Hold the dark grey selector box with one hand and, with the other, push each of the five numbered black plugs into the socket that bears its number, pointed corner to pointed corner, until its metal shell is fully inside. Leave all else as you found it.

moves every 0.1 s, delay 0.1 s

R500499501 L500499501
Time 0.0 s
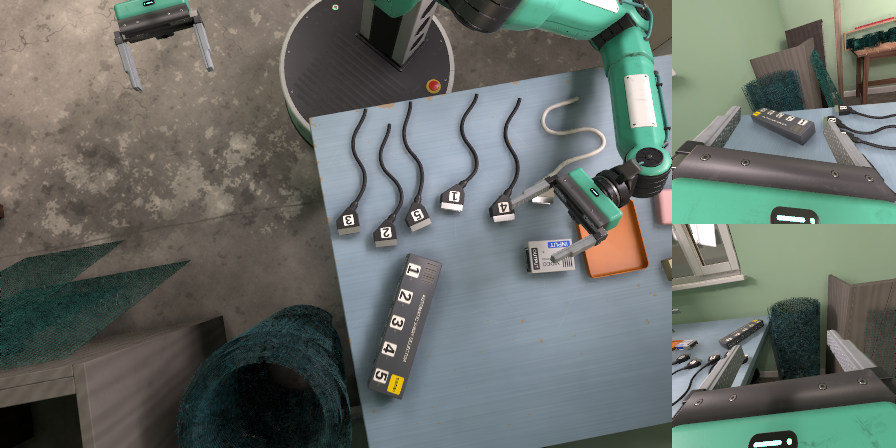C584 R429692327530509405405497469110e402765428 L580710269412507453460543581110e641741380

R500497502 L500497501
R500493502e500494500 L500492501e500494500
R500487502e501487501 L500486502e500487500
R500480501e501481501 L500480502e500481500
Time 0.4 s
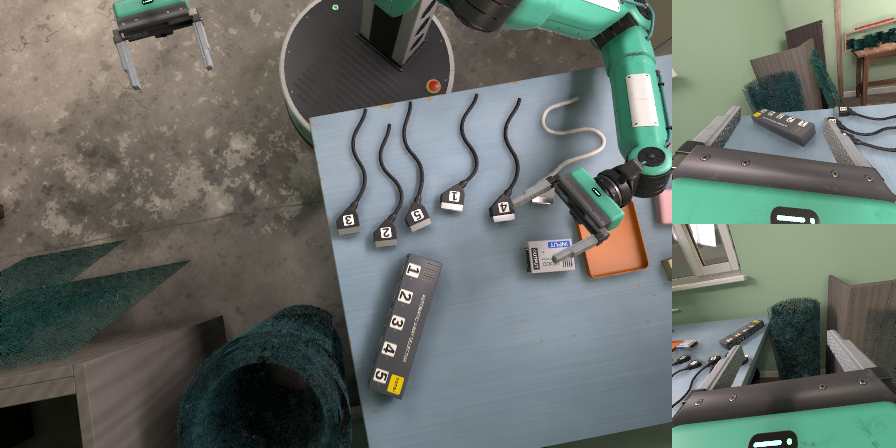C584 R429689327530509405405497469110e402762428 L580707269412507453460543581110e642738380

R500476501e499477498 L500475502e501478499
R500473501e497476496 L500472501e502476498
R500475502e498477497 L500475501e501478499
R500477502e500479500 L500478501e500479500
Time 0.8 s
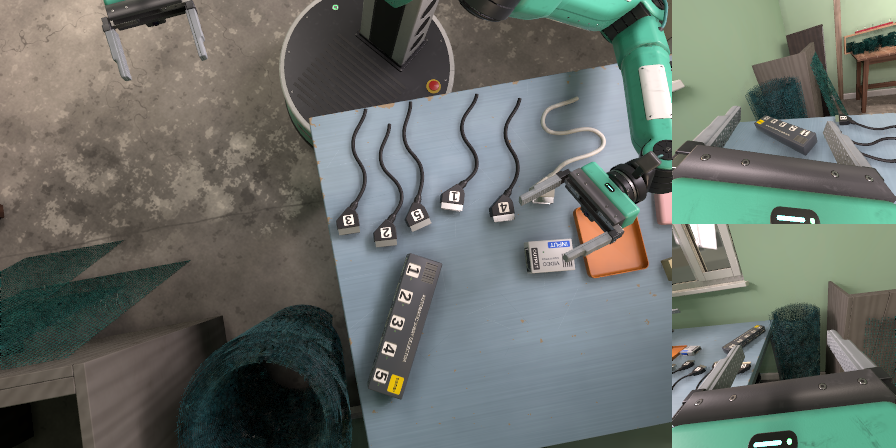C584 R430677327530509405405497469110e401752427 L580696269412507453460543581110e642728379

R500478502e501479501 L500478502e500479500
R499478501e501479501 L500478502e500479500
R499477501e500478500 L500476501e500478499
R500477501e500478500 L500477501e500478499
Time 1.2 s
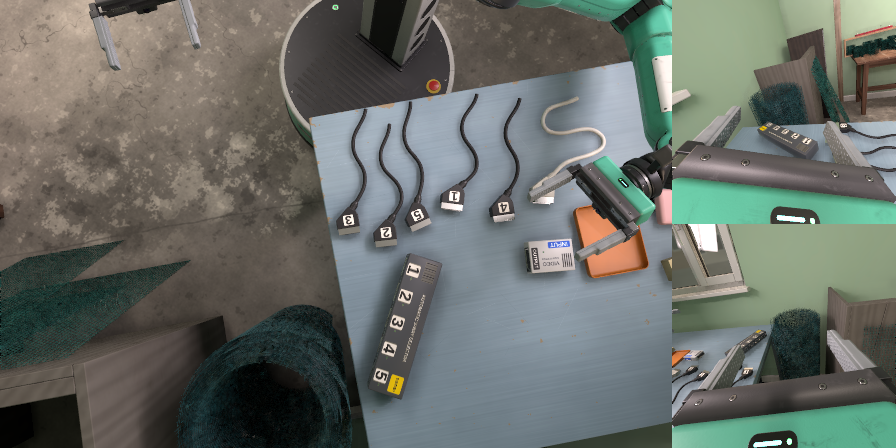C584 R429669327530509405405497469110e401743427 L580687269412507453460543581110e642719379

R500477502e500478500 L500477501e500478500
R500479502e500479501 L500478502e500479500
R500479502e500480501 L499478502e500479500
R500479502e501480501 L499479502e500479500
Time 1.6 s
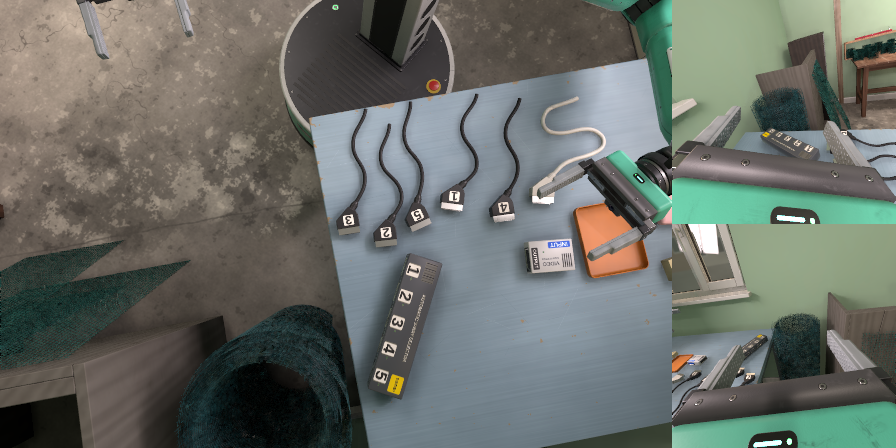C584 R429660327530509405405497469110e401734427 L580678269412507453460543581110e642710379

R500478502e501479500 L500478501e500479500
R500481501e502481502 L500481501e499480500
R500486501e503484505 L500486501e498483501
R500493502 L500492502
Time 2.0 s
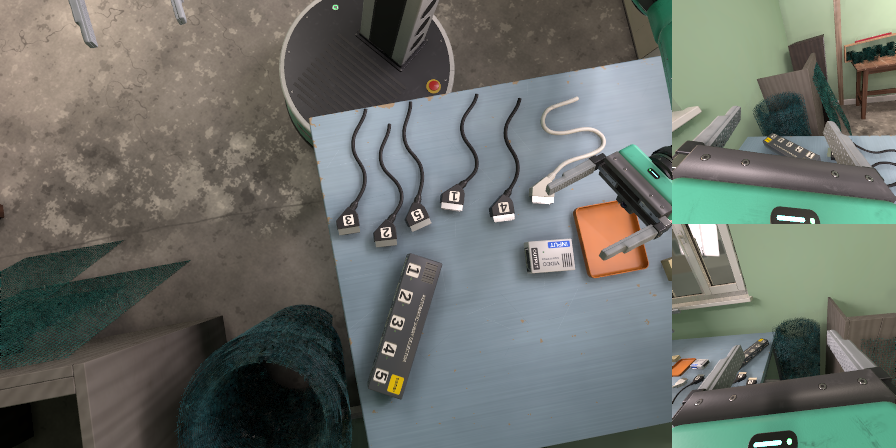C584 R429652327530509405405497469110e402726428 L580671269412507453460543581110e641701380

hold
hold
L500498501
hold
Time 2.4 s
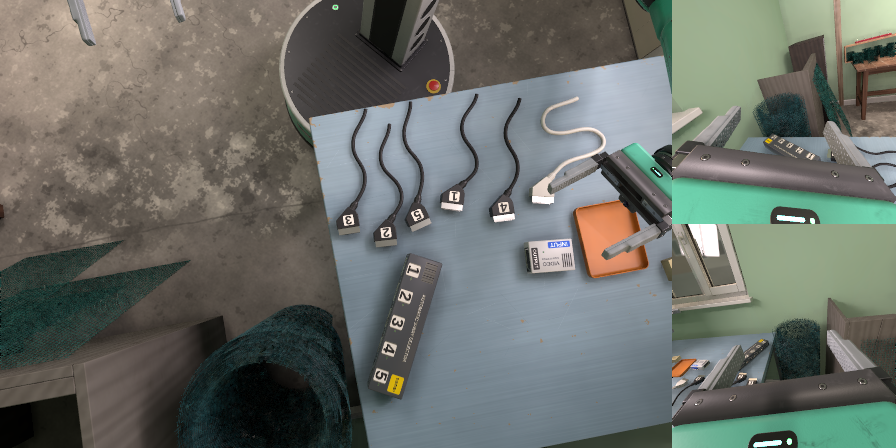C584 R429652327530509405405497469110e402725428 L580670269412507453460543581110e641701380

L500498502499500500485
L500498502486501493500
L500499502468503483500
L500499501458504478500e481527488
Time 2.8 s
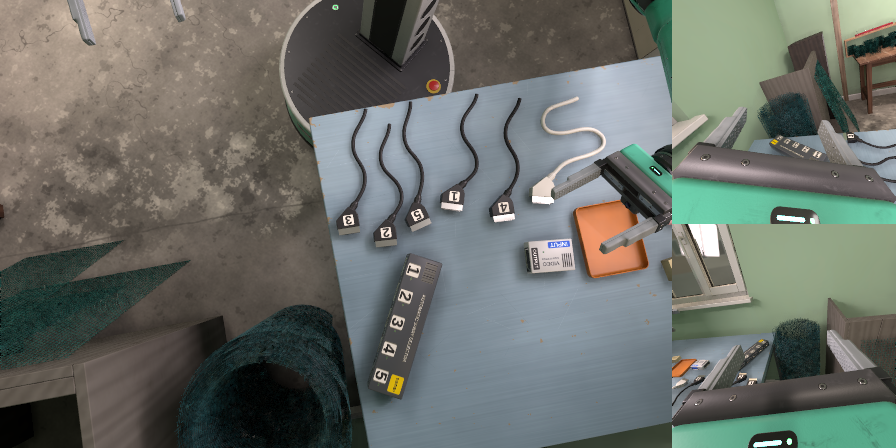C584 R430652327530509405405497469110e402725428 L580670269412507453468564570095e638706378

L499499501455504477500
L499499501454503476500
L500498502454503476500
L500498502454504476500e482520485
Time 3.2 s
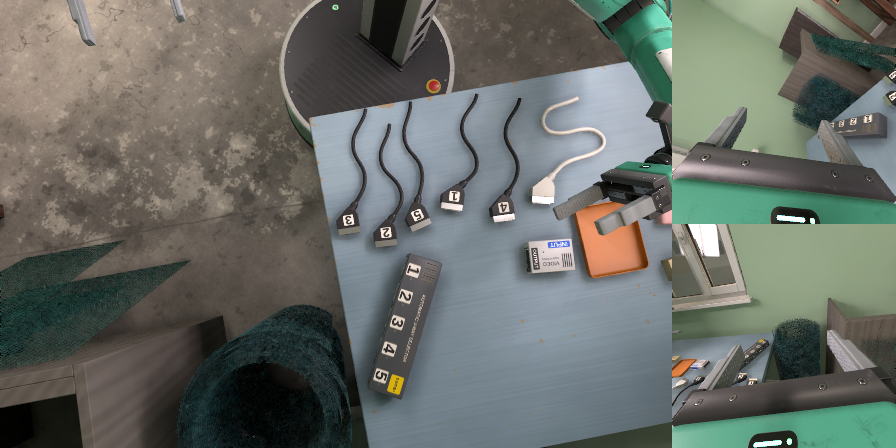C584 R429652327530509405405497469110e402725429 L580670269412507453501599513095e629718372

L500499502455504476500
L500499501455504476500
L499499501455504476500
L493508496470503478500
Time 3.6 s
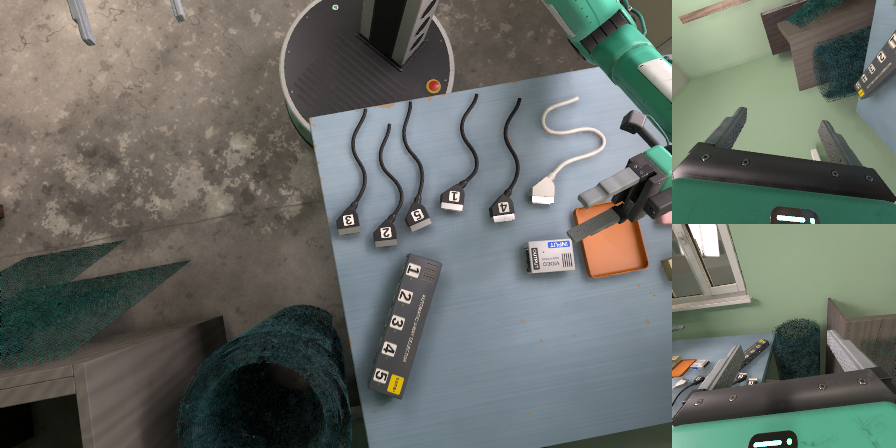C584 R429652327530509405405497470110e402725428 L580670269412507453534579449095e620725365

L484520489492502482500
L478527484505501483500
L478529483509500484500
L478529484509500484500
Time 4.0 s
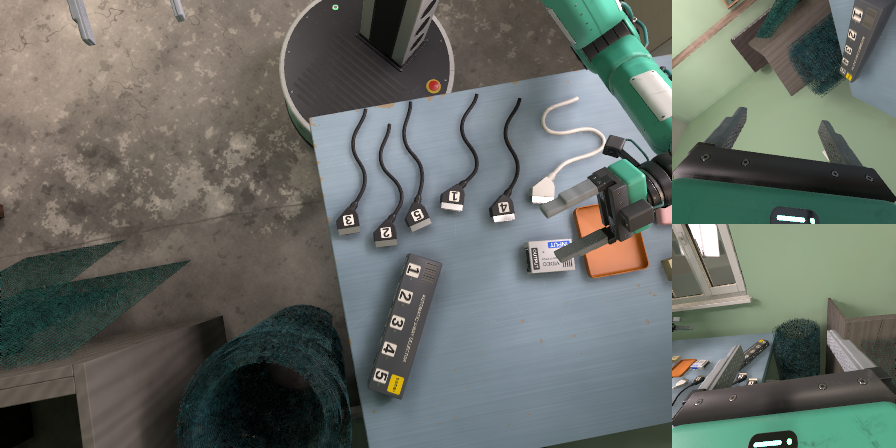C584 R430652327530509405405497470110e402725428 L572681262415529455551567446095e626721361

L478529484509500483500
L479529484508499483500
L479529484508499484500
L480528484509500484500
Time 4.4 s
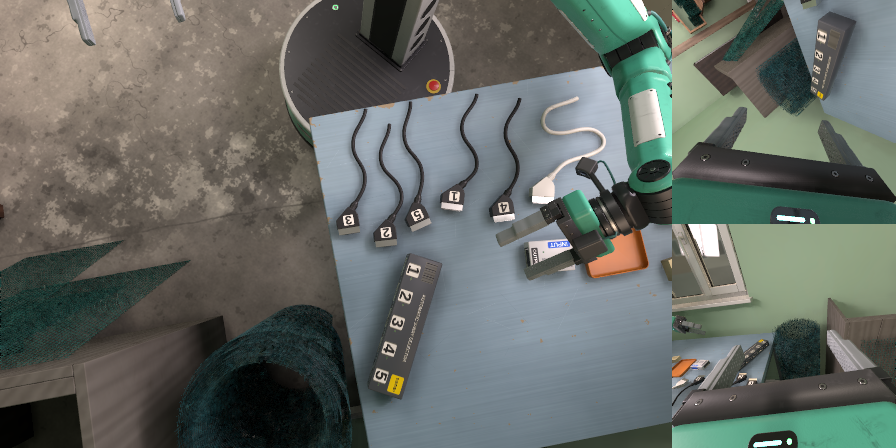C584 R430652327530509405405497470110e402725428 L562696253427556461568558456095e633711351

L480528484509500483500
L480528484508500483500
L479527484508500484500e508464457
L479526485508500484500e505460453
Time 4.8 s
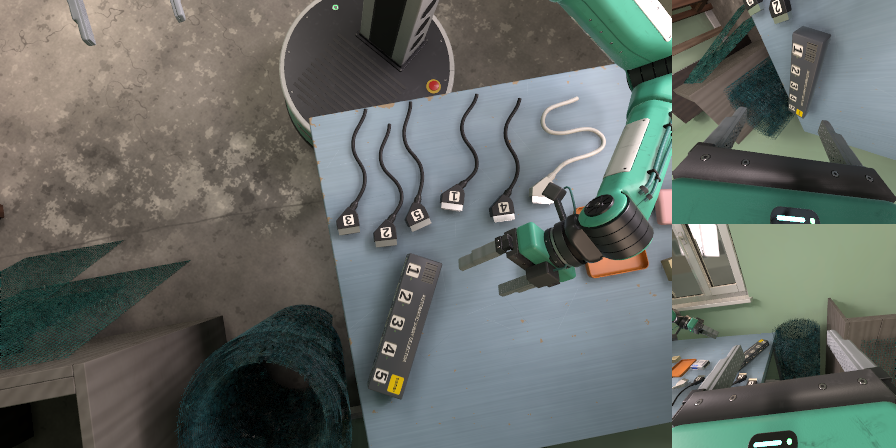C584 R430652327530509405405497470110e402725429 L554707246441575469579547461095e638698334

L480526485508500484500
L480526484508500484500
L480525484508500484500
L484520488506500487500
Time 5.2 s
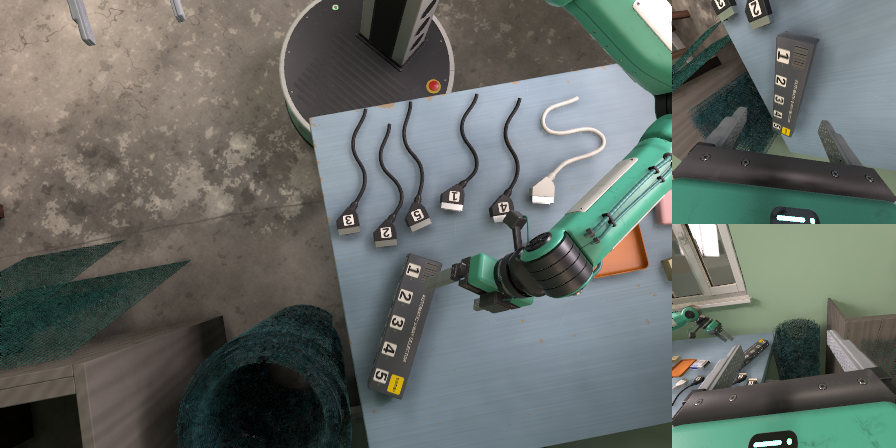C584 R430652327530509405405497470110e402725428 L545719239461590480589531466095e636676311

L491511493504500492500
L496507497503499495500
L497506497502499496500e489489485
L496506496502500496500e487511489
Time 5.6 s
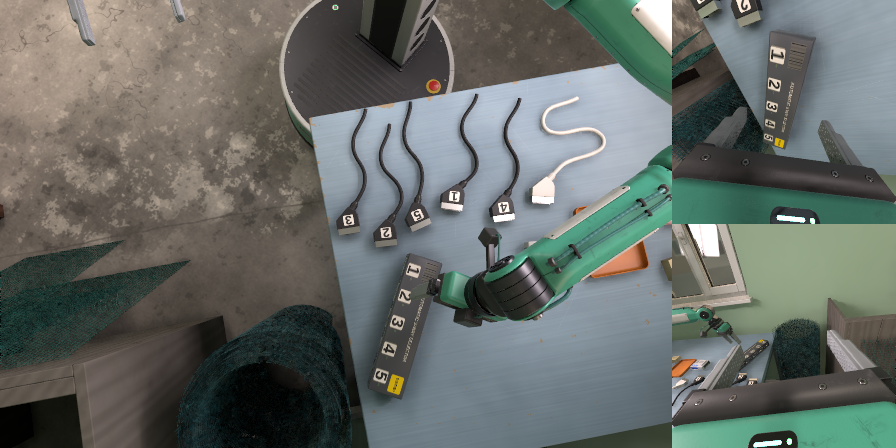C584 R430652327530509405405497470110e402725428 L543724236471594484592523469095e632662301

L494506497502501496500e486525492
L492508496503500494500e481538492
L488515492505500490500e465554487
L482522487507500486500e449556480
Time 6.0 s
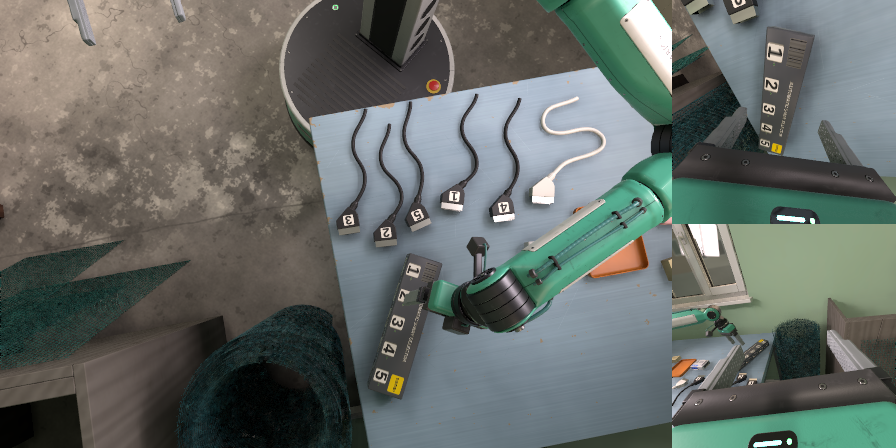C584 R430652327530509405405497470110e402725428 L539730232482598491594514470095e623677297

L479525485508500484500e440545476
L480523486507500485500
L488513493504500490500
L496503499
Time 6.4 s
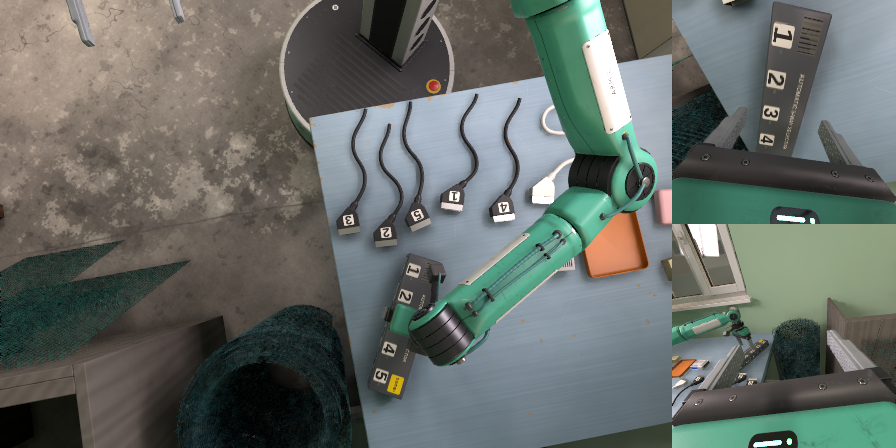C584 R429652327530509405405497470110e402725429 L532738227499600500596501470095e603691288

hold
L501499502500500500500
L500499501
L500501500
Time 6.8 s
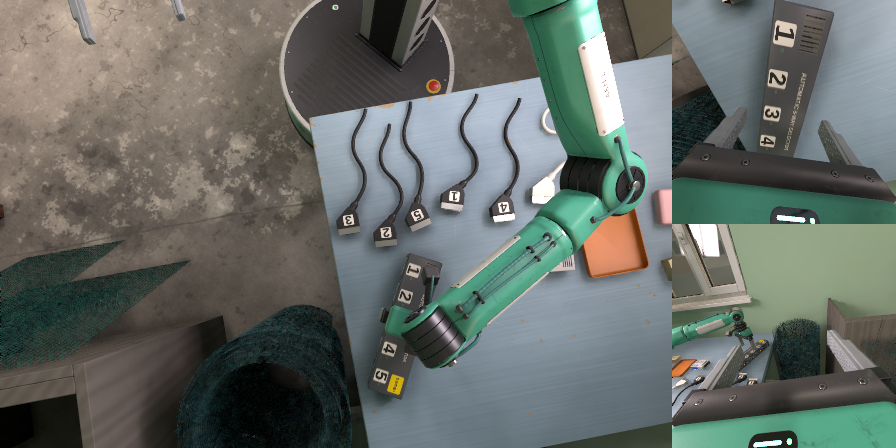C584 R430652327530509405405497470110e402725429 L532738227500600500596500470095e602691288

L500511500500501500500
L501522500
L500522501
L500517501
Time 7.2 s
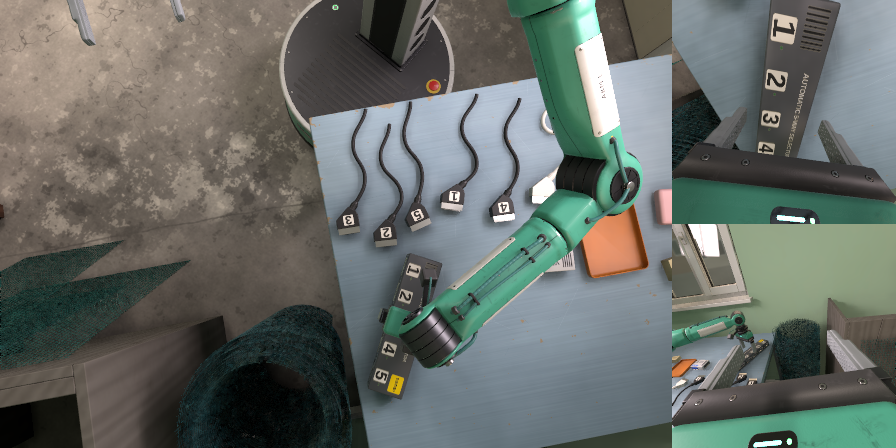C584 R430652327530509405405497469110e402725429 L532746226500600501595500470095e601693289

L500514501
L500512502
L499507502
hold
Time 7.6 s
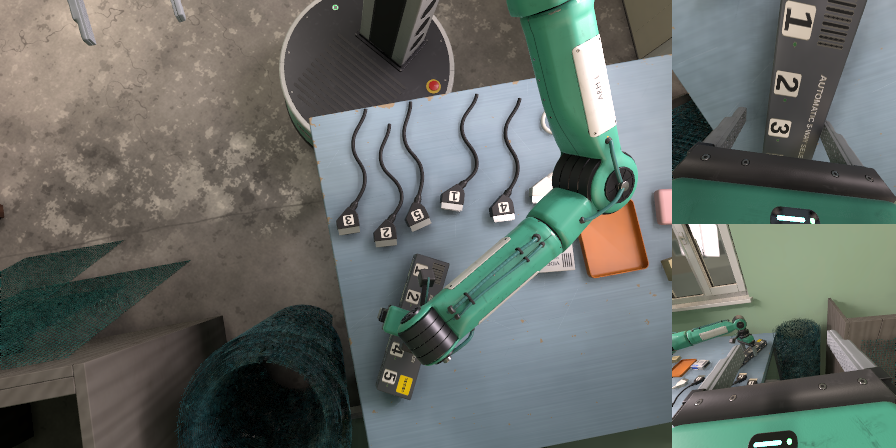C584 R430652327530509405405497469110e402725429 L533751226501600500595499470096e601695289

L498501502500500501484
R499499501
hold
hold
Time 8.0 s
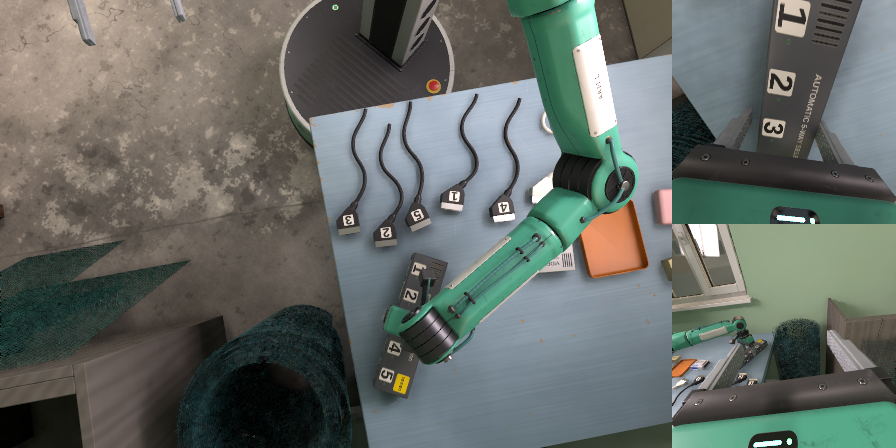C584 R430652327530509405405497469110e402725429 L533751226501600500595499470081e601695290

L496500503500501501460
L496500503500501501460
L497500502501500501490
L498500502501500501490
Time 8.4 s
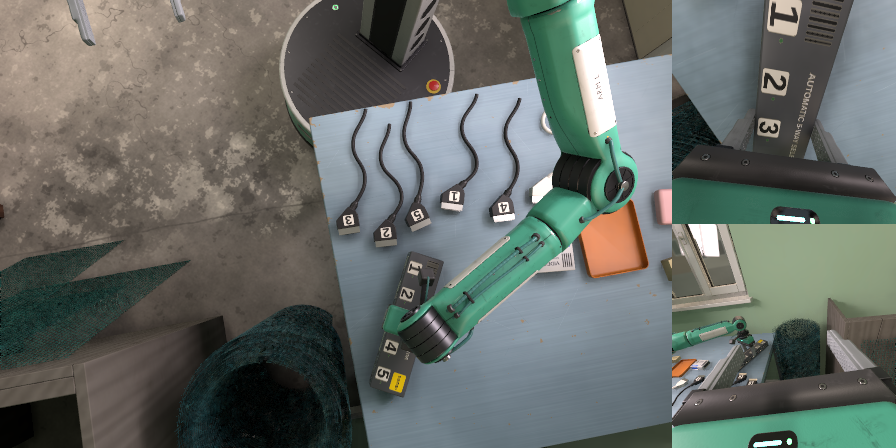C584 R429652327530509405405497470110e402725429 L532751226500600500595500470070e601695290

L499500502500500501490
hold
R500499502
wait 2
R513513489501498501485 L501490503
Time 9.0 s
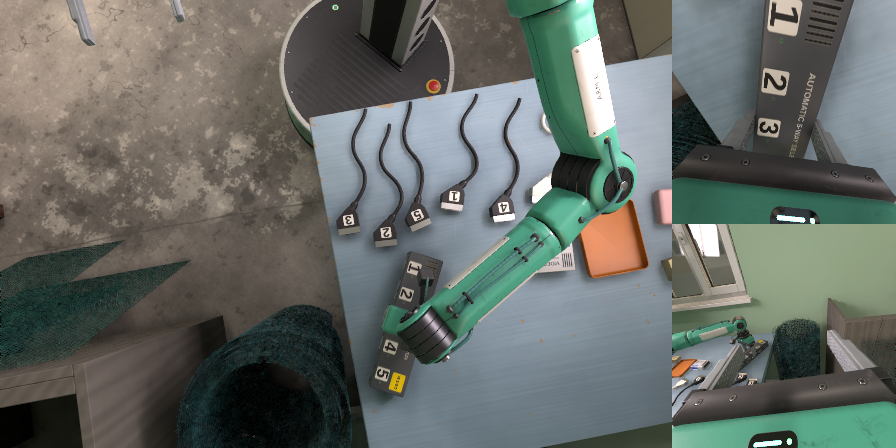C584 R429652327530509405405497469110e402725429 L532751226500600500595500470070e601695290

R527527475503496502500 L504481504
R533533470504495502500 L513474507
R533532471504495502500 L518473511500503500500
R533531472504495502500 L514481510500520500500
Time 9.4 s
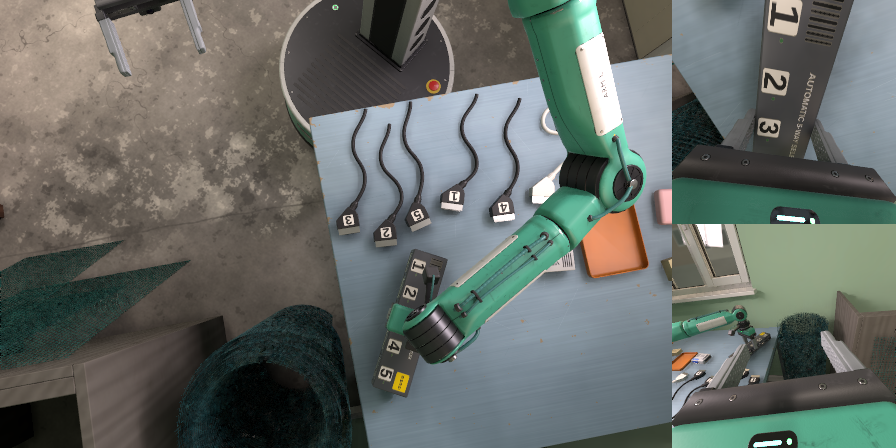C584 R442664315536515408407496463095e409729423 L537743229499600500595501468070e607690291

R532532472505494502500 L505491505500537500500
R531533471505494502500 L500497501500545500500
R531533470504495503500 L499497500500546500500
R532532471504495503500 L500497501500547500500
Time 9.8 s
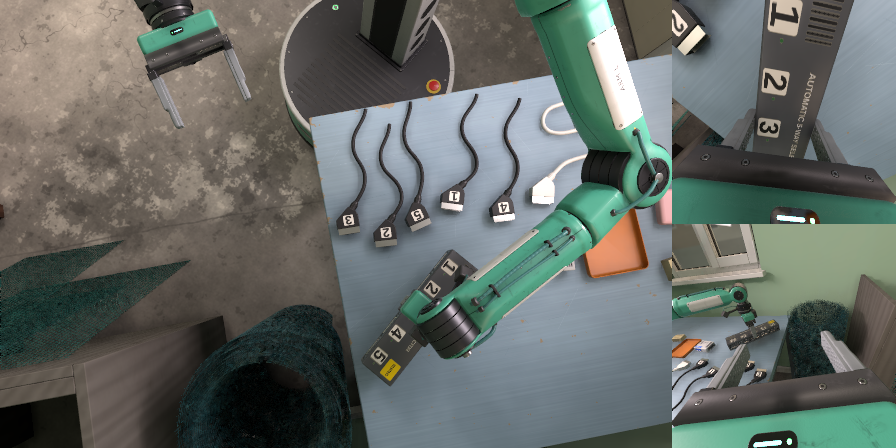C584 R454677303542522412410496456095e416731416 L538741230500600501565501424070e609686290

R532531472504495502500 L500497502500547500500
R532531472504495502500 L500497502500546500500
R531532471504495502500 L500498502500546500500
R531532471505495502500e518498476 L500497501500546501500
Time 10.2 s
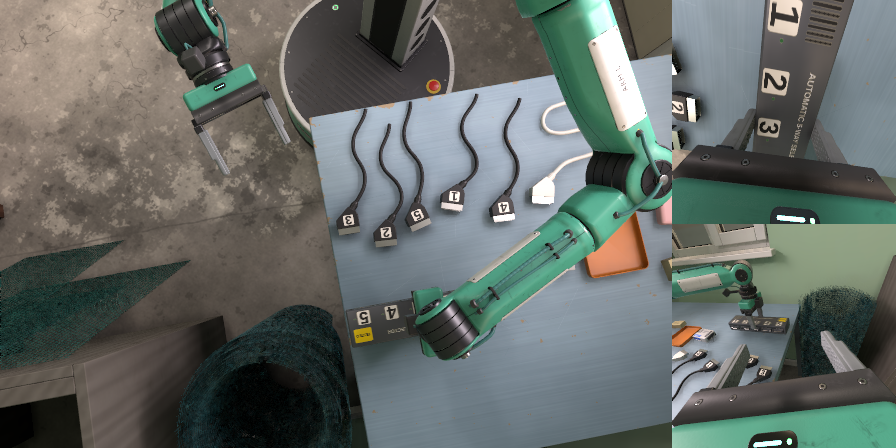C584 R469691290548528417414495449095e423731407 L538741230501600501501501400070e610684289

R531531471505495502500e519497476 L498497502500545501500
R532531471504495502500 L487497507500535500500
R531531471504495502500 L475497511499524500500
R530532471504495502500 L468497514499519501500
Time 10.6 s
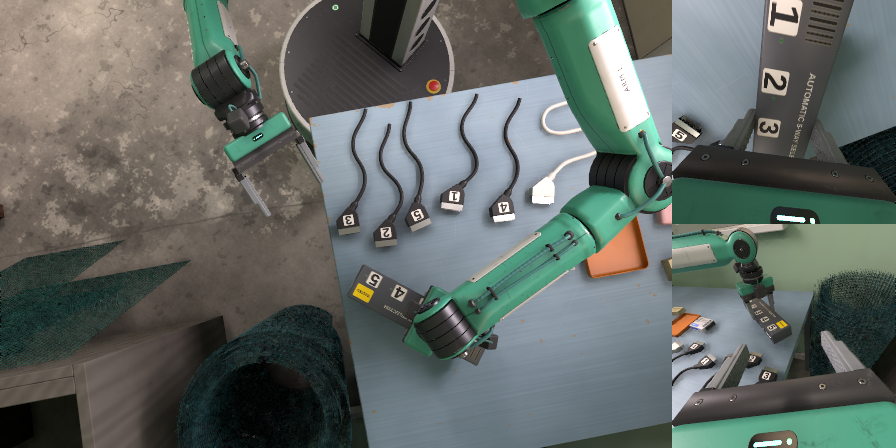C584 R483705276553536423418497442095e431729398 L535741231501600501446501416070e607684287

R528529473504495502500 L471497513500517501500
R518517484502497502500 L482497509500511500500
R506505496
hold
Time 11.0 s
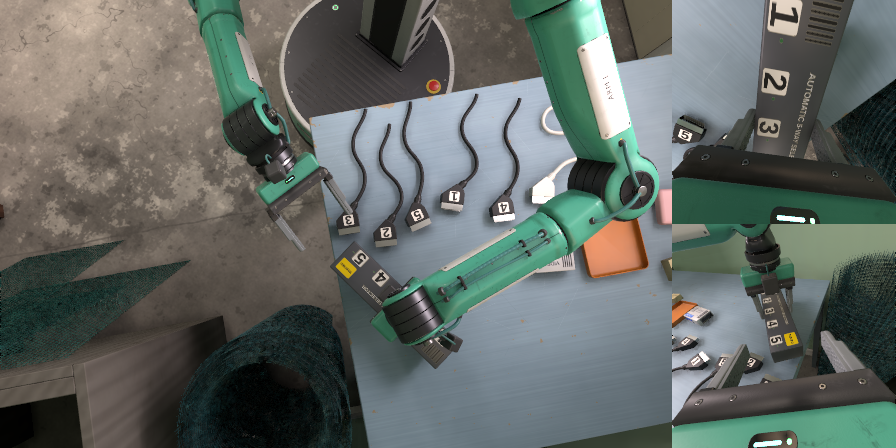C584 R493715267556540428422497437095e435726391 L525741235501600500430501429070e603687286

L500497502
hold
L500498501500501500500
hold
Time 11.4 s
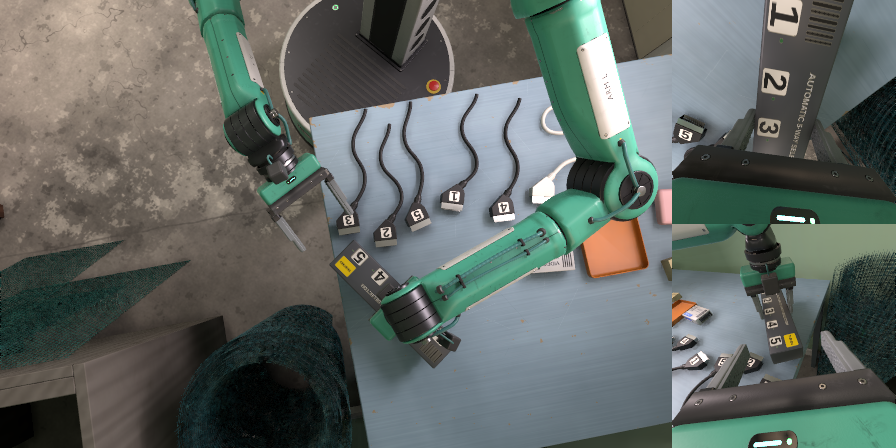C584 R492715267556540428422497438095e435726391 L525741235500600500430501429070e603687286

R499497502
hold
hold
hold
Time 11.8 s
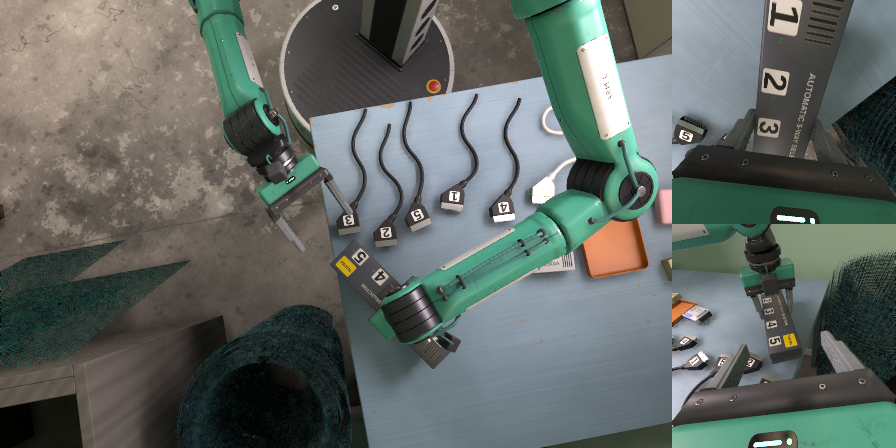C584 R492715267556540428422497438095e435726391 L525741235500600500429501429070e603686286

L497503505
L495509509
L496513508
L499514503
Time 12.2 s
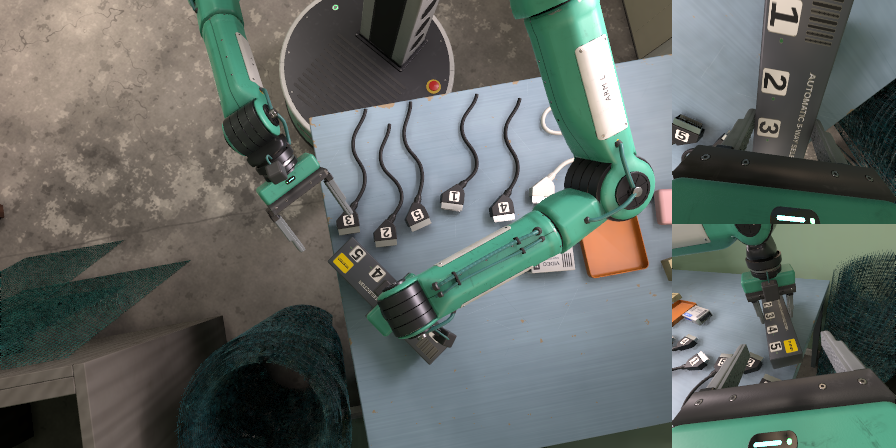C584 R492715267556540428422497438095e435726391 L523746237500600500429501429070e602688286

L500515501
L500513502
L500507502
L500502501499500500518
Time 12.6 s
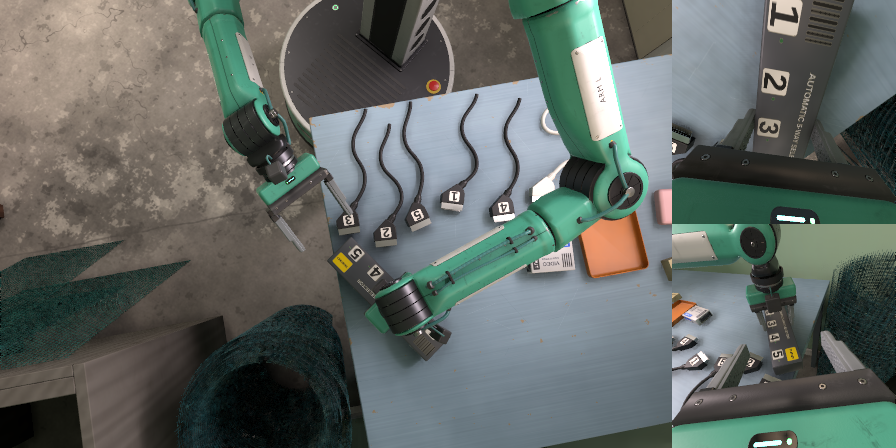C584 R492715267556540428422497438095e435726391 L524751237500600500429500429070e602690287

L500501501
hold
R500499501
hold
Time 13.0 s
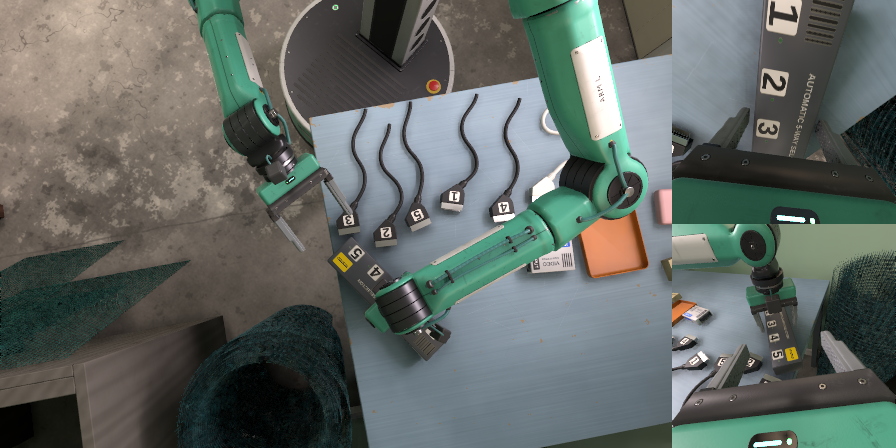C584 R492715267556540428422497438095e435726391 L523752237500600500429500429088e602690287

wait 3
L500498502
L500497502
hold
hold
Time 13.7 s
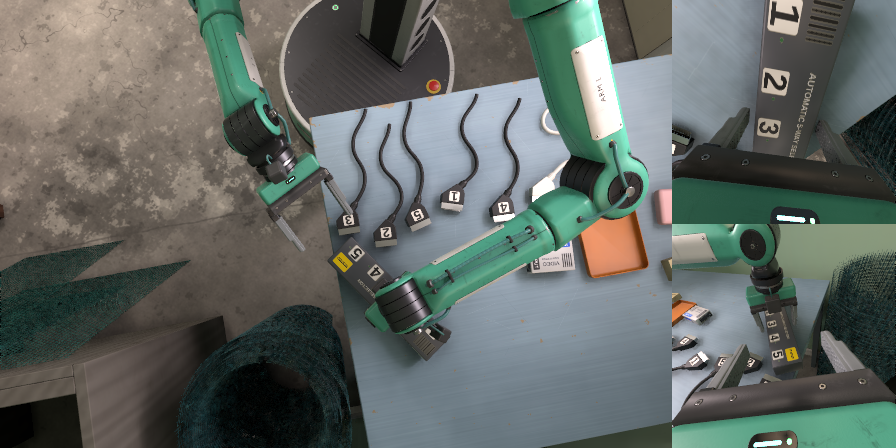C584 R492715267556540428422497438095e435726391 L524751237500600500429500429088e602690287

L500499502
R502501499 L500496502
R513512489502498501500 L500480501
R523523479504496502500 L500467501
R519517484e500484479 L501474501
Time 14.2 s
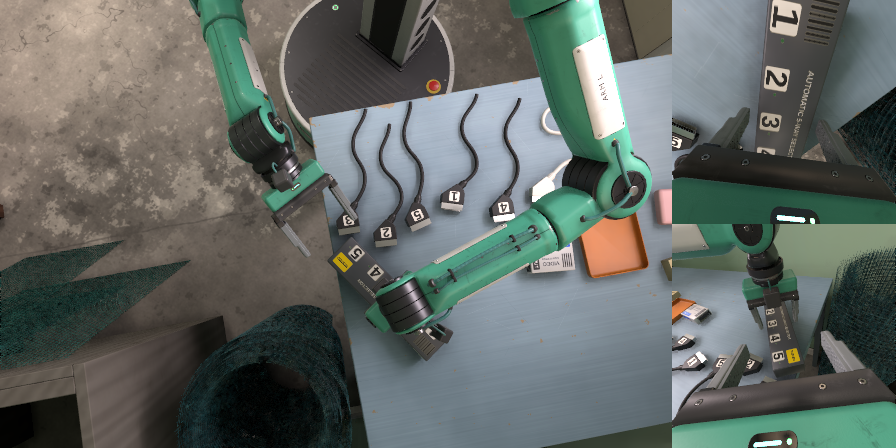C584 R497720262558543431424498435095e438724386 L524744237500600499429500429088e603688287

R507506495e477482487
Re466478490
Re466475490 L498498502
R499499502e469472489
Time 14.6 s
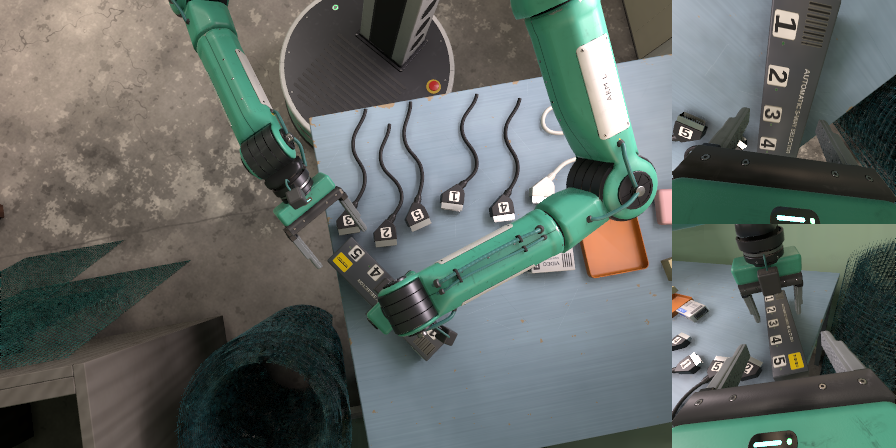C584 R499722261558544431424498435095e427715381 L523742238500600500429500429088e603687286

Re471470488
R501500500500499500500e477469487 L502499502500501500460
R511511491502497500500e498475479 L507500509498507500460
R523524478504496501500e523479470 L513500518494513500460
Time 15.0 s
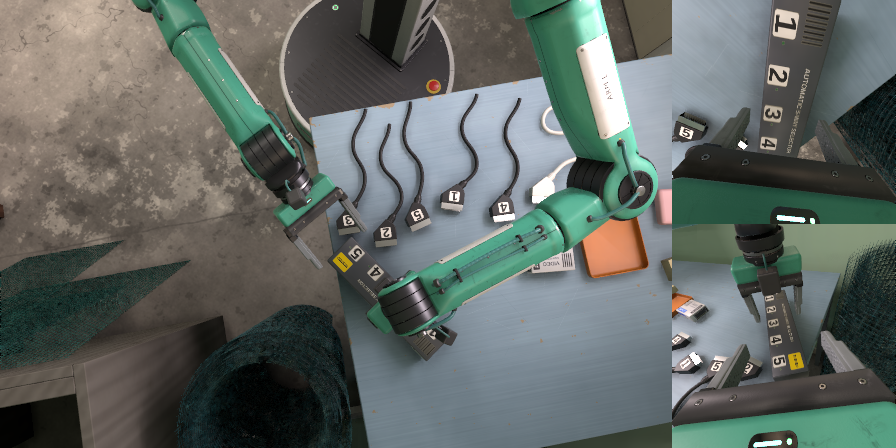C584 R501724259559545432425498434095e419704375 L525742239500600499426499432065e605686287

R532531471504495502500 L517501523493516500461
R531529471504495503500 L517500523493517501500
R520519483503497502500 L516501524493517501500
L516500524493517500500
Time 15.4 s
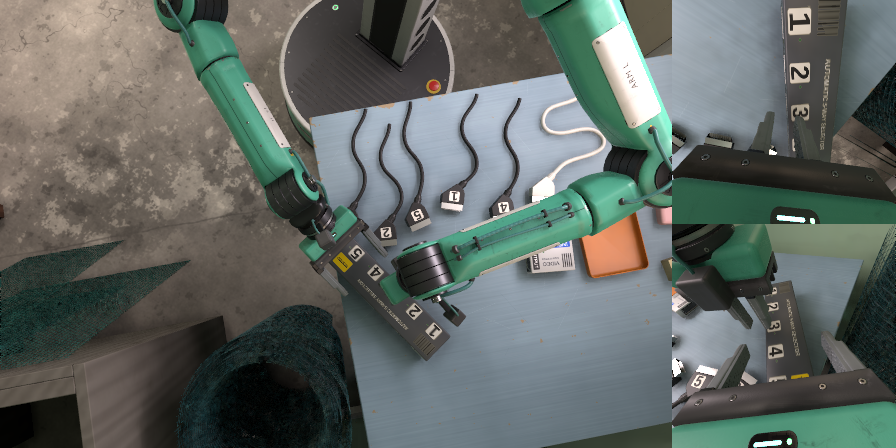C584 R513736247562550439430501429095e436699364 L532743248498599488412492453026e617678292

R499500502 L515500524493517500500
L515500524493517500500
L516501524493517500500
L517501523493517500500
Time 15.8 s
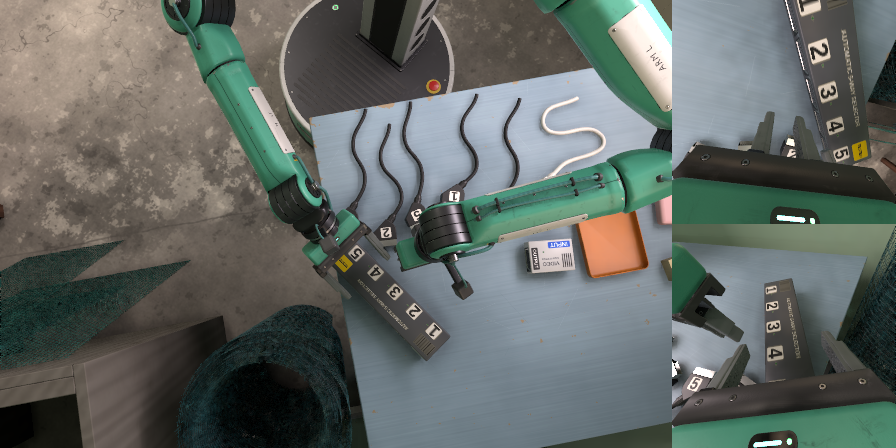C584 R513736247561550439429500429095e437699364 L538743258494597478403489478026e627665296

L516501523493517500500
L515500524493517500500
L515500524493517501500
L516501523493517501500
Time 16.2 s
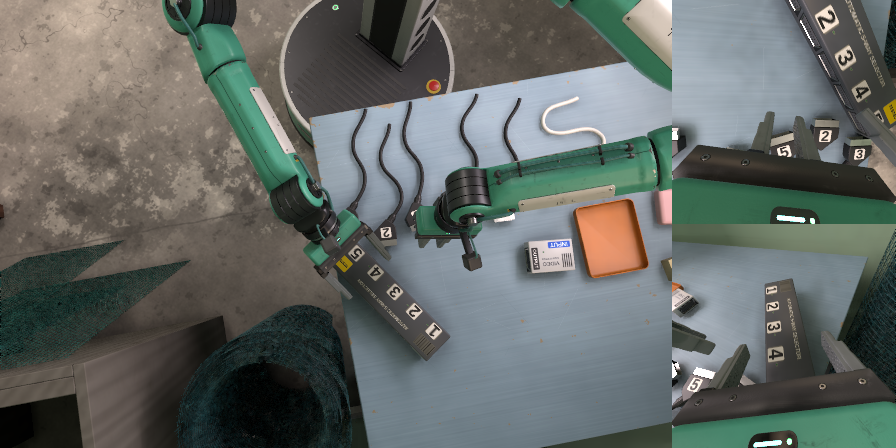C584 R513736247561550439429500429095e437699364 L545744268487595470401488504026e633649299

L516501523493517500500
L516500524493517500500
L515500524492517500500
L515501525492517500500
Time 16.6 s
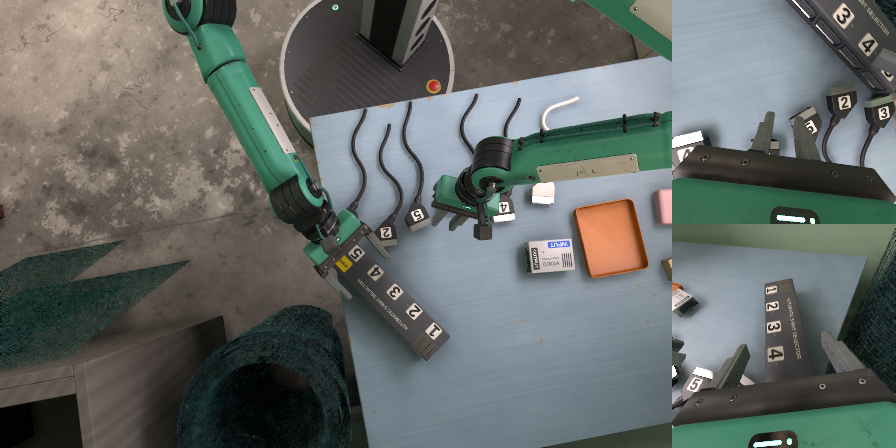C584 R513736247561550439429500429095e437699364 L551745278479591464405490530026e634634302

L515501525493517500500
L516500525493517500500
L515500525493517500500
L515500525493517500500
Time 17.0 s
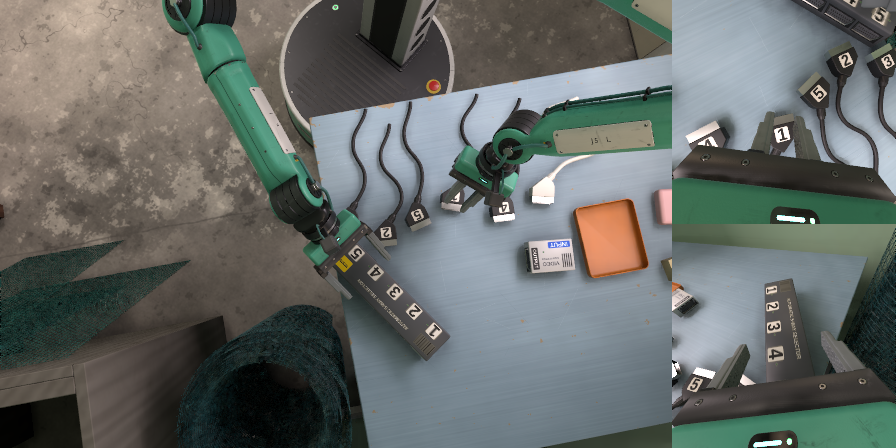C584 R513736247561550439429500429095e437699364 L558745288469587461416494554026e633626304

L515501525493517500500e505492509
L514501524493517500500
L509500516495511500500
hold
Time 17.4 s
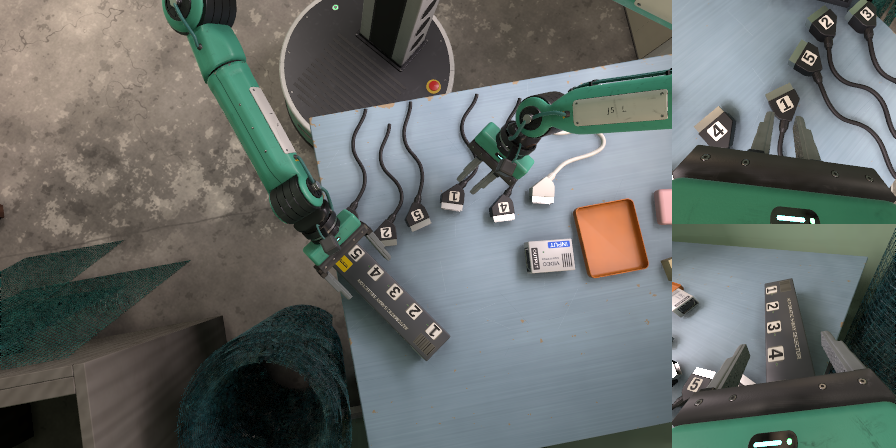C584 R513736247561550439429500429095e437699364 L563746297461583461430500571026e635623307

hold
hold
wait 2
R501498502 L500499502
R501498502
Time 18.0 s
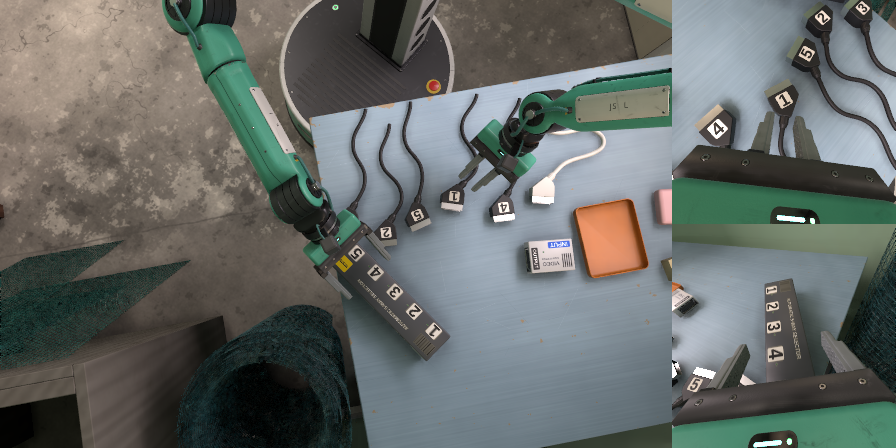C584 R513736247561550439429500429095e437699364 L563746297461583461430500571026e635623307

hold
hold
hold
R500498502e500495497
Re497489495
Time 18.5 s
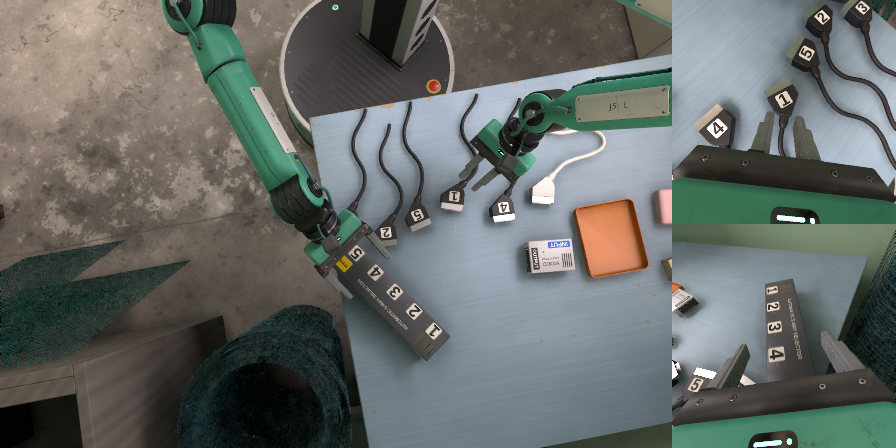C584 R513736247561550439429500429095e436699364 L563746297461583461430500571026e635623307

Re496487494
R500506501500499500500 L500507502
R502515499499499500500 L499518503500500501500
R503519499 L499523503
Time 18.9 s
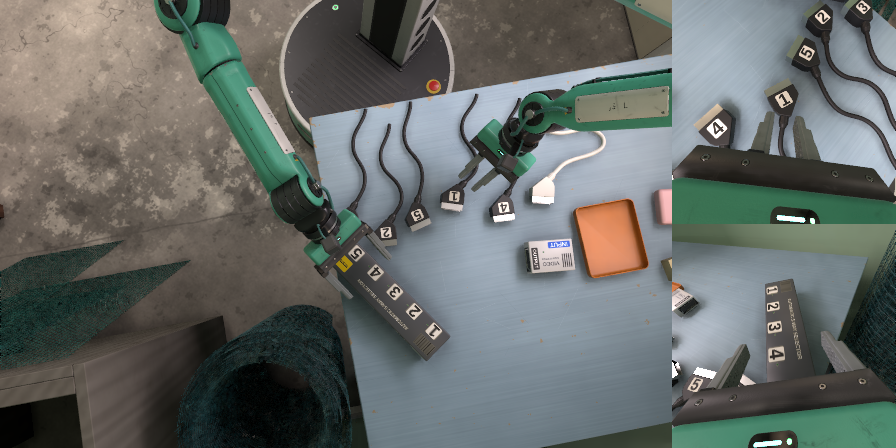C584 R513738247562550440430500429095e437697363 L563748297461583461430500571026e635627306

R502517501 L500521502
R500513502 L500513502
R499512502
R499508502 L500500501
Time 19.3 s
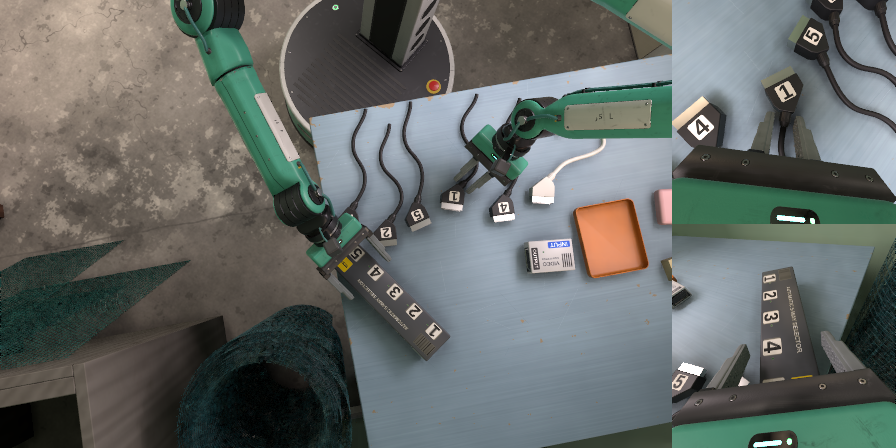C584 R514745247562550439430500428095e441701364 L563756298460583461430500571026e635634304

hold
hold
R500499501500500500485
hold
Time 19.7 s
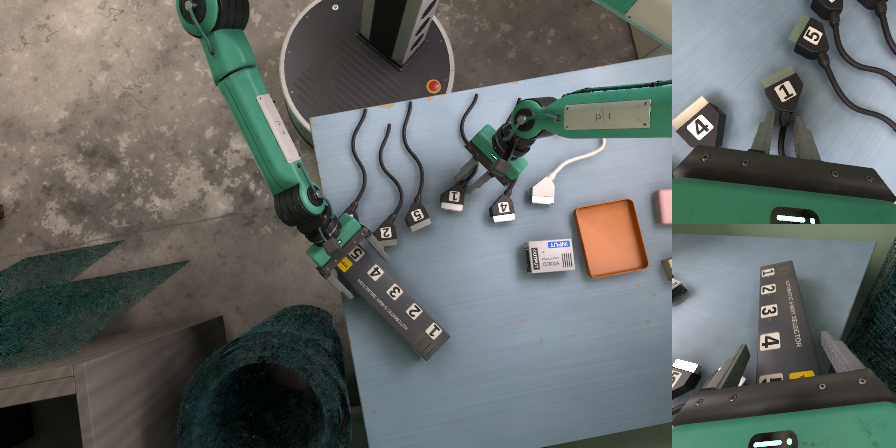C584 R514747247562550439430500429091e442701364 L563756298460583461430500571026e635634304

hold
hold
R500499502500500500460 L500500501500500500474
R500499502500500500460
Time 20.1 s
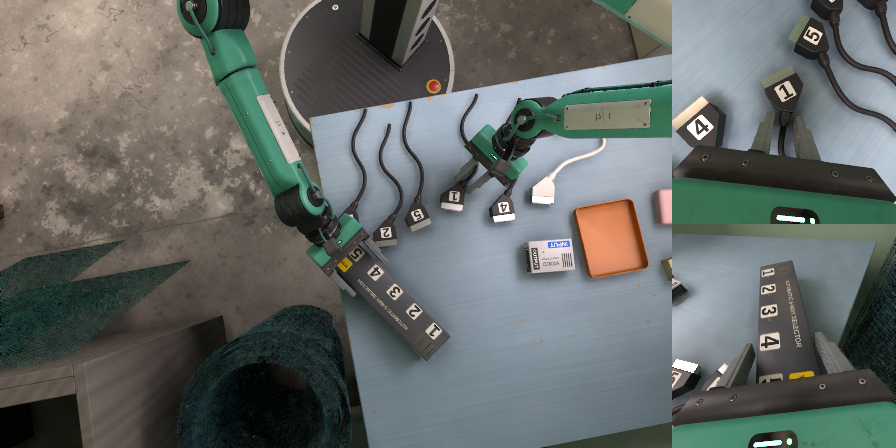C584 R514747247562550439430500429071e442701364 L563756298460583461430500571026e635634304

R500499502500500500490
R500499502500500500490
R500499502500500500490
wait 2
R500502502e502497497 L499487501
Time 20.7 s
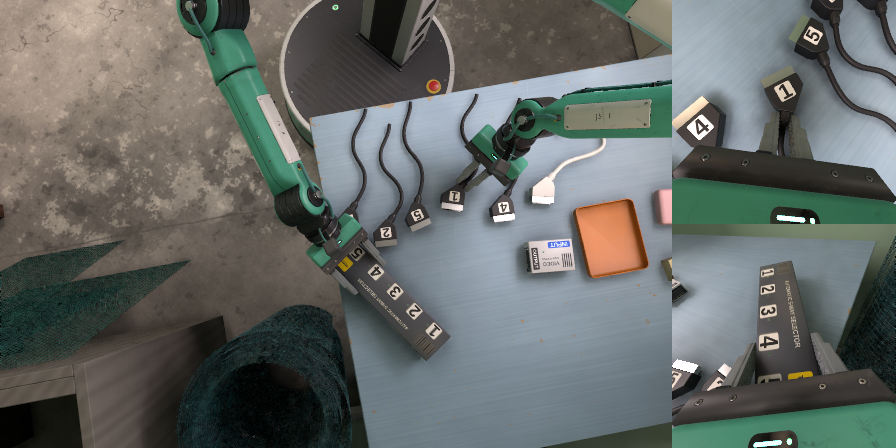C584 R514747247562549439430500429070e442701364 L563756298460583461430500571014e635634304

R500504502e503497497 L499474499
R500505502e504499498 L499469487500502500500
Re504502499 L499473472500505500500
L499483459500510500500
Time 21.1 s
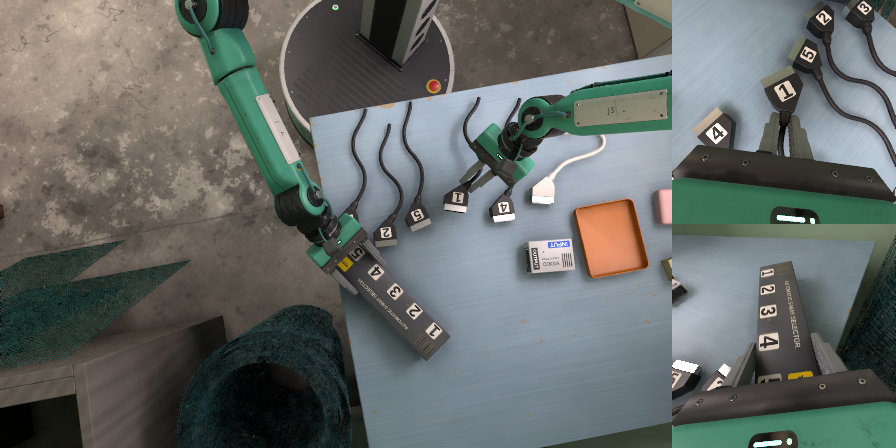C584 R514747247562549439430500429070e442700363 L563745292459583462432500574014e635621307

L499493452500514500500
L499498450500516500500
L499499450500517500500
L498499451499517500500
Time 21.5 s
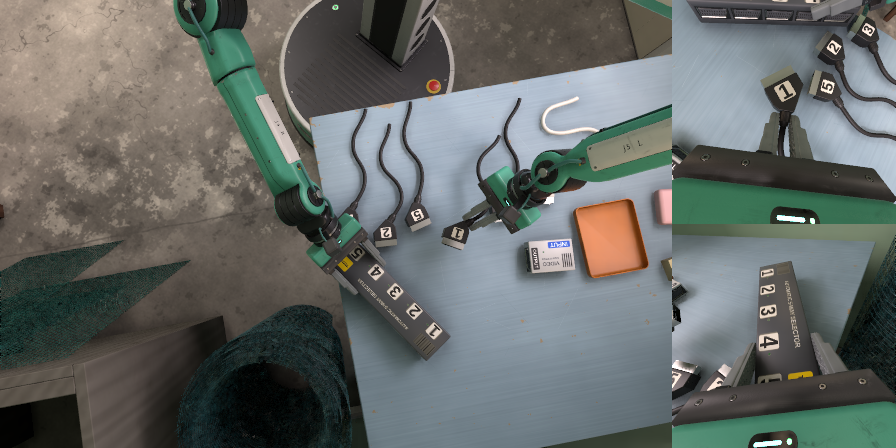C584 R514747247562549439430500429070e441700363 L563744271451583473451499587014e633619307

L498498451499516501500
L499498451500516500500
L499498451500516500500
L499499451500516500500
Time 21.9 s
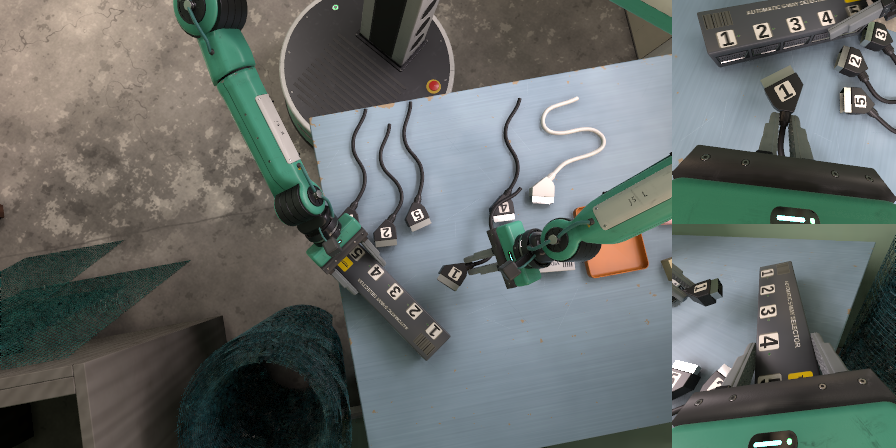C584 R514747247562549439430500429070e441700363 L562743249446583486474499597014e634628303

L499499455500515500500
L498504471500509500500
L496508488499503500500
hold
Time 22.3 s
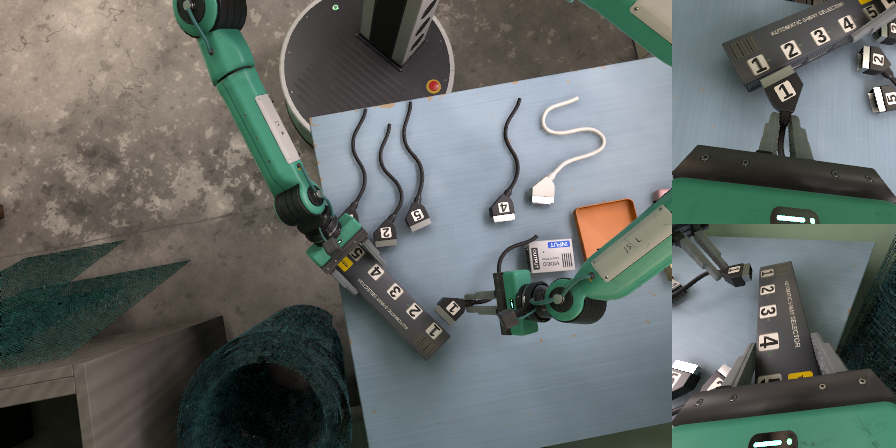C584 R514747247562549439430500429070e441700364 L562745236444583494488499599014e633643300

L499501501
hold
hold
hold
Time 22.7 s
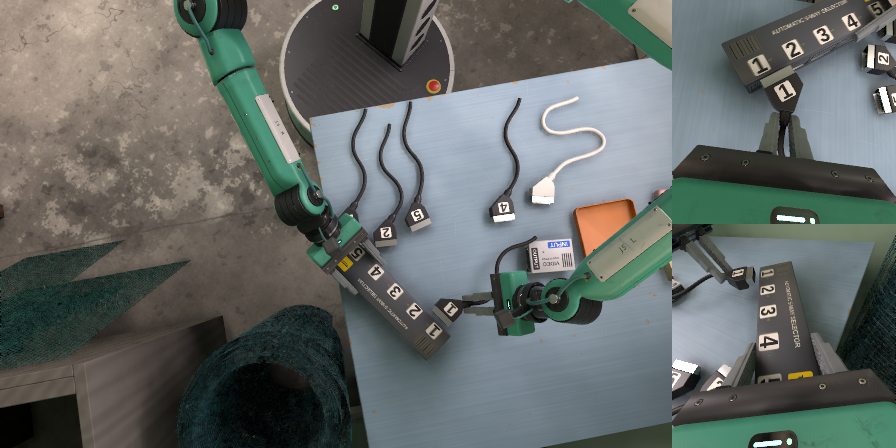C584 R514747247562549439430500429070e441700364 L561746236444583493488500599014e633643300

hold
L503500496
L505502492501501499500
L504506494
L501511498
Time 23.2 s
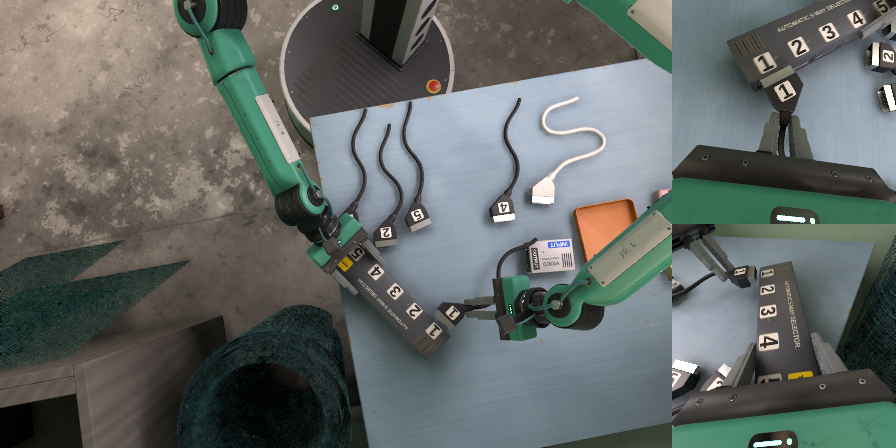C584 R514747247562549439430500429070e441700364 L563747233445583495489499599014e633646300

L499512500
L498512500
L499507500
hold
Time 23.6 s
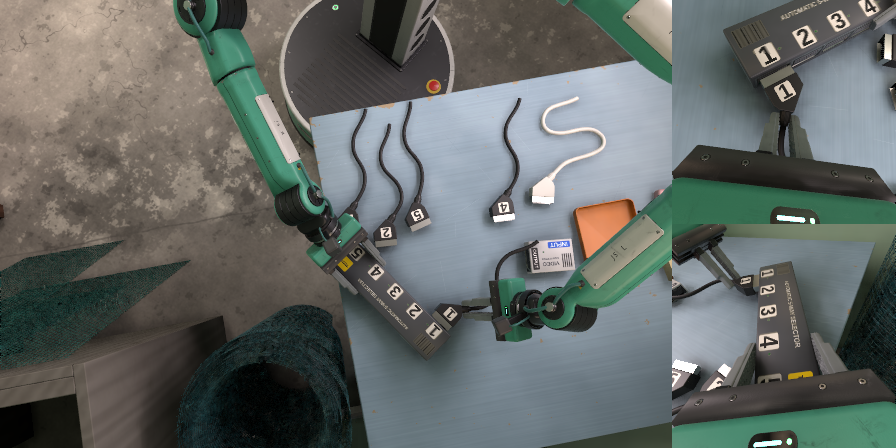C584 R514747247562549439430500429070e441700364 L562752233445583495489499599014e632651299

hold
hold
L500498500
L499498498
L497498497
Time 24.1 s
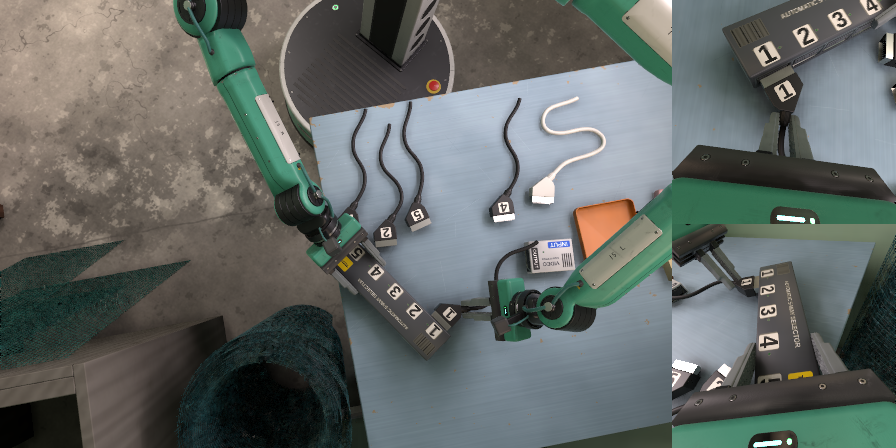C584 R514747247562549439430500429070e441700364 L562752232445583494489499599014e632651299

Re503495496 L497499498
Re500489493
R500504502501499501500e500486492
Re500487492
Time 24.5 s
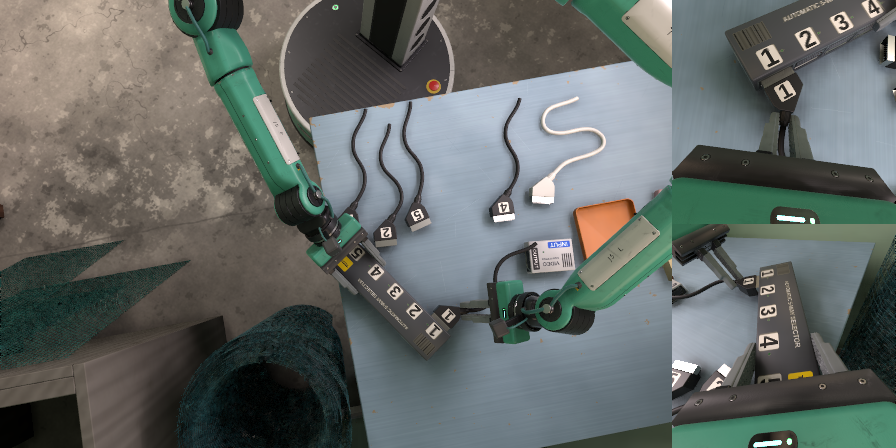C584 R514747247562549439430500429070e440696362 L562752232445584495489499599014e632652299

Re501487492
R499505502e503490493 L499499500
R500505502501497501500e506497497 L496499497499500500500
R500505503501495501500e509505500 L494500494499500501500
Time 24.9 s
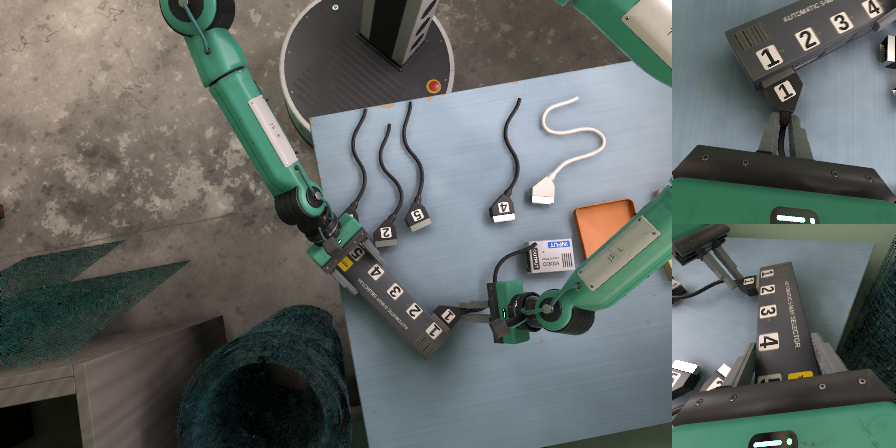C584 R514747247562549439430500429070e439691359 L561752231445584495489499599014e632653299

R502505504501491501500 L492500493
R503505505501489501500 L491499493
R504504506501490501500 L492499494
R504504506501492501490 L494498496498499501500
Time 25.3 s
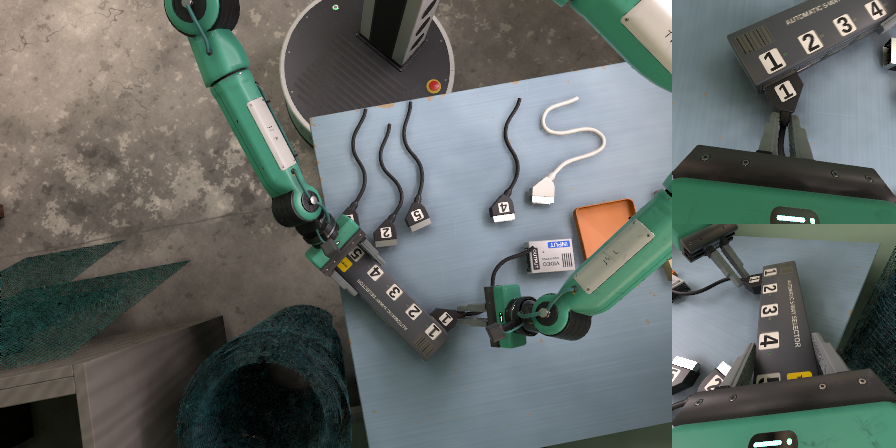C584 R514748247564549441433500426071e440693360 L560752229445584495490499599014e631656299

R504504506501492501490
R504504506501492501490
R504504505502493501500 L496499498
hold
hold
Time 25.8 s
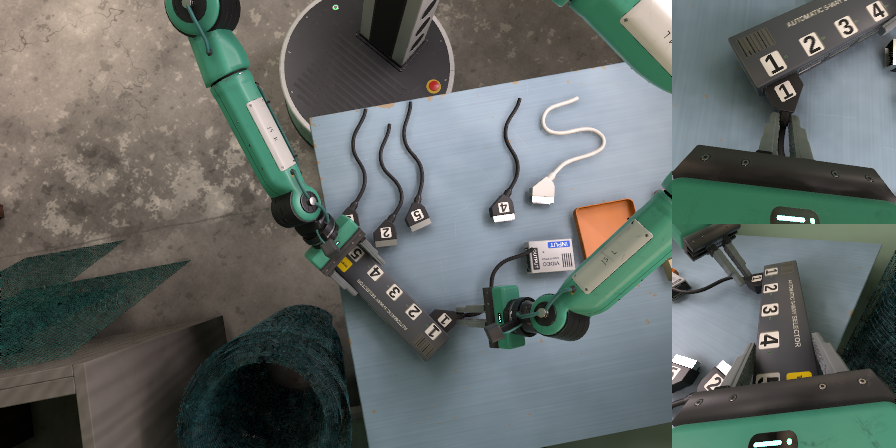C584 R514748247565549441433499426071e440693360 L560752229445584495490500599014e631656299

R502503503502499501500 L498498500
R501503502502503501500 L500498501
R500503502502503500500 L501498502
R500503503501501500500 L501498502500499501510
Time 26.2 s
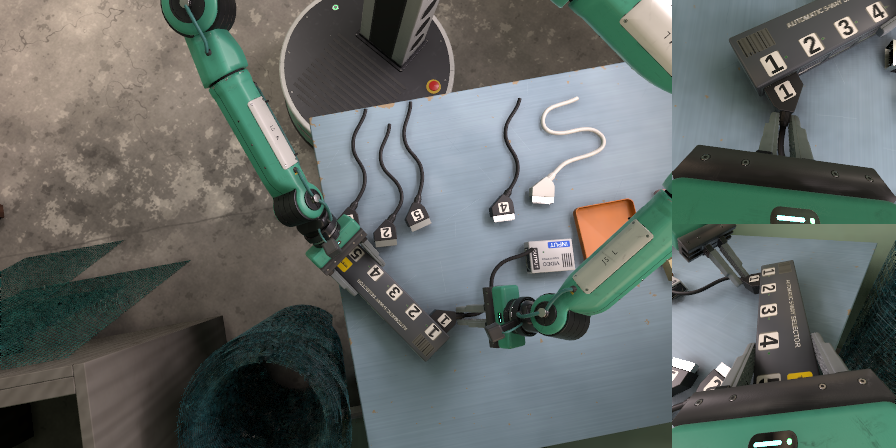C584 R514748246562549439430499428070e439691359 L560752229445583494490500599014e632655299

R500503503501500500500
hold
L500499501
hold
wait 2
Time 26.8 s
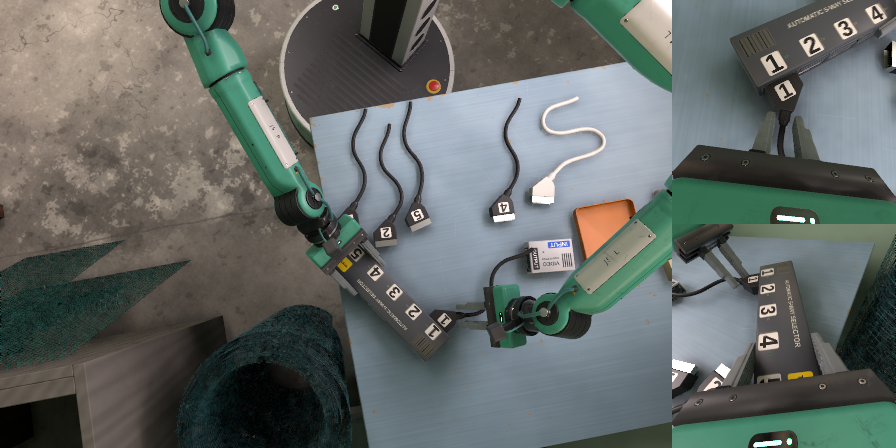C584 R514748246562549438430499429070e439691359 L560752229444583494489500599024e632654299

L500484501
L498472503500499499503
L491478514500493499500
L482493527500486499500
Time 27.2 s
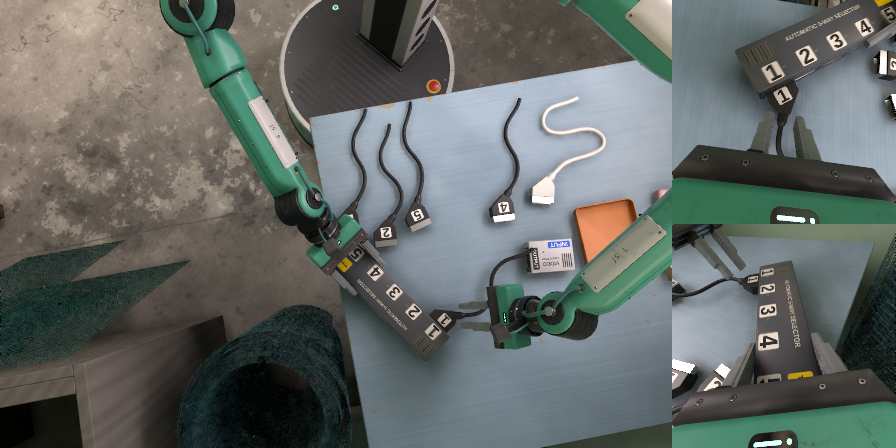C584 R514748246562549438430499429070e439691359 L558745232445583491485500599027e633646300

L478500533500483499500
L478501533500483499500
L481500528501486500500
L484500523501488500500e493491494
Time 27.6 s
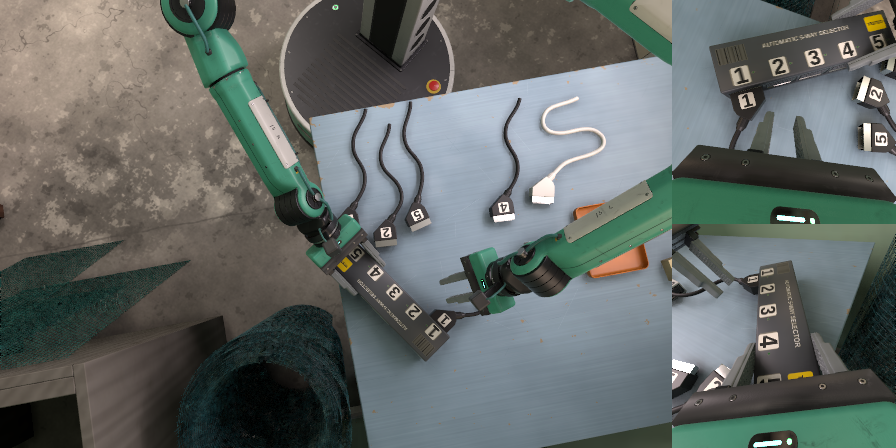C584 R514748246562549438430499429070e439691359 L549745245450584480462500593027e632638300

L487500520500489500500
L486501523501490500500
L484499524501488500500
L483500526500487499500
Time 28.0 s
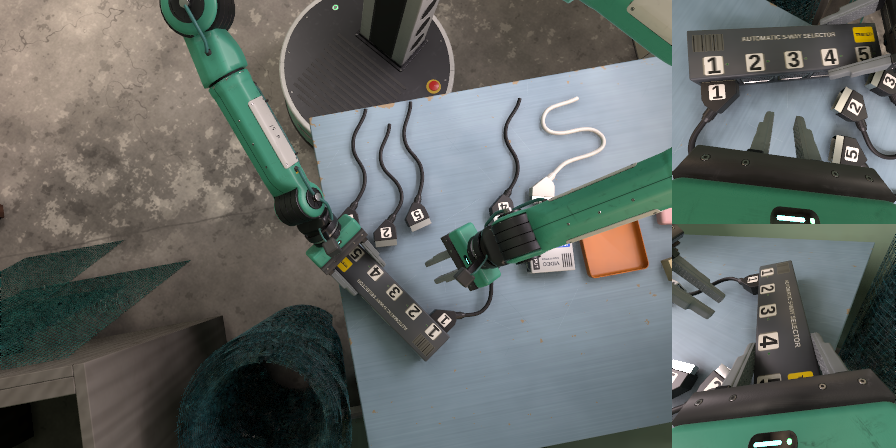C584 R514748246562549438430499429070e439691359 L543746254454585473448499585027e632638299

L481501529500485499500
L479501531500483499500
L478501534500483499500
L478501534500483499500
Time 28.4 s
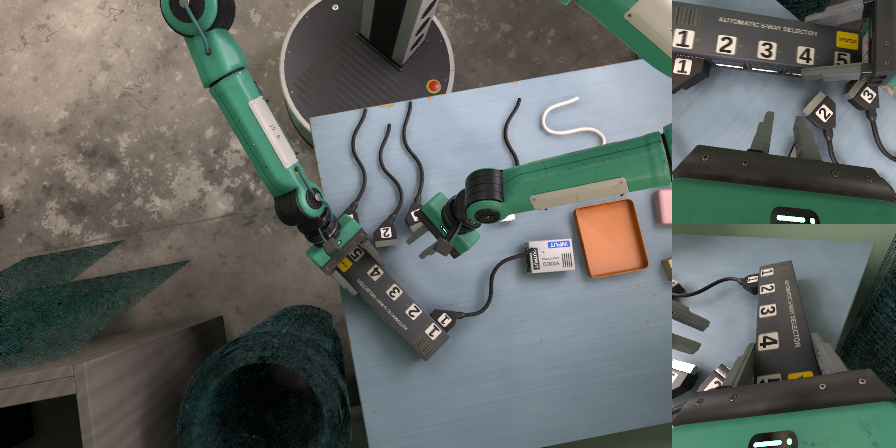C584 R514748246562549438430499429070e439691359 L534746267463585463429500571027e633650299

L478501534501482499500
L479501534501483499500
L486500524500488499500
L494499510
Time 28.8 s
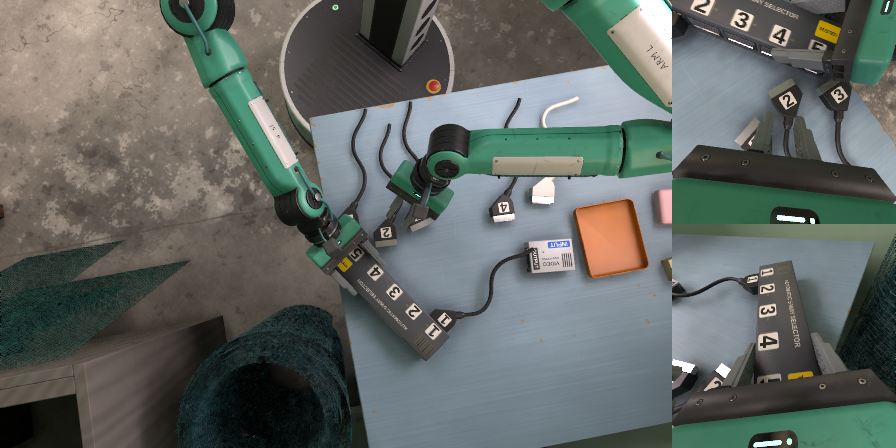C584 R514748246562549439430499429070e439691359 L526747279473586457415500553027e629672300

hold
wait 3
L500500501
hold
L500500501
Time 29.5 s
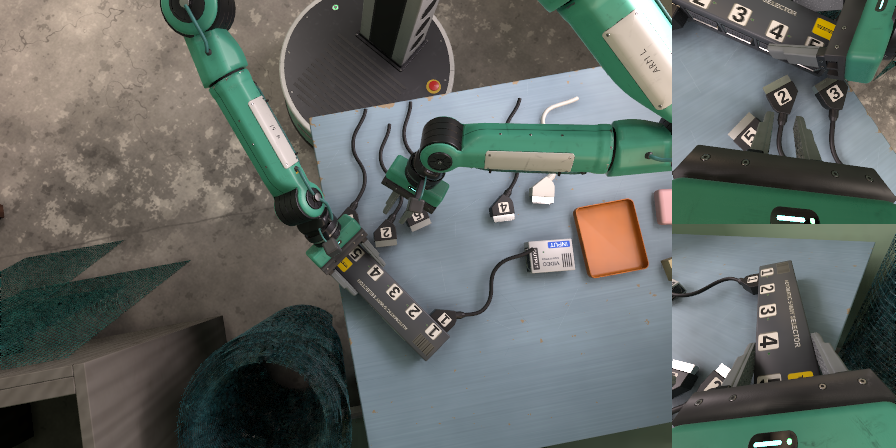C584 R514748246562549439430499429070e439691359 L526747279474586456415501552027e629673300

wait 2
L500509501500500501500
L500519501
L500522501
L499518501
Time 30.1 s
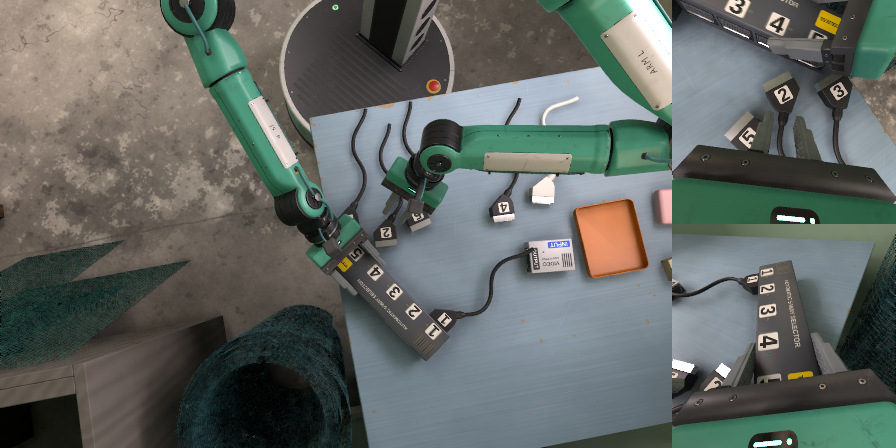C584 R514748246562549439430500429070e439691359 L526752279473586456415500552027e628677302

L500511501
hold
L500501501
hold
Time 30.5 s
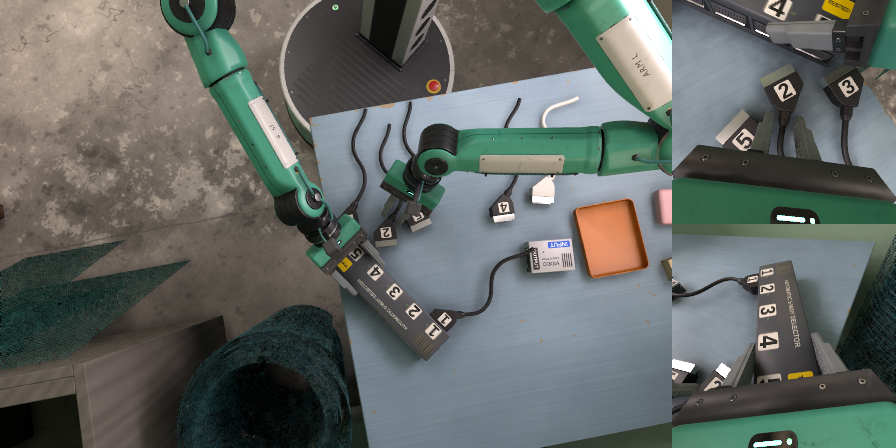C584 R514748246562549439430500429070e439691359 L526756279473586456415500552027e628679302

L500501501500500500473
hold
hold
hold
hold
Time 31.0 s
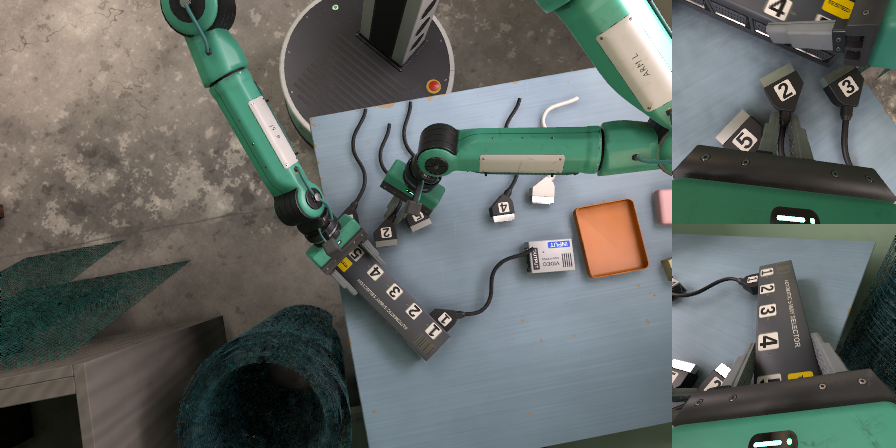C584 R514748246562549439430500429070e439691359 L526756279473586456415500552014e628679302

hold
L500487500
L501474499
L506469492500502500500
L512474485500505500500
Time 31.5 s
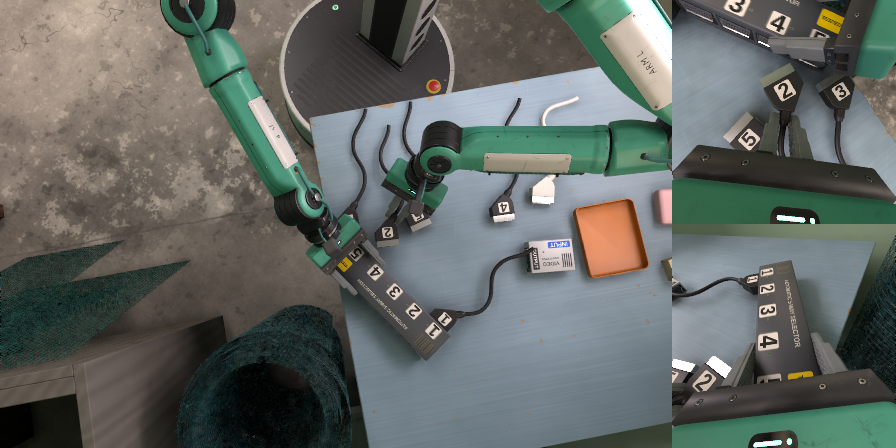C584 R514748247562549439430500429070e439691359 L527748278473586456415500553014e630671301

L515484480500510500500
L516493479500514500500
L516498479500516500500
L516499479500517500500
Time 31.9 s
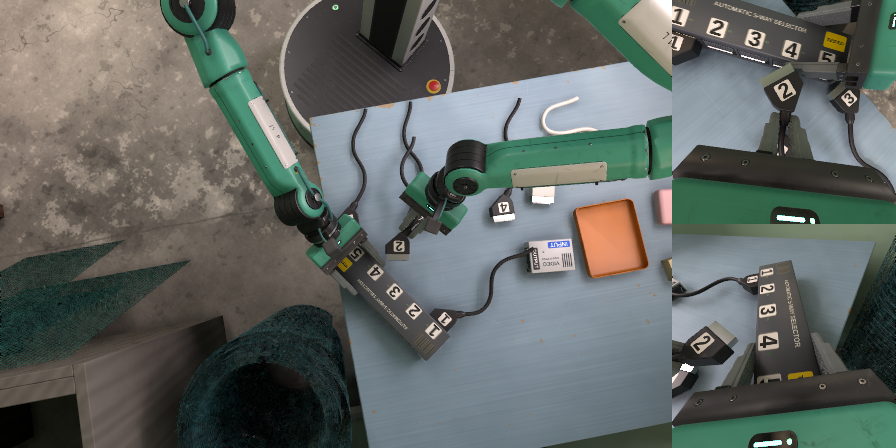C584 R514748247562549439430500429070e439691359 L534744269465586462427500568014e633650299

L516499479500517500500
L517498479500517500500
L517498480500517500500
L517498480500517500500
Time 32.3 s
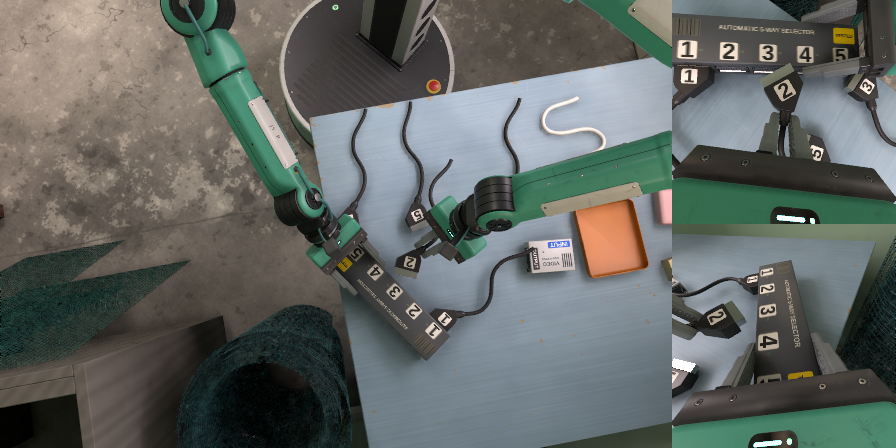C584 R514748247562549439430500429070e439691359 L541744260457586473446500584014e632637299

L515499482500515500500
L512499484499513500500
L512499486499512500500e500499500
L513498485499513499500e508512506
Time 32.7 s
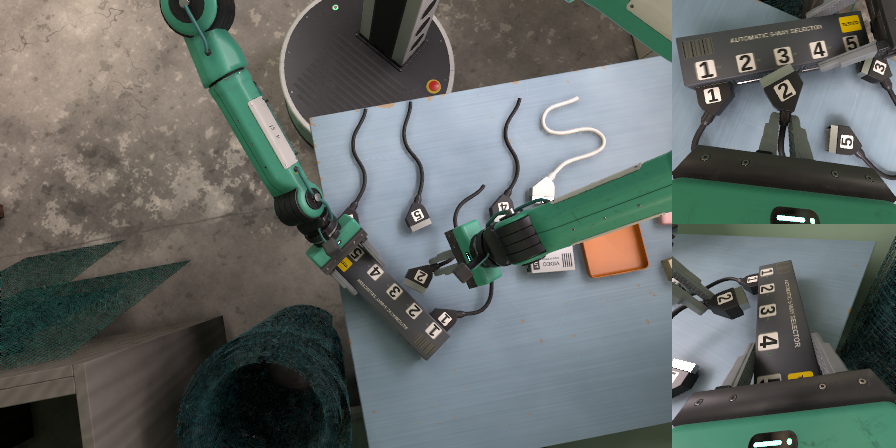C584 R514748247562549439430500428070e439691359 L547744252452586481464500593014e629631298

L514498484500515500500
L515499482501517500500
L515500482500517500500
L509507489500511500500
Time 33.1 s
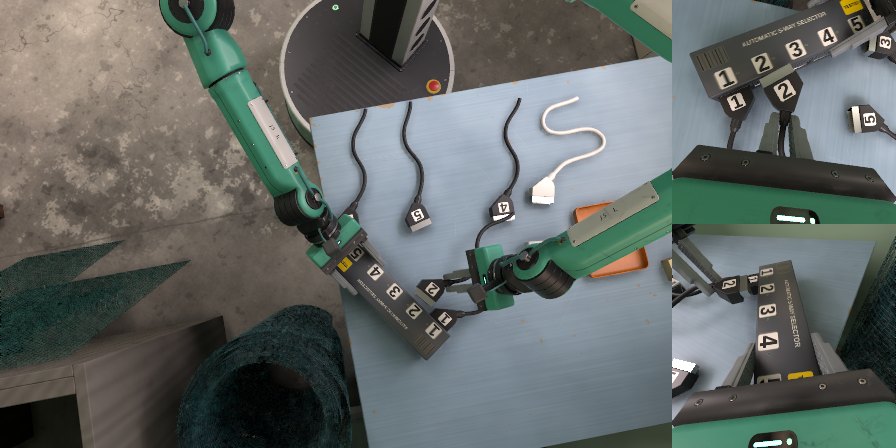C584 R514748247562549439430500428070e438691359 L554744244450586493487500599014e633638300

L501515496
L497519499
L497519499
L499512500
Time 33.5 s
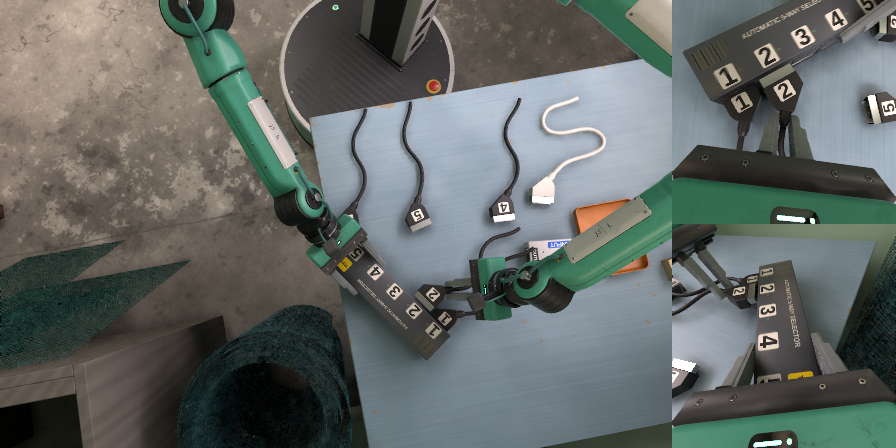C584 R514748247562549439430500428070e438691359 L553751242449586495490500600014e633648299

L500504501
L500499501
hold
hold
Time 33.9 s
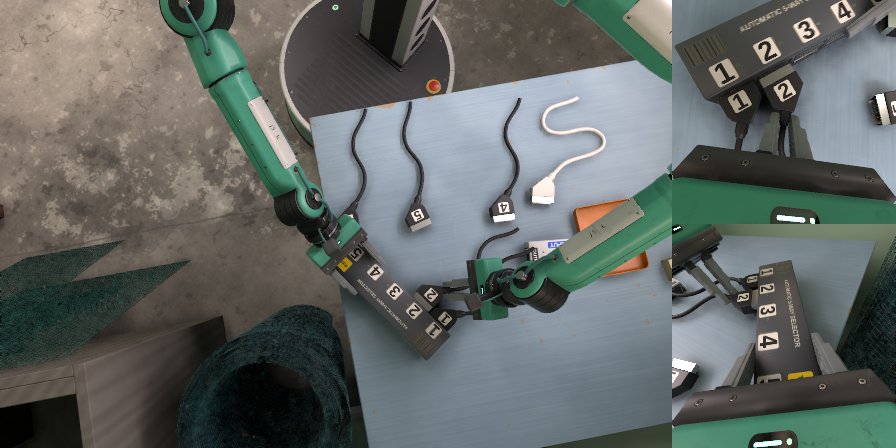C584 R514748247562549439430500428070e439691359 L553753242449586495490500599014e633650299

hold
L499498502499500500500
hold
hold
hold
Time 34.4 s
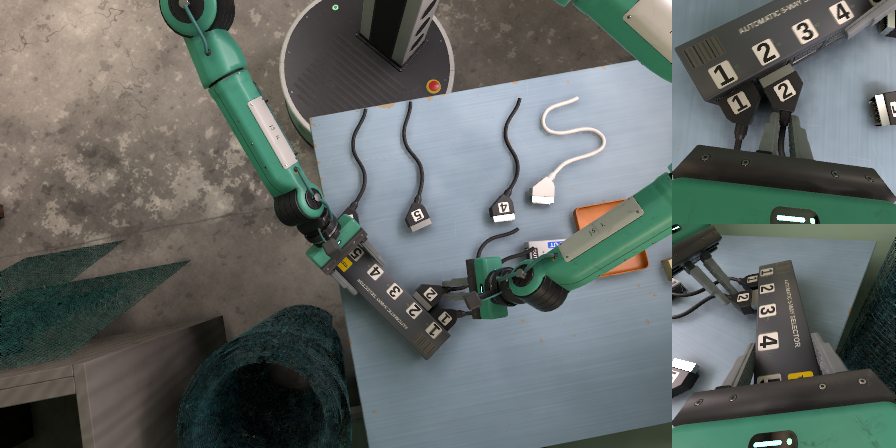C584 R514748247562549439430500428070e439691359 L553752242449586494490501599014e633649299

hold
L499499501
L497498499
L495498497
R500502502 L495499496
R501502503500498500500 L493499495
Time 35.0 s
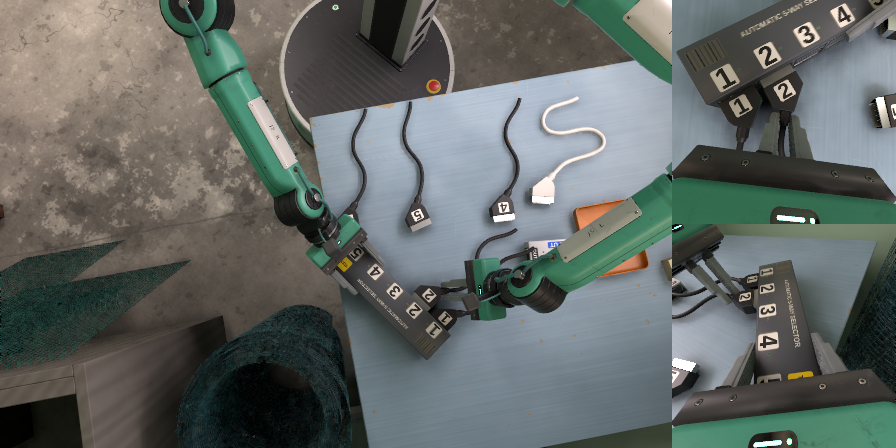C584 R514748247562549439430500428070e439691359 L552752241450586494490501600014e632651299

R502502504500496500500 L492499493
R503502505500494500500 L491499493
R504502506501493500500 L492499494
hold
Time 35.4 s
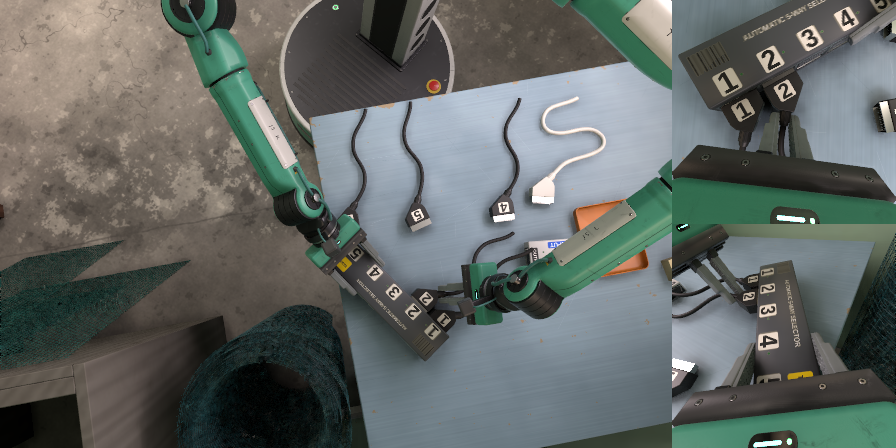C584 R514748246563549439430500428070e439692360 L550753240450587495491500600014e632655299

hold
hold
R506502507501493501500 L495497498
L494497497499498501500
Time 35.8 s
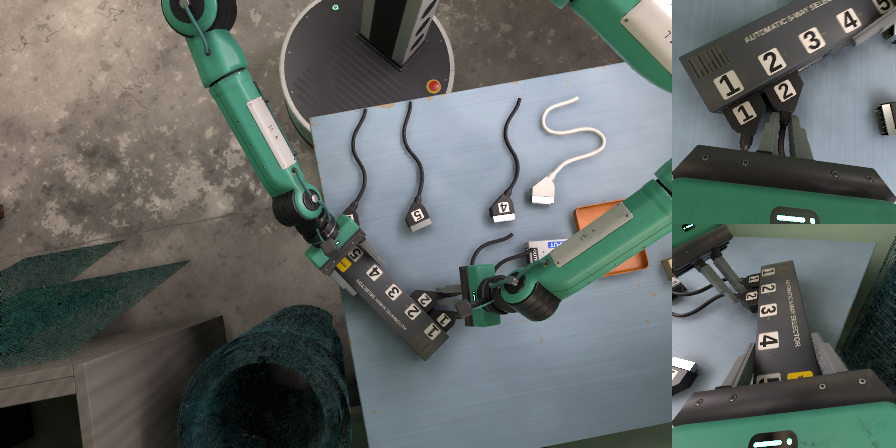C584 R514748246563549439431499428070e439693360 L550753239451587495491500600014e632656299

hold
hold
R504502505502497500500 L497498499
R502502503501500500500 L499498501
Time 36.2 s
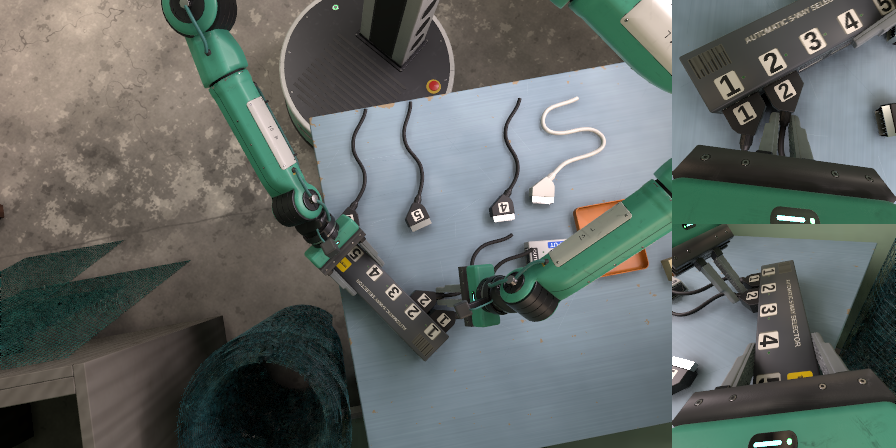C584 R514748246563549439431499428070e439692360 L550753239451587495490500599014e632656299

R502502503501501500500 L500498501
L500498501499499501510
hold
L500499502
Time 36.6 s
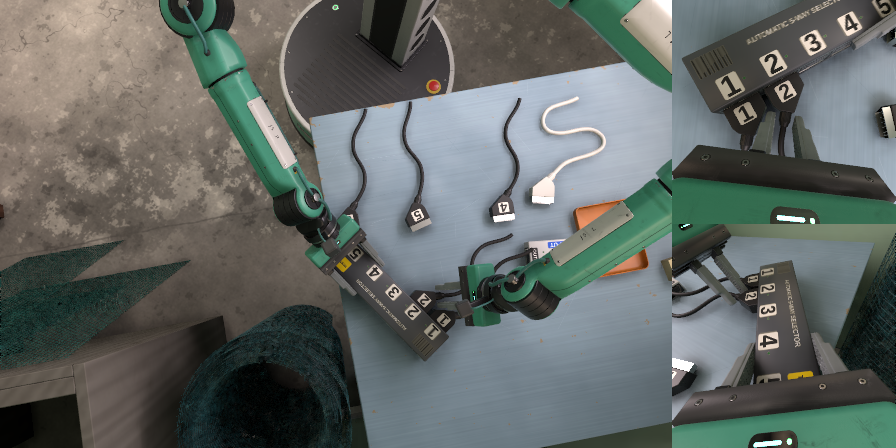C584 R514748246562549439430499429070e438692359 L550752239450586494489501599024e632654299

hold
hold
hold
L500483501
L498470503500499500503
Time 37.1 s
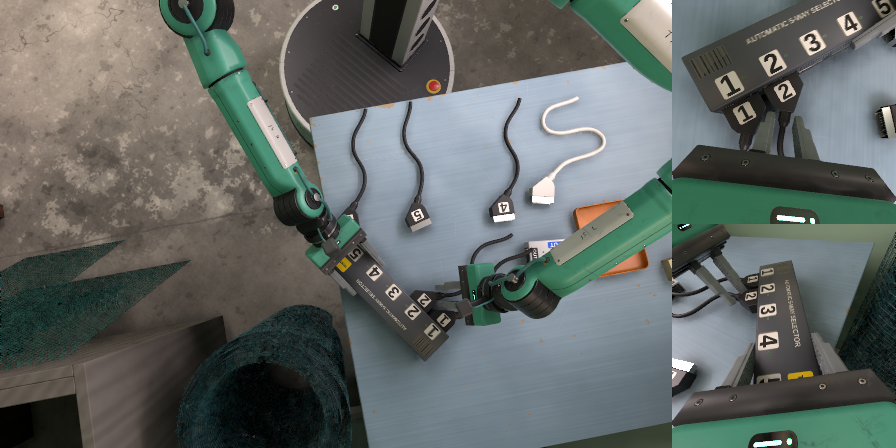C584 R514748246562549438430499429070e438692359 L550752239450586494489501599024e632652299

L489477514500493500500
L479493527500486500500
L475500533500483500500
L476500532500483501500
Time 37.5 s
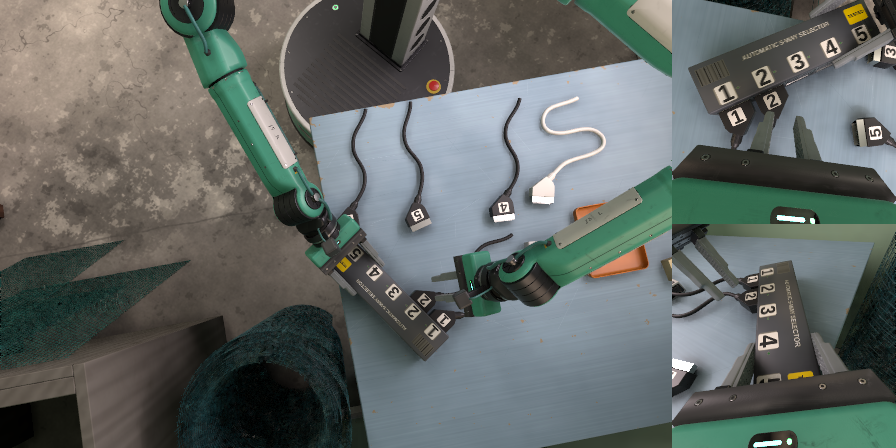C584 R514748246562549438430499429070e439692359 L544745247451586487475501597027e633645299

L476500531500484501500
L476501532500484501500
L475500533500482500500
L474500534500481500500
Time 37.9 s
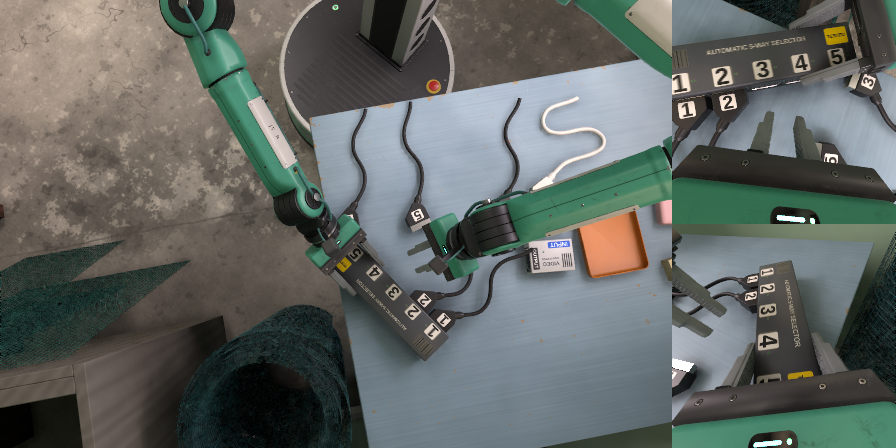C584 R514748246562549438430499429070e438692359 L533745260455586476453501588027e632650299

L474500534500481501500
L474501535500482501500
L474501535500482500500
L474501535500481500500
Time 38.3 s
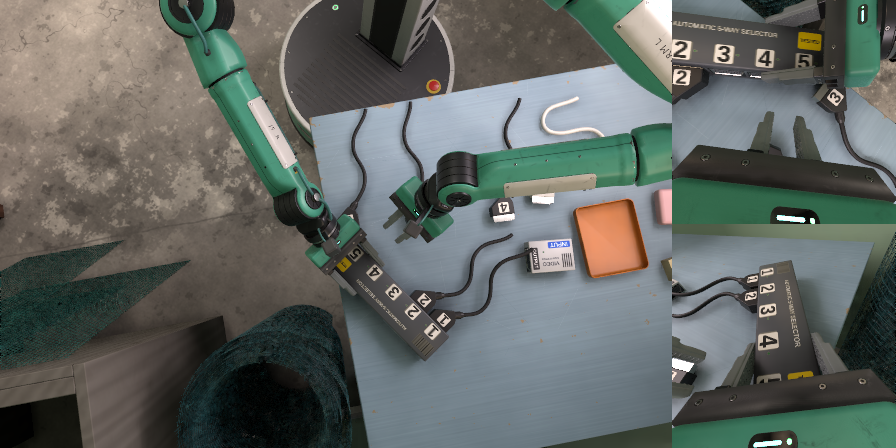C584 R514748246562549438430499429070e438692359 L522746274463586464431500572027e629673301

L474501536500481500500
L474500536500482500500
L480500528499486500500
L491500514499493500500
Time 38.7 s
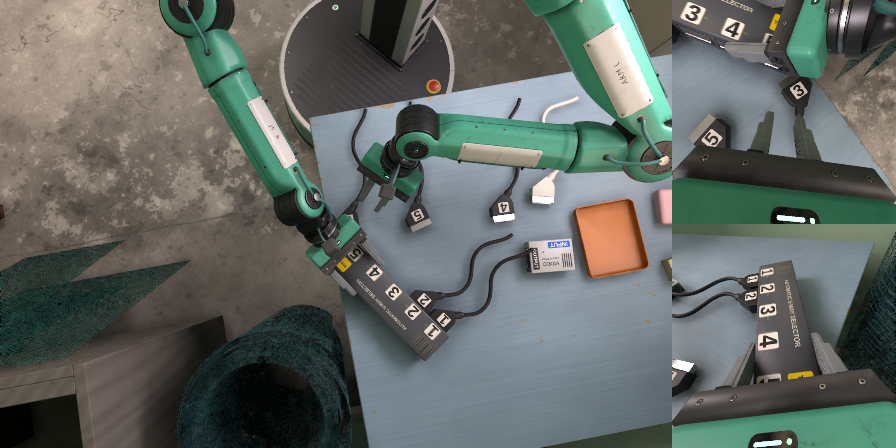C584 R514748246562549438430499429070e439692359 L511746289473586456414499551027e617702306

L498500504
hold
hold
L493506492501500499500
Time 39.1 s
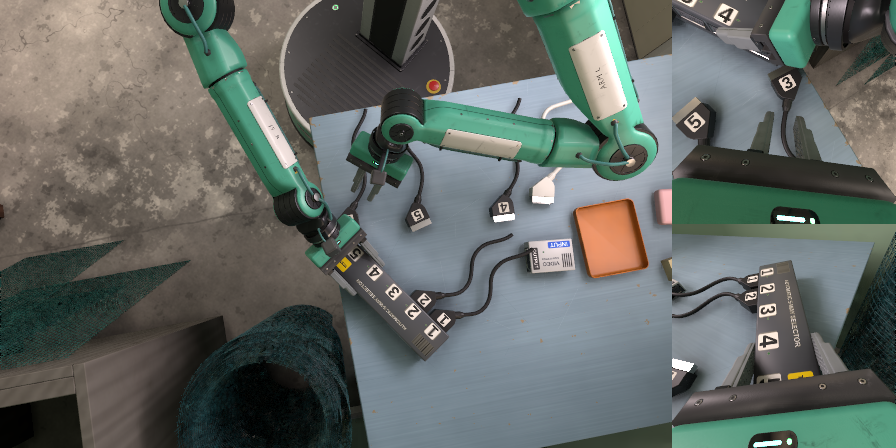C584 R514748246562549438430499429070e439692359 L510746290475585454412500548027e616703306

L487513484
L489519488e489506497
L495521497e493486483
L500517501e495473473
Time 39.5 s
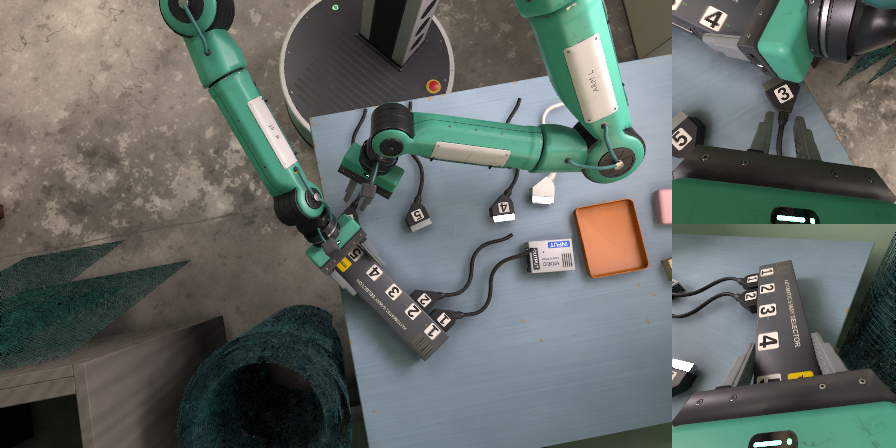C584 R514748246562549438430499429070e439692359 L506753286476586455412500548027e611704303

L502509500e497480482
Le499493494
L501502501500500499473
hold
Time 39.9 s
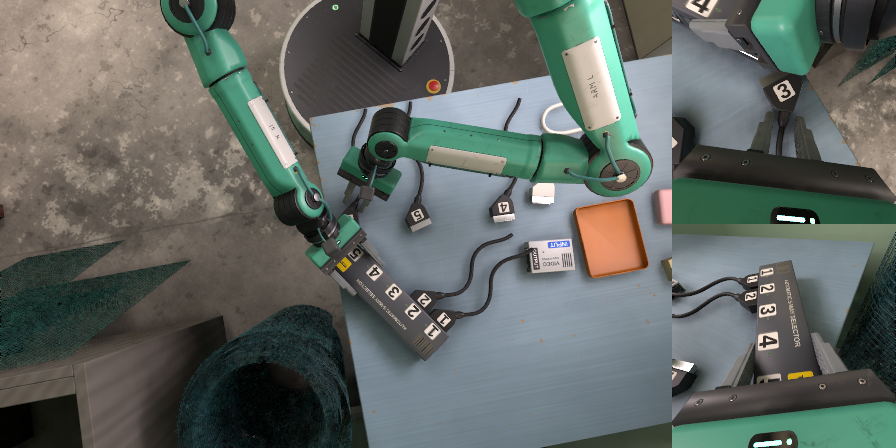C584 R514748246562549438430499429070e439692359 L506756286475586455412500548027e610699298

hold
hold
hold
hold
L518495505500507499500
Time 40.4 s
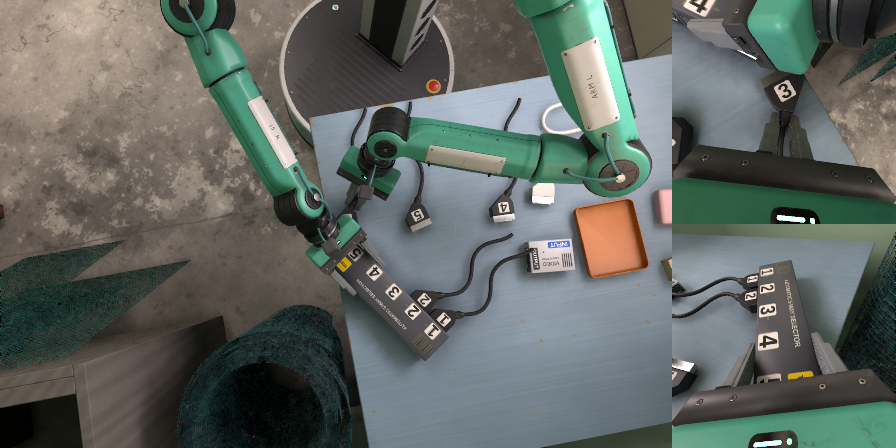C584 R514748246562549439430499429070e439692359 L505756286475586455412500548014e610699298

L534487509500514499500
L538479506500518500500
L534475498500518500500
L529477487501518500500
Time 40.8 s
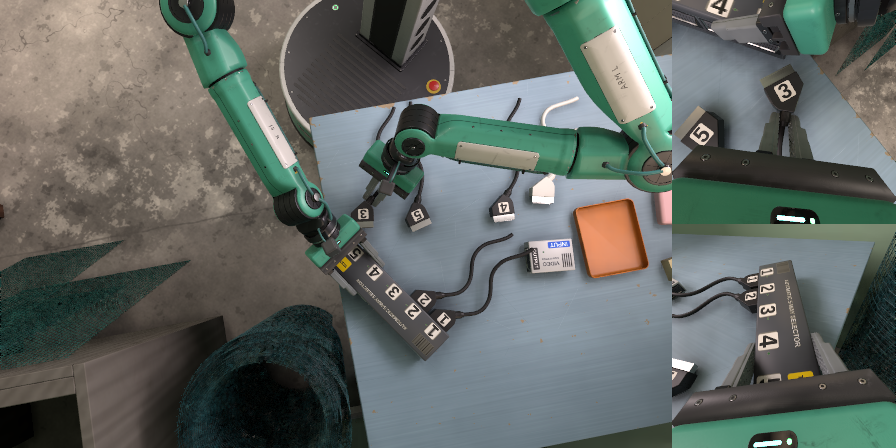C584 R514748246562549439430499429070e439692359 L518750288467586461424501565014e626674298

L525482479501519500500
L523489473500519500500
L523495472500519500500
L522498469500519500500
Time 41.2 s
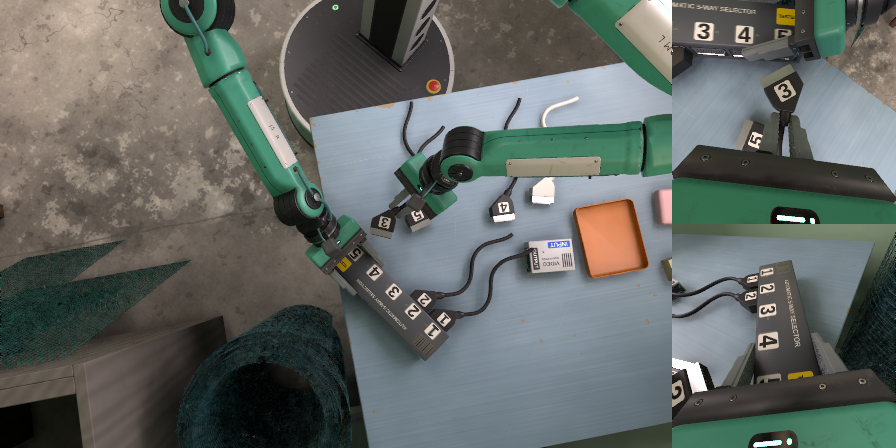C584 R514748246562549439430499429070e439692359 L529744279458586472445500583014e633649300

L521499467500518500500
L519498467500517500500
L517498469500516501500
L516498470500516500500
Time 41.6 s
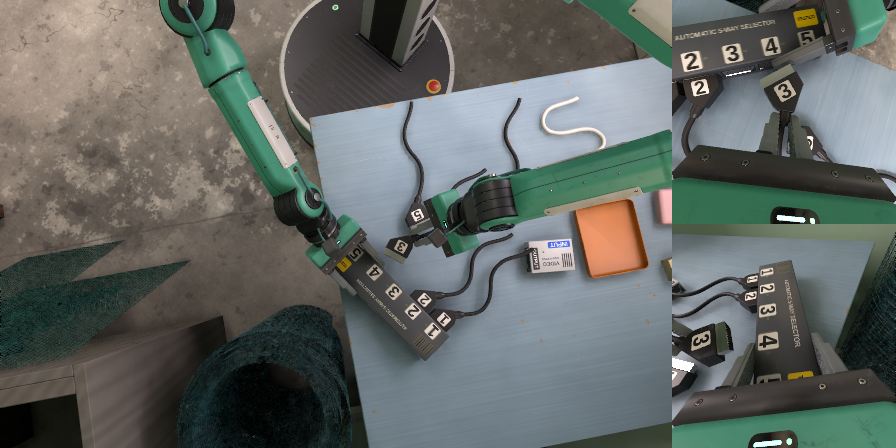C584 R514748246562549439430499429070e439691359 L538744264452586484468500595014e634641301

L516499470499516500500
L513501475499514501500
L506509487500508501500
L499517497500503500500
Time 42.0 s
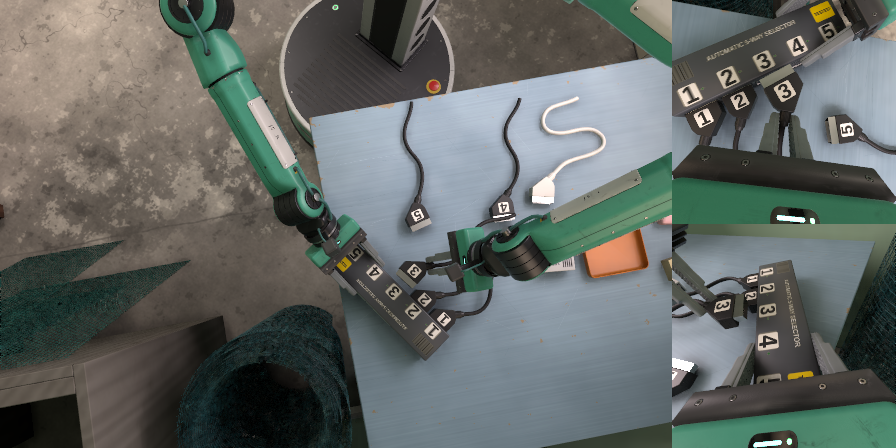C584 R514748246562549439430500429070e438691359 L544745252449586494488500599014e633644300

L497520500
L497517500
L499509501
hold
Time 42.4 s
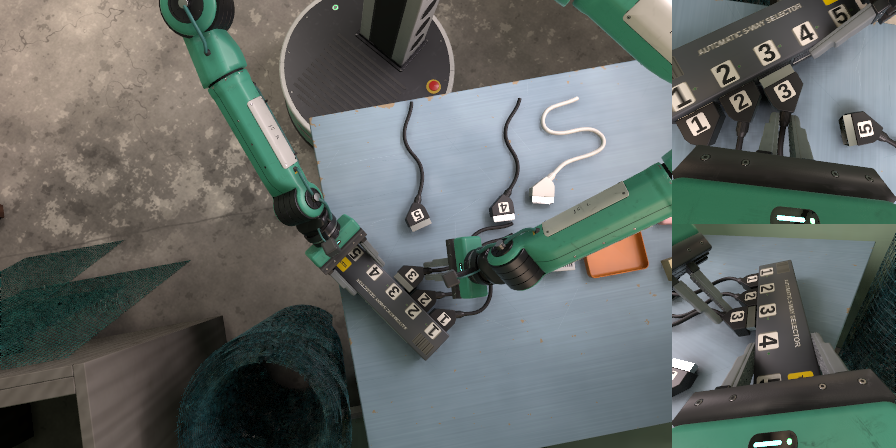C584 R514748246562549439430500429070e438691359 L543753252449586494489500599014e632651299

hold
hold
L499499501
L498498501
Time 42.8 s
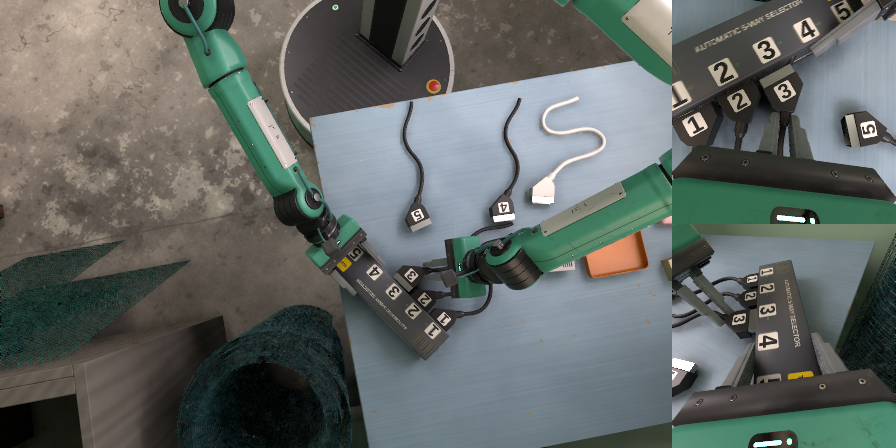C584 R514748247562549439430500429070e438692359 L543753252449586494489500599014e632651299

hold
hold
hold
L499499501
hold
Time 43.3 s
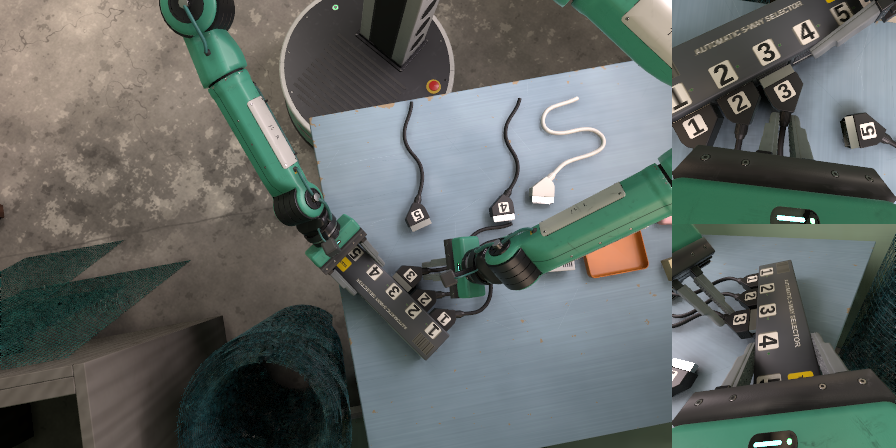C584 R514748247562549439430500429070e438692359 L543753252449586494489500599014e632651299

L497499499
L496499497
L494499495
R502502503 L493499494500500501500
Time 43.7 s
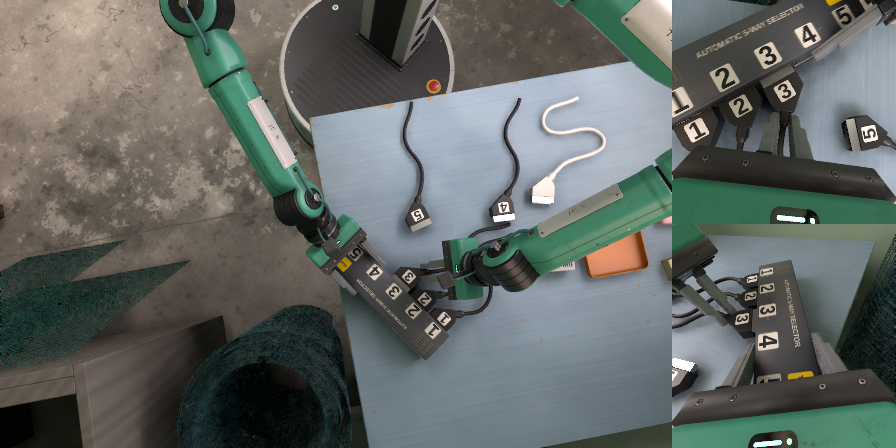C584 R514748247562549439430500429070e439692359 L541753251450586495489500599014e632653299

R503502504501499500500 L492499493
R505502505501497500500 L491498493
L491498493
R506501506
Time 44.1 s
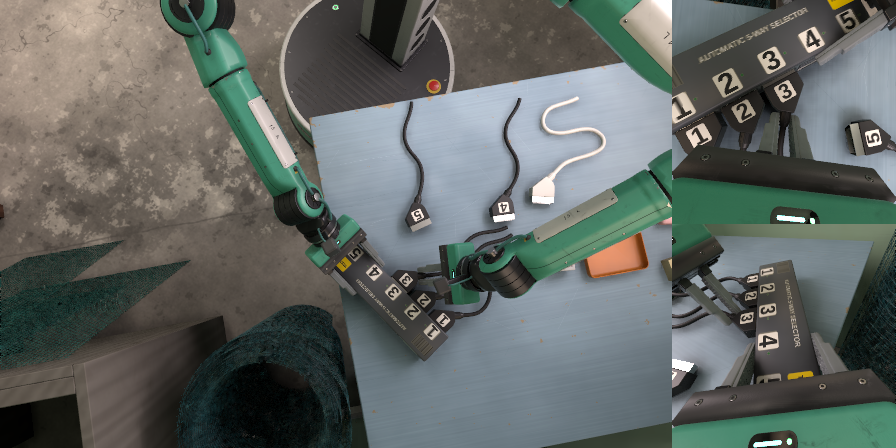C584 R514748246562549438430500429070e439692359 L540753249450586496490499600014e631656298

hold
hold
R504501505501498500500 L497498499
R503501503501499500500 L500498501
R502501503
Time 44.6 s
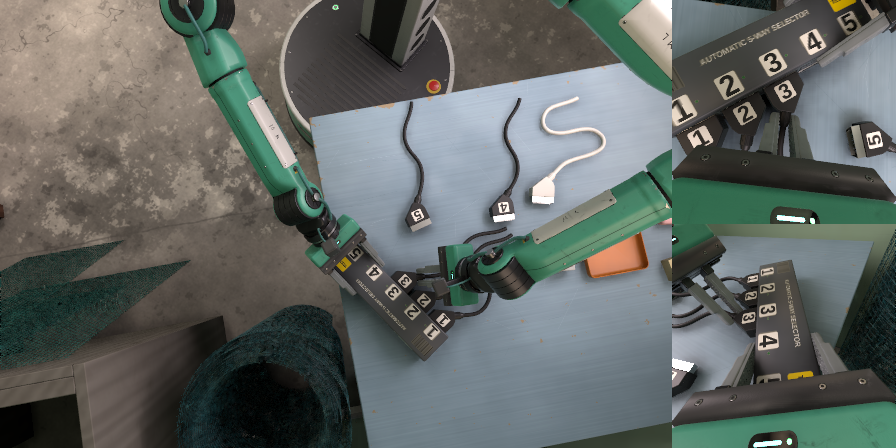C584 R514748246562549438429500429070e438691359 L540753249450586496490499600014e631656298

L500499501499500501510
hold
hold
hold
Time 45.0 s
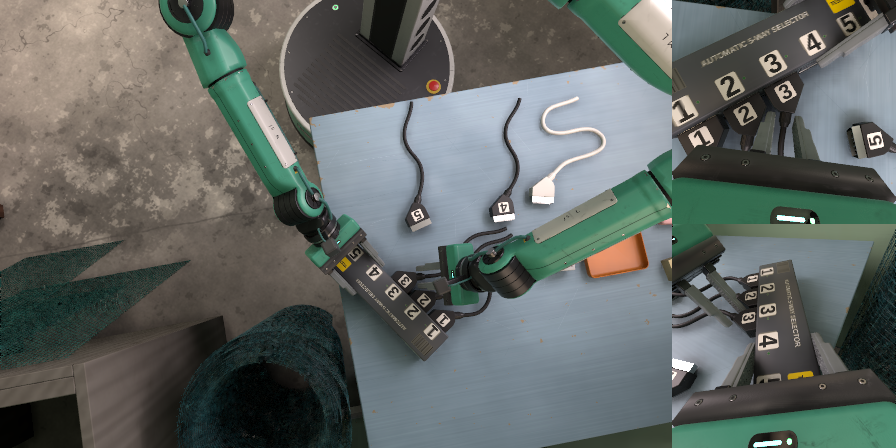C584 R514748246562549438430500429070e438691359 L540753249449586495490500600024e631655298

hold
hold
R501500502 L500483501
R500499502501499500518 L502469503500499500503
L513476513500492500500
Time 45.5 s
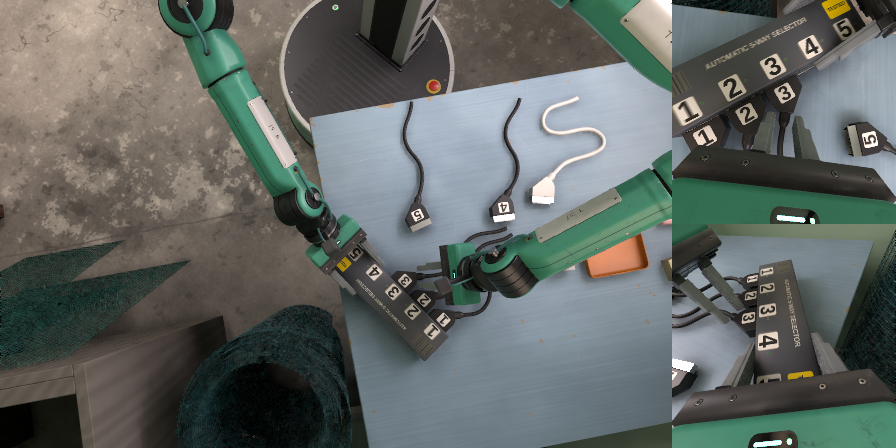C584 R514748247562549439430500429076e438691359 L540746249449586494489500599025e632650299

R500497502 L524492524500485500500
R500487502 L530499530500482500500
R499478502 L531500530500483500500e499461507
R499477502 L527500527500485499500e502473509
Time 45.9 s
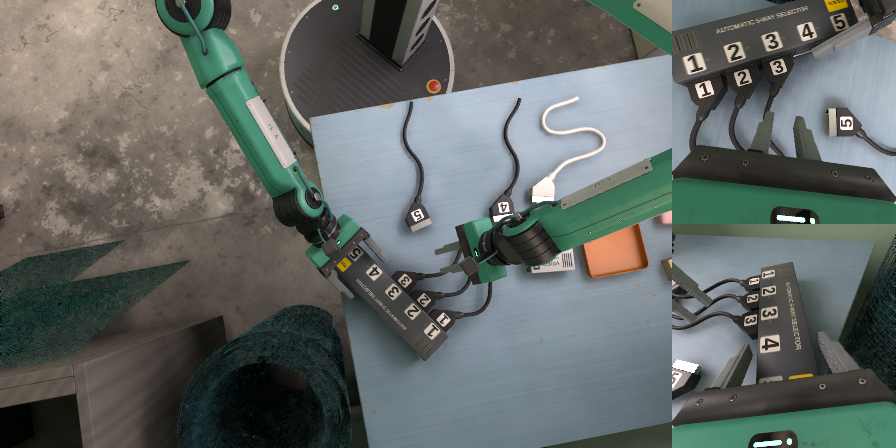C584 R514744247562550439430500428088e436687358 L552745260452586483466500594027e633630303

R500480501 L523500524500486500500e510488515
R499484503501500501507 L521501523500487500500e515498519
R495490507503500504500 L522501523500487500500e518502523
R489497511505501506500 L523501523500487499500
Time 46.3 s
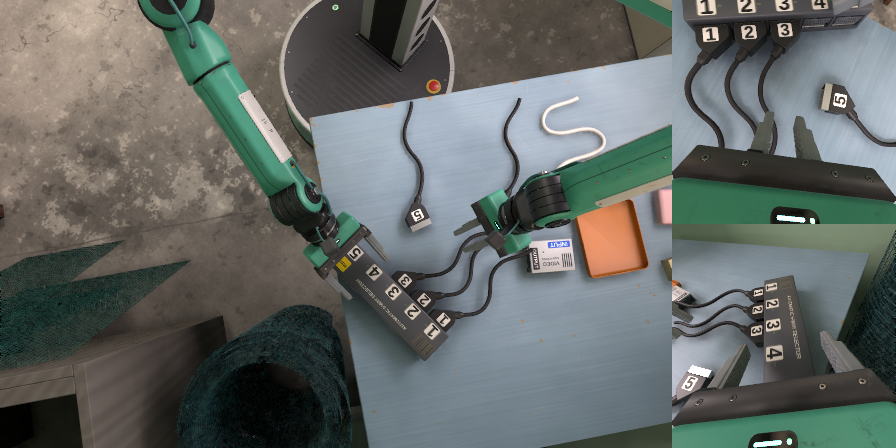C584 R512738248560554441430500429095e432678356 L563745270457586472446500584027e639627311

R485500513507501507500 L524500525500486499500
R482501516509501508500 L528501528501484500500
R485500514508501508500 L531501530500482500500
R492499508 L533501532500481499500e523510549
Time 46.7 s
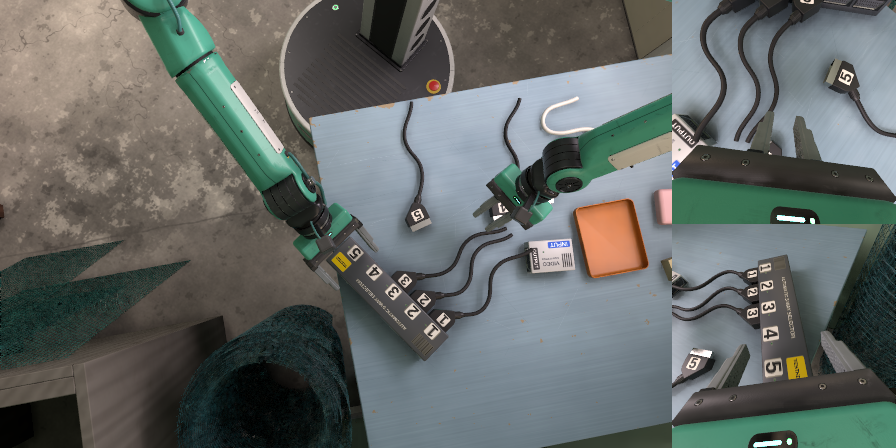C584 R506739253553565446429500430095e429663353 L573746280464586464430500571027e648628327

R498499504502500501500 L533501532500482499500e522513556
L532501532501482500500e520516564
L525501526501485500500e514514554
L512500515
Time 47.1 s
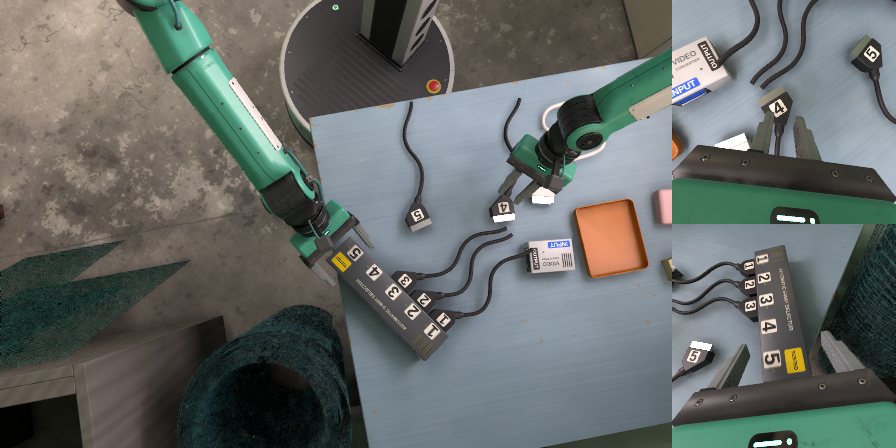C584 R505739254552567447429500430095e429662353 L586746293474586456414500551027e657635353

hold
hold
L500500500
hold
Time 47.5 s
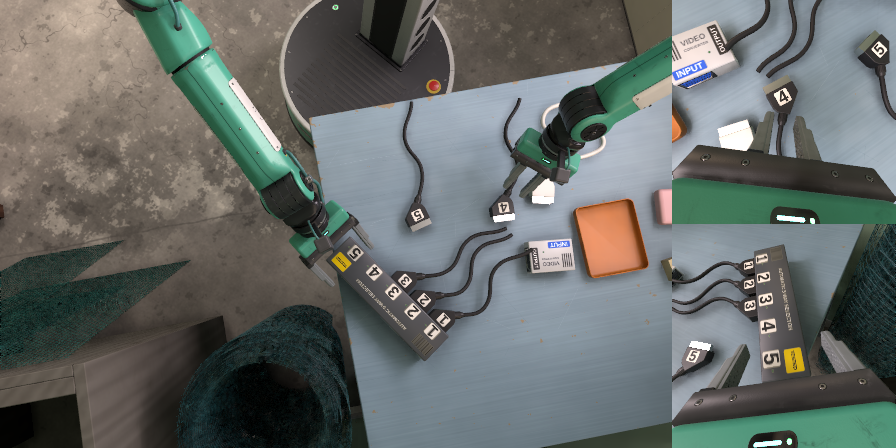C584 R505739253553567447429501430095e429662353 L587747293475587457413500550027e657635355

hold
R500498502 L500498502
L500499502
L500499502
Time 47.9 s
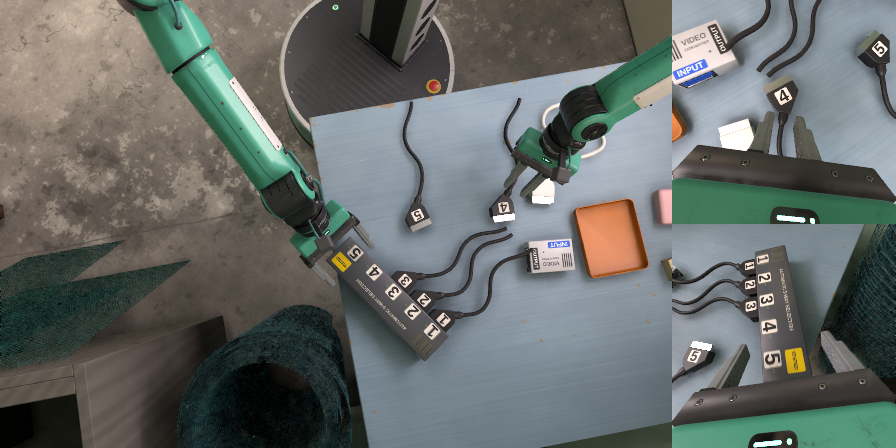C584 R506739253553567447429500430095e429662353 L587746294475587457413500550027e657635355

hold
hold
R502504504500499501500 L499510501e502516502
R504510505 L499521500e503528502
R504515505 L499523499e503531504
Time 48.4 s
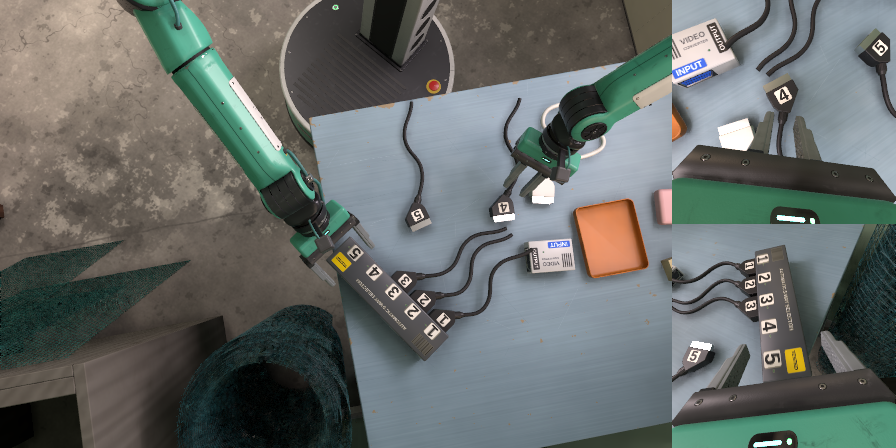C584 R506740254552567448429500429095e430663352 L587750294475587457413500550027e657641356

R502514503 L500518500e502527505
R500509502 L500510502e501515503
hold
hold
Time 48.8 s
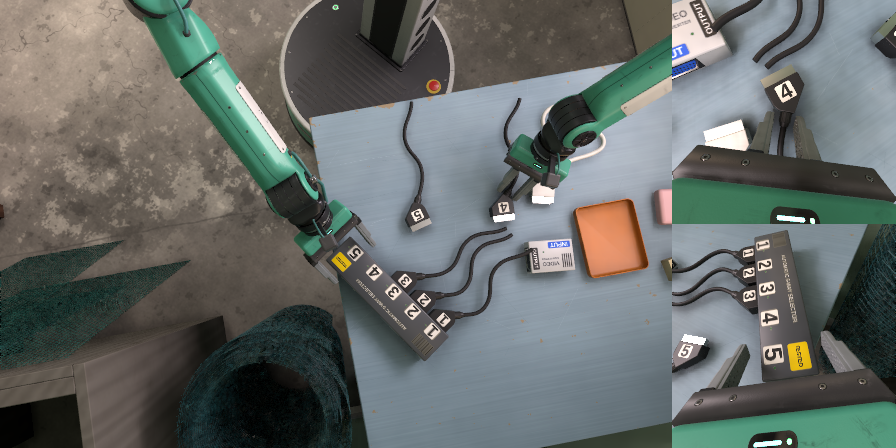C584 R507745255552567447429500429095e431667353 L587756293475586456413500550026e658648358

R500499501500499500485
hold
hold
hold
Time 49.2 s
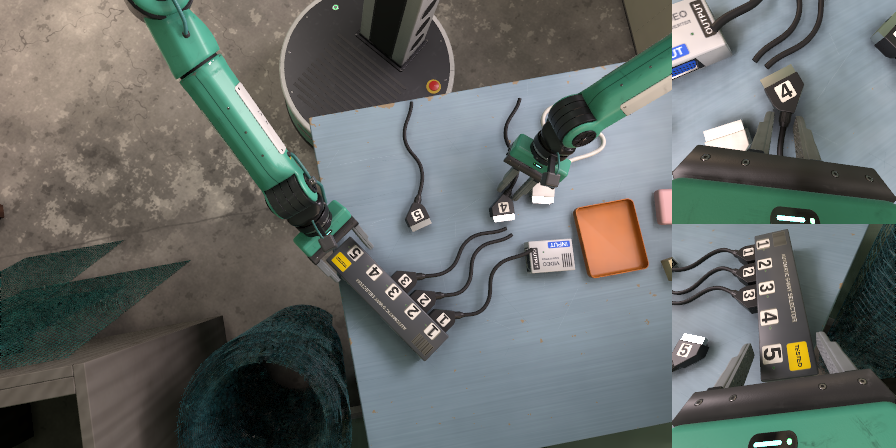C584 R507745254553567448430500429080e430668353 L587756293475586456413500550026e658648358

R500498502499500500460 L500501502500500500474
R500498502499500500460
R500499502500500500490
R500499501500500500490
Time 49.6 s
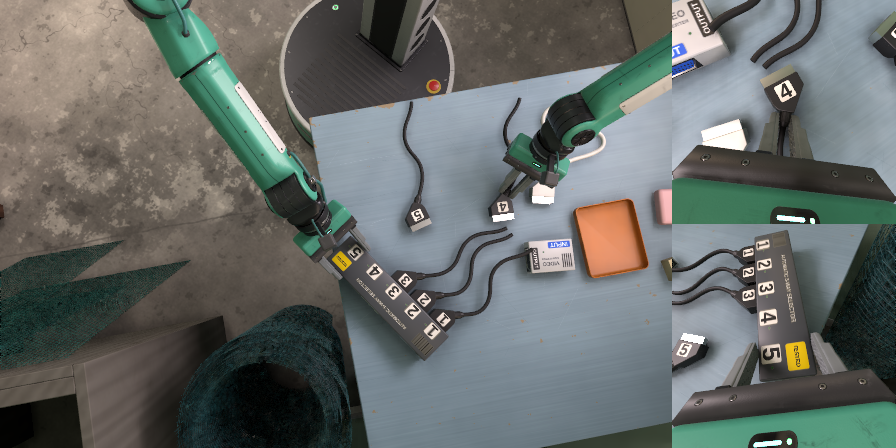C584 R506745255553567447430499429070e430668353 L586756293475586456413500550014e658648358

R500499501500500500490
hold
L501501501
hold
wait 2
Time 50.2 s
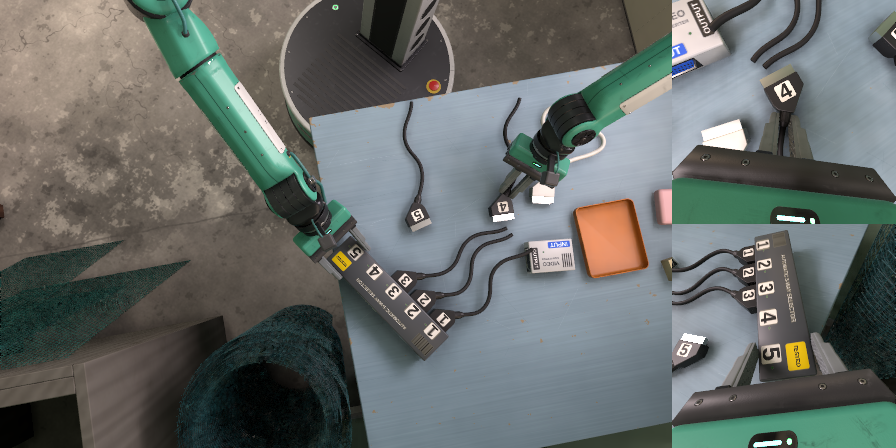C584 R506745255553567448430500429070e430668353 L586756293474586456413500550014e658648358

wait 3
R500500500
hold
hold
R500503500 L501487501e501494506
R500506500 L500474500e500483508
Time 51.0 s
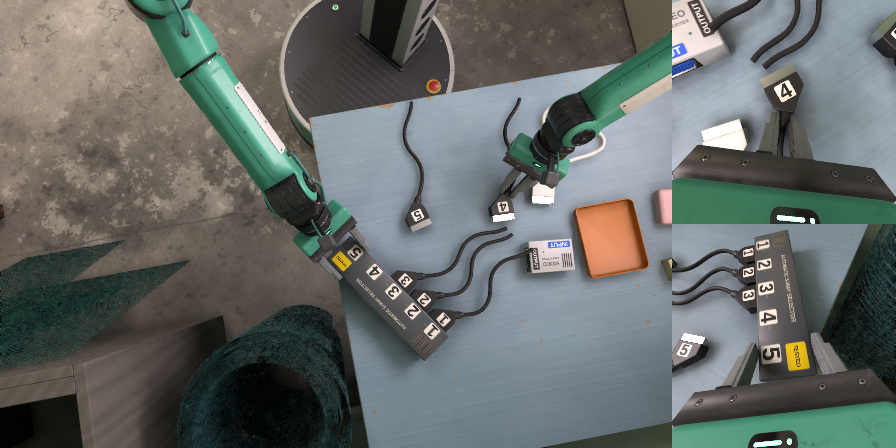C584 R506745254553567448430500429070e430668353 L586756294475586456413500550014e658647360

R500507500 L490470495500501500500e499482495
L480474488500504500500e496486478
L472484483500510500500e495491465
L469494482500515500500e492493455
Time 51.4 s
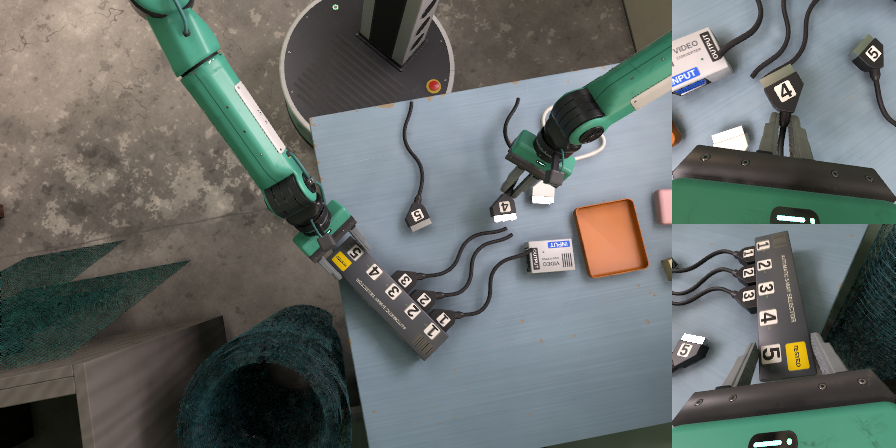C584 R506745254553566448430500429070e430669354 L581744290473587458416500554014e657641352

L469498482500517500500
L468499483500517500500
L468499483500517500500
L468499483500517501500
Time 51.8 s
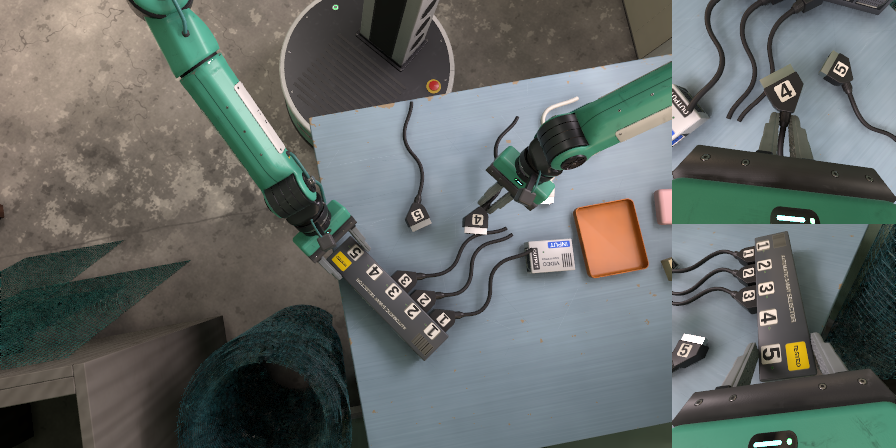C584 R506745254553566447430500429070e430669353 L568744282464587466432500573014e652638332

L469499483499517501500
L469498484499517500500
L468498484500517500500
L469499484500517500500
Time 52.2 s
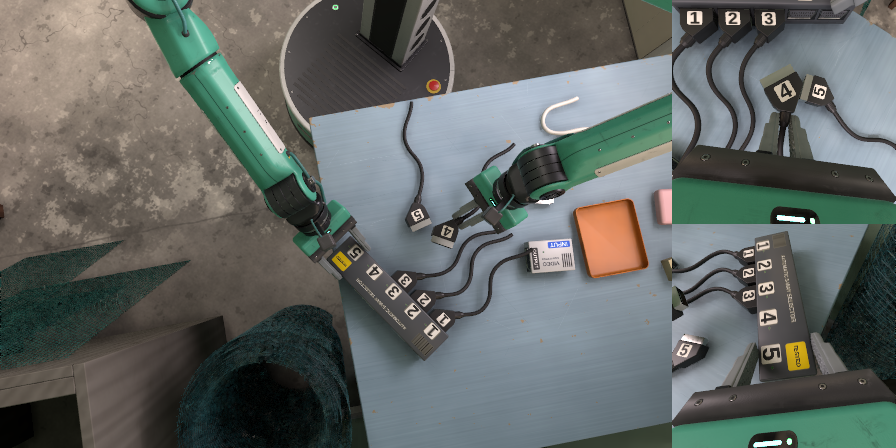C584 R506745254553566447430500429070e430669353 L554743275456586476452500588014e644639316

L469499484500517501500
L470499484500517501500
L470499484500517500500
L471500484499516500500
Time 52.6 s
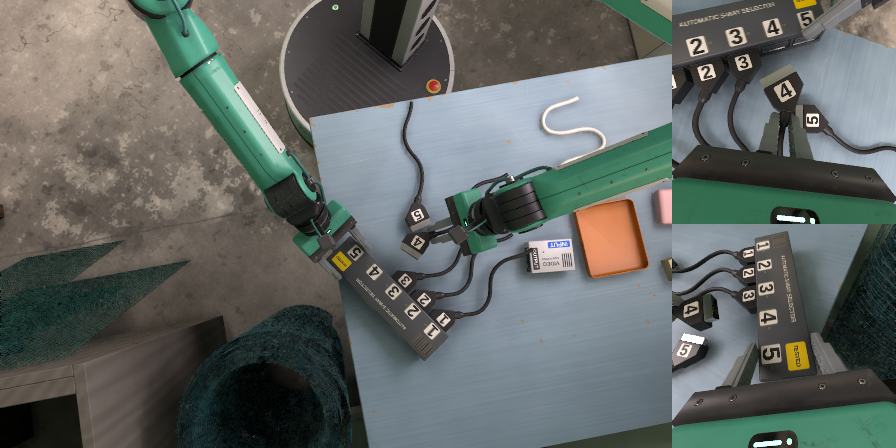C584 R506745254553566447430500429070e430669353 L540744267450586490479500598014e637645305

L480507490499510500500
L491515496
L498520499
L499519498
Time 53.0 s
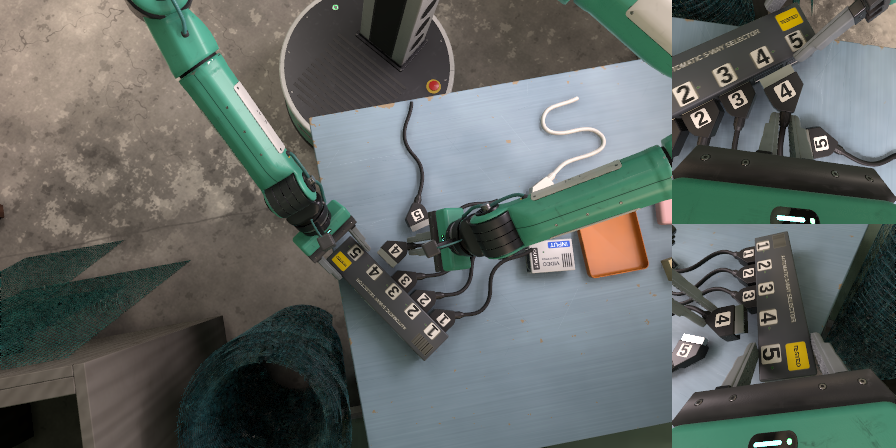C584 R506745254553566447430500429070e430669353 L534748264449586494488500599014e632650299

L499512499
hold
hold
hold
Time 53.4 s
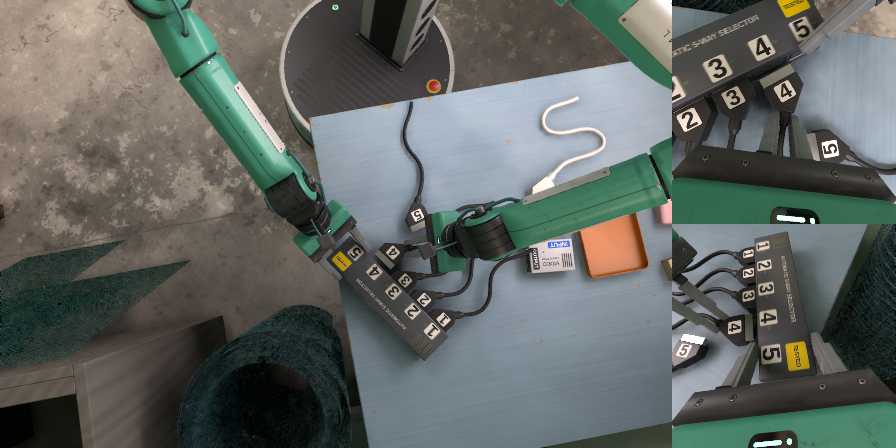C584 R506745254553566447430500429070e430669353 L534752263450586493488500599014e631652298

hold
hold
L499500499
hold
L499500499
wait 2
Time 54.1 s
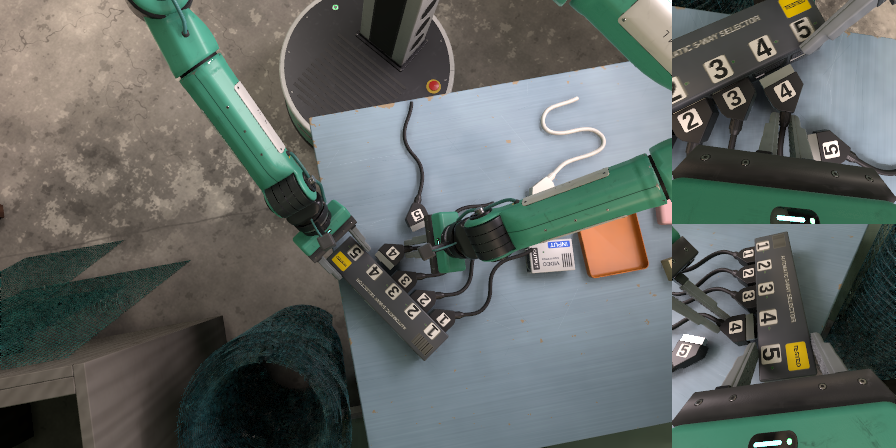C584 R506745254553566447430500429070e430669353 L534753263450586493488500599014e631652298

hold
L499499498501502500500
L498499496501503500500
L498499496
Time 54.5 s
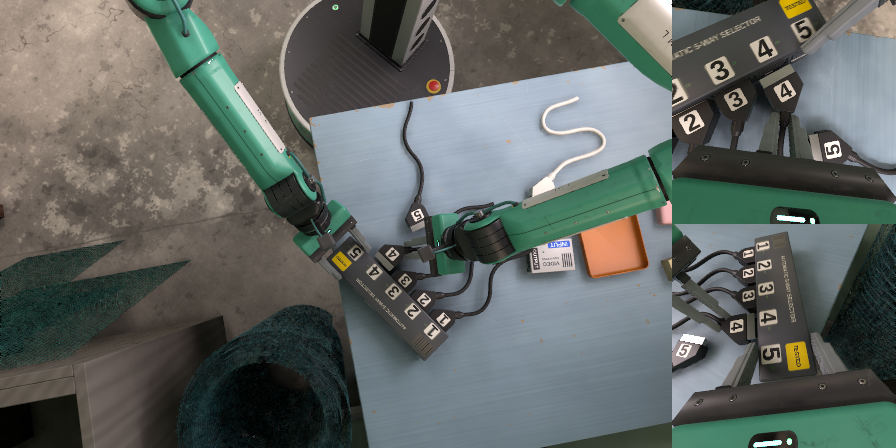C584 R506745254553566447430500429070e430669353 L533752262449586495490499600014e630652297

hold
hold
hold
L499500500
hold
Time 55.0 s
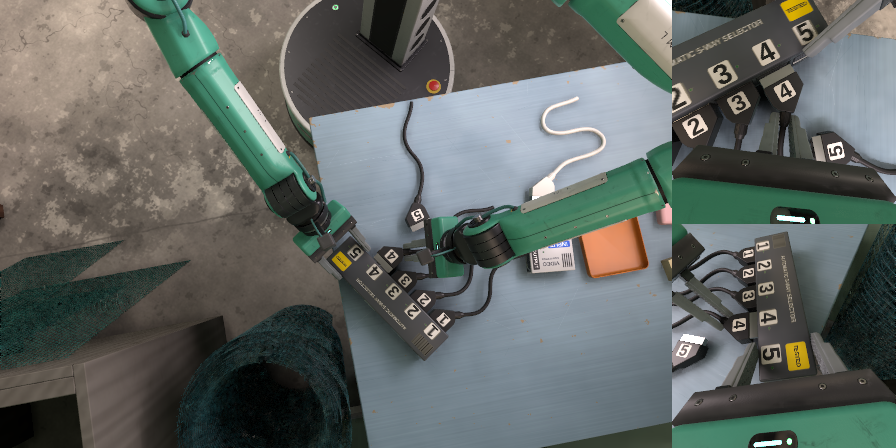C584 R506745254553566447430500429070e430669353 L533752261449586495490500600014e630653297

L498500498
L496500496
R500506501 L494500495
R501506502501499501500 L493499494499500500500
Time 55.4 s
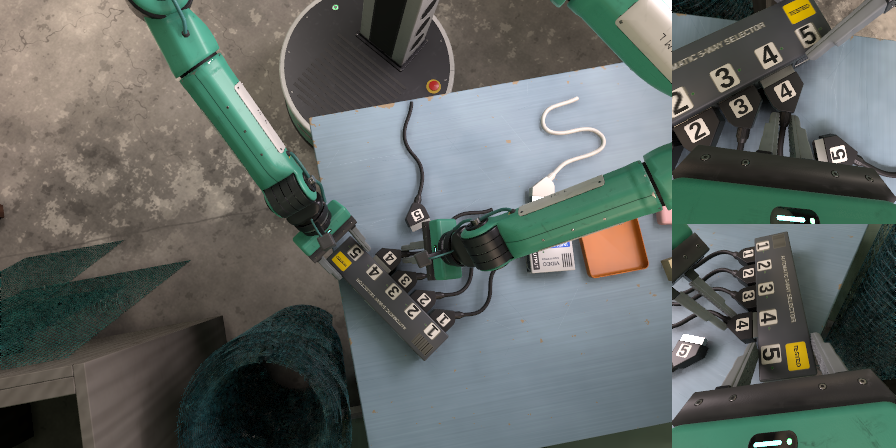C584 R506745254553566447430500429070e430669353 L532753260449586496491499600014e629653296

R502506503501498501500 L491499493
R503506504501497501500 L491499493499499501500
R504506504 L491499493
hold
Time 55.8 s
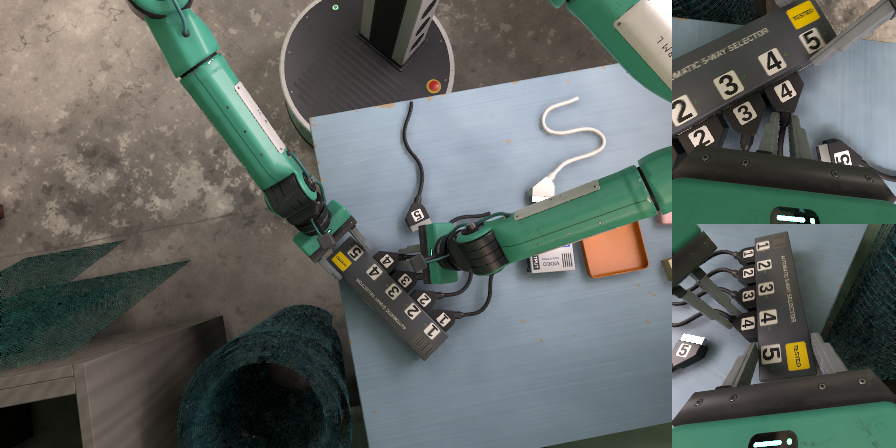C584 R506745254553566447430499429070e430669353 L531753258450587496491499600014e628654295

hold
R502506502501499501500 L497499498
R501506501501500501500 L500499500
L501499501
R500506501 L500499501499500501510
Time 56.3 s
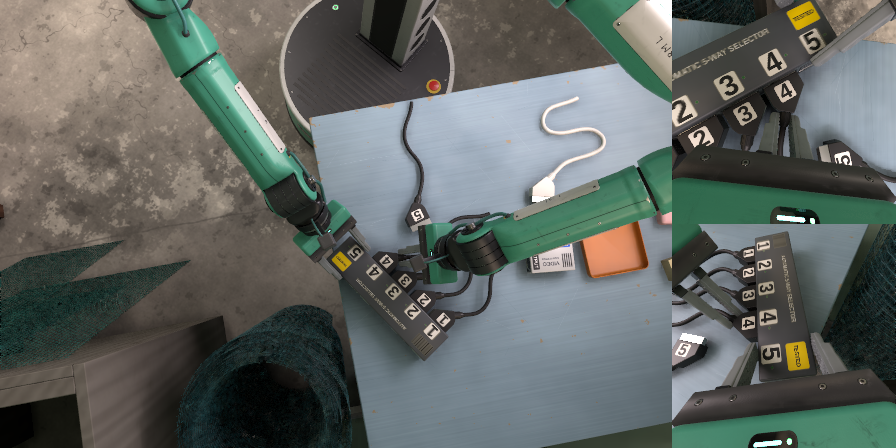C584 R506745254553566447430499429070e430668353 L531753258449586495491500600014e628654295

hold
hold
hold
hold
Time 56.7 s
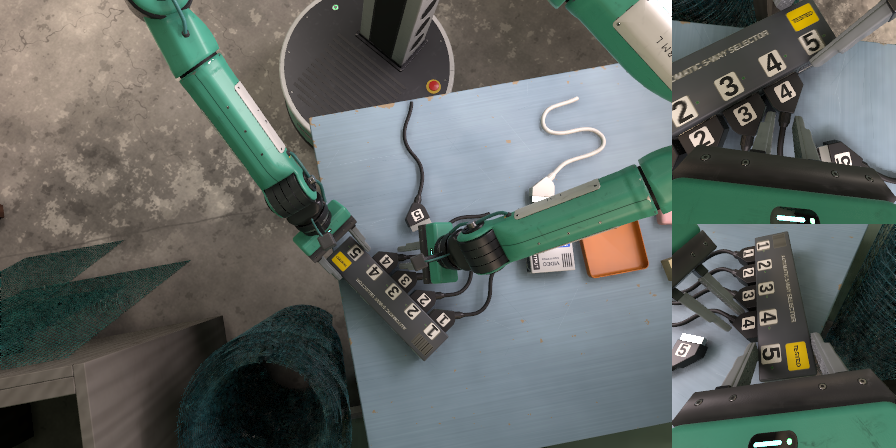C584 R506745254553566447430499429070e430668353 L531753259449586495491501600024e628654295

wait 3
L500500501
hold
L500500501
hold
hold
L500483501
L500469502500498500503
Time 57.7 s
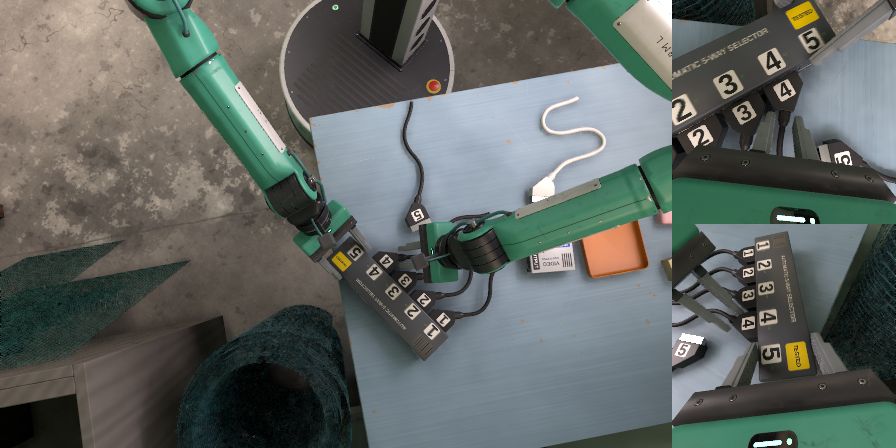C584 R506745254553566447430499429070e430668353 L531753259449586495491500600024e629653296

L502476507500492499500
L503492512501486498500
L503500515502482498500
L503501516502481498500
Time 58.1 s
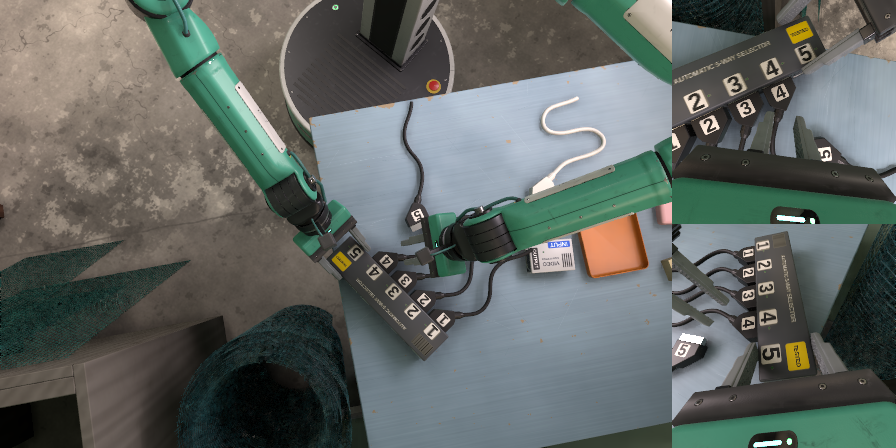C584 R506745254553566447430499429070e430668353 L532745262452587488477500597027e633650299

L504501517502481498500
L504501516502481498500
L504501516502481498500
L504501516502482498500
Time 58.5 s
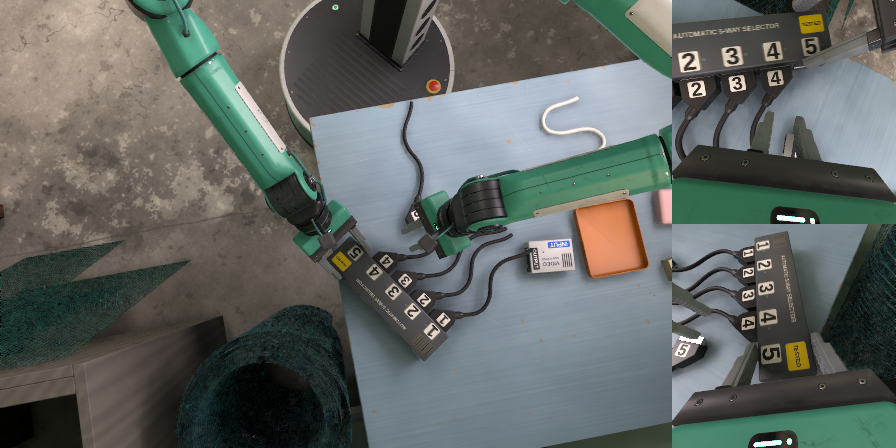C584 R506746254553566447430499429070e430668353 L533745269459589478451498587027e633649300

L504501516501482499500
L504501516501481499500
L505501517502481498500
L505501517502481498500
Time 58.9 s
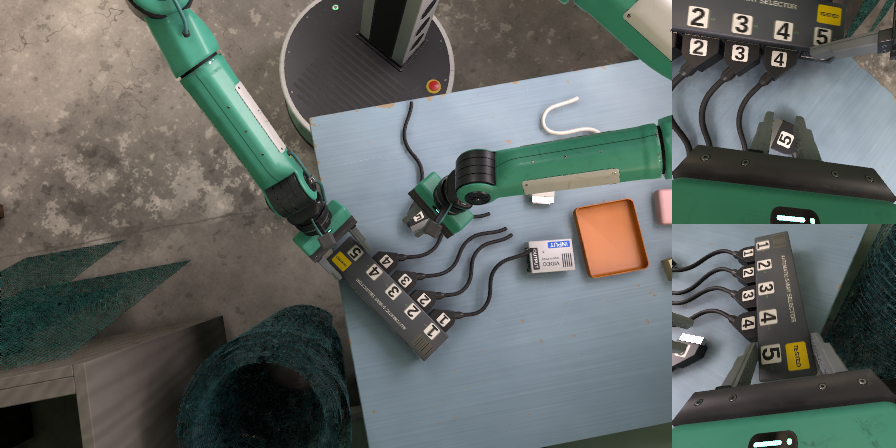C584 R506746254553566447430499429070e430668353 L535746276468590470429498570027e633650300

L505501517502481498500
L504501517502482498500
L505501517502482498500
L505501517501481498500
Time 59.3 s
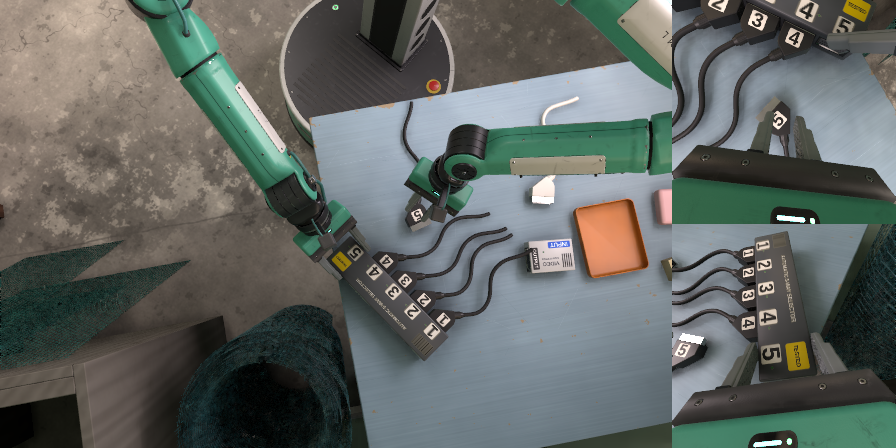C584 R506746254553566447430499429070e430668353 L537746283479591465412498548027e630653297

L505501517501481498500
L504501517502483498500
L503501511501490498500
L501500504500496499500
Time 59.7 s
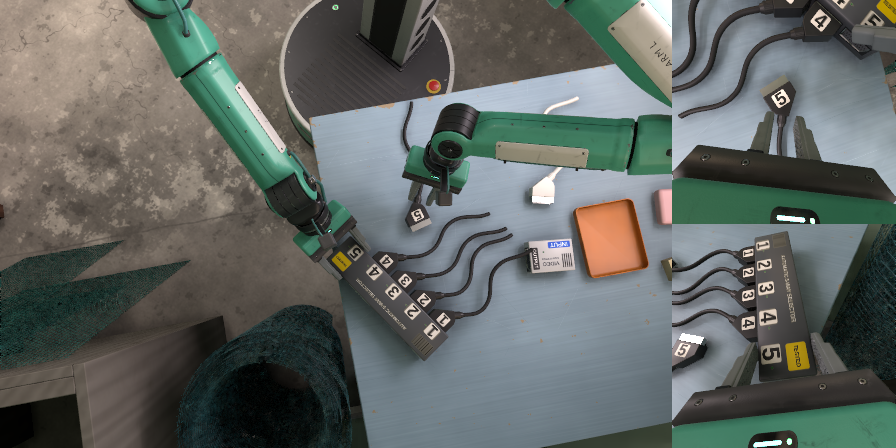C584 R506746254553566447430499429070e430668353 L539747289491593464403500524027e627657294

hold
hold
hold
hold
L500511501e496501495
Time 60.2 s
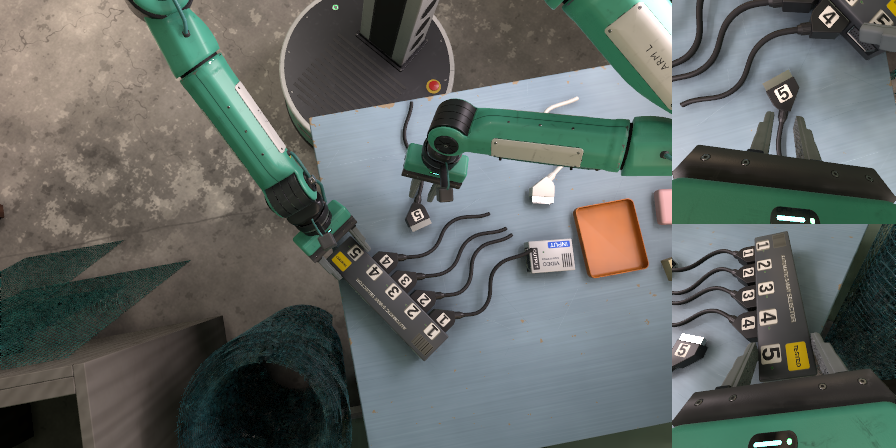C584 R506746254553566447430499429070e430668353 L539747290492593463403500523027e627657294

L500522501501501500500
L499523500
L500519501
L500511501
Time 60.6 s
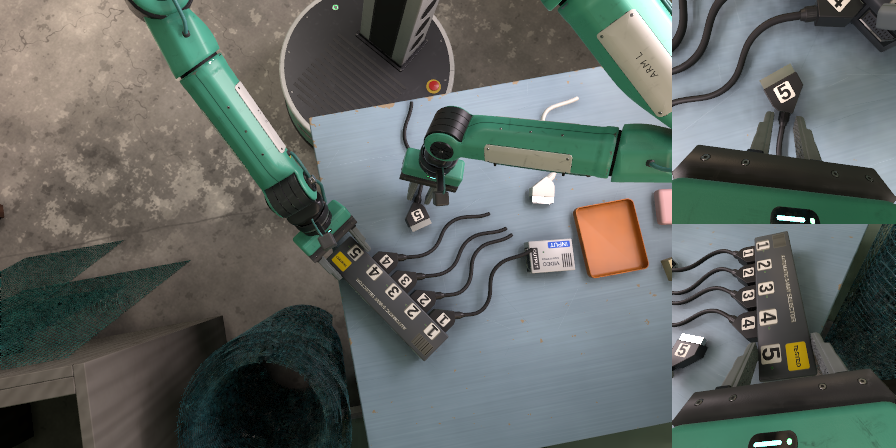C584 R506746254553566447430499429070e430668353 L539756290491593464403500523027e623660292

hold
hold
L500501501500500500474
hold
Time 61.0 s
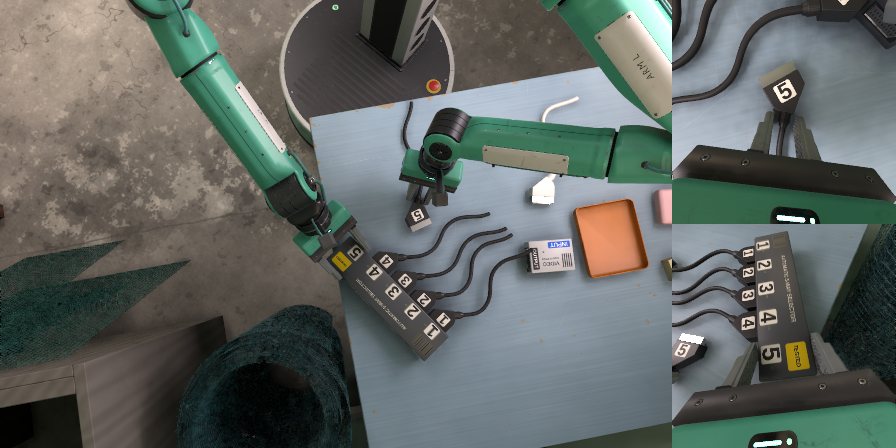C584 R506746254553566447430499429070e431668353 L539756290491593464403500523020e623661292

hold
hold
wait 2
L508488507
L514475512
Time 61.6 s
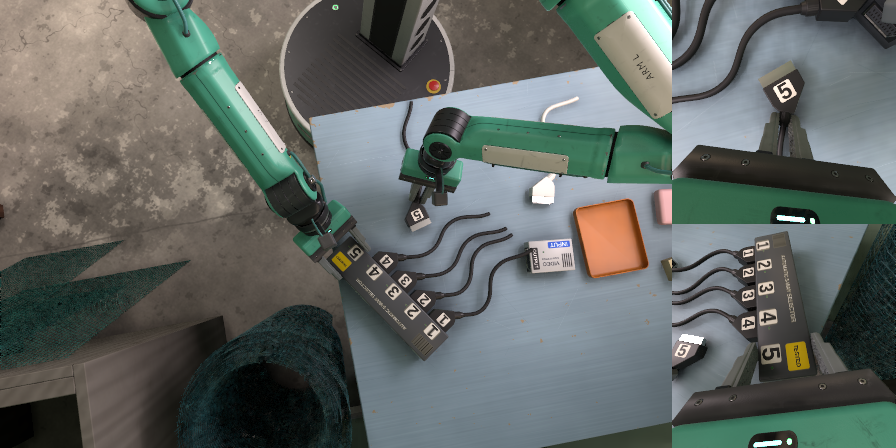C584 R506746254553566447430499429070e430668353 L540755291491593464403500523014e625660293

L511469504500503500500
L503473490500507500500
L494484477500512500500
L487494469500515500500
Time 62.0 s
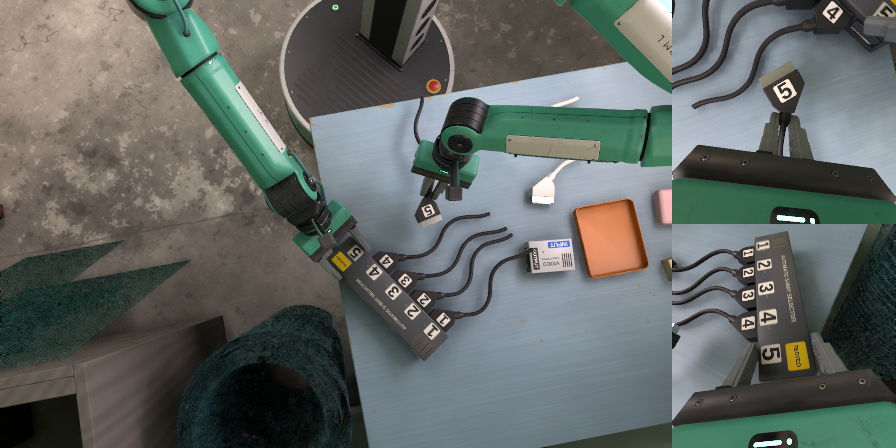C584 R506746254553566447430499429070e430669353 L542744288488593465406500533014e631652298

L484499466500517500500
L484499466500518500500
L485499469499518501500
L486498473499518501500
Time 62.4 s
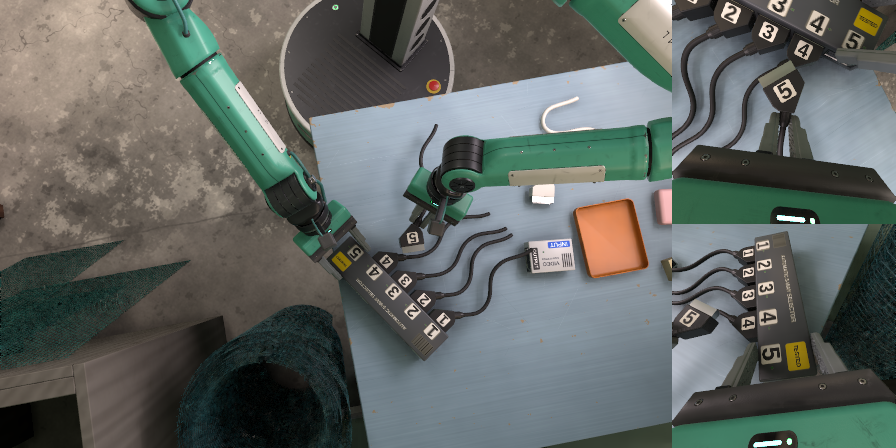C584 R506746254553566447430499429070e430668353 L536744273479593469417500556014e630652297

L487498479500518500500
L489499485500518500500
L491499491499517500500
L492499496499517500500
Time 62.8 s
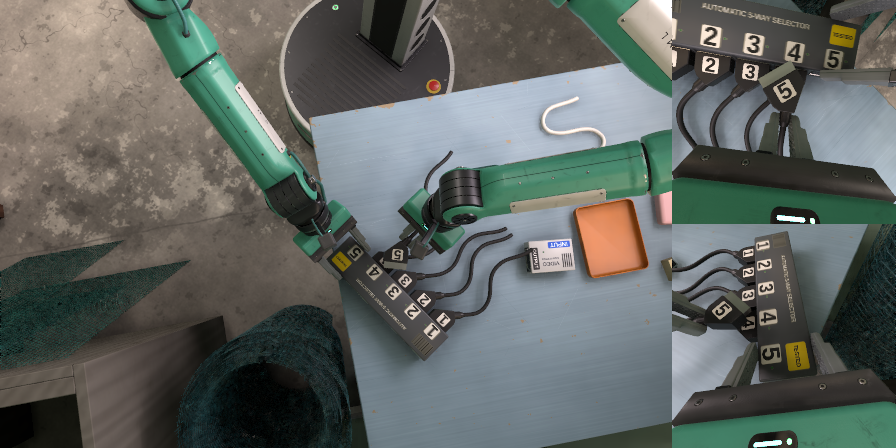C584 R506746254553566447430499429070e430668353 L531744266472593475435500576014e629653296

L493499500500518500500
L495499503500518500500
L496499505500518500500
L496500507500518500500
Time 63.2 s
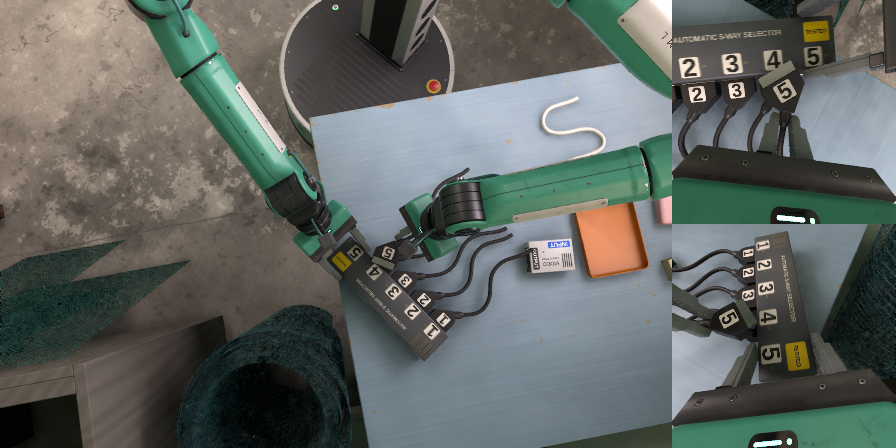C584 R506746254553566447430499429070e430668353 L529744266466593483457501590014e629653295

L497500509500517500500
L497499511500517500500
L496499516501519500500
L496503516501519500500
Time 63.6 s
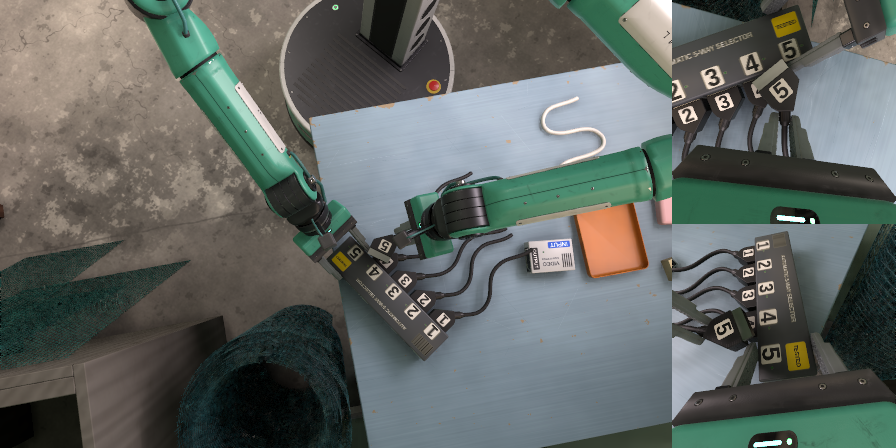C584 R506746254553566447430499429070e430668353 L528744270464593491480502598016e629653296

L495517512501513500500
L494530506
L491525503
L489510498e486507489
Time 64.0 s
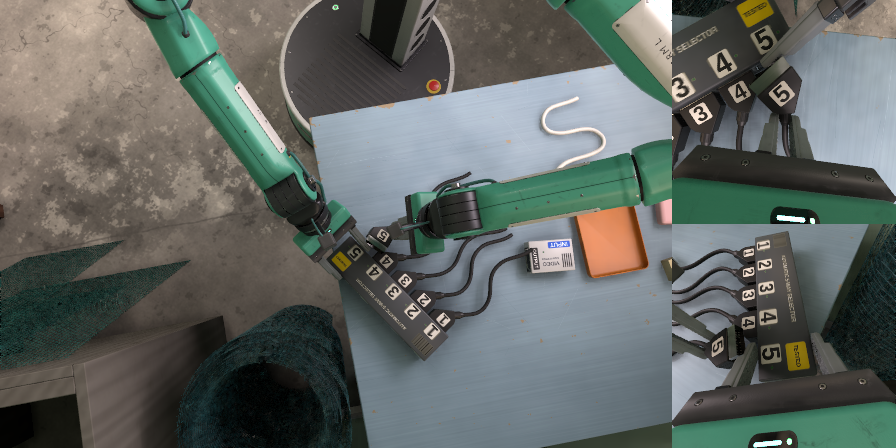C584 R506746254553566447430499429070e430668353 L527753272463593496491501600014e626656293

L491501498
L492499498500501501500
L494498500
hold
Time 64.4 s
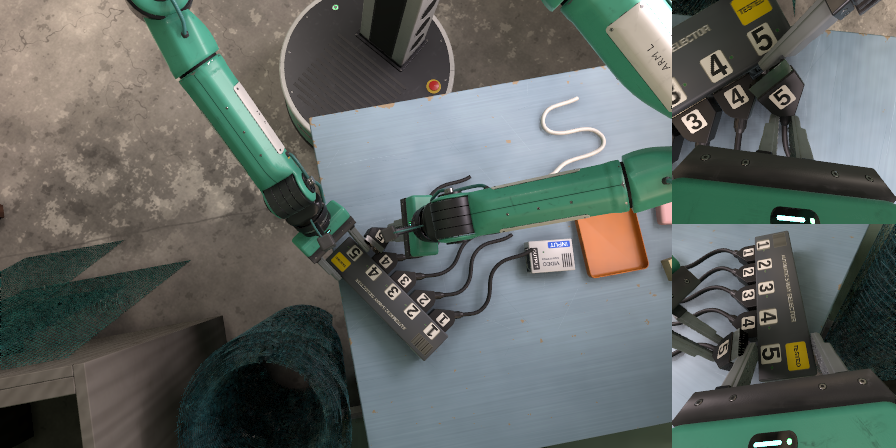C584 R506746254553566447430499428070e430669354 L526753271464593497491500600014e624656291

hold
L506495508500500499500
L516492516502500495500
L523495519504500490500
L521499516506500487500
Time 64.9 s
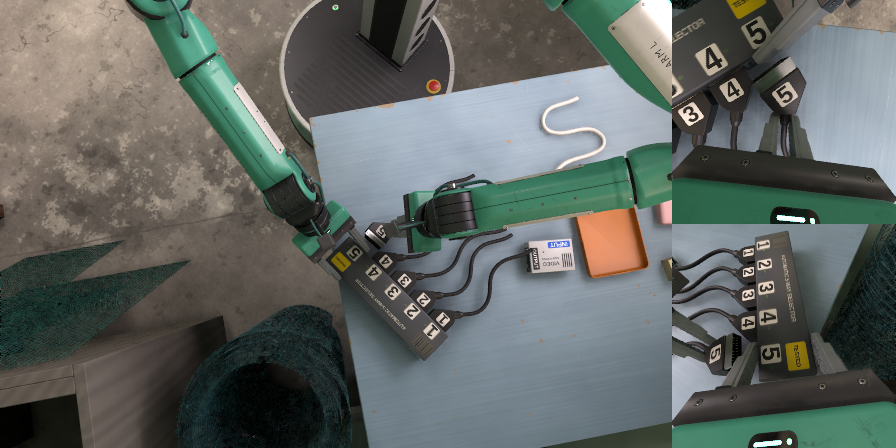C584 R506746254553566447430499428070e430669354 L530752276469595499491498600014e627654294

L515501512507500485500
R501505501 L509502508507501484500
R501505501502501500500 L505504504506501485500
L502505502506500485500
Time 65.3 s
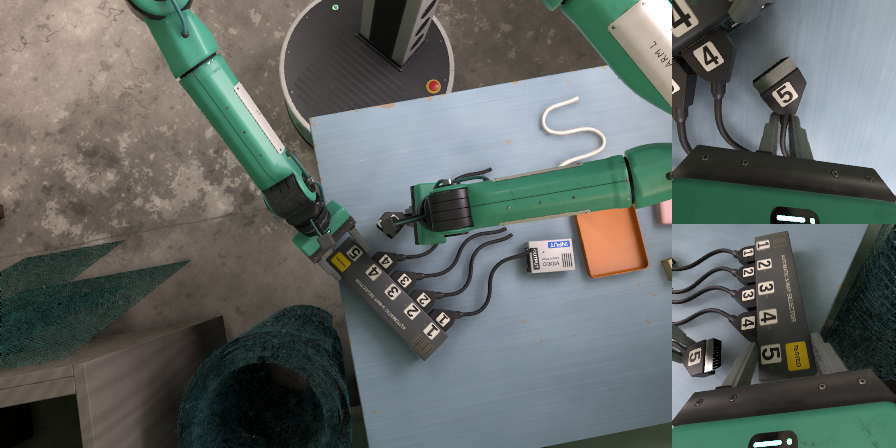C584 R506746254553566447430499428070e430669353 L535752280490599509491490599014e622657290

L501506501506500485500
L500507500506500486500
L500505501
L500502501501500497512
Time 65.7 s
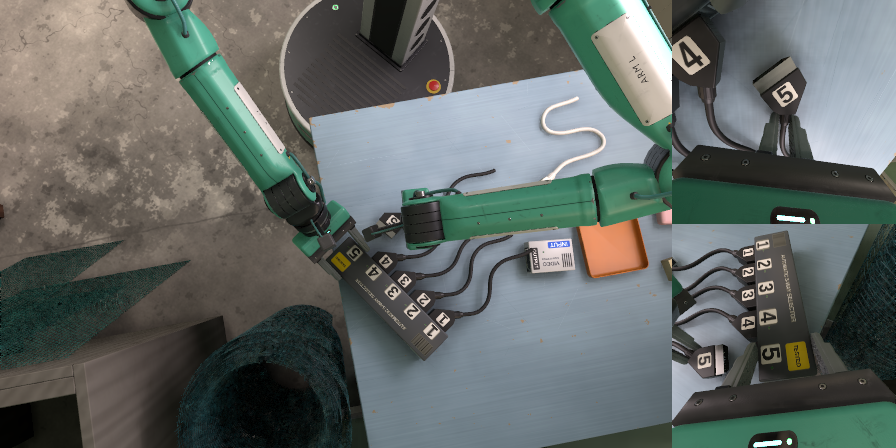C584 R506746254553566447430499428070e430668353 L536755280509598518488483598014e613662284

hold
R502505501
hold
L499499501499500501500
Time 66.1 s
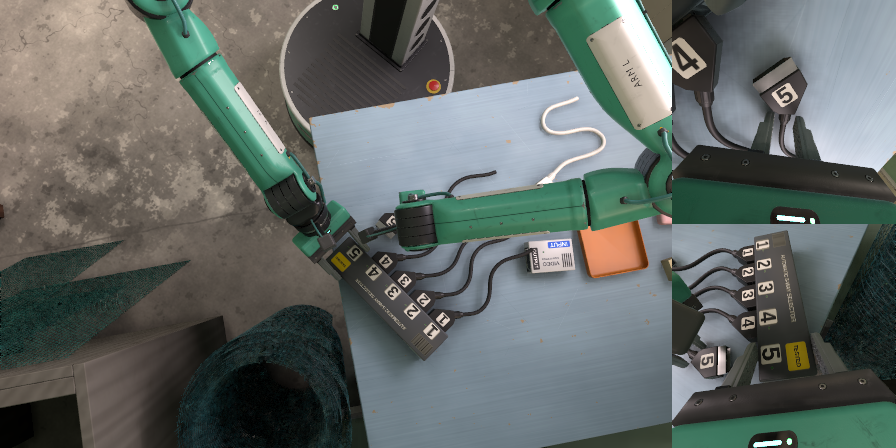C584 R506746254553566447430499429070e430668353 L536756280511598518488483598026e613662284

L500499501497498507500
R501505502 L500498500494496513500
L501498500492495515500
L500499501492494516500
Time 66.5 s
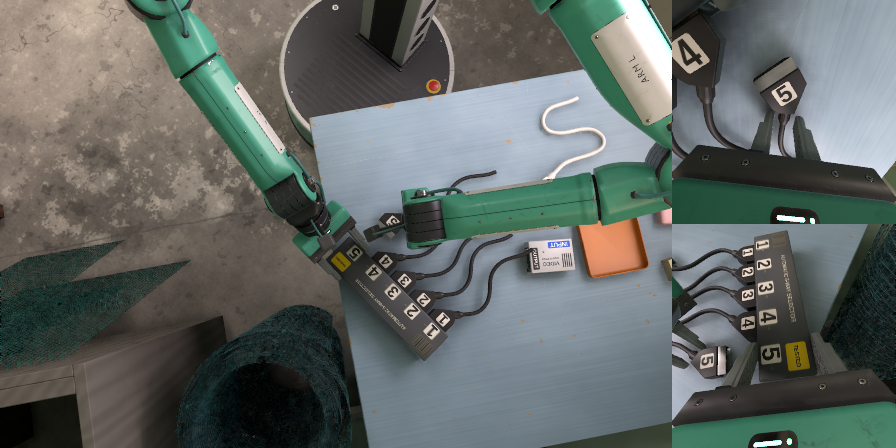C584 R506746254553566447430499429070e430668353 L536755280498599512486488598026e620659289

L500499501493494516500
L500499500493495516500
L500499500492495516500
L500499501492495516500
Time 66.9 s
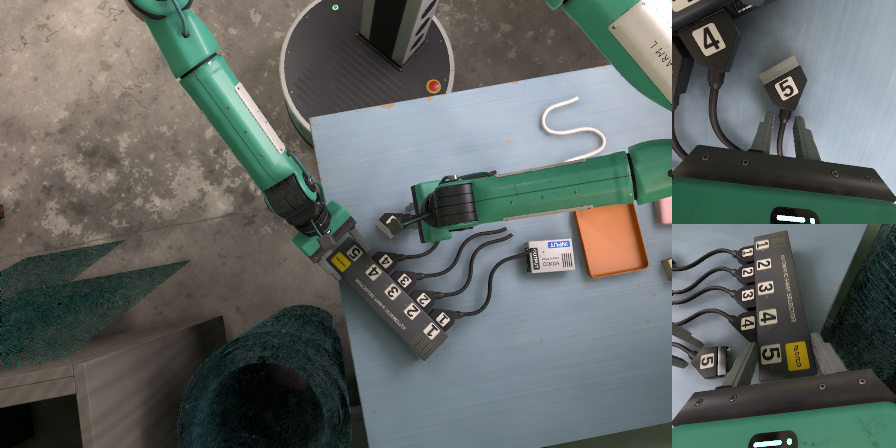C584 R506746254553566447430499429070e430668353 L536755280475597500480495598026e629654296

L500498501492495516500
L500499501493495515500
L500499501496497509500
L499499501
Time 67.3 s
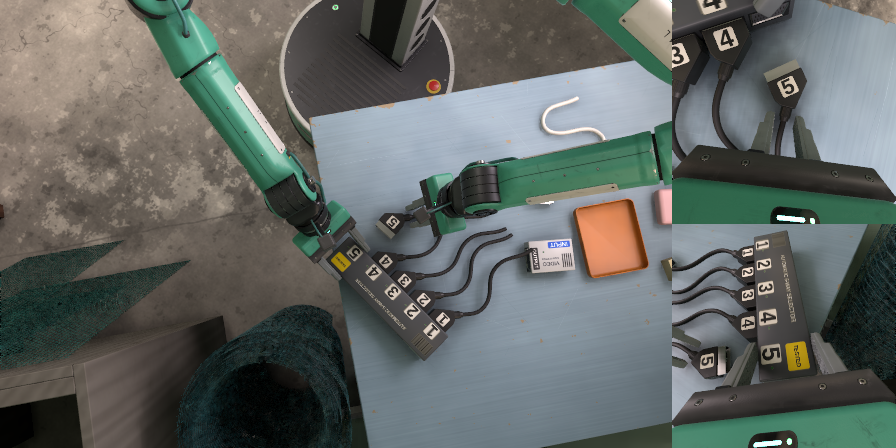C584 R506746254553566447430499429070e430668353 L536755280455588487473501596026e633650300

hold
hold
L497502500500505500500
L495505500501509499500
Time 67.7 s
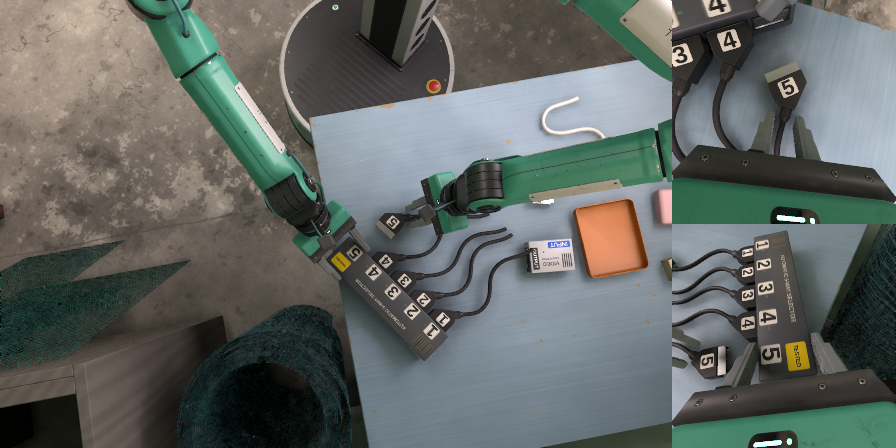C584 R506746254553566447430499429070e430668353 L536755280454588487474501597026e633650300

L496504500501507499500
hold
hold
R502505502 L499501500500500500475
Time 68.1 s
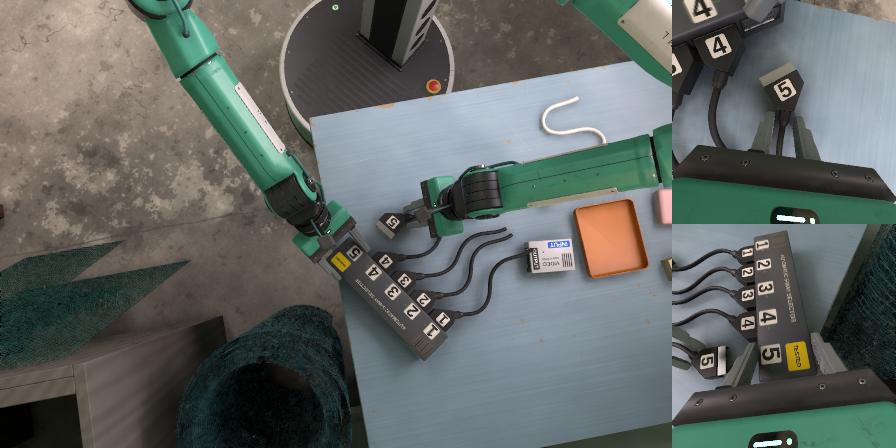C584 R506746254553566447430499429070e430668353 L535756280454588492482500598026e632651299

hold
hold
hold
hold
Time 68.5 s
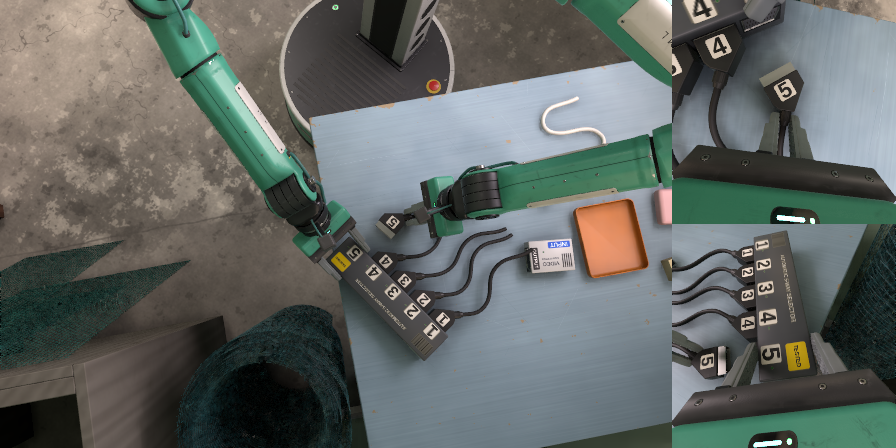C584 R506746254553566447430499429070e431668353 L534756280454588492482500598014e632651299

R501505502
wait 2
L495494497500502500500
L490489494500505500500
L484490489500506500500
L480494486500505500500
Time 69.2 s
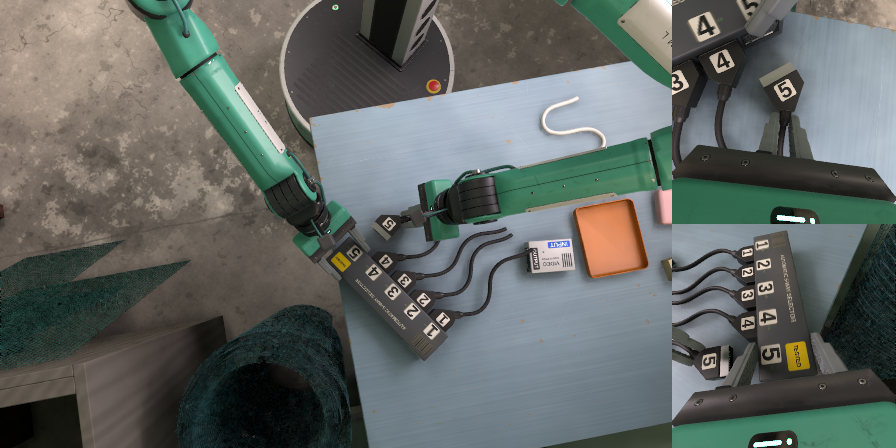C584 R506746254553566447430499429070e430668353 L531753277454588494488500599014e631652298

L480497484500503500500
L485499486
L491499492
hold
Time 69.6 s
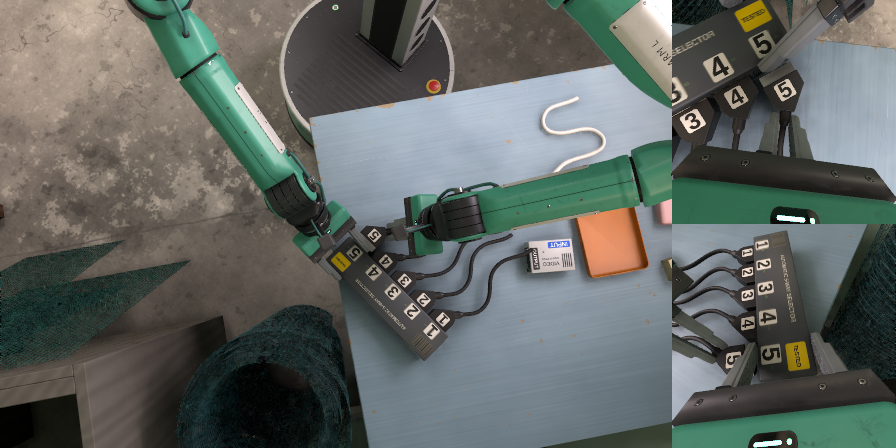C584 R506746254553566447430499429070e430668353 L524753271454588496490500600014e626656294

hold
hold
L500499500
L498499499
L496499497
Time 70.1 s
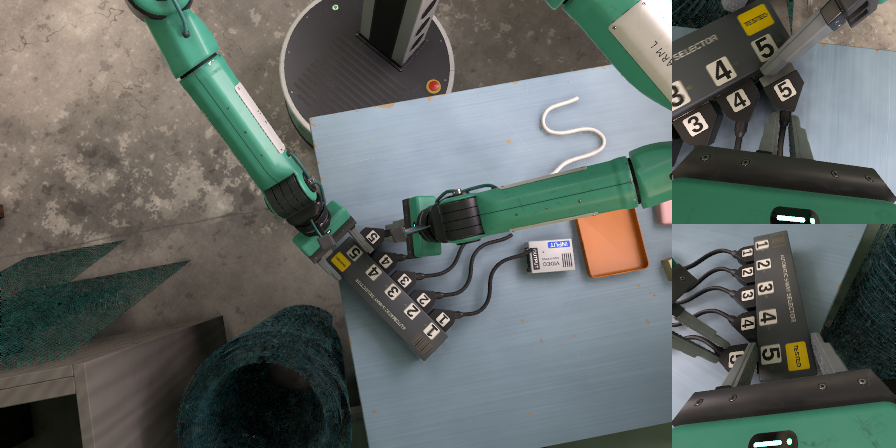C584 R506746254553566447430499429070e430668353 L524753271454588496490500600014e626656293

L495500496
R502505502 L494500495
R502505503 L493500495499499501500
R503505504 L491499493e493501494
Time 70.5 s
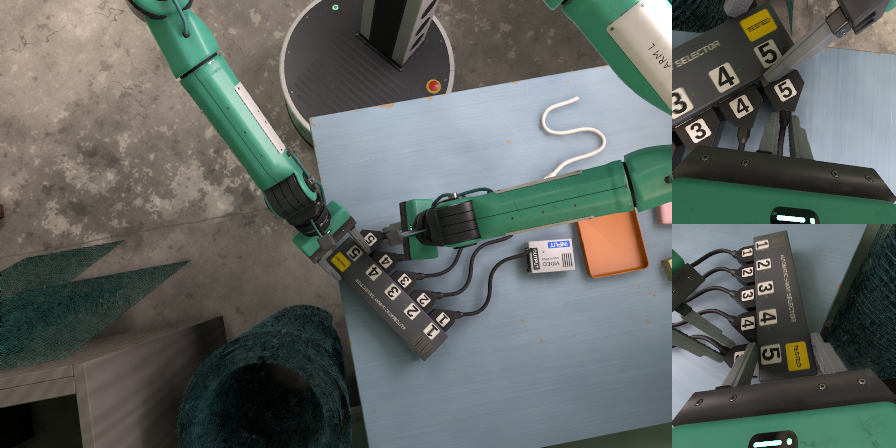C584 R506746254553566447430499429070e430668353 L523753269454589496491499600014e625657292

R505505505 L489498491
L490497492
L492497494498498502500
hold
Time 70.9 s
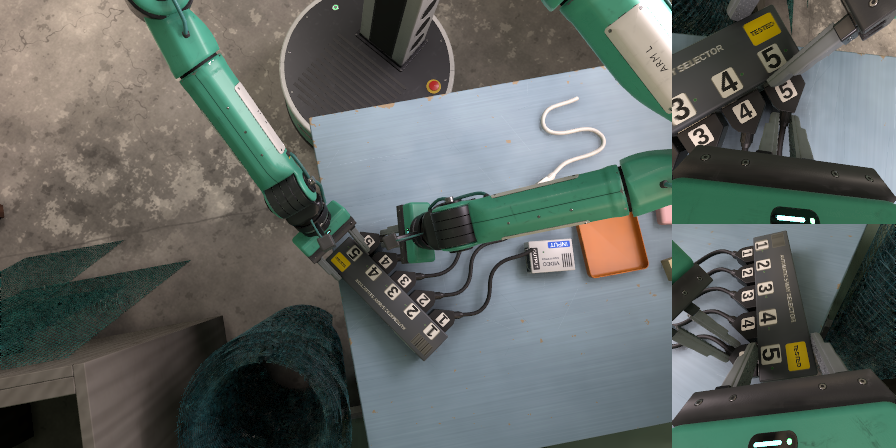C584 R506746254553566447429499429070e430668353 L522753268455589497491499600014e623657291

hold
L491497495498496502500
R506505506 L489497494498495502500
L489497494498496503500
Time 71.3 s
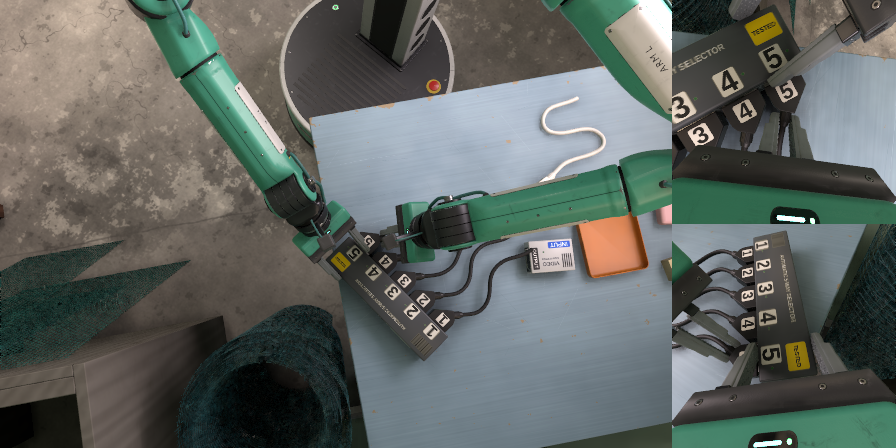C584 R506746254552566447429499429070e430668353 L521753268455589496488499599014e623657291

hold
hold
R508506507 L489497494498496503500
L487497493498495503500
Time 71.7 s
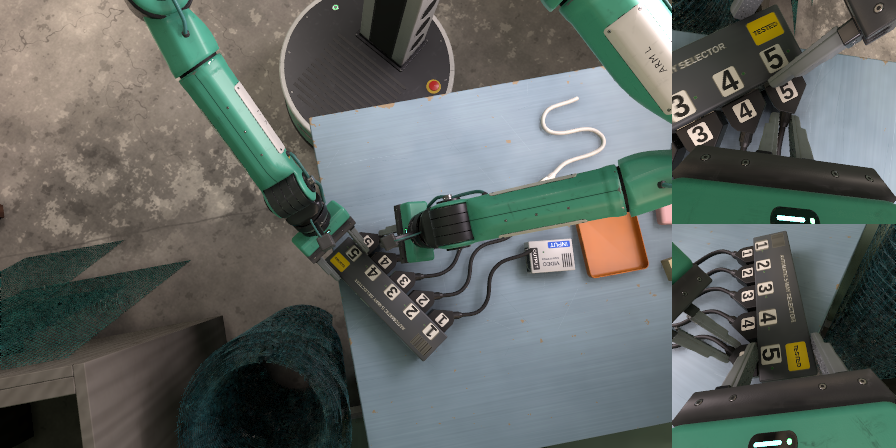C584 R506746254552566446429498429070e430668353 L521753268455589495486499599014e623657291

hold
hold
R506506505 L498496499498502503500
R504506503 L507496505498506503500
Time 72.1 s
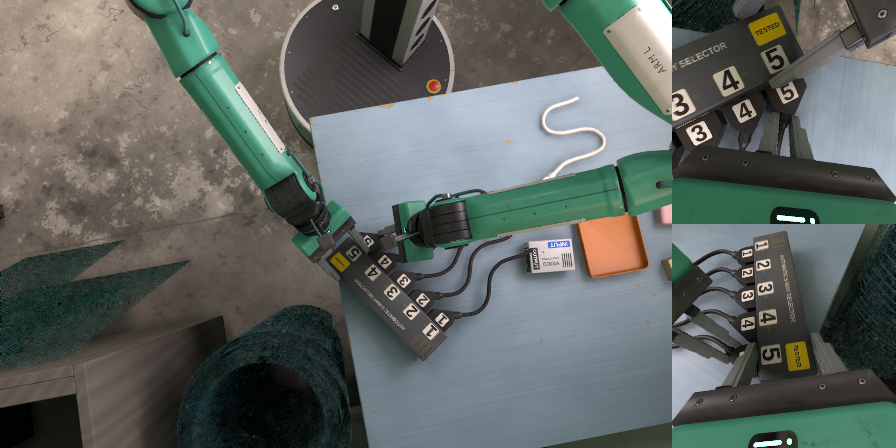C584 R506746254553566447429499429070e430668353 L521753268455589495486499599014e623657291

R503506503 L511497509499505502500
L514498512
L513499511
R502506502 L509499506
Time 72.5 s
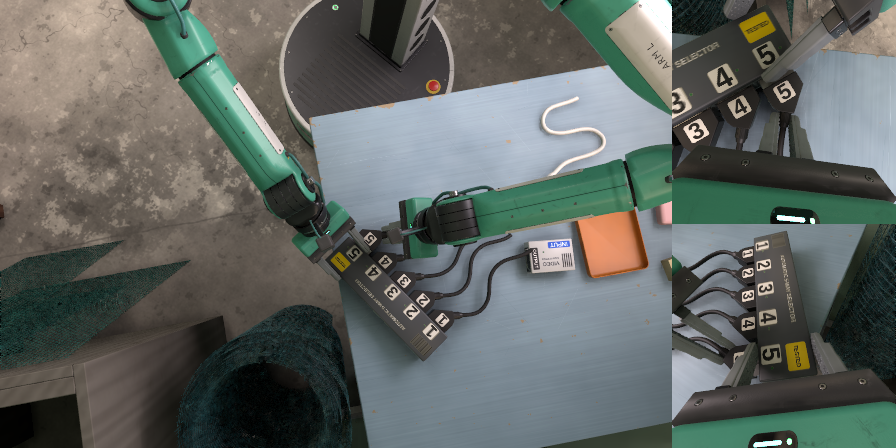C584 R506746254553566447429500429070e430669353 L524752271453588496490500600014e627655294

hold
R502506502 L498500500
R502505502
R501503501
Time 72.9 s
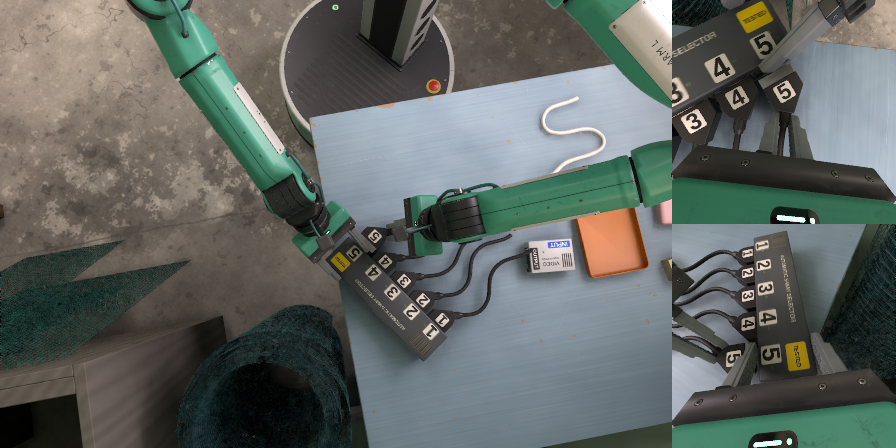C584 R506746254553566447429500429070e430669353 L525753271453588496491500600014e627655294

R500501501500499501512
R500500501
hold
hold
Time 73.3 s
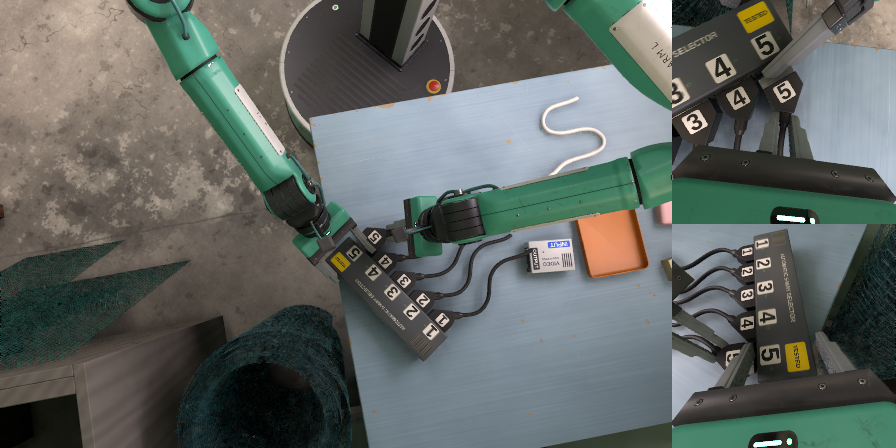C584 R506746254553567448430500429082e430669353 L525753271453588496491499600014e627655294

R501498501
R508497494496500496500 L497500501499501500500
R515496488493501493500 L495501500498501501500
R510498492494501494500
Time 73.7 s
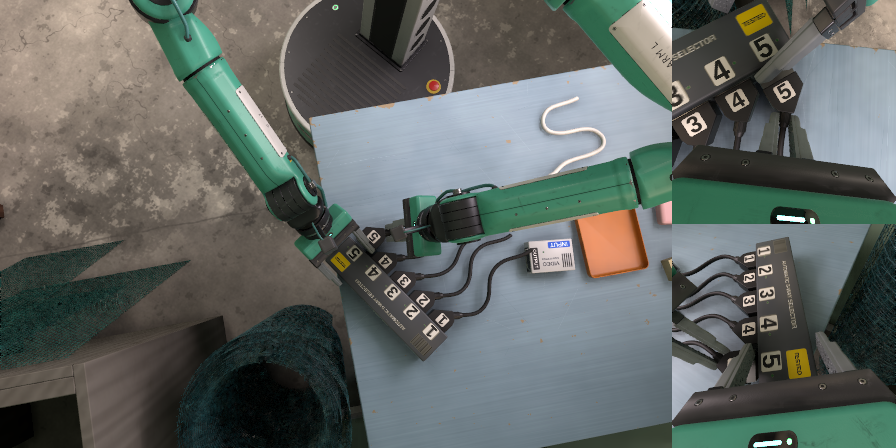C584 R509745251556561444430500429082e432675354 L523753271453588495492501600014e626656293

R504498498 L499499501
hold
hold
R500499502500500500460
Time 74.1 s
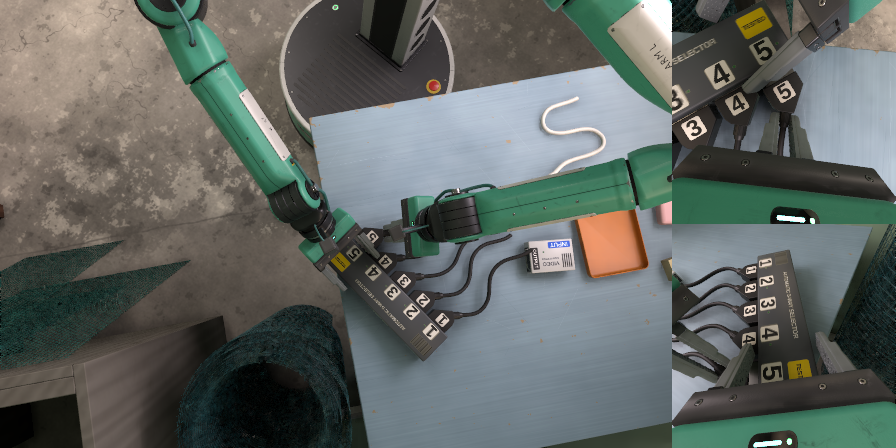C584 R510745250557559443429500429082e432677355 L523753271452588495492501600014e626656293

R500499502500500500460
R500499502500500500460
R500498502500500500490
R500499502500500500490
R500502502500500500490
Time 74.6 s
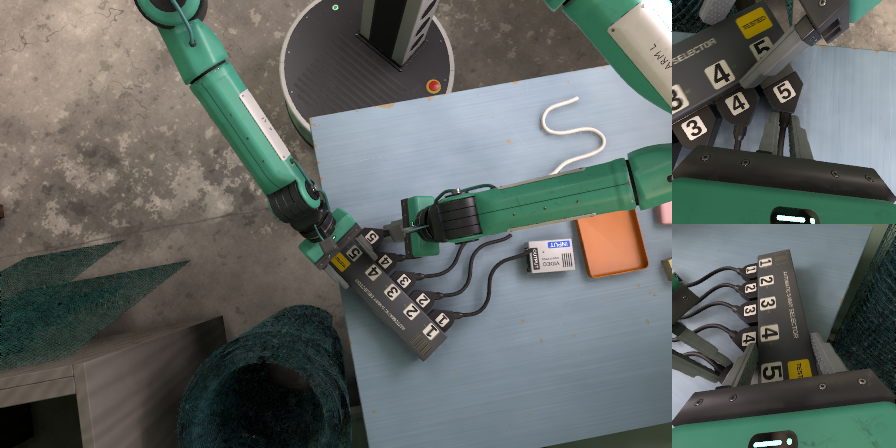C584 R510745250557559443429500429070e432677355 L523753271452588495492501600014e626656293

R500504502
R500505502
hold
hold
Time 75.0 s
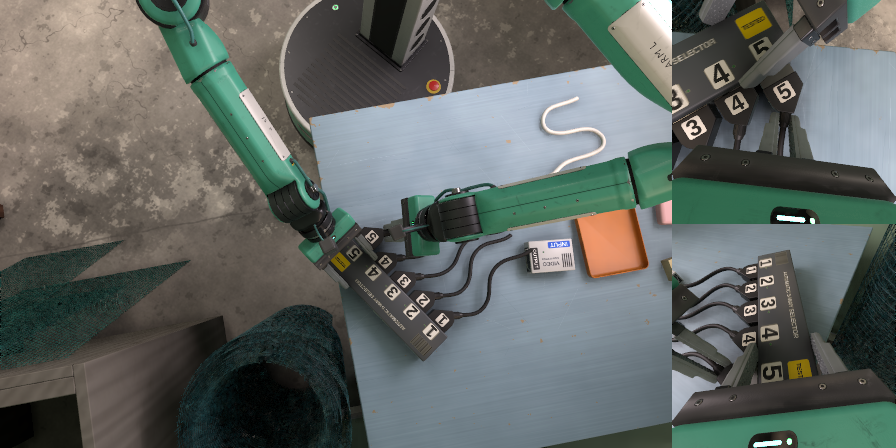C584 R510745250558558443429500429070e433678355 L523753271452588495492501600014e626656293

L499499500
L498499498
L497499497
L495499496
L494499495
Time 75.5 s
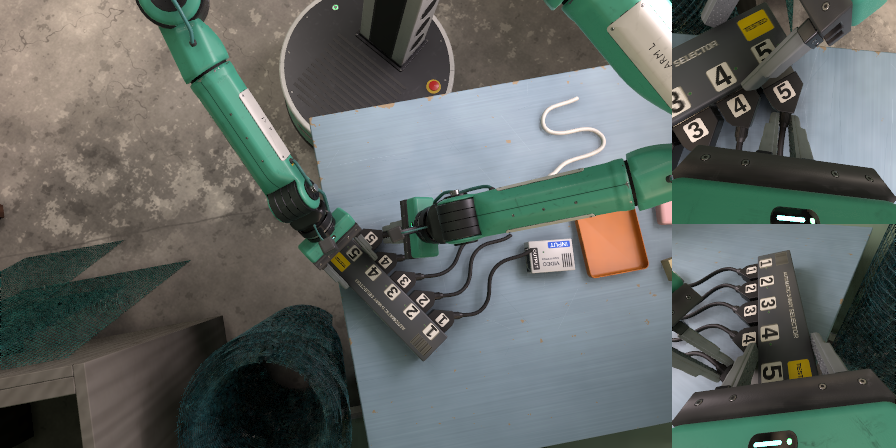C584 R510745250558558443429500429070e433678355 L522753270452588495492501600014e625656292

R501505503 L492499494
R502505504 L491499493499499500500
R503505505 L490498493
L491498493
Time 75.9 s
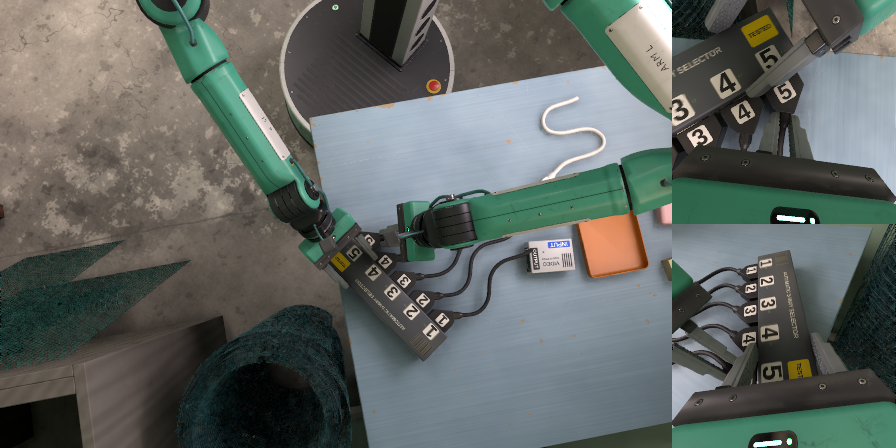C584 R510745250558558442429500429070e432678355 L521753268454588496492501600014e623657291

R504505505
hold
hold
L492498496498497502500
L491498496498496502500
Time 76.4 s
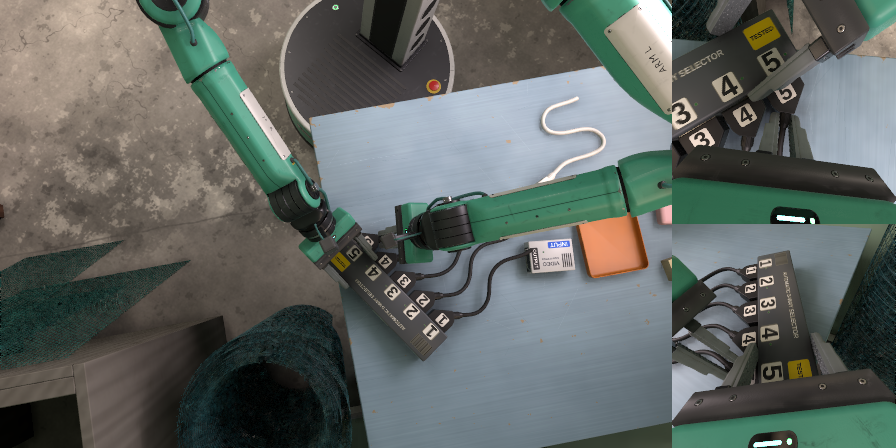C584 R510745250557558442429499429070e433678355 L521753268454589496492500600014e623658291

hold
L491498495499498502500
hold
hold
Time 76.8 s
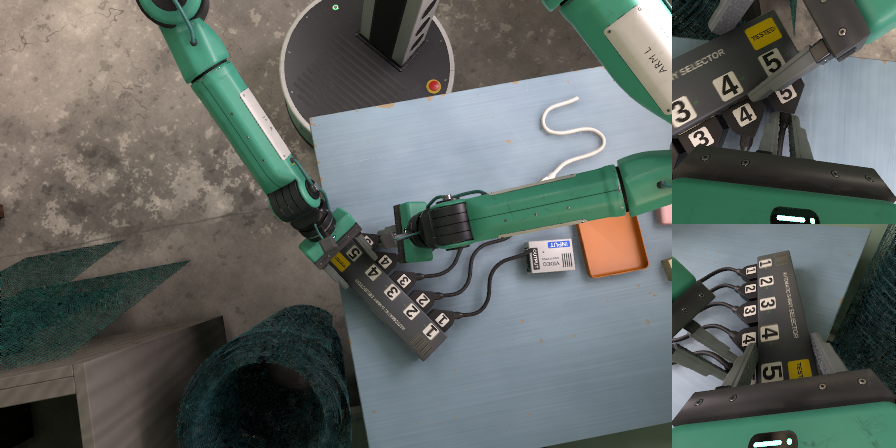C584 R510745250557558442429499429070e433678355 L520753268454589495489500599014e623658291

hold
R502505504 L496499498
R501505503 L499499500498500502500
R500505503 L500500501
L500500501499500501510
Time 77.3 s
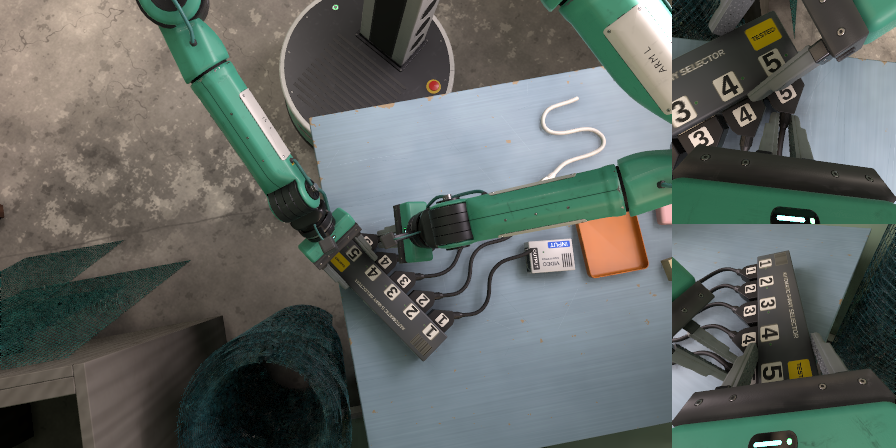C584 R510745250557558442429499429070e433678356 L520753268453588494490501599014e623657291

hold
L499500501
R500505502
L500499501
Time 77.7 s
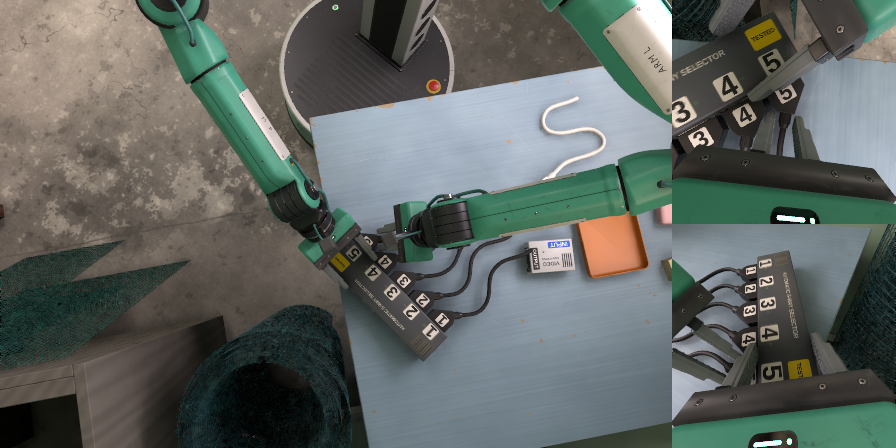C584 R510745250557558442429500429070e433679356 L520753268453588494489502599024e623658291

hold
hold
hold
R500503502 L500499501
R500501501501500501518
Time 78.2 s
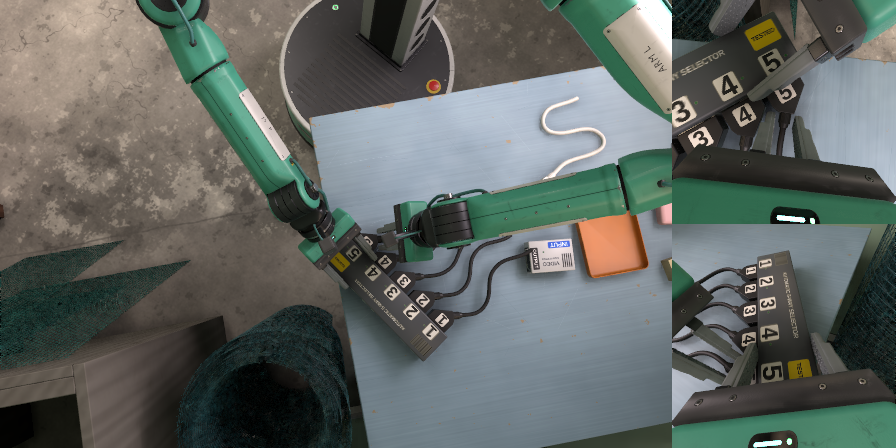C584 R510745250557558442429500429070e433678355 L520753268453588494489501599024e623658291

R500500501
hold
hold
R501496502 L500497502
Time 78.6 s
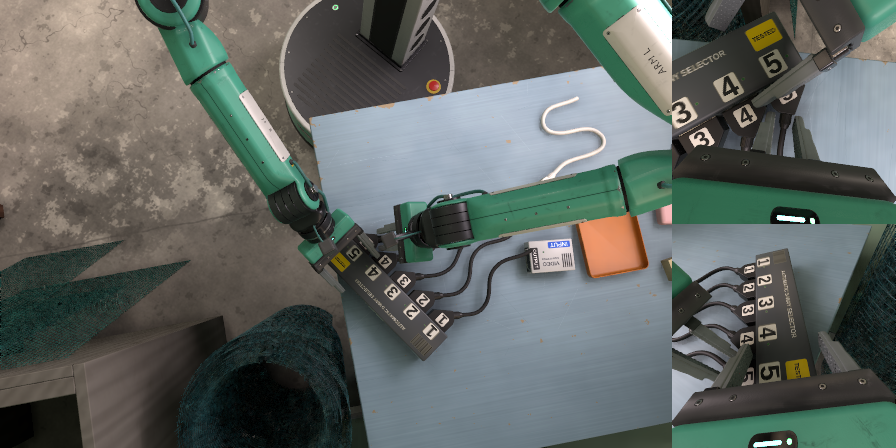C584 R510746250557559443429500429088e433678355 L520753268453588494489501599024e624657291

R499481503 L500485501
R497467508 L500472501
R492465522 L500466501
R489473538 L499468501500501500540
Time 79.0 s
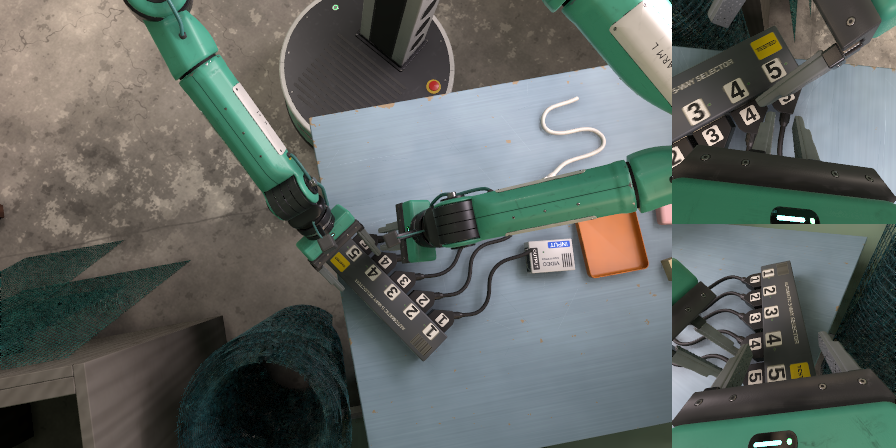C584 R508736253557559442429500430088e427663354 L520744268453588494489502599024e627654294

R486478545 L499480493500507501540
R486480547500499500500 L500493485501514501540
R486481546e495445507 L500500481501517501540
R486481546e488458512 L499501481501517502500
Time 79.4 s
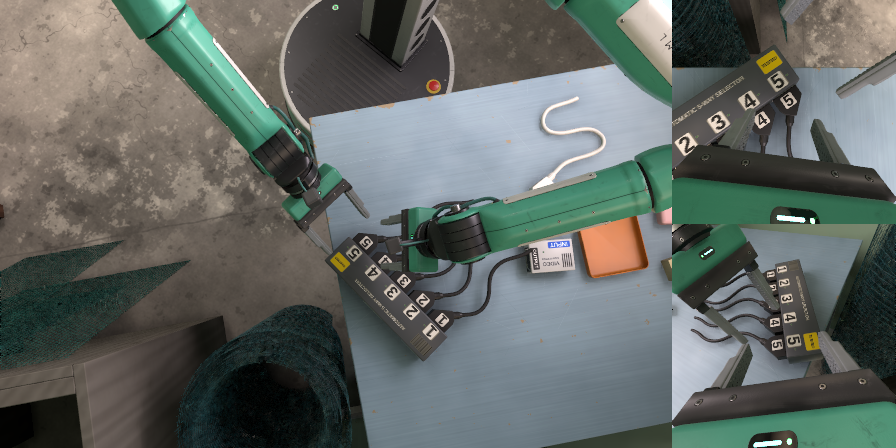C584 R502727272557559442429499429088e424631354 L520739262452587502506500600095e626654293

R485480547500500499500e482466516 L499501482501517502500
R486480547e479472518 L499500482500517501500
R487481546e479476519 L499500482500517501500e483506488
R487481545e482474519 L500500481500517502500e482505487
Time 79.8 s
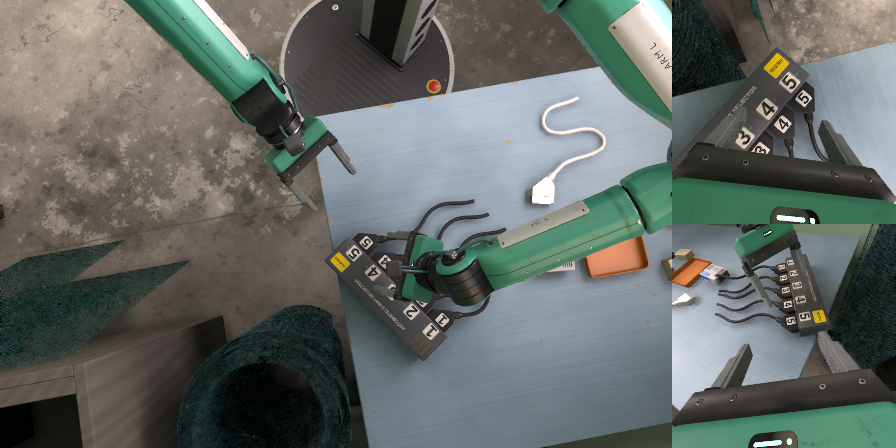C584 R495720291557559442429499430088e417616362 L520740254452586516531500595096e621656289

R488481546e484474520 L501500481501517502500
R489482543e486476520 L501500481501517501500
R493488527 L501500481500517501500
R498495510 L501501481500517501500
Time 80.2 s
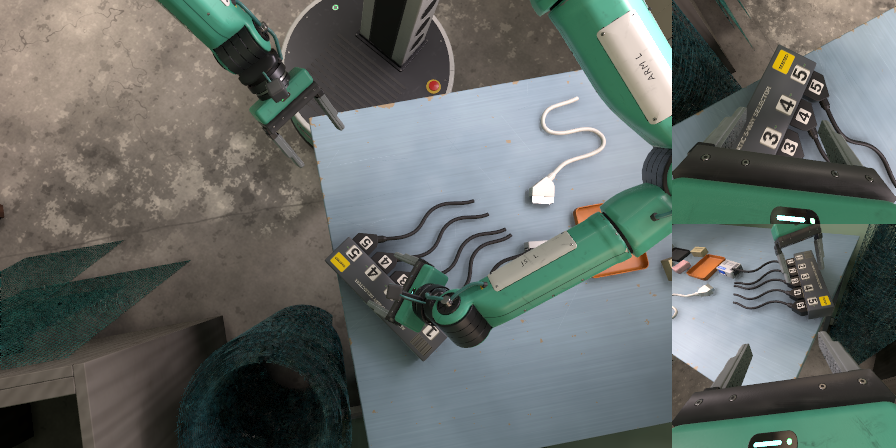C584 R490713308557559442429499429088e413605369 L521740244456585530557500582096e613660283

L501501481500517501500
R501500501 L501500482500516501500
L501499490500510501500
L500499498500504500500
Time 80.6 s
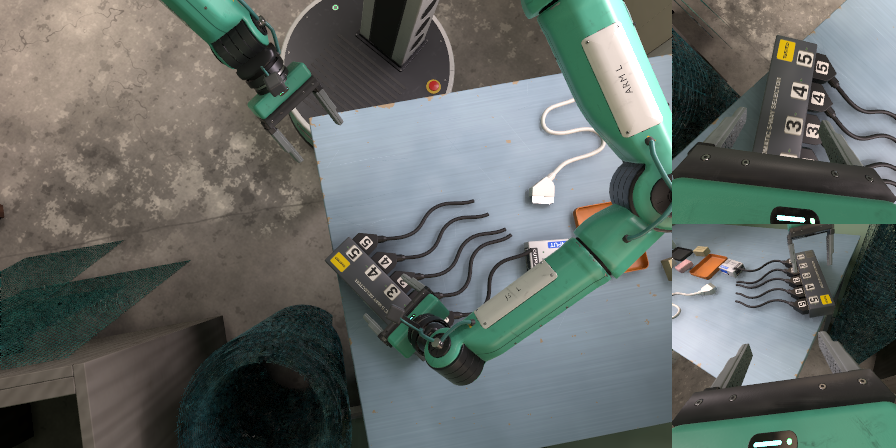C584 R490713307557559443429499429088e413606369 L521741238461584539571500571096e605663279

hold
hold
hold
hold
L500504503
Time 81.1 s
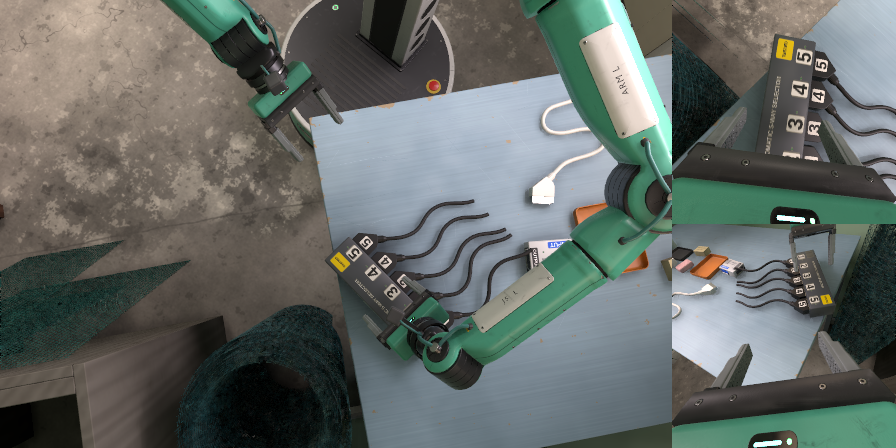C584 R490713308557559443429499429088e412606369 L521741238462584539571500570096e604663279

L500509504500499500500
L500513504
L500514502
L500510501
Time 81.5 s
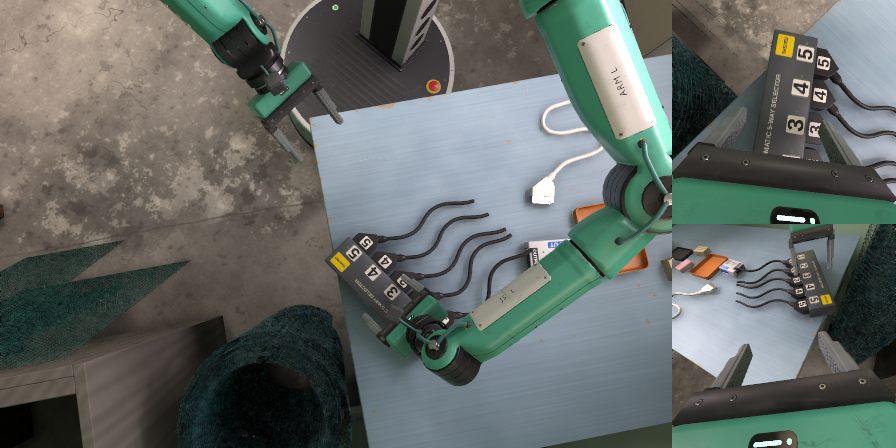C584 R490713308557559443429499429088e412606369 L521746238461584539571500571096e603665279

hold
hold
L501498502499500500485
hold
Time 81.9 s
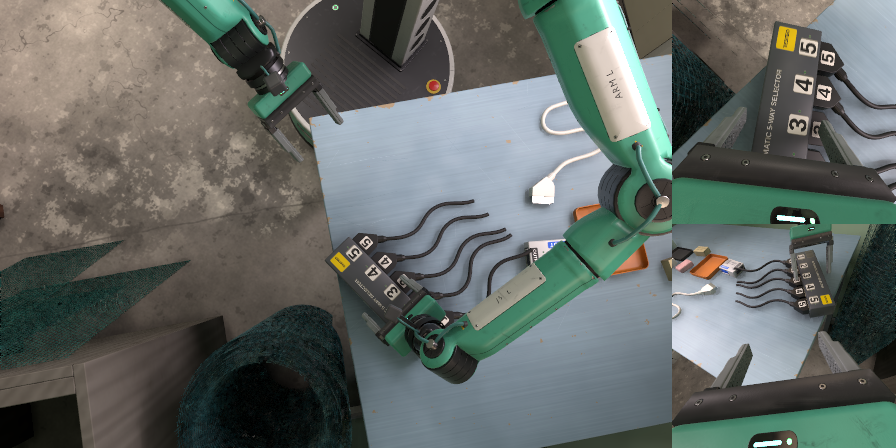C584 R490713308557559443429499429088e412606369 L521748238461584539571500571095e603666279

L500499501500500500500
hold
hold
hold
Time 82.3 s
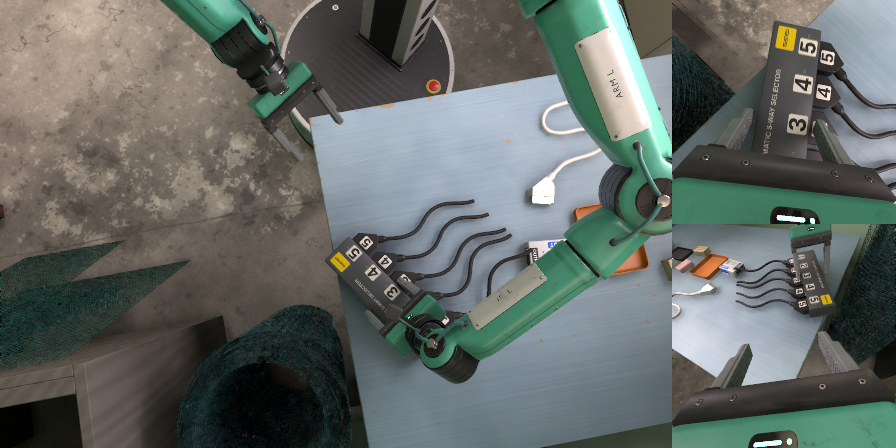C584 R490713308557559443429499429088e413606369 L521748238461584539571500571081e603666279

L500498502500500500460
L500498502500500500460
L500499501500500500460
L500499501500500500490
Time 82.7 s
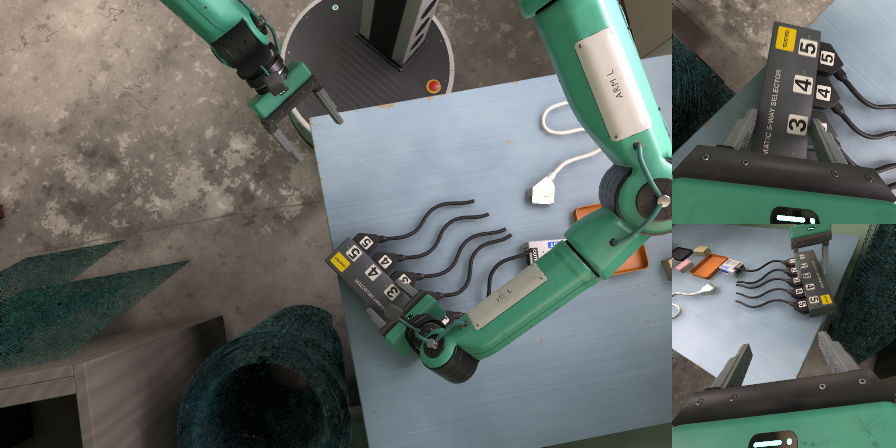C584 R490713308557559443429499429088e412606369 L521747238461584539571500571070e603666279

L500499501500500500490
L500499501500500500490
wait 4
L500492501
L500486501499499500500
L502486500500492500500
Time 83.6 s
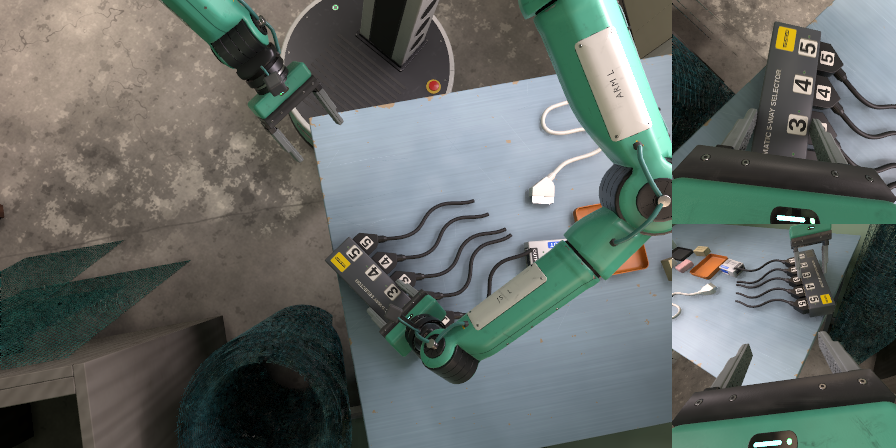C584 R490713307557559443429500429088e413606369 L521746238461584538570500571070e604665279

L504492500500485500500
L506494499500481500500
L506495498501481500500
L506496498501481500500
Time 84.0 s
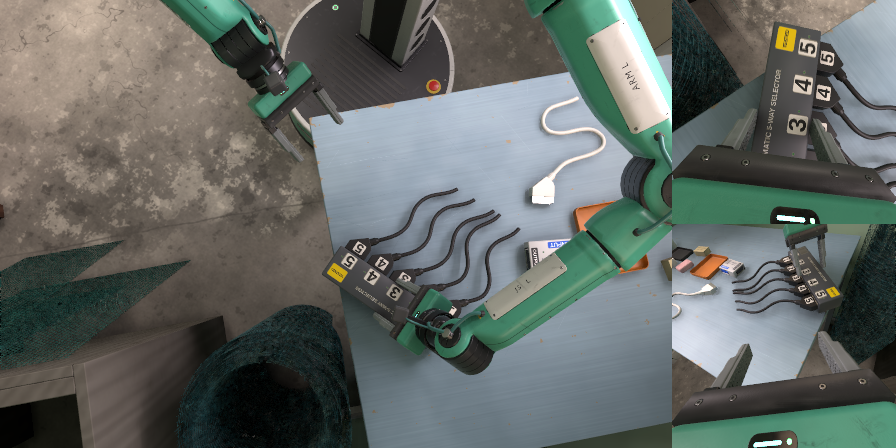C584 R490713308557559443429499429088e412606369 L523744237452584527550501587070e612662283

L506497499501482500500
L506496499500482500500
L506497499500481499500
L507497499501481499500
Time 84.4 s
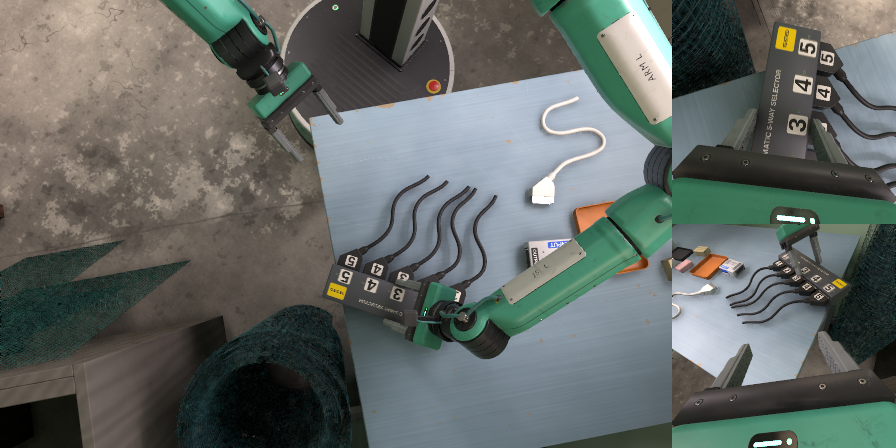C584 R490713308557559443429499429088e412606369 L526744236447584512523501597070e618659287

L507497498501482500500
L508497498501482500500
L508497498501482500500
L508496498501481500500
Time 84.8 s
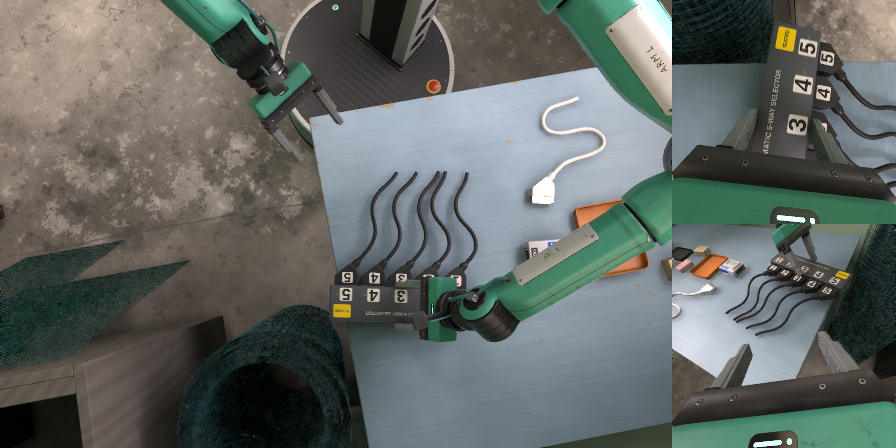C584 R490713308557559443429499429088e412606369 L529744234446584497495501600070e623657290

L507496498501481500500
L507496497500482500500
L507497496500482500500
L507497496501481501500
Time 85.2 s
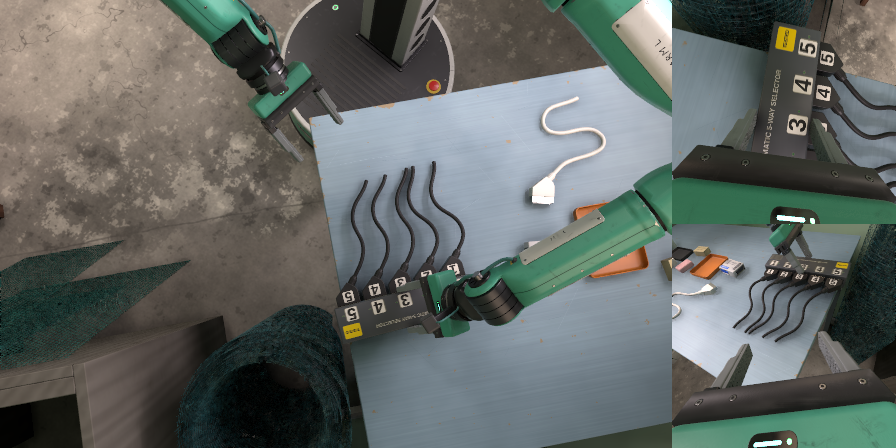C584 R490713308557559443429499429088e412606369 L532744232449584481467501595070e626655293

L506496496501481501500
L505496497501481500500
L504497497501481500500
L504497497501481501500
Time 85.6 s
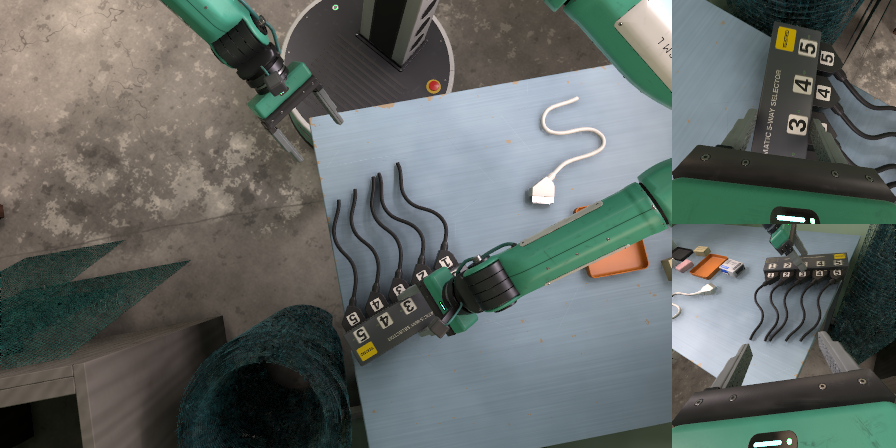C584 R490713308557559443429499429088e412606369 L534744230456584468442501581070e627654294

L504497497500482501500
L504497497500482501500
L504497497501481501500e494500494
L504497497501481501500
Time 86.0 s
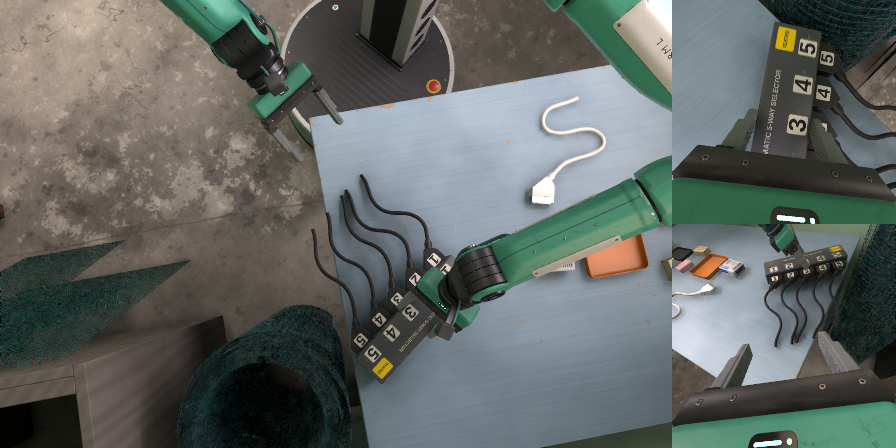C584 R490713308557559443429499429088e412606369 L536744227467584457421501562070e626654293

L504497497500483501500
L504505500501489501500
L501510501
L500507502
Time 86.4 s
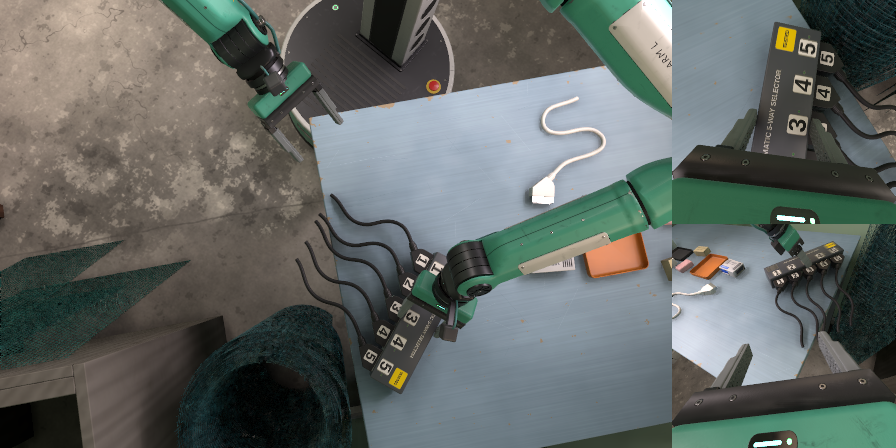C584 R490713308557559443429499429088e412606369 L538747226474584452412500547070e624656291

L500502502500500500518
hold
hold
hold
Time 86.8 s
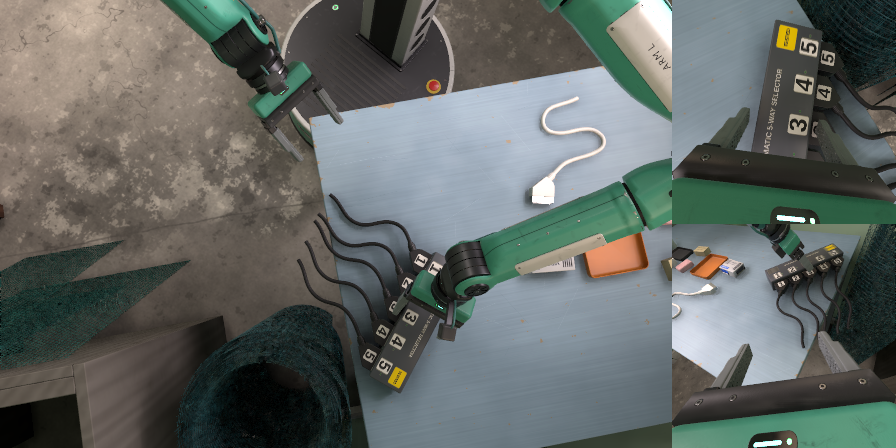C584 R490713308557559443429499429088e412606369 L538748226474584452412500547088e623656291

hold
hold
hold
hold
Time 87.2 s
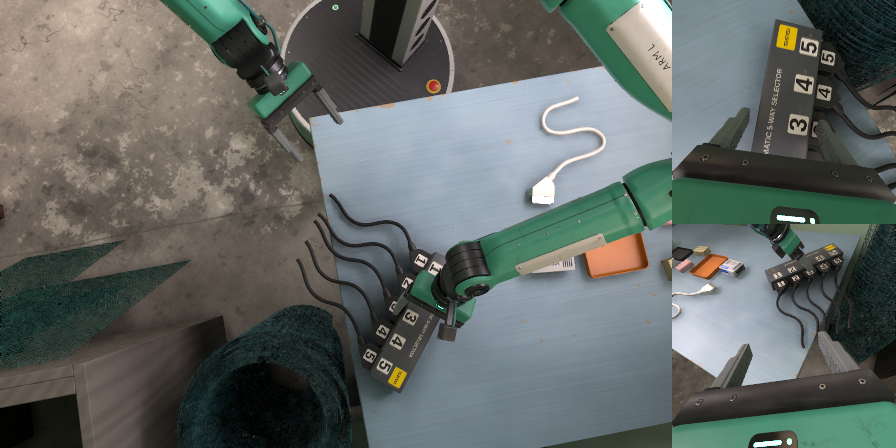C584 R490713308557559443429499429088e412606369 L538748226474584452412500547088e623656291

hold
hold
L501482502
L502465505
L506458513
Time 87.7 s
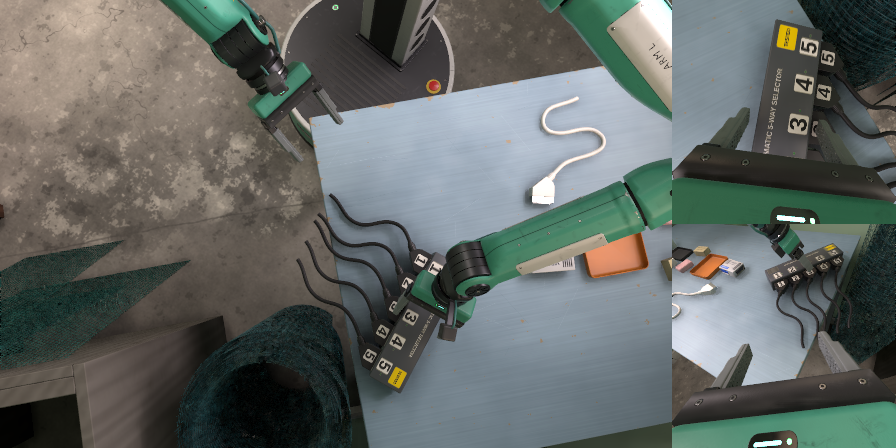C584 R490713307557559443429499429088e412606369 L538743226474584452412500547088e626654293

L510459521
L513460524
L513464524
L507477515
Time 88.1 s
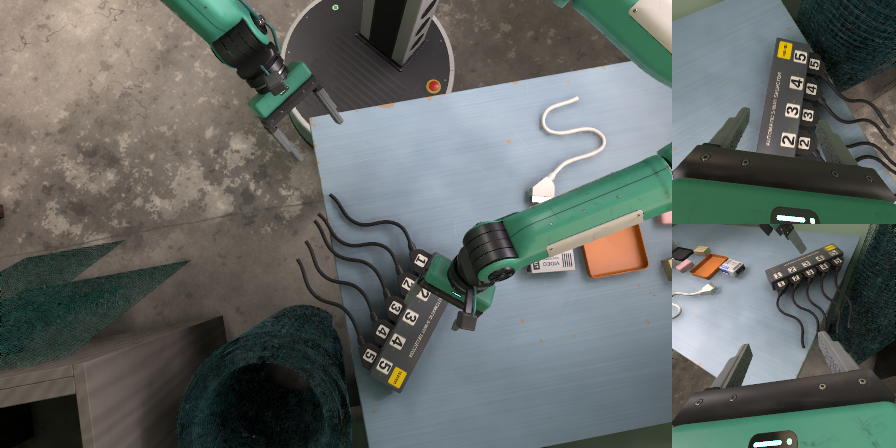C584 R490713308557559443429499429088e412606369 L542726235474584452412500547088e635647302

L502491506
hold
hold
hold
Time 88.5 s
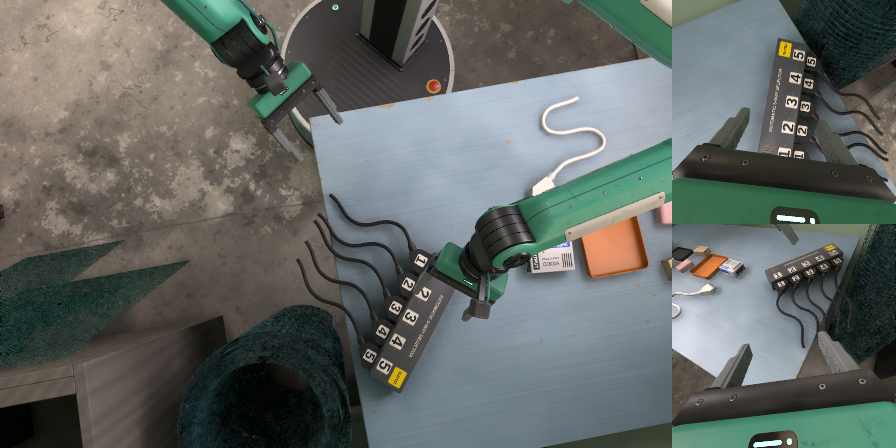C584 R490713307557559443429499429088e412606369 L544722237474584452412500547088e636646304

hold
hold
hold
hold
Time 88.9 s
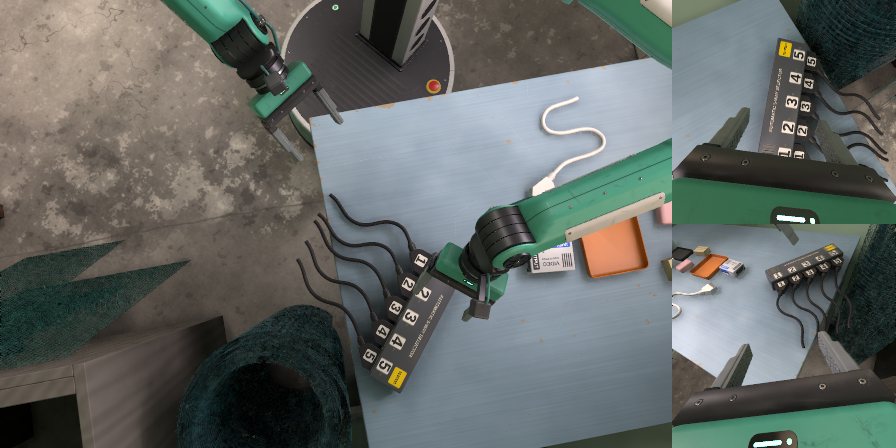C584 R490713308557559443429499429088e412606369 L544722237474584452412500547088e636646304

hold
hold
hold
hold
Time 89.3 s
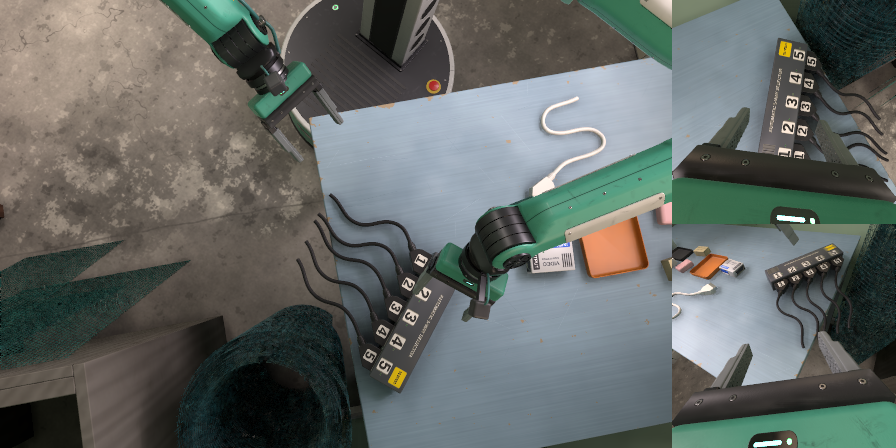C584 R490713308557559443429499429088e412606369 L544723237474584452412500547088e636646304

hold
hold
hold
hold
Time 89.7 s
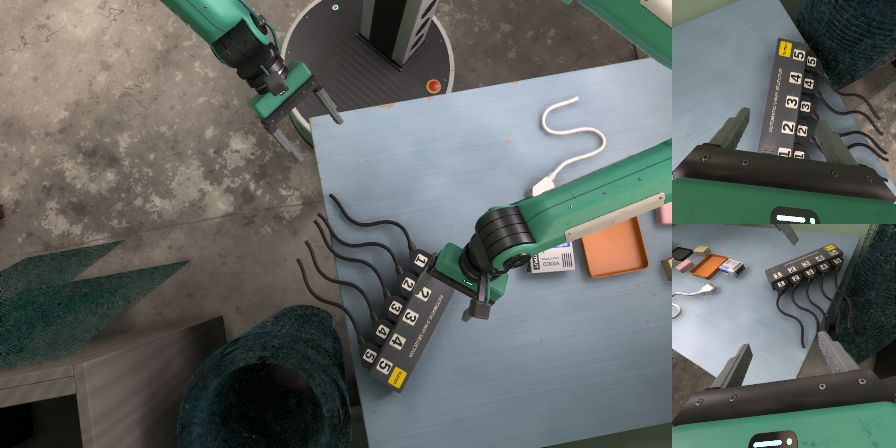C584 R490713308557559443429499429088e412606369 L544723237474584452412500547088e636646304

done
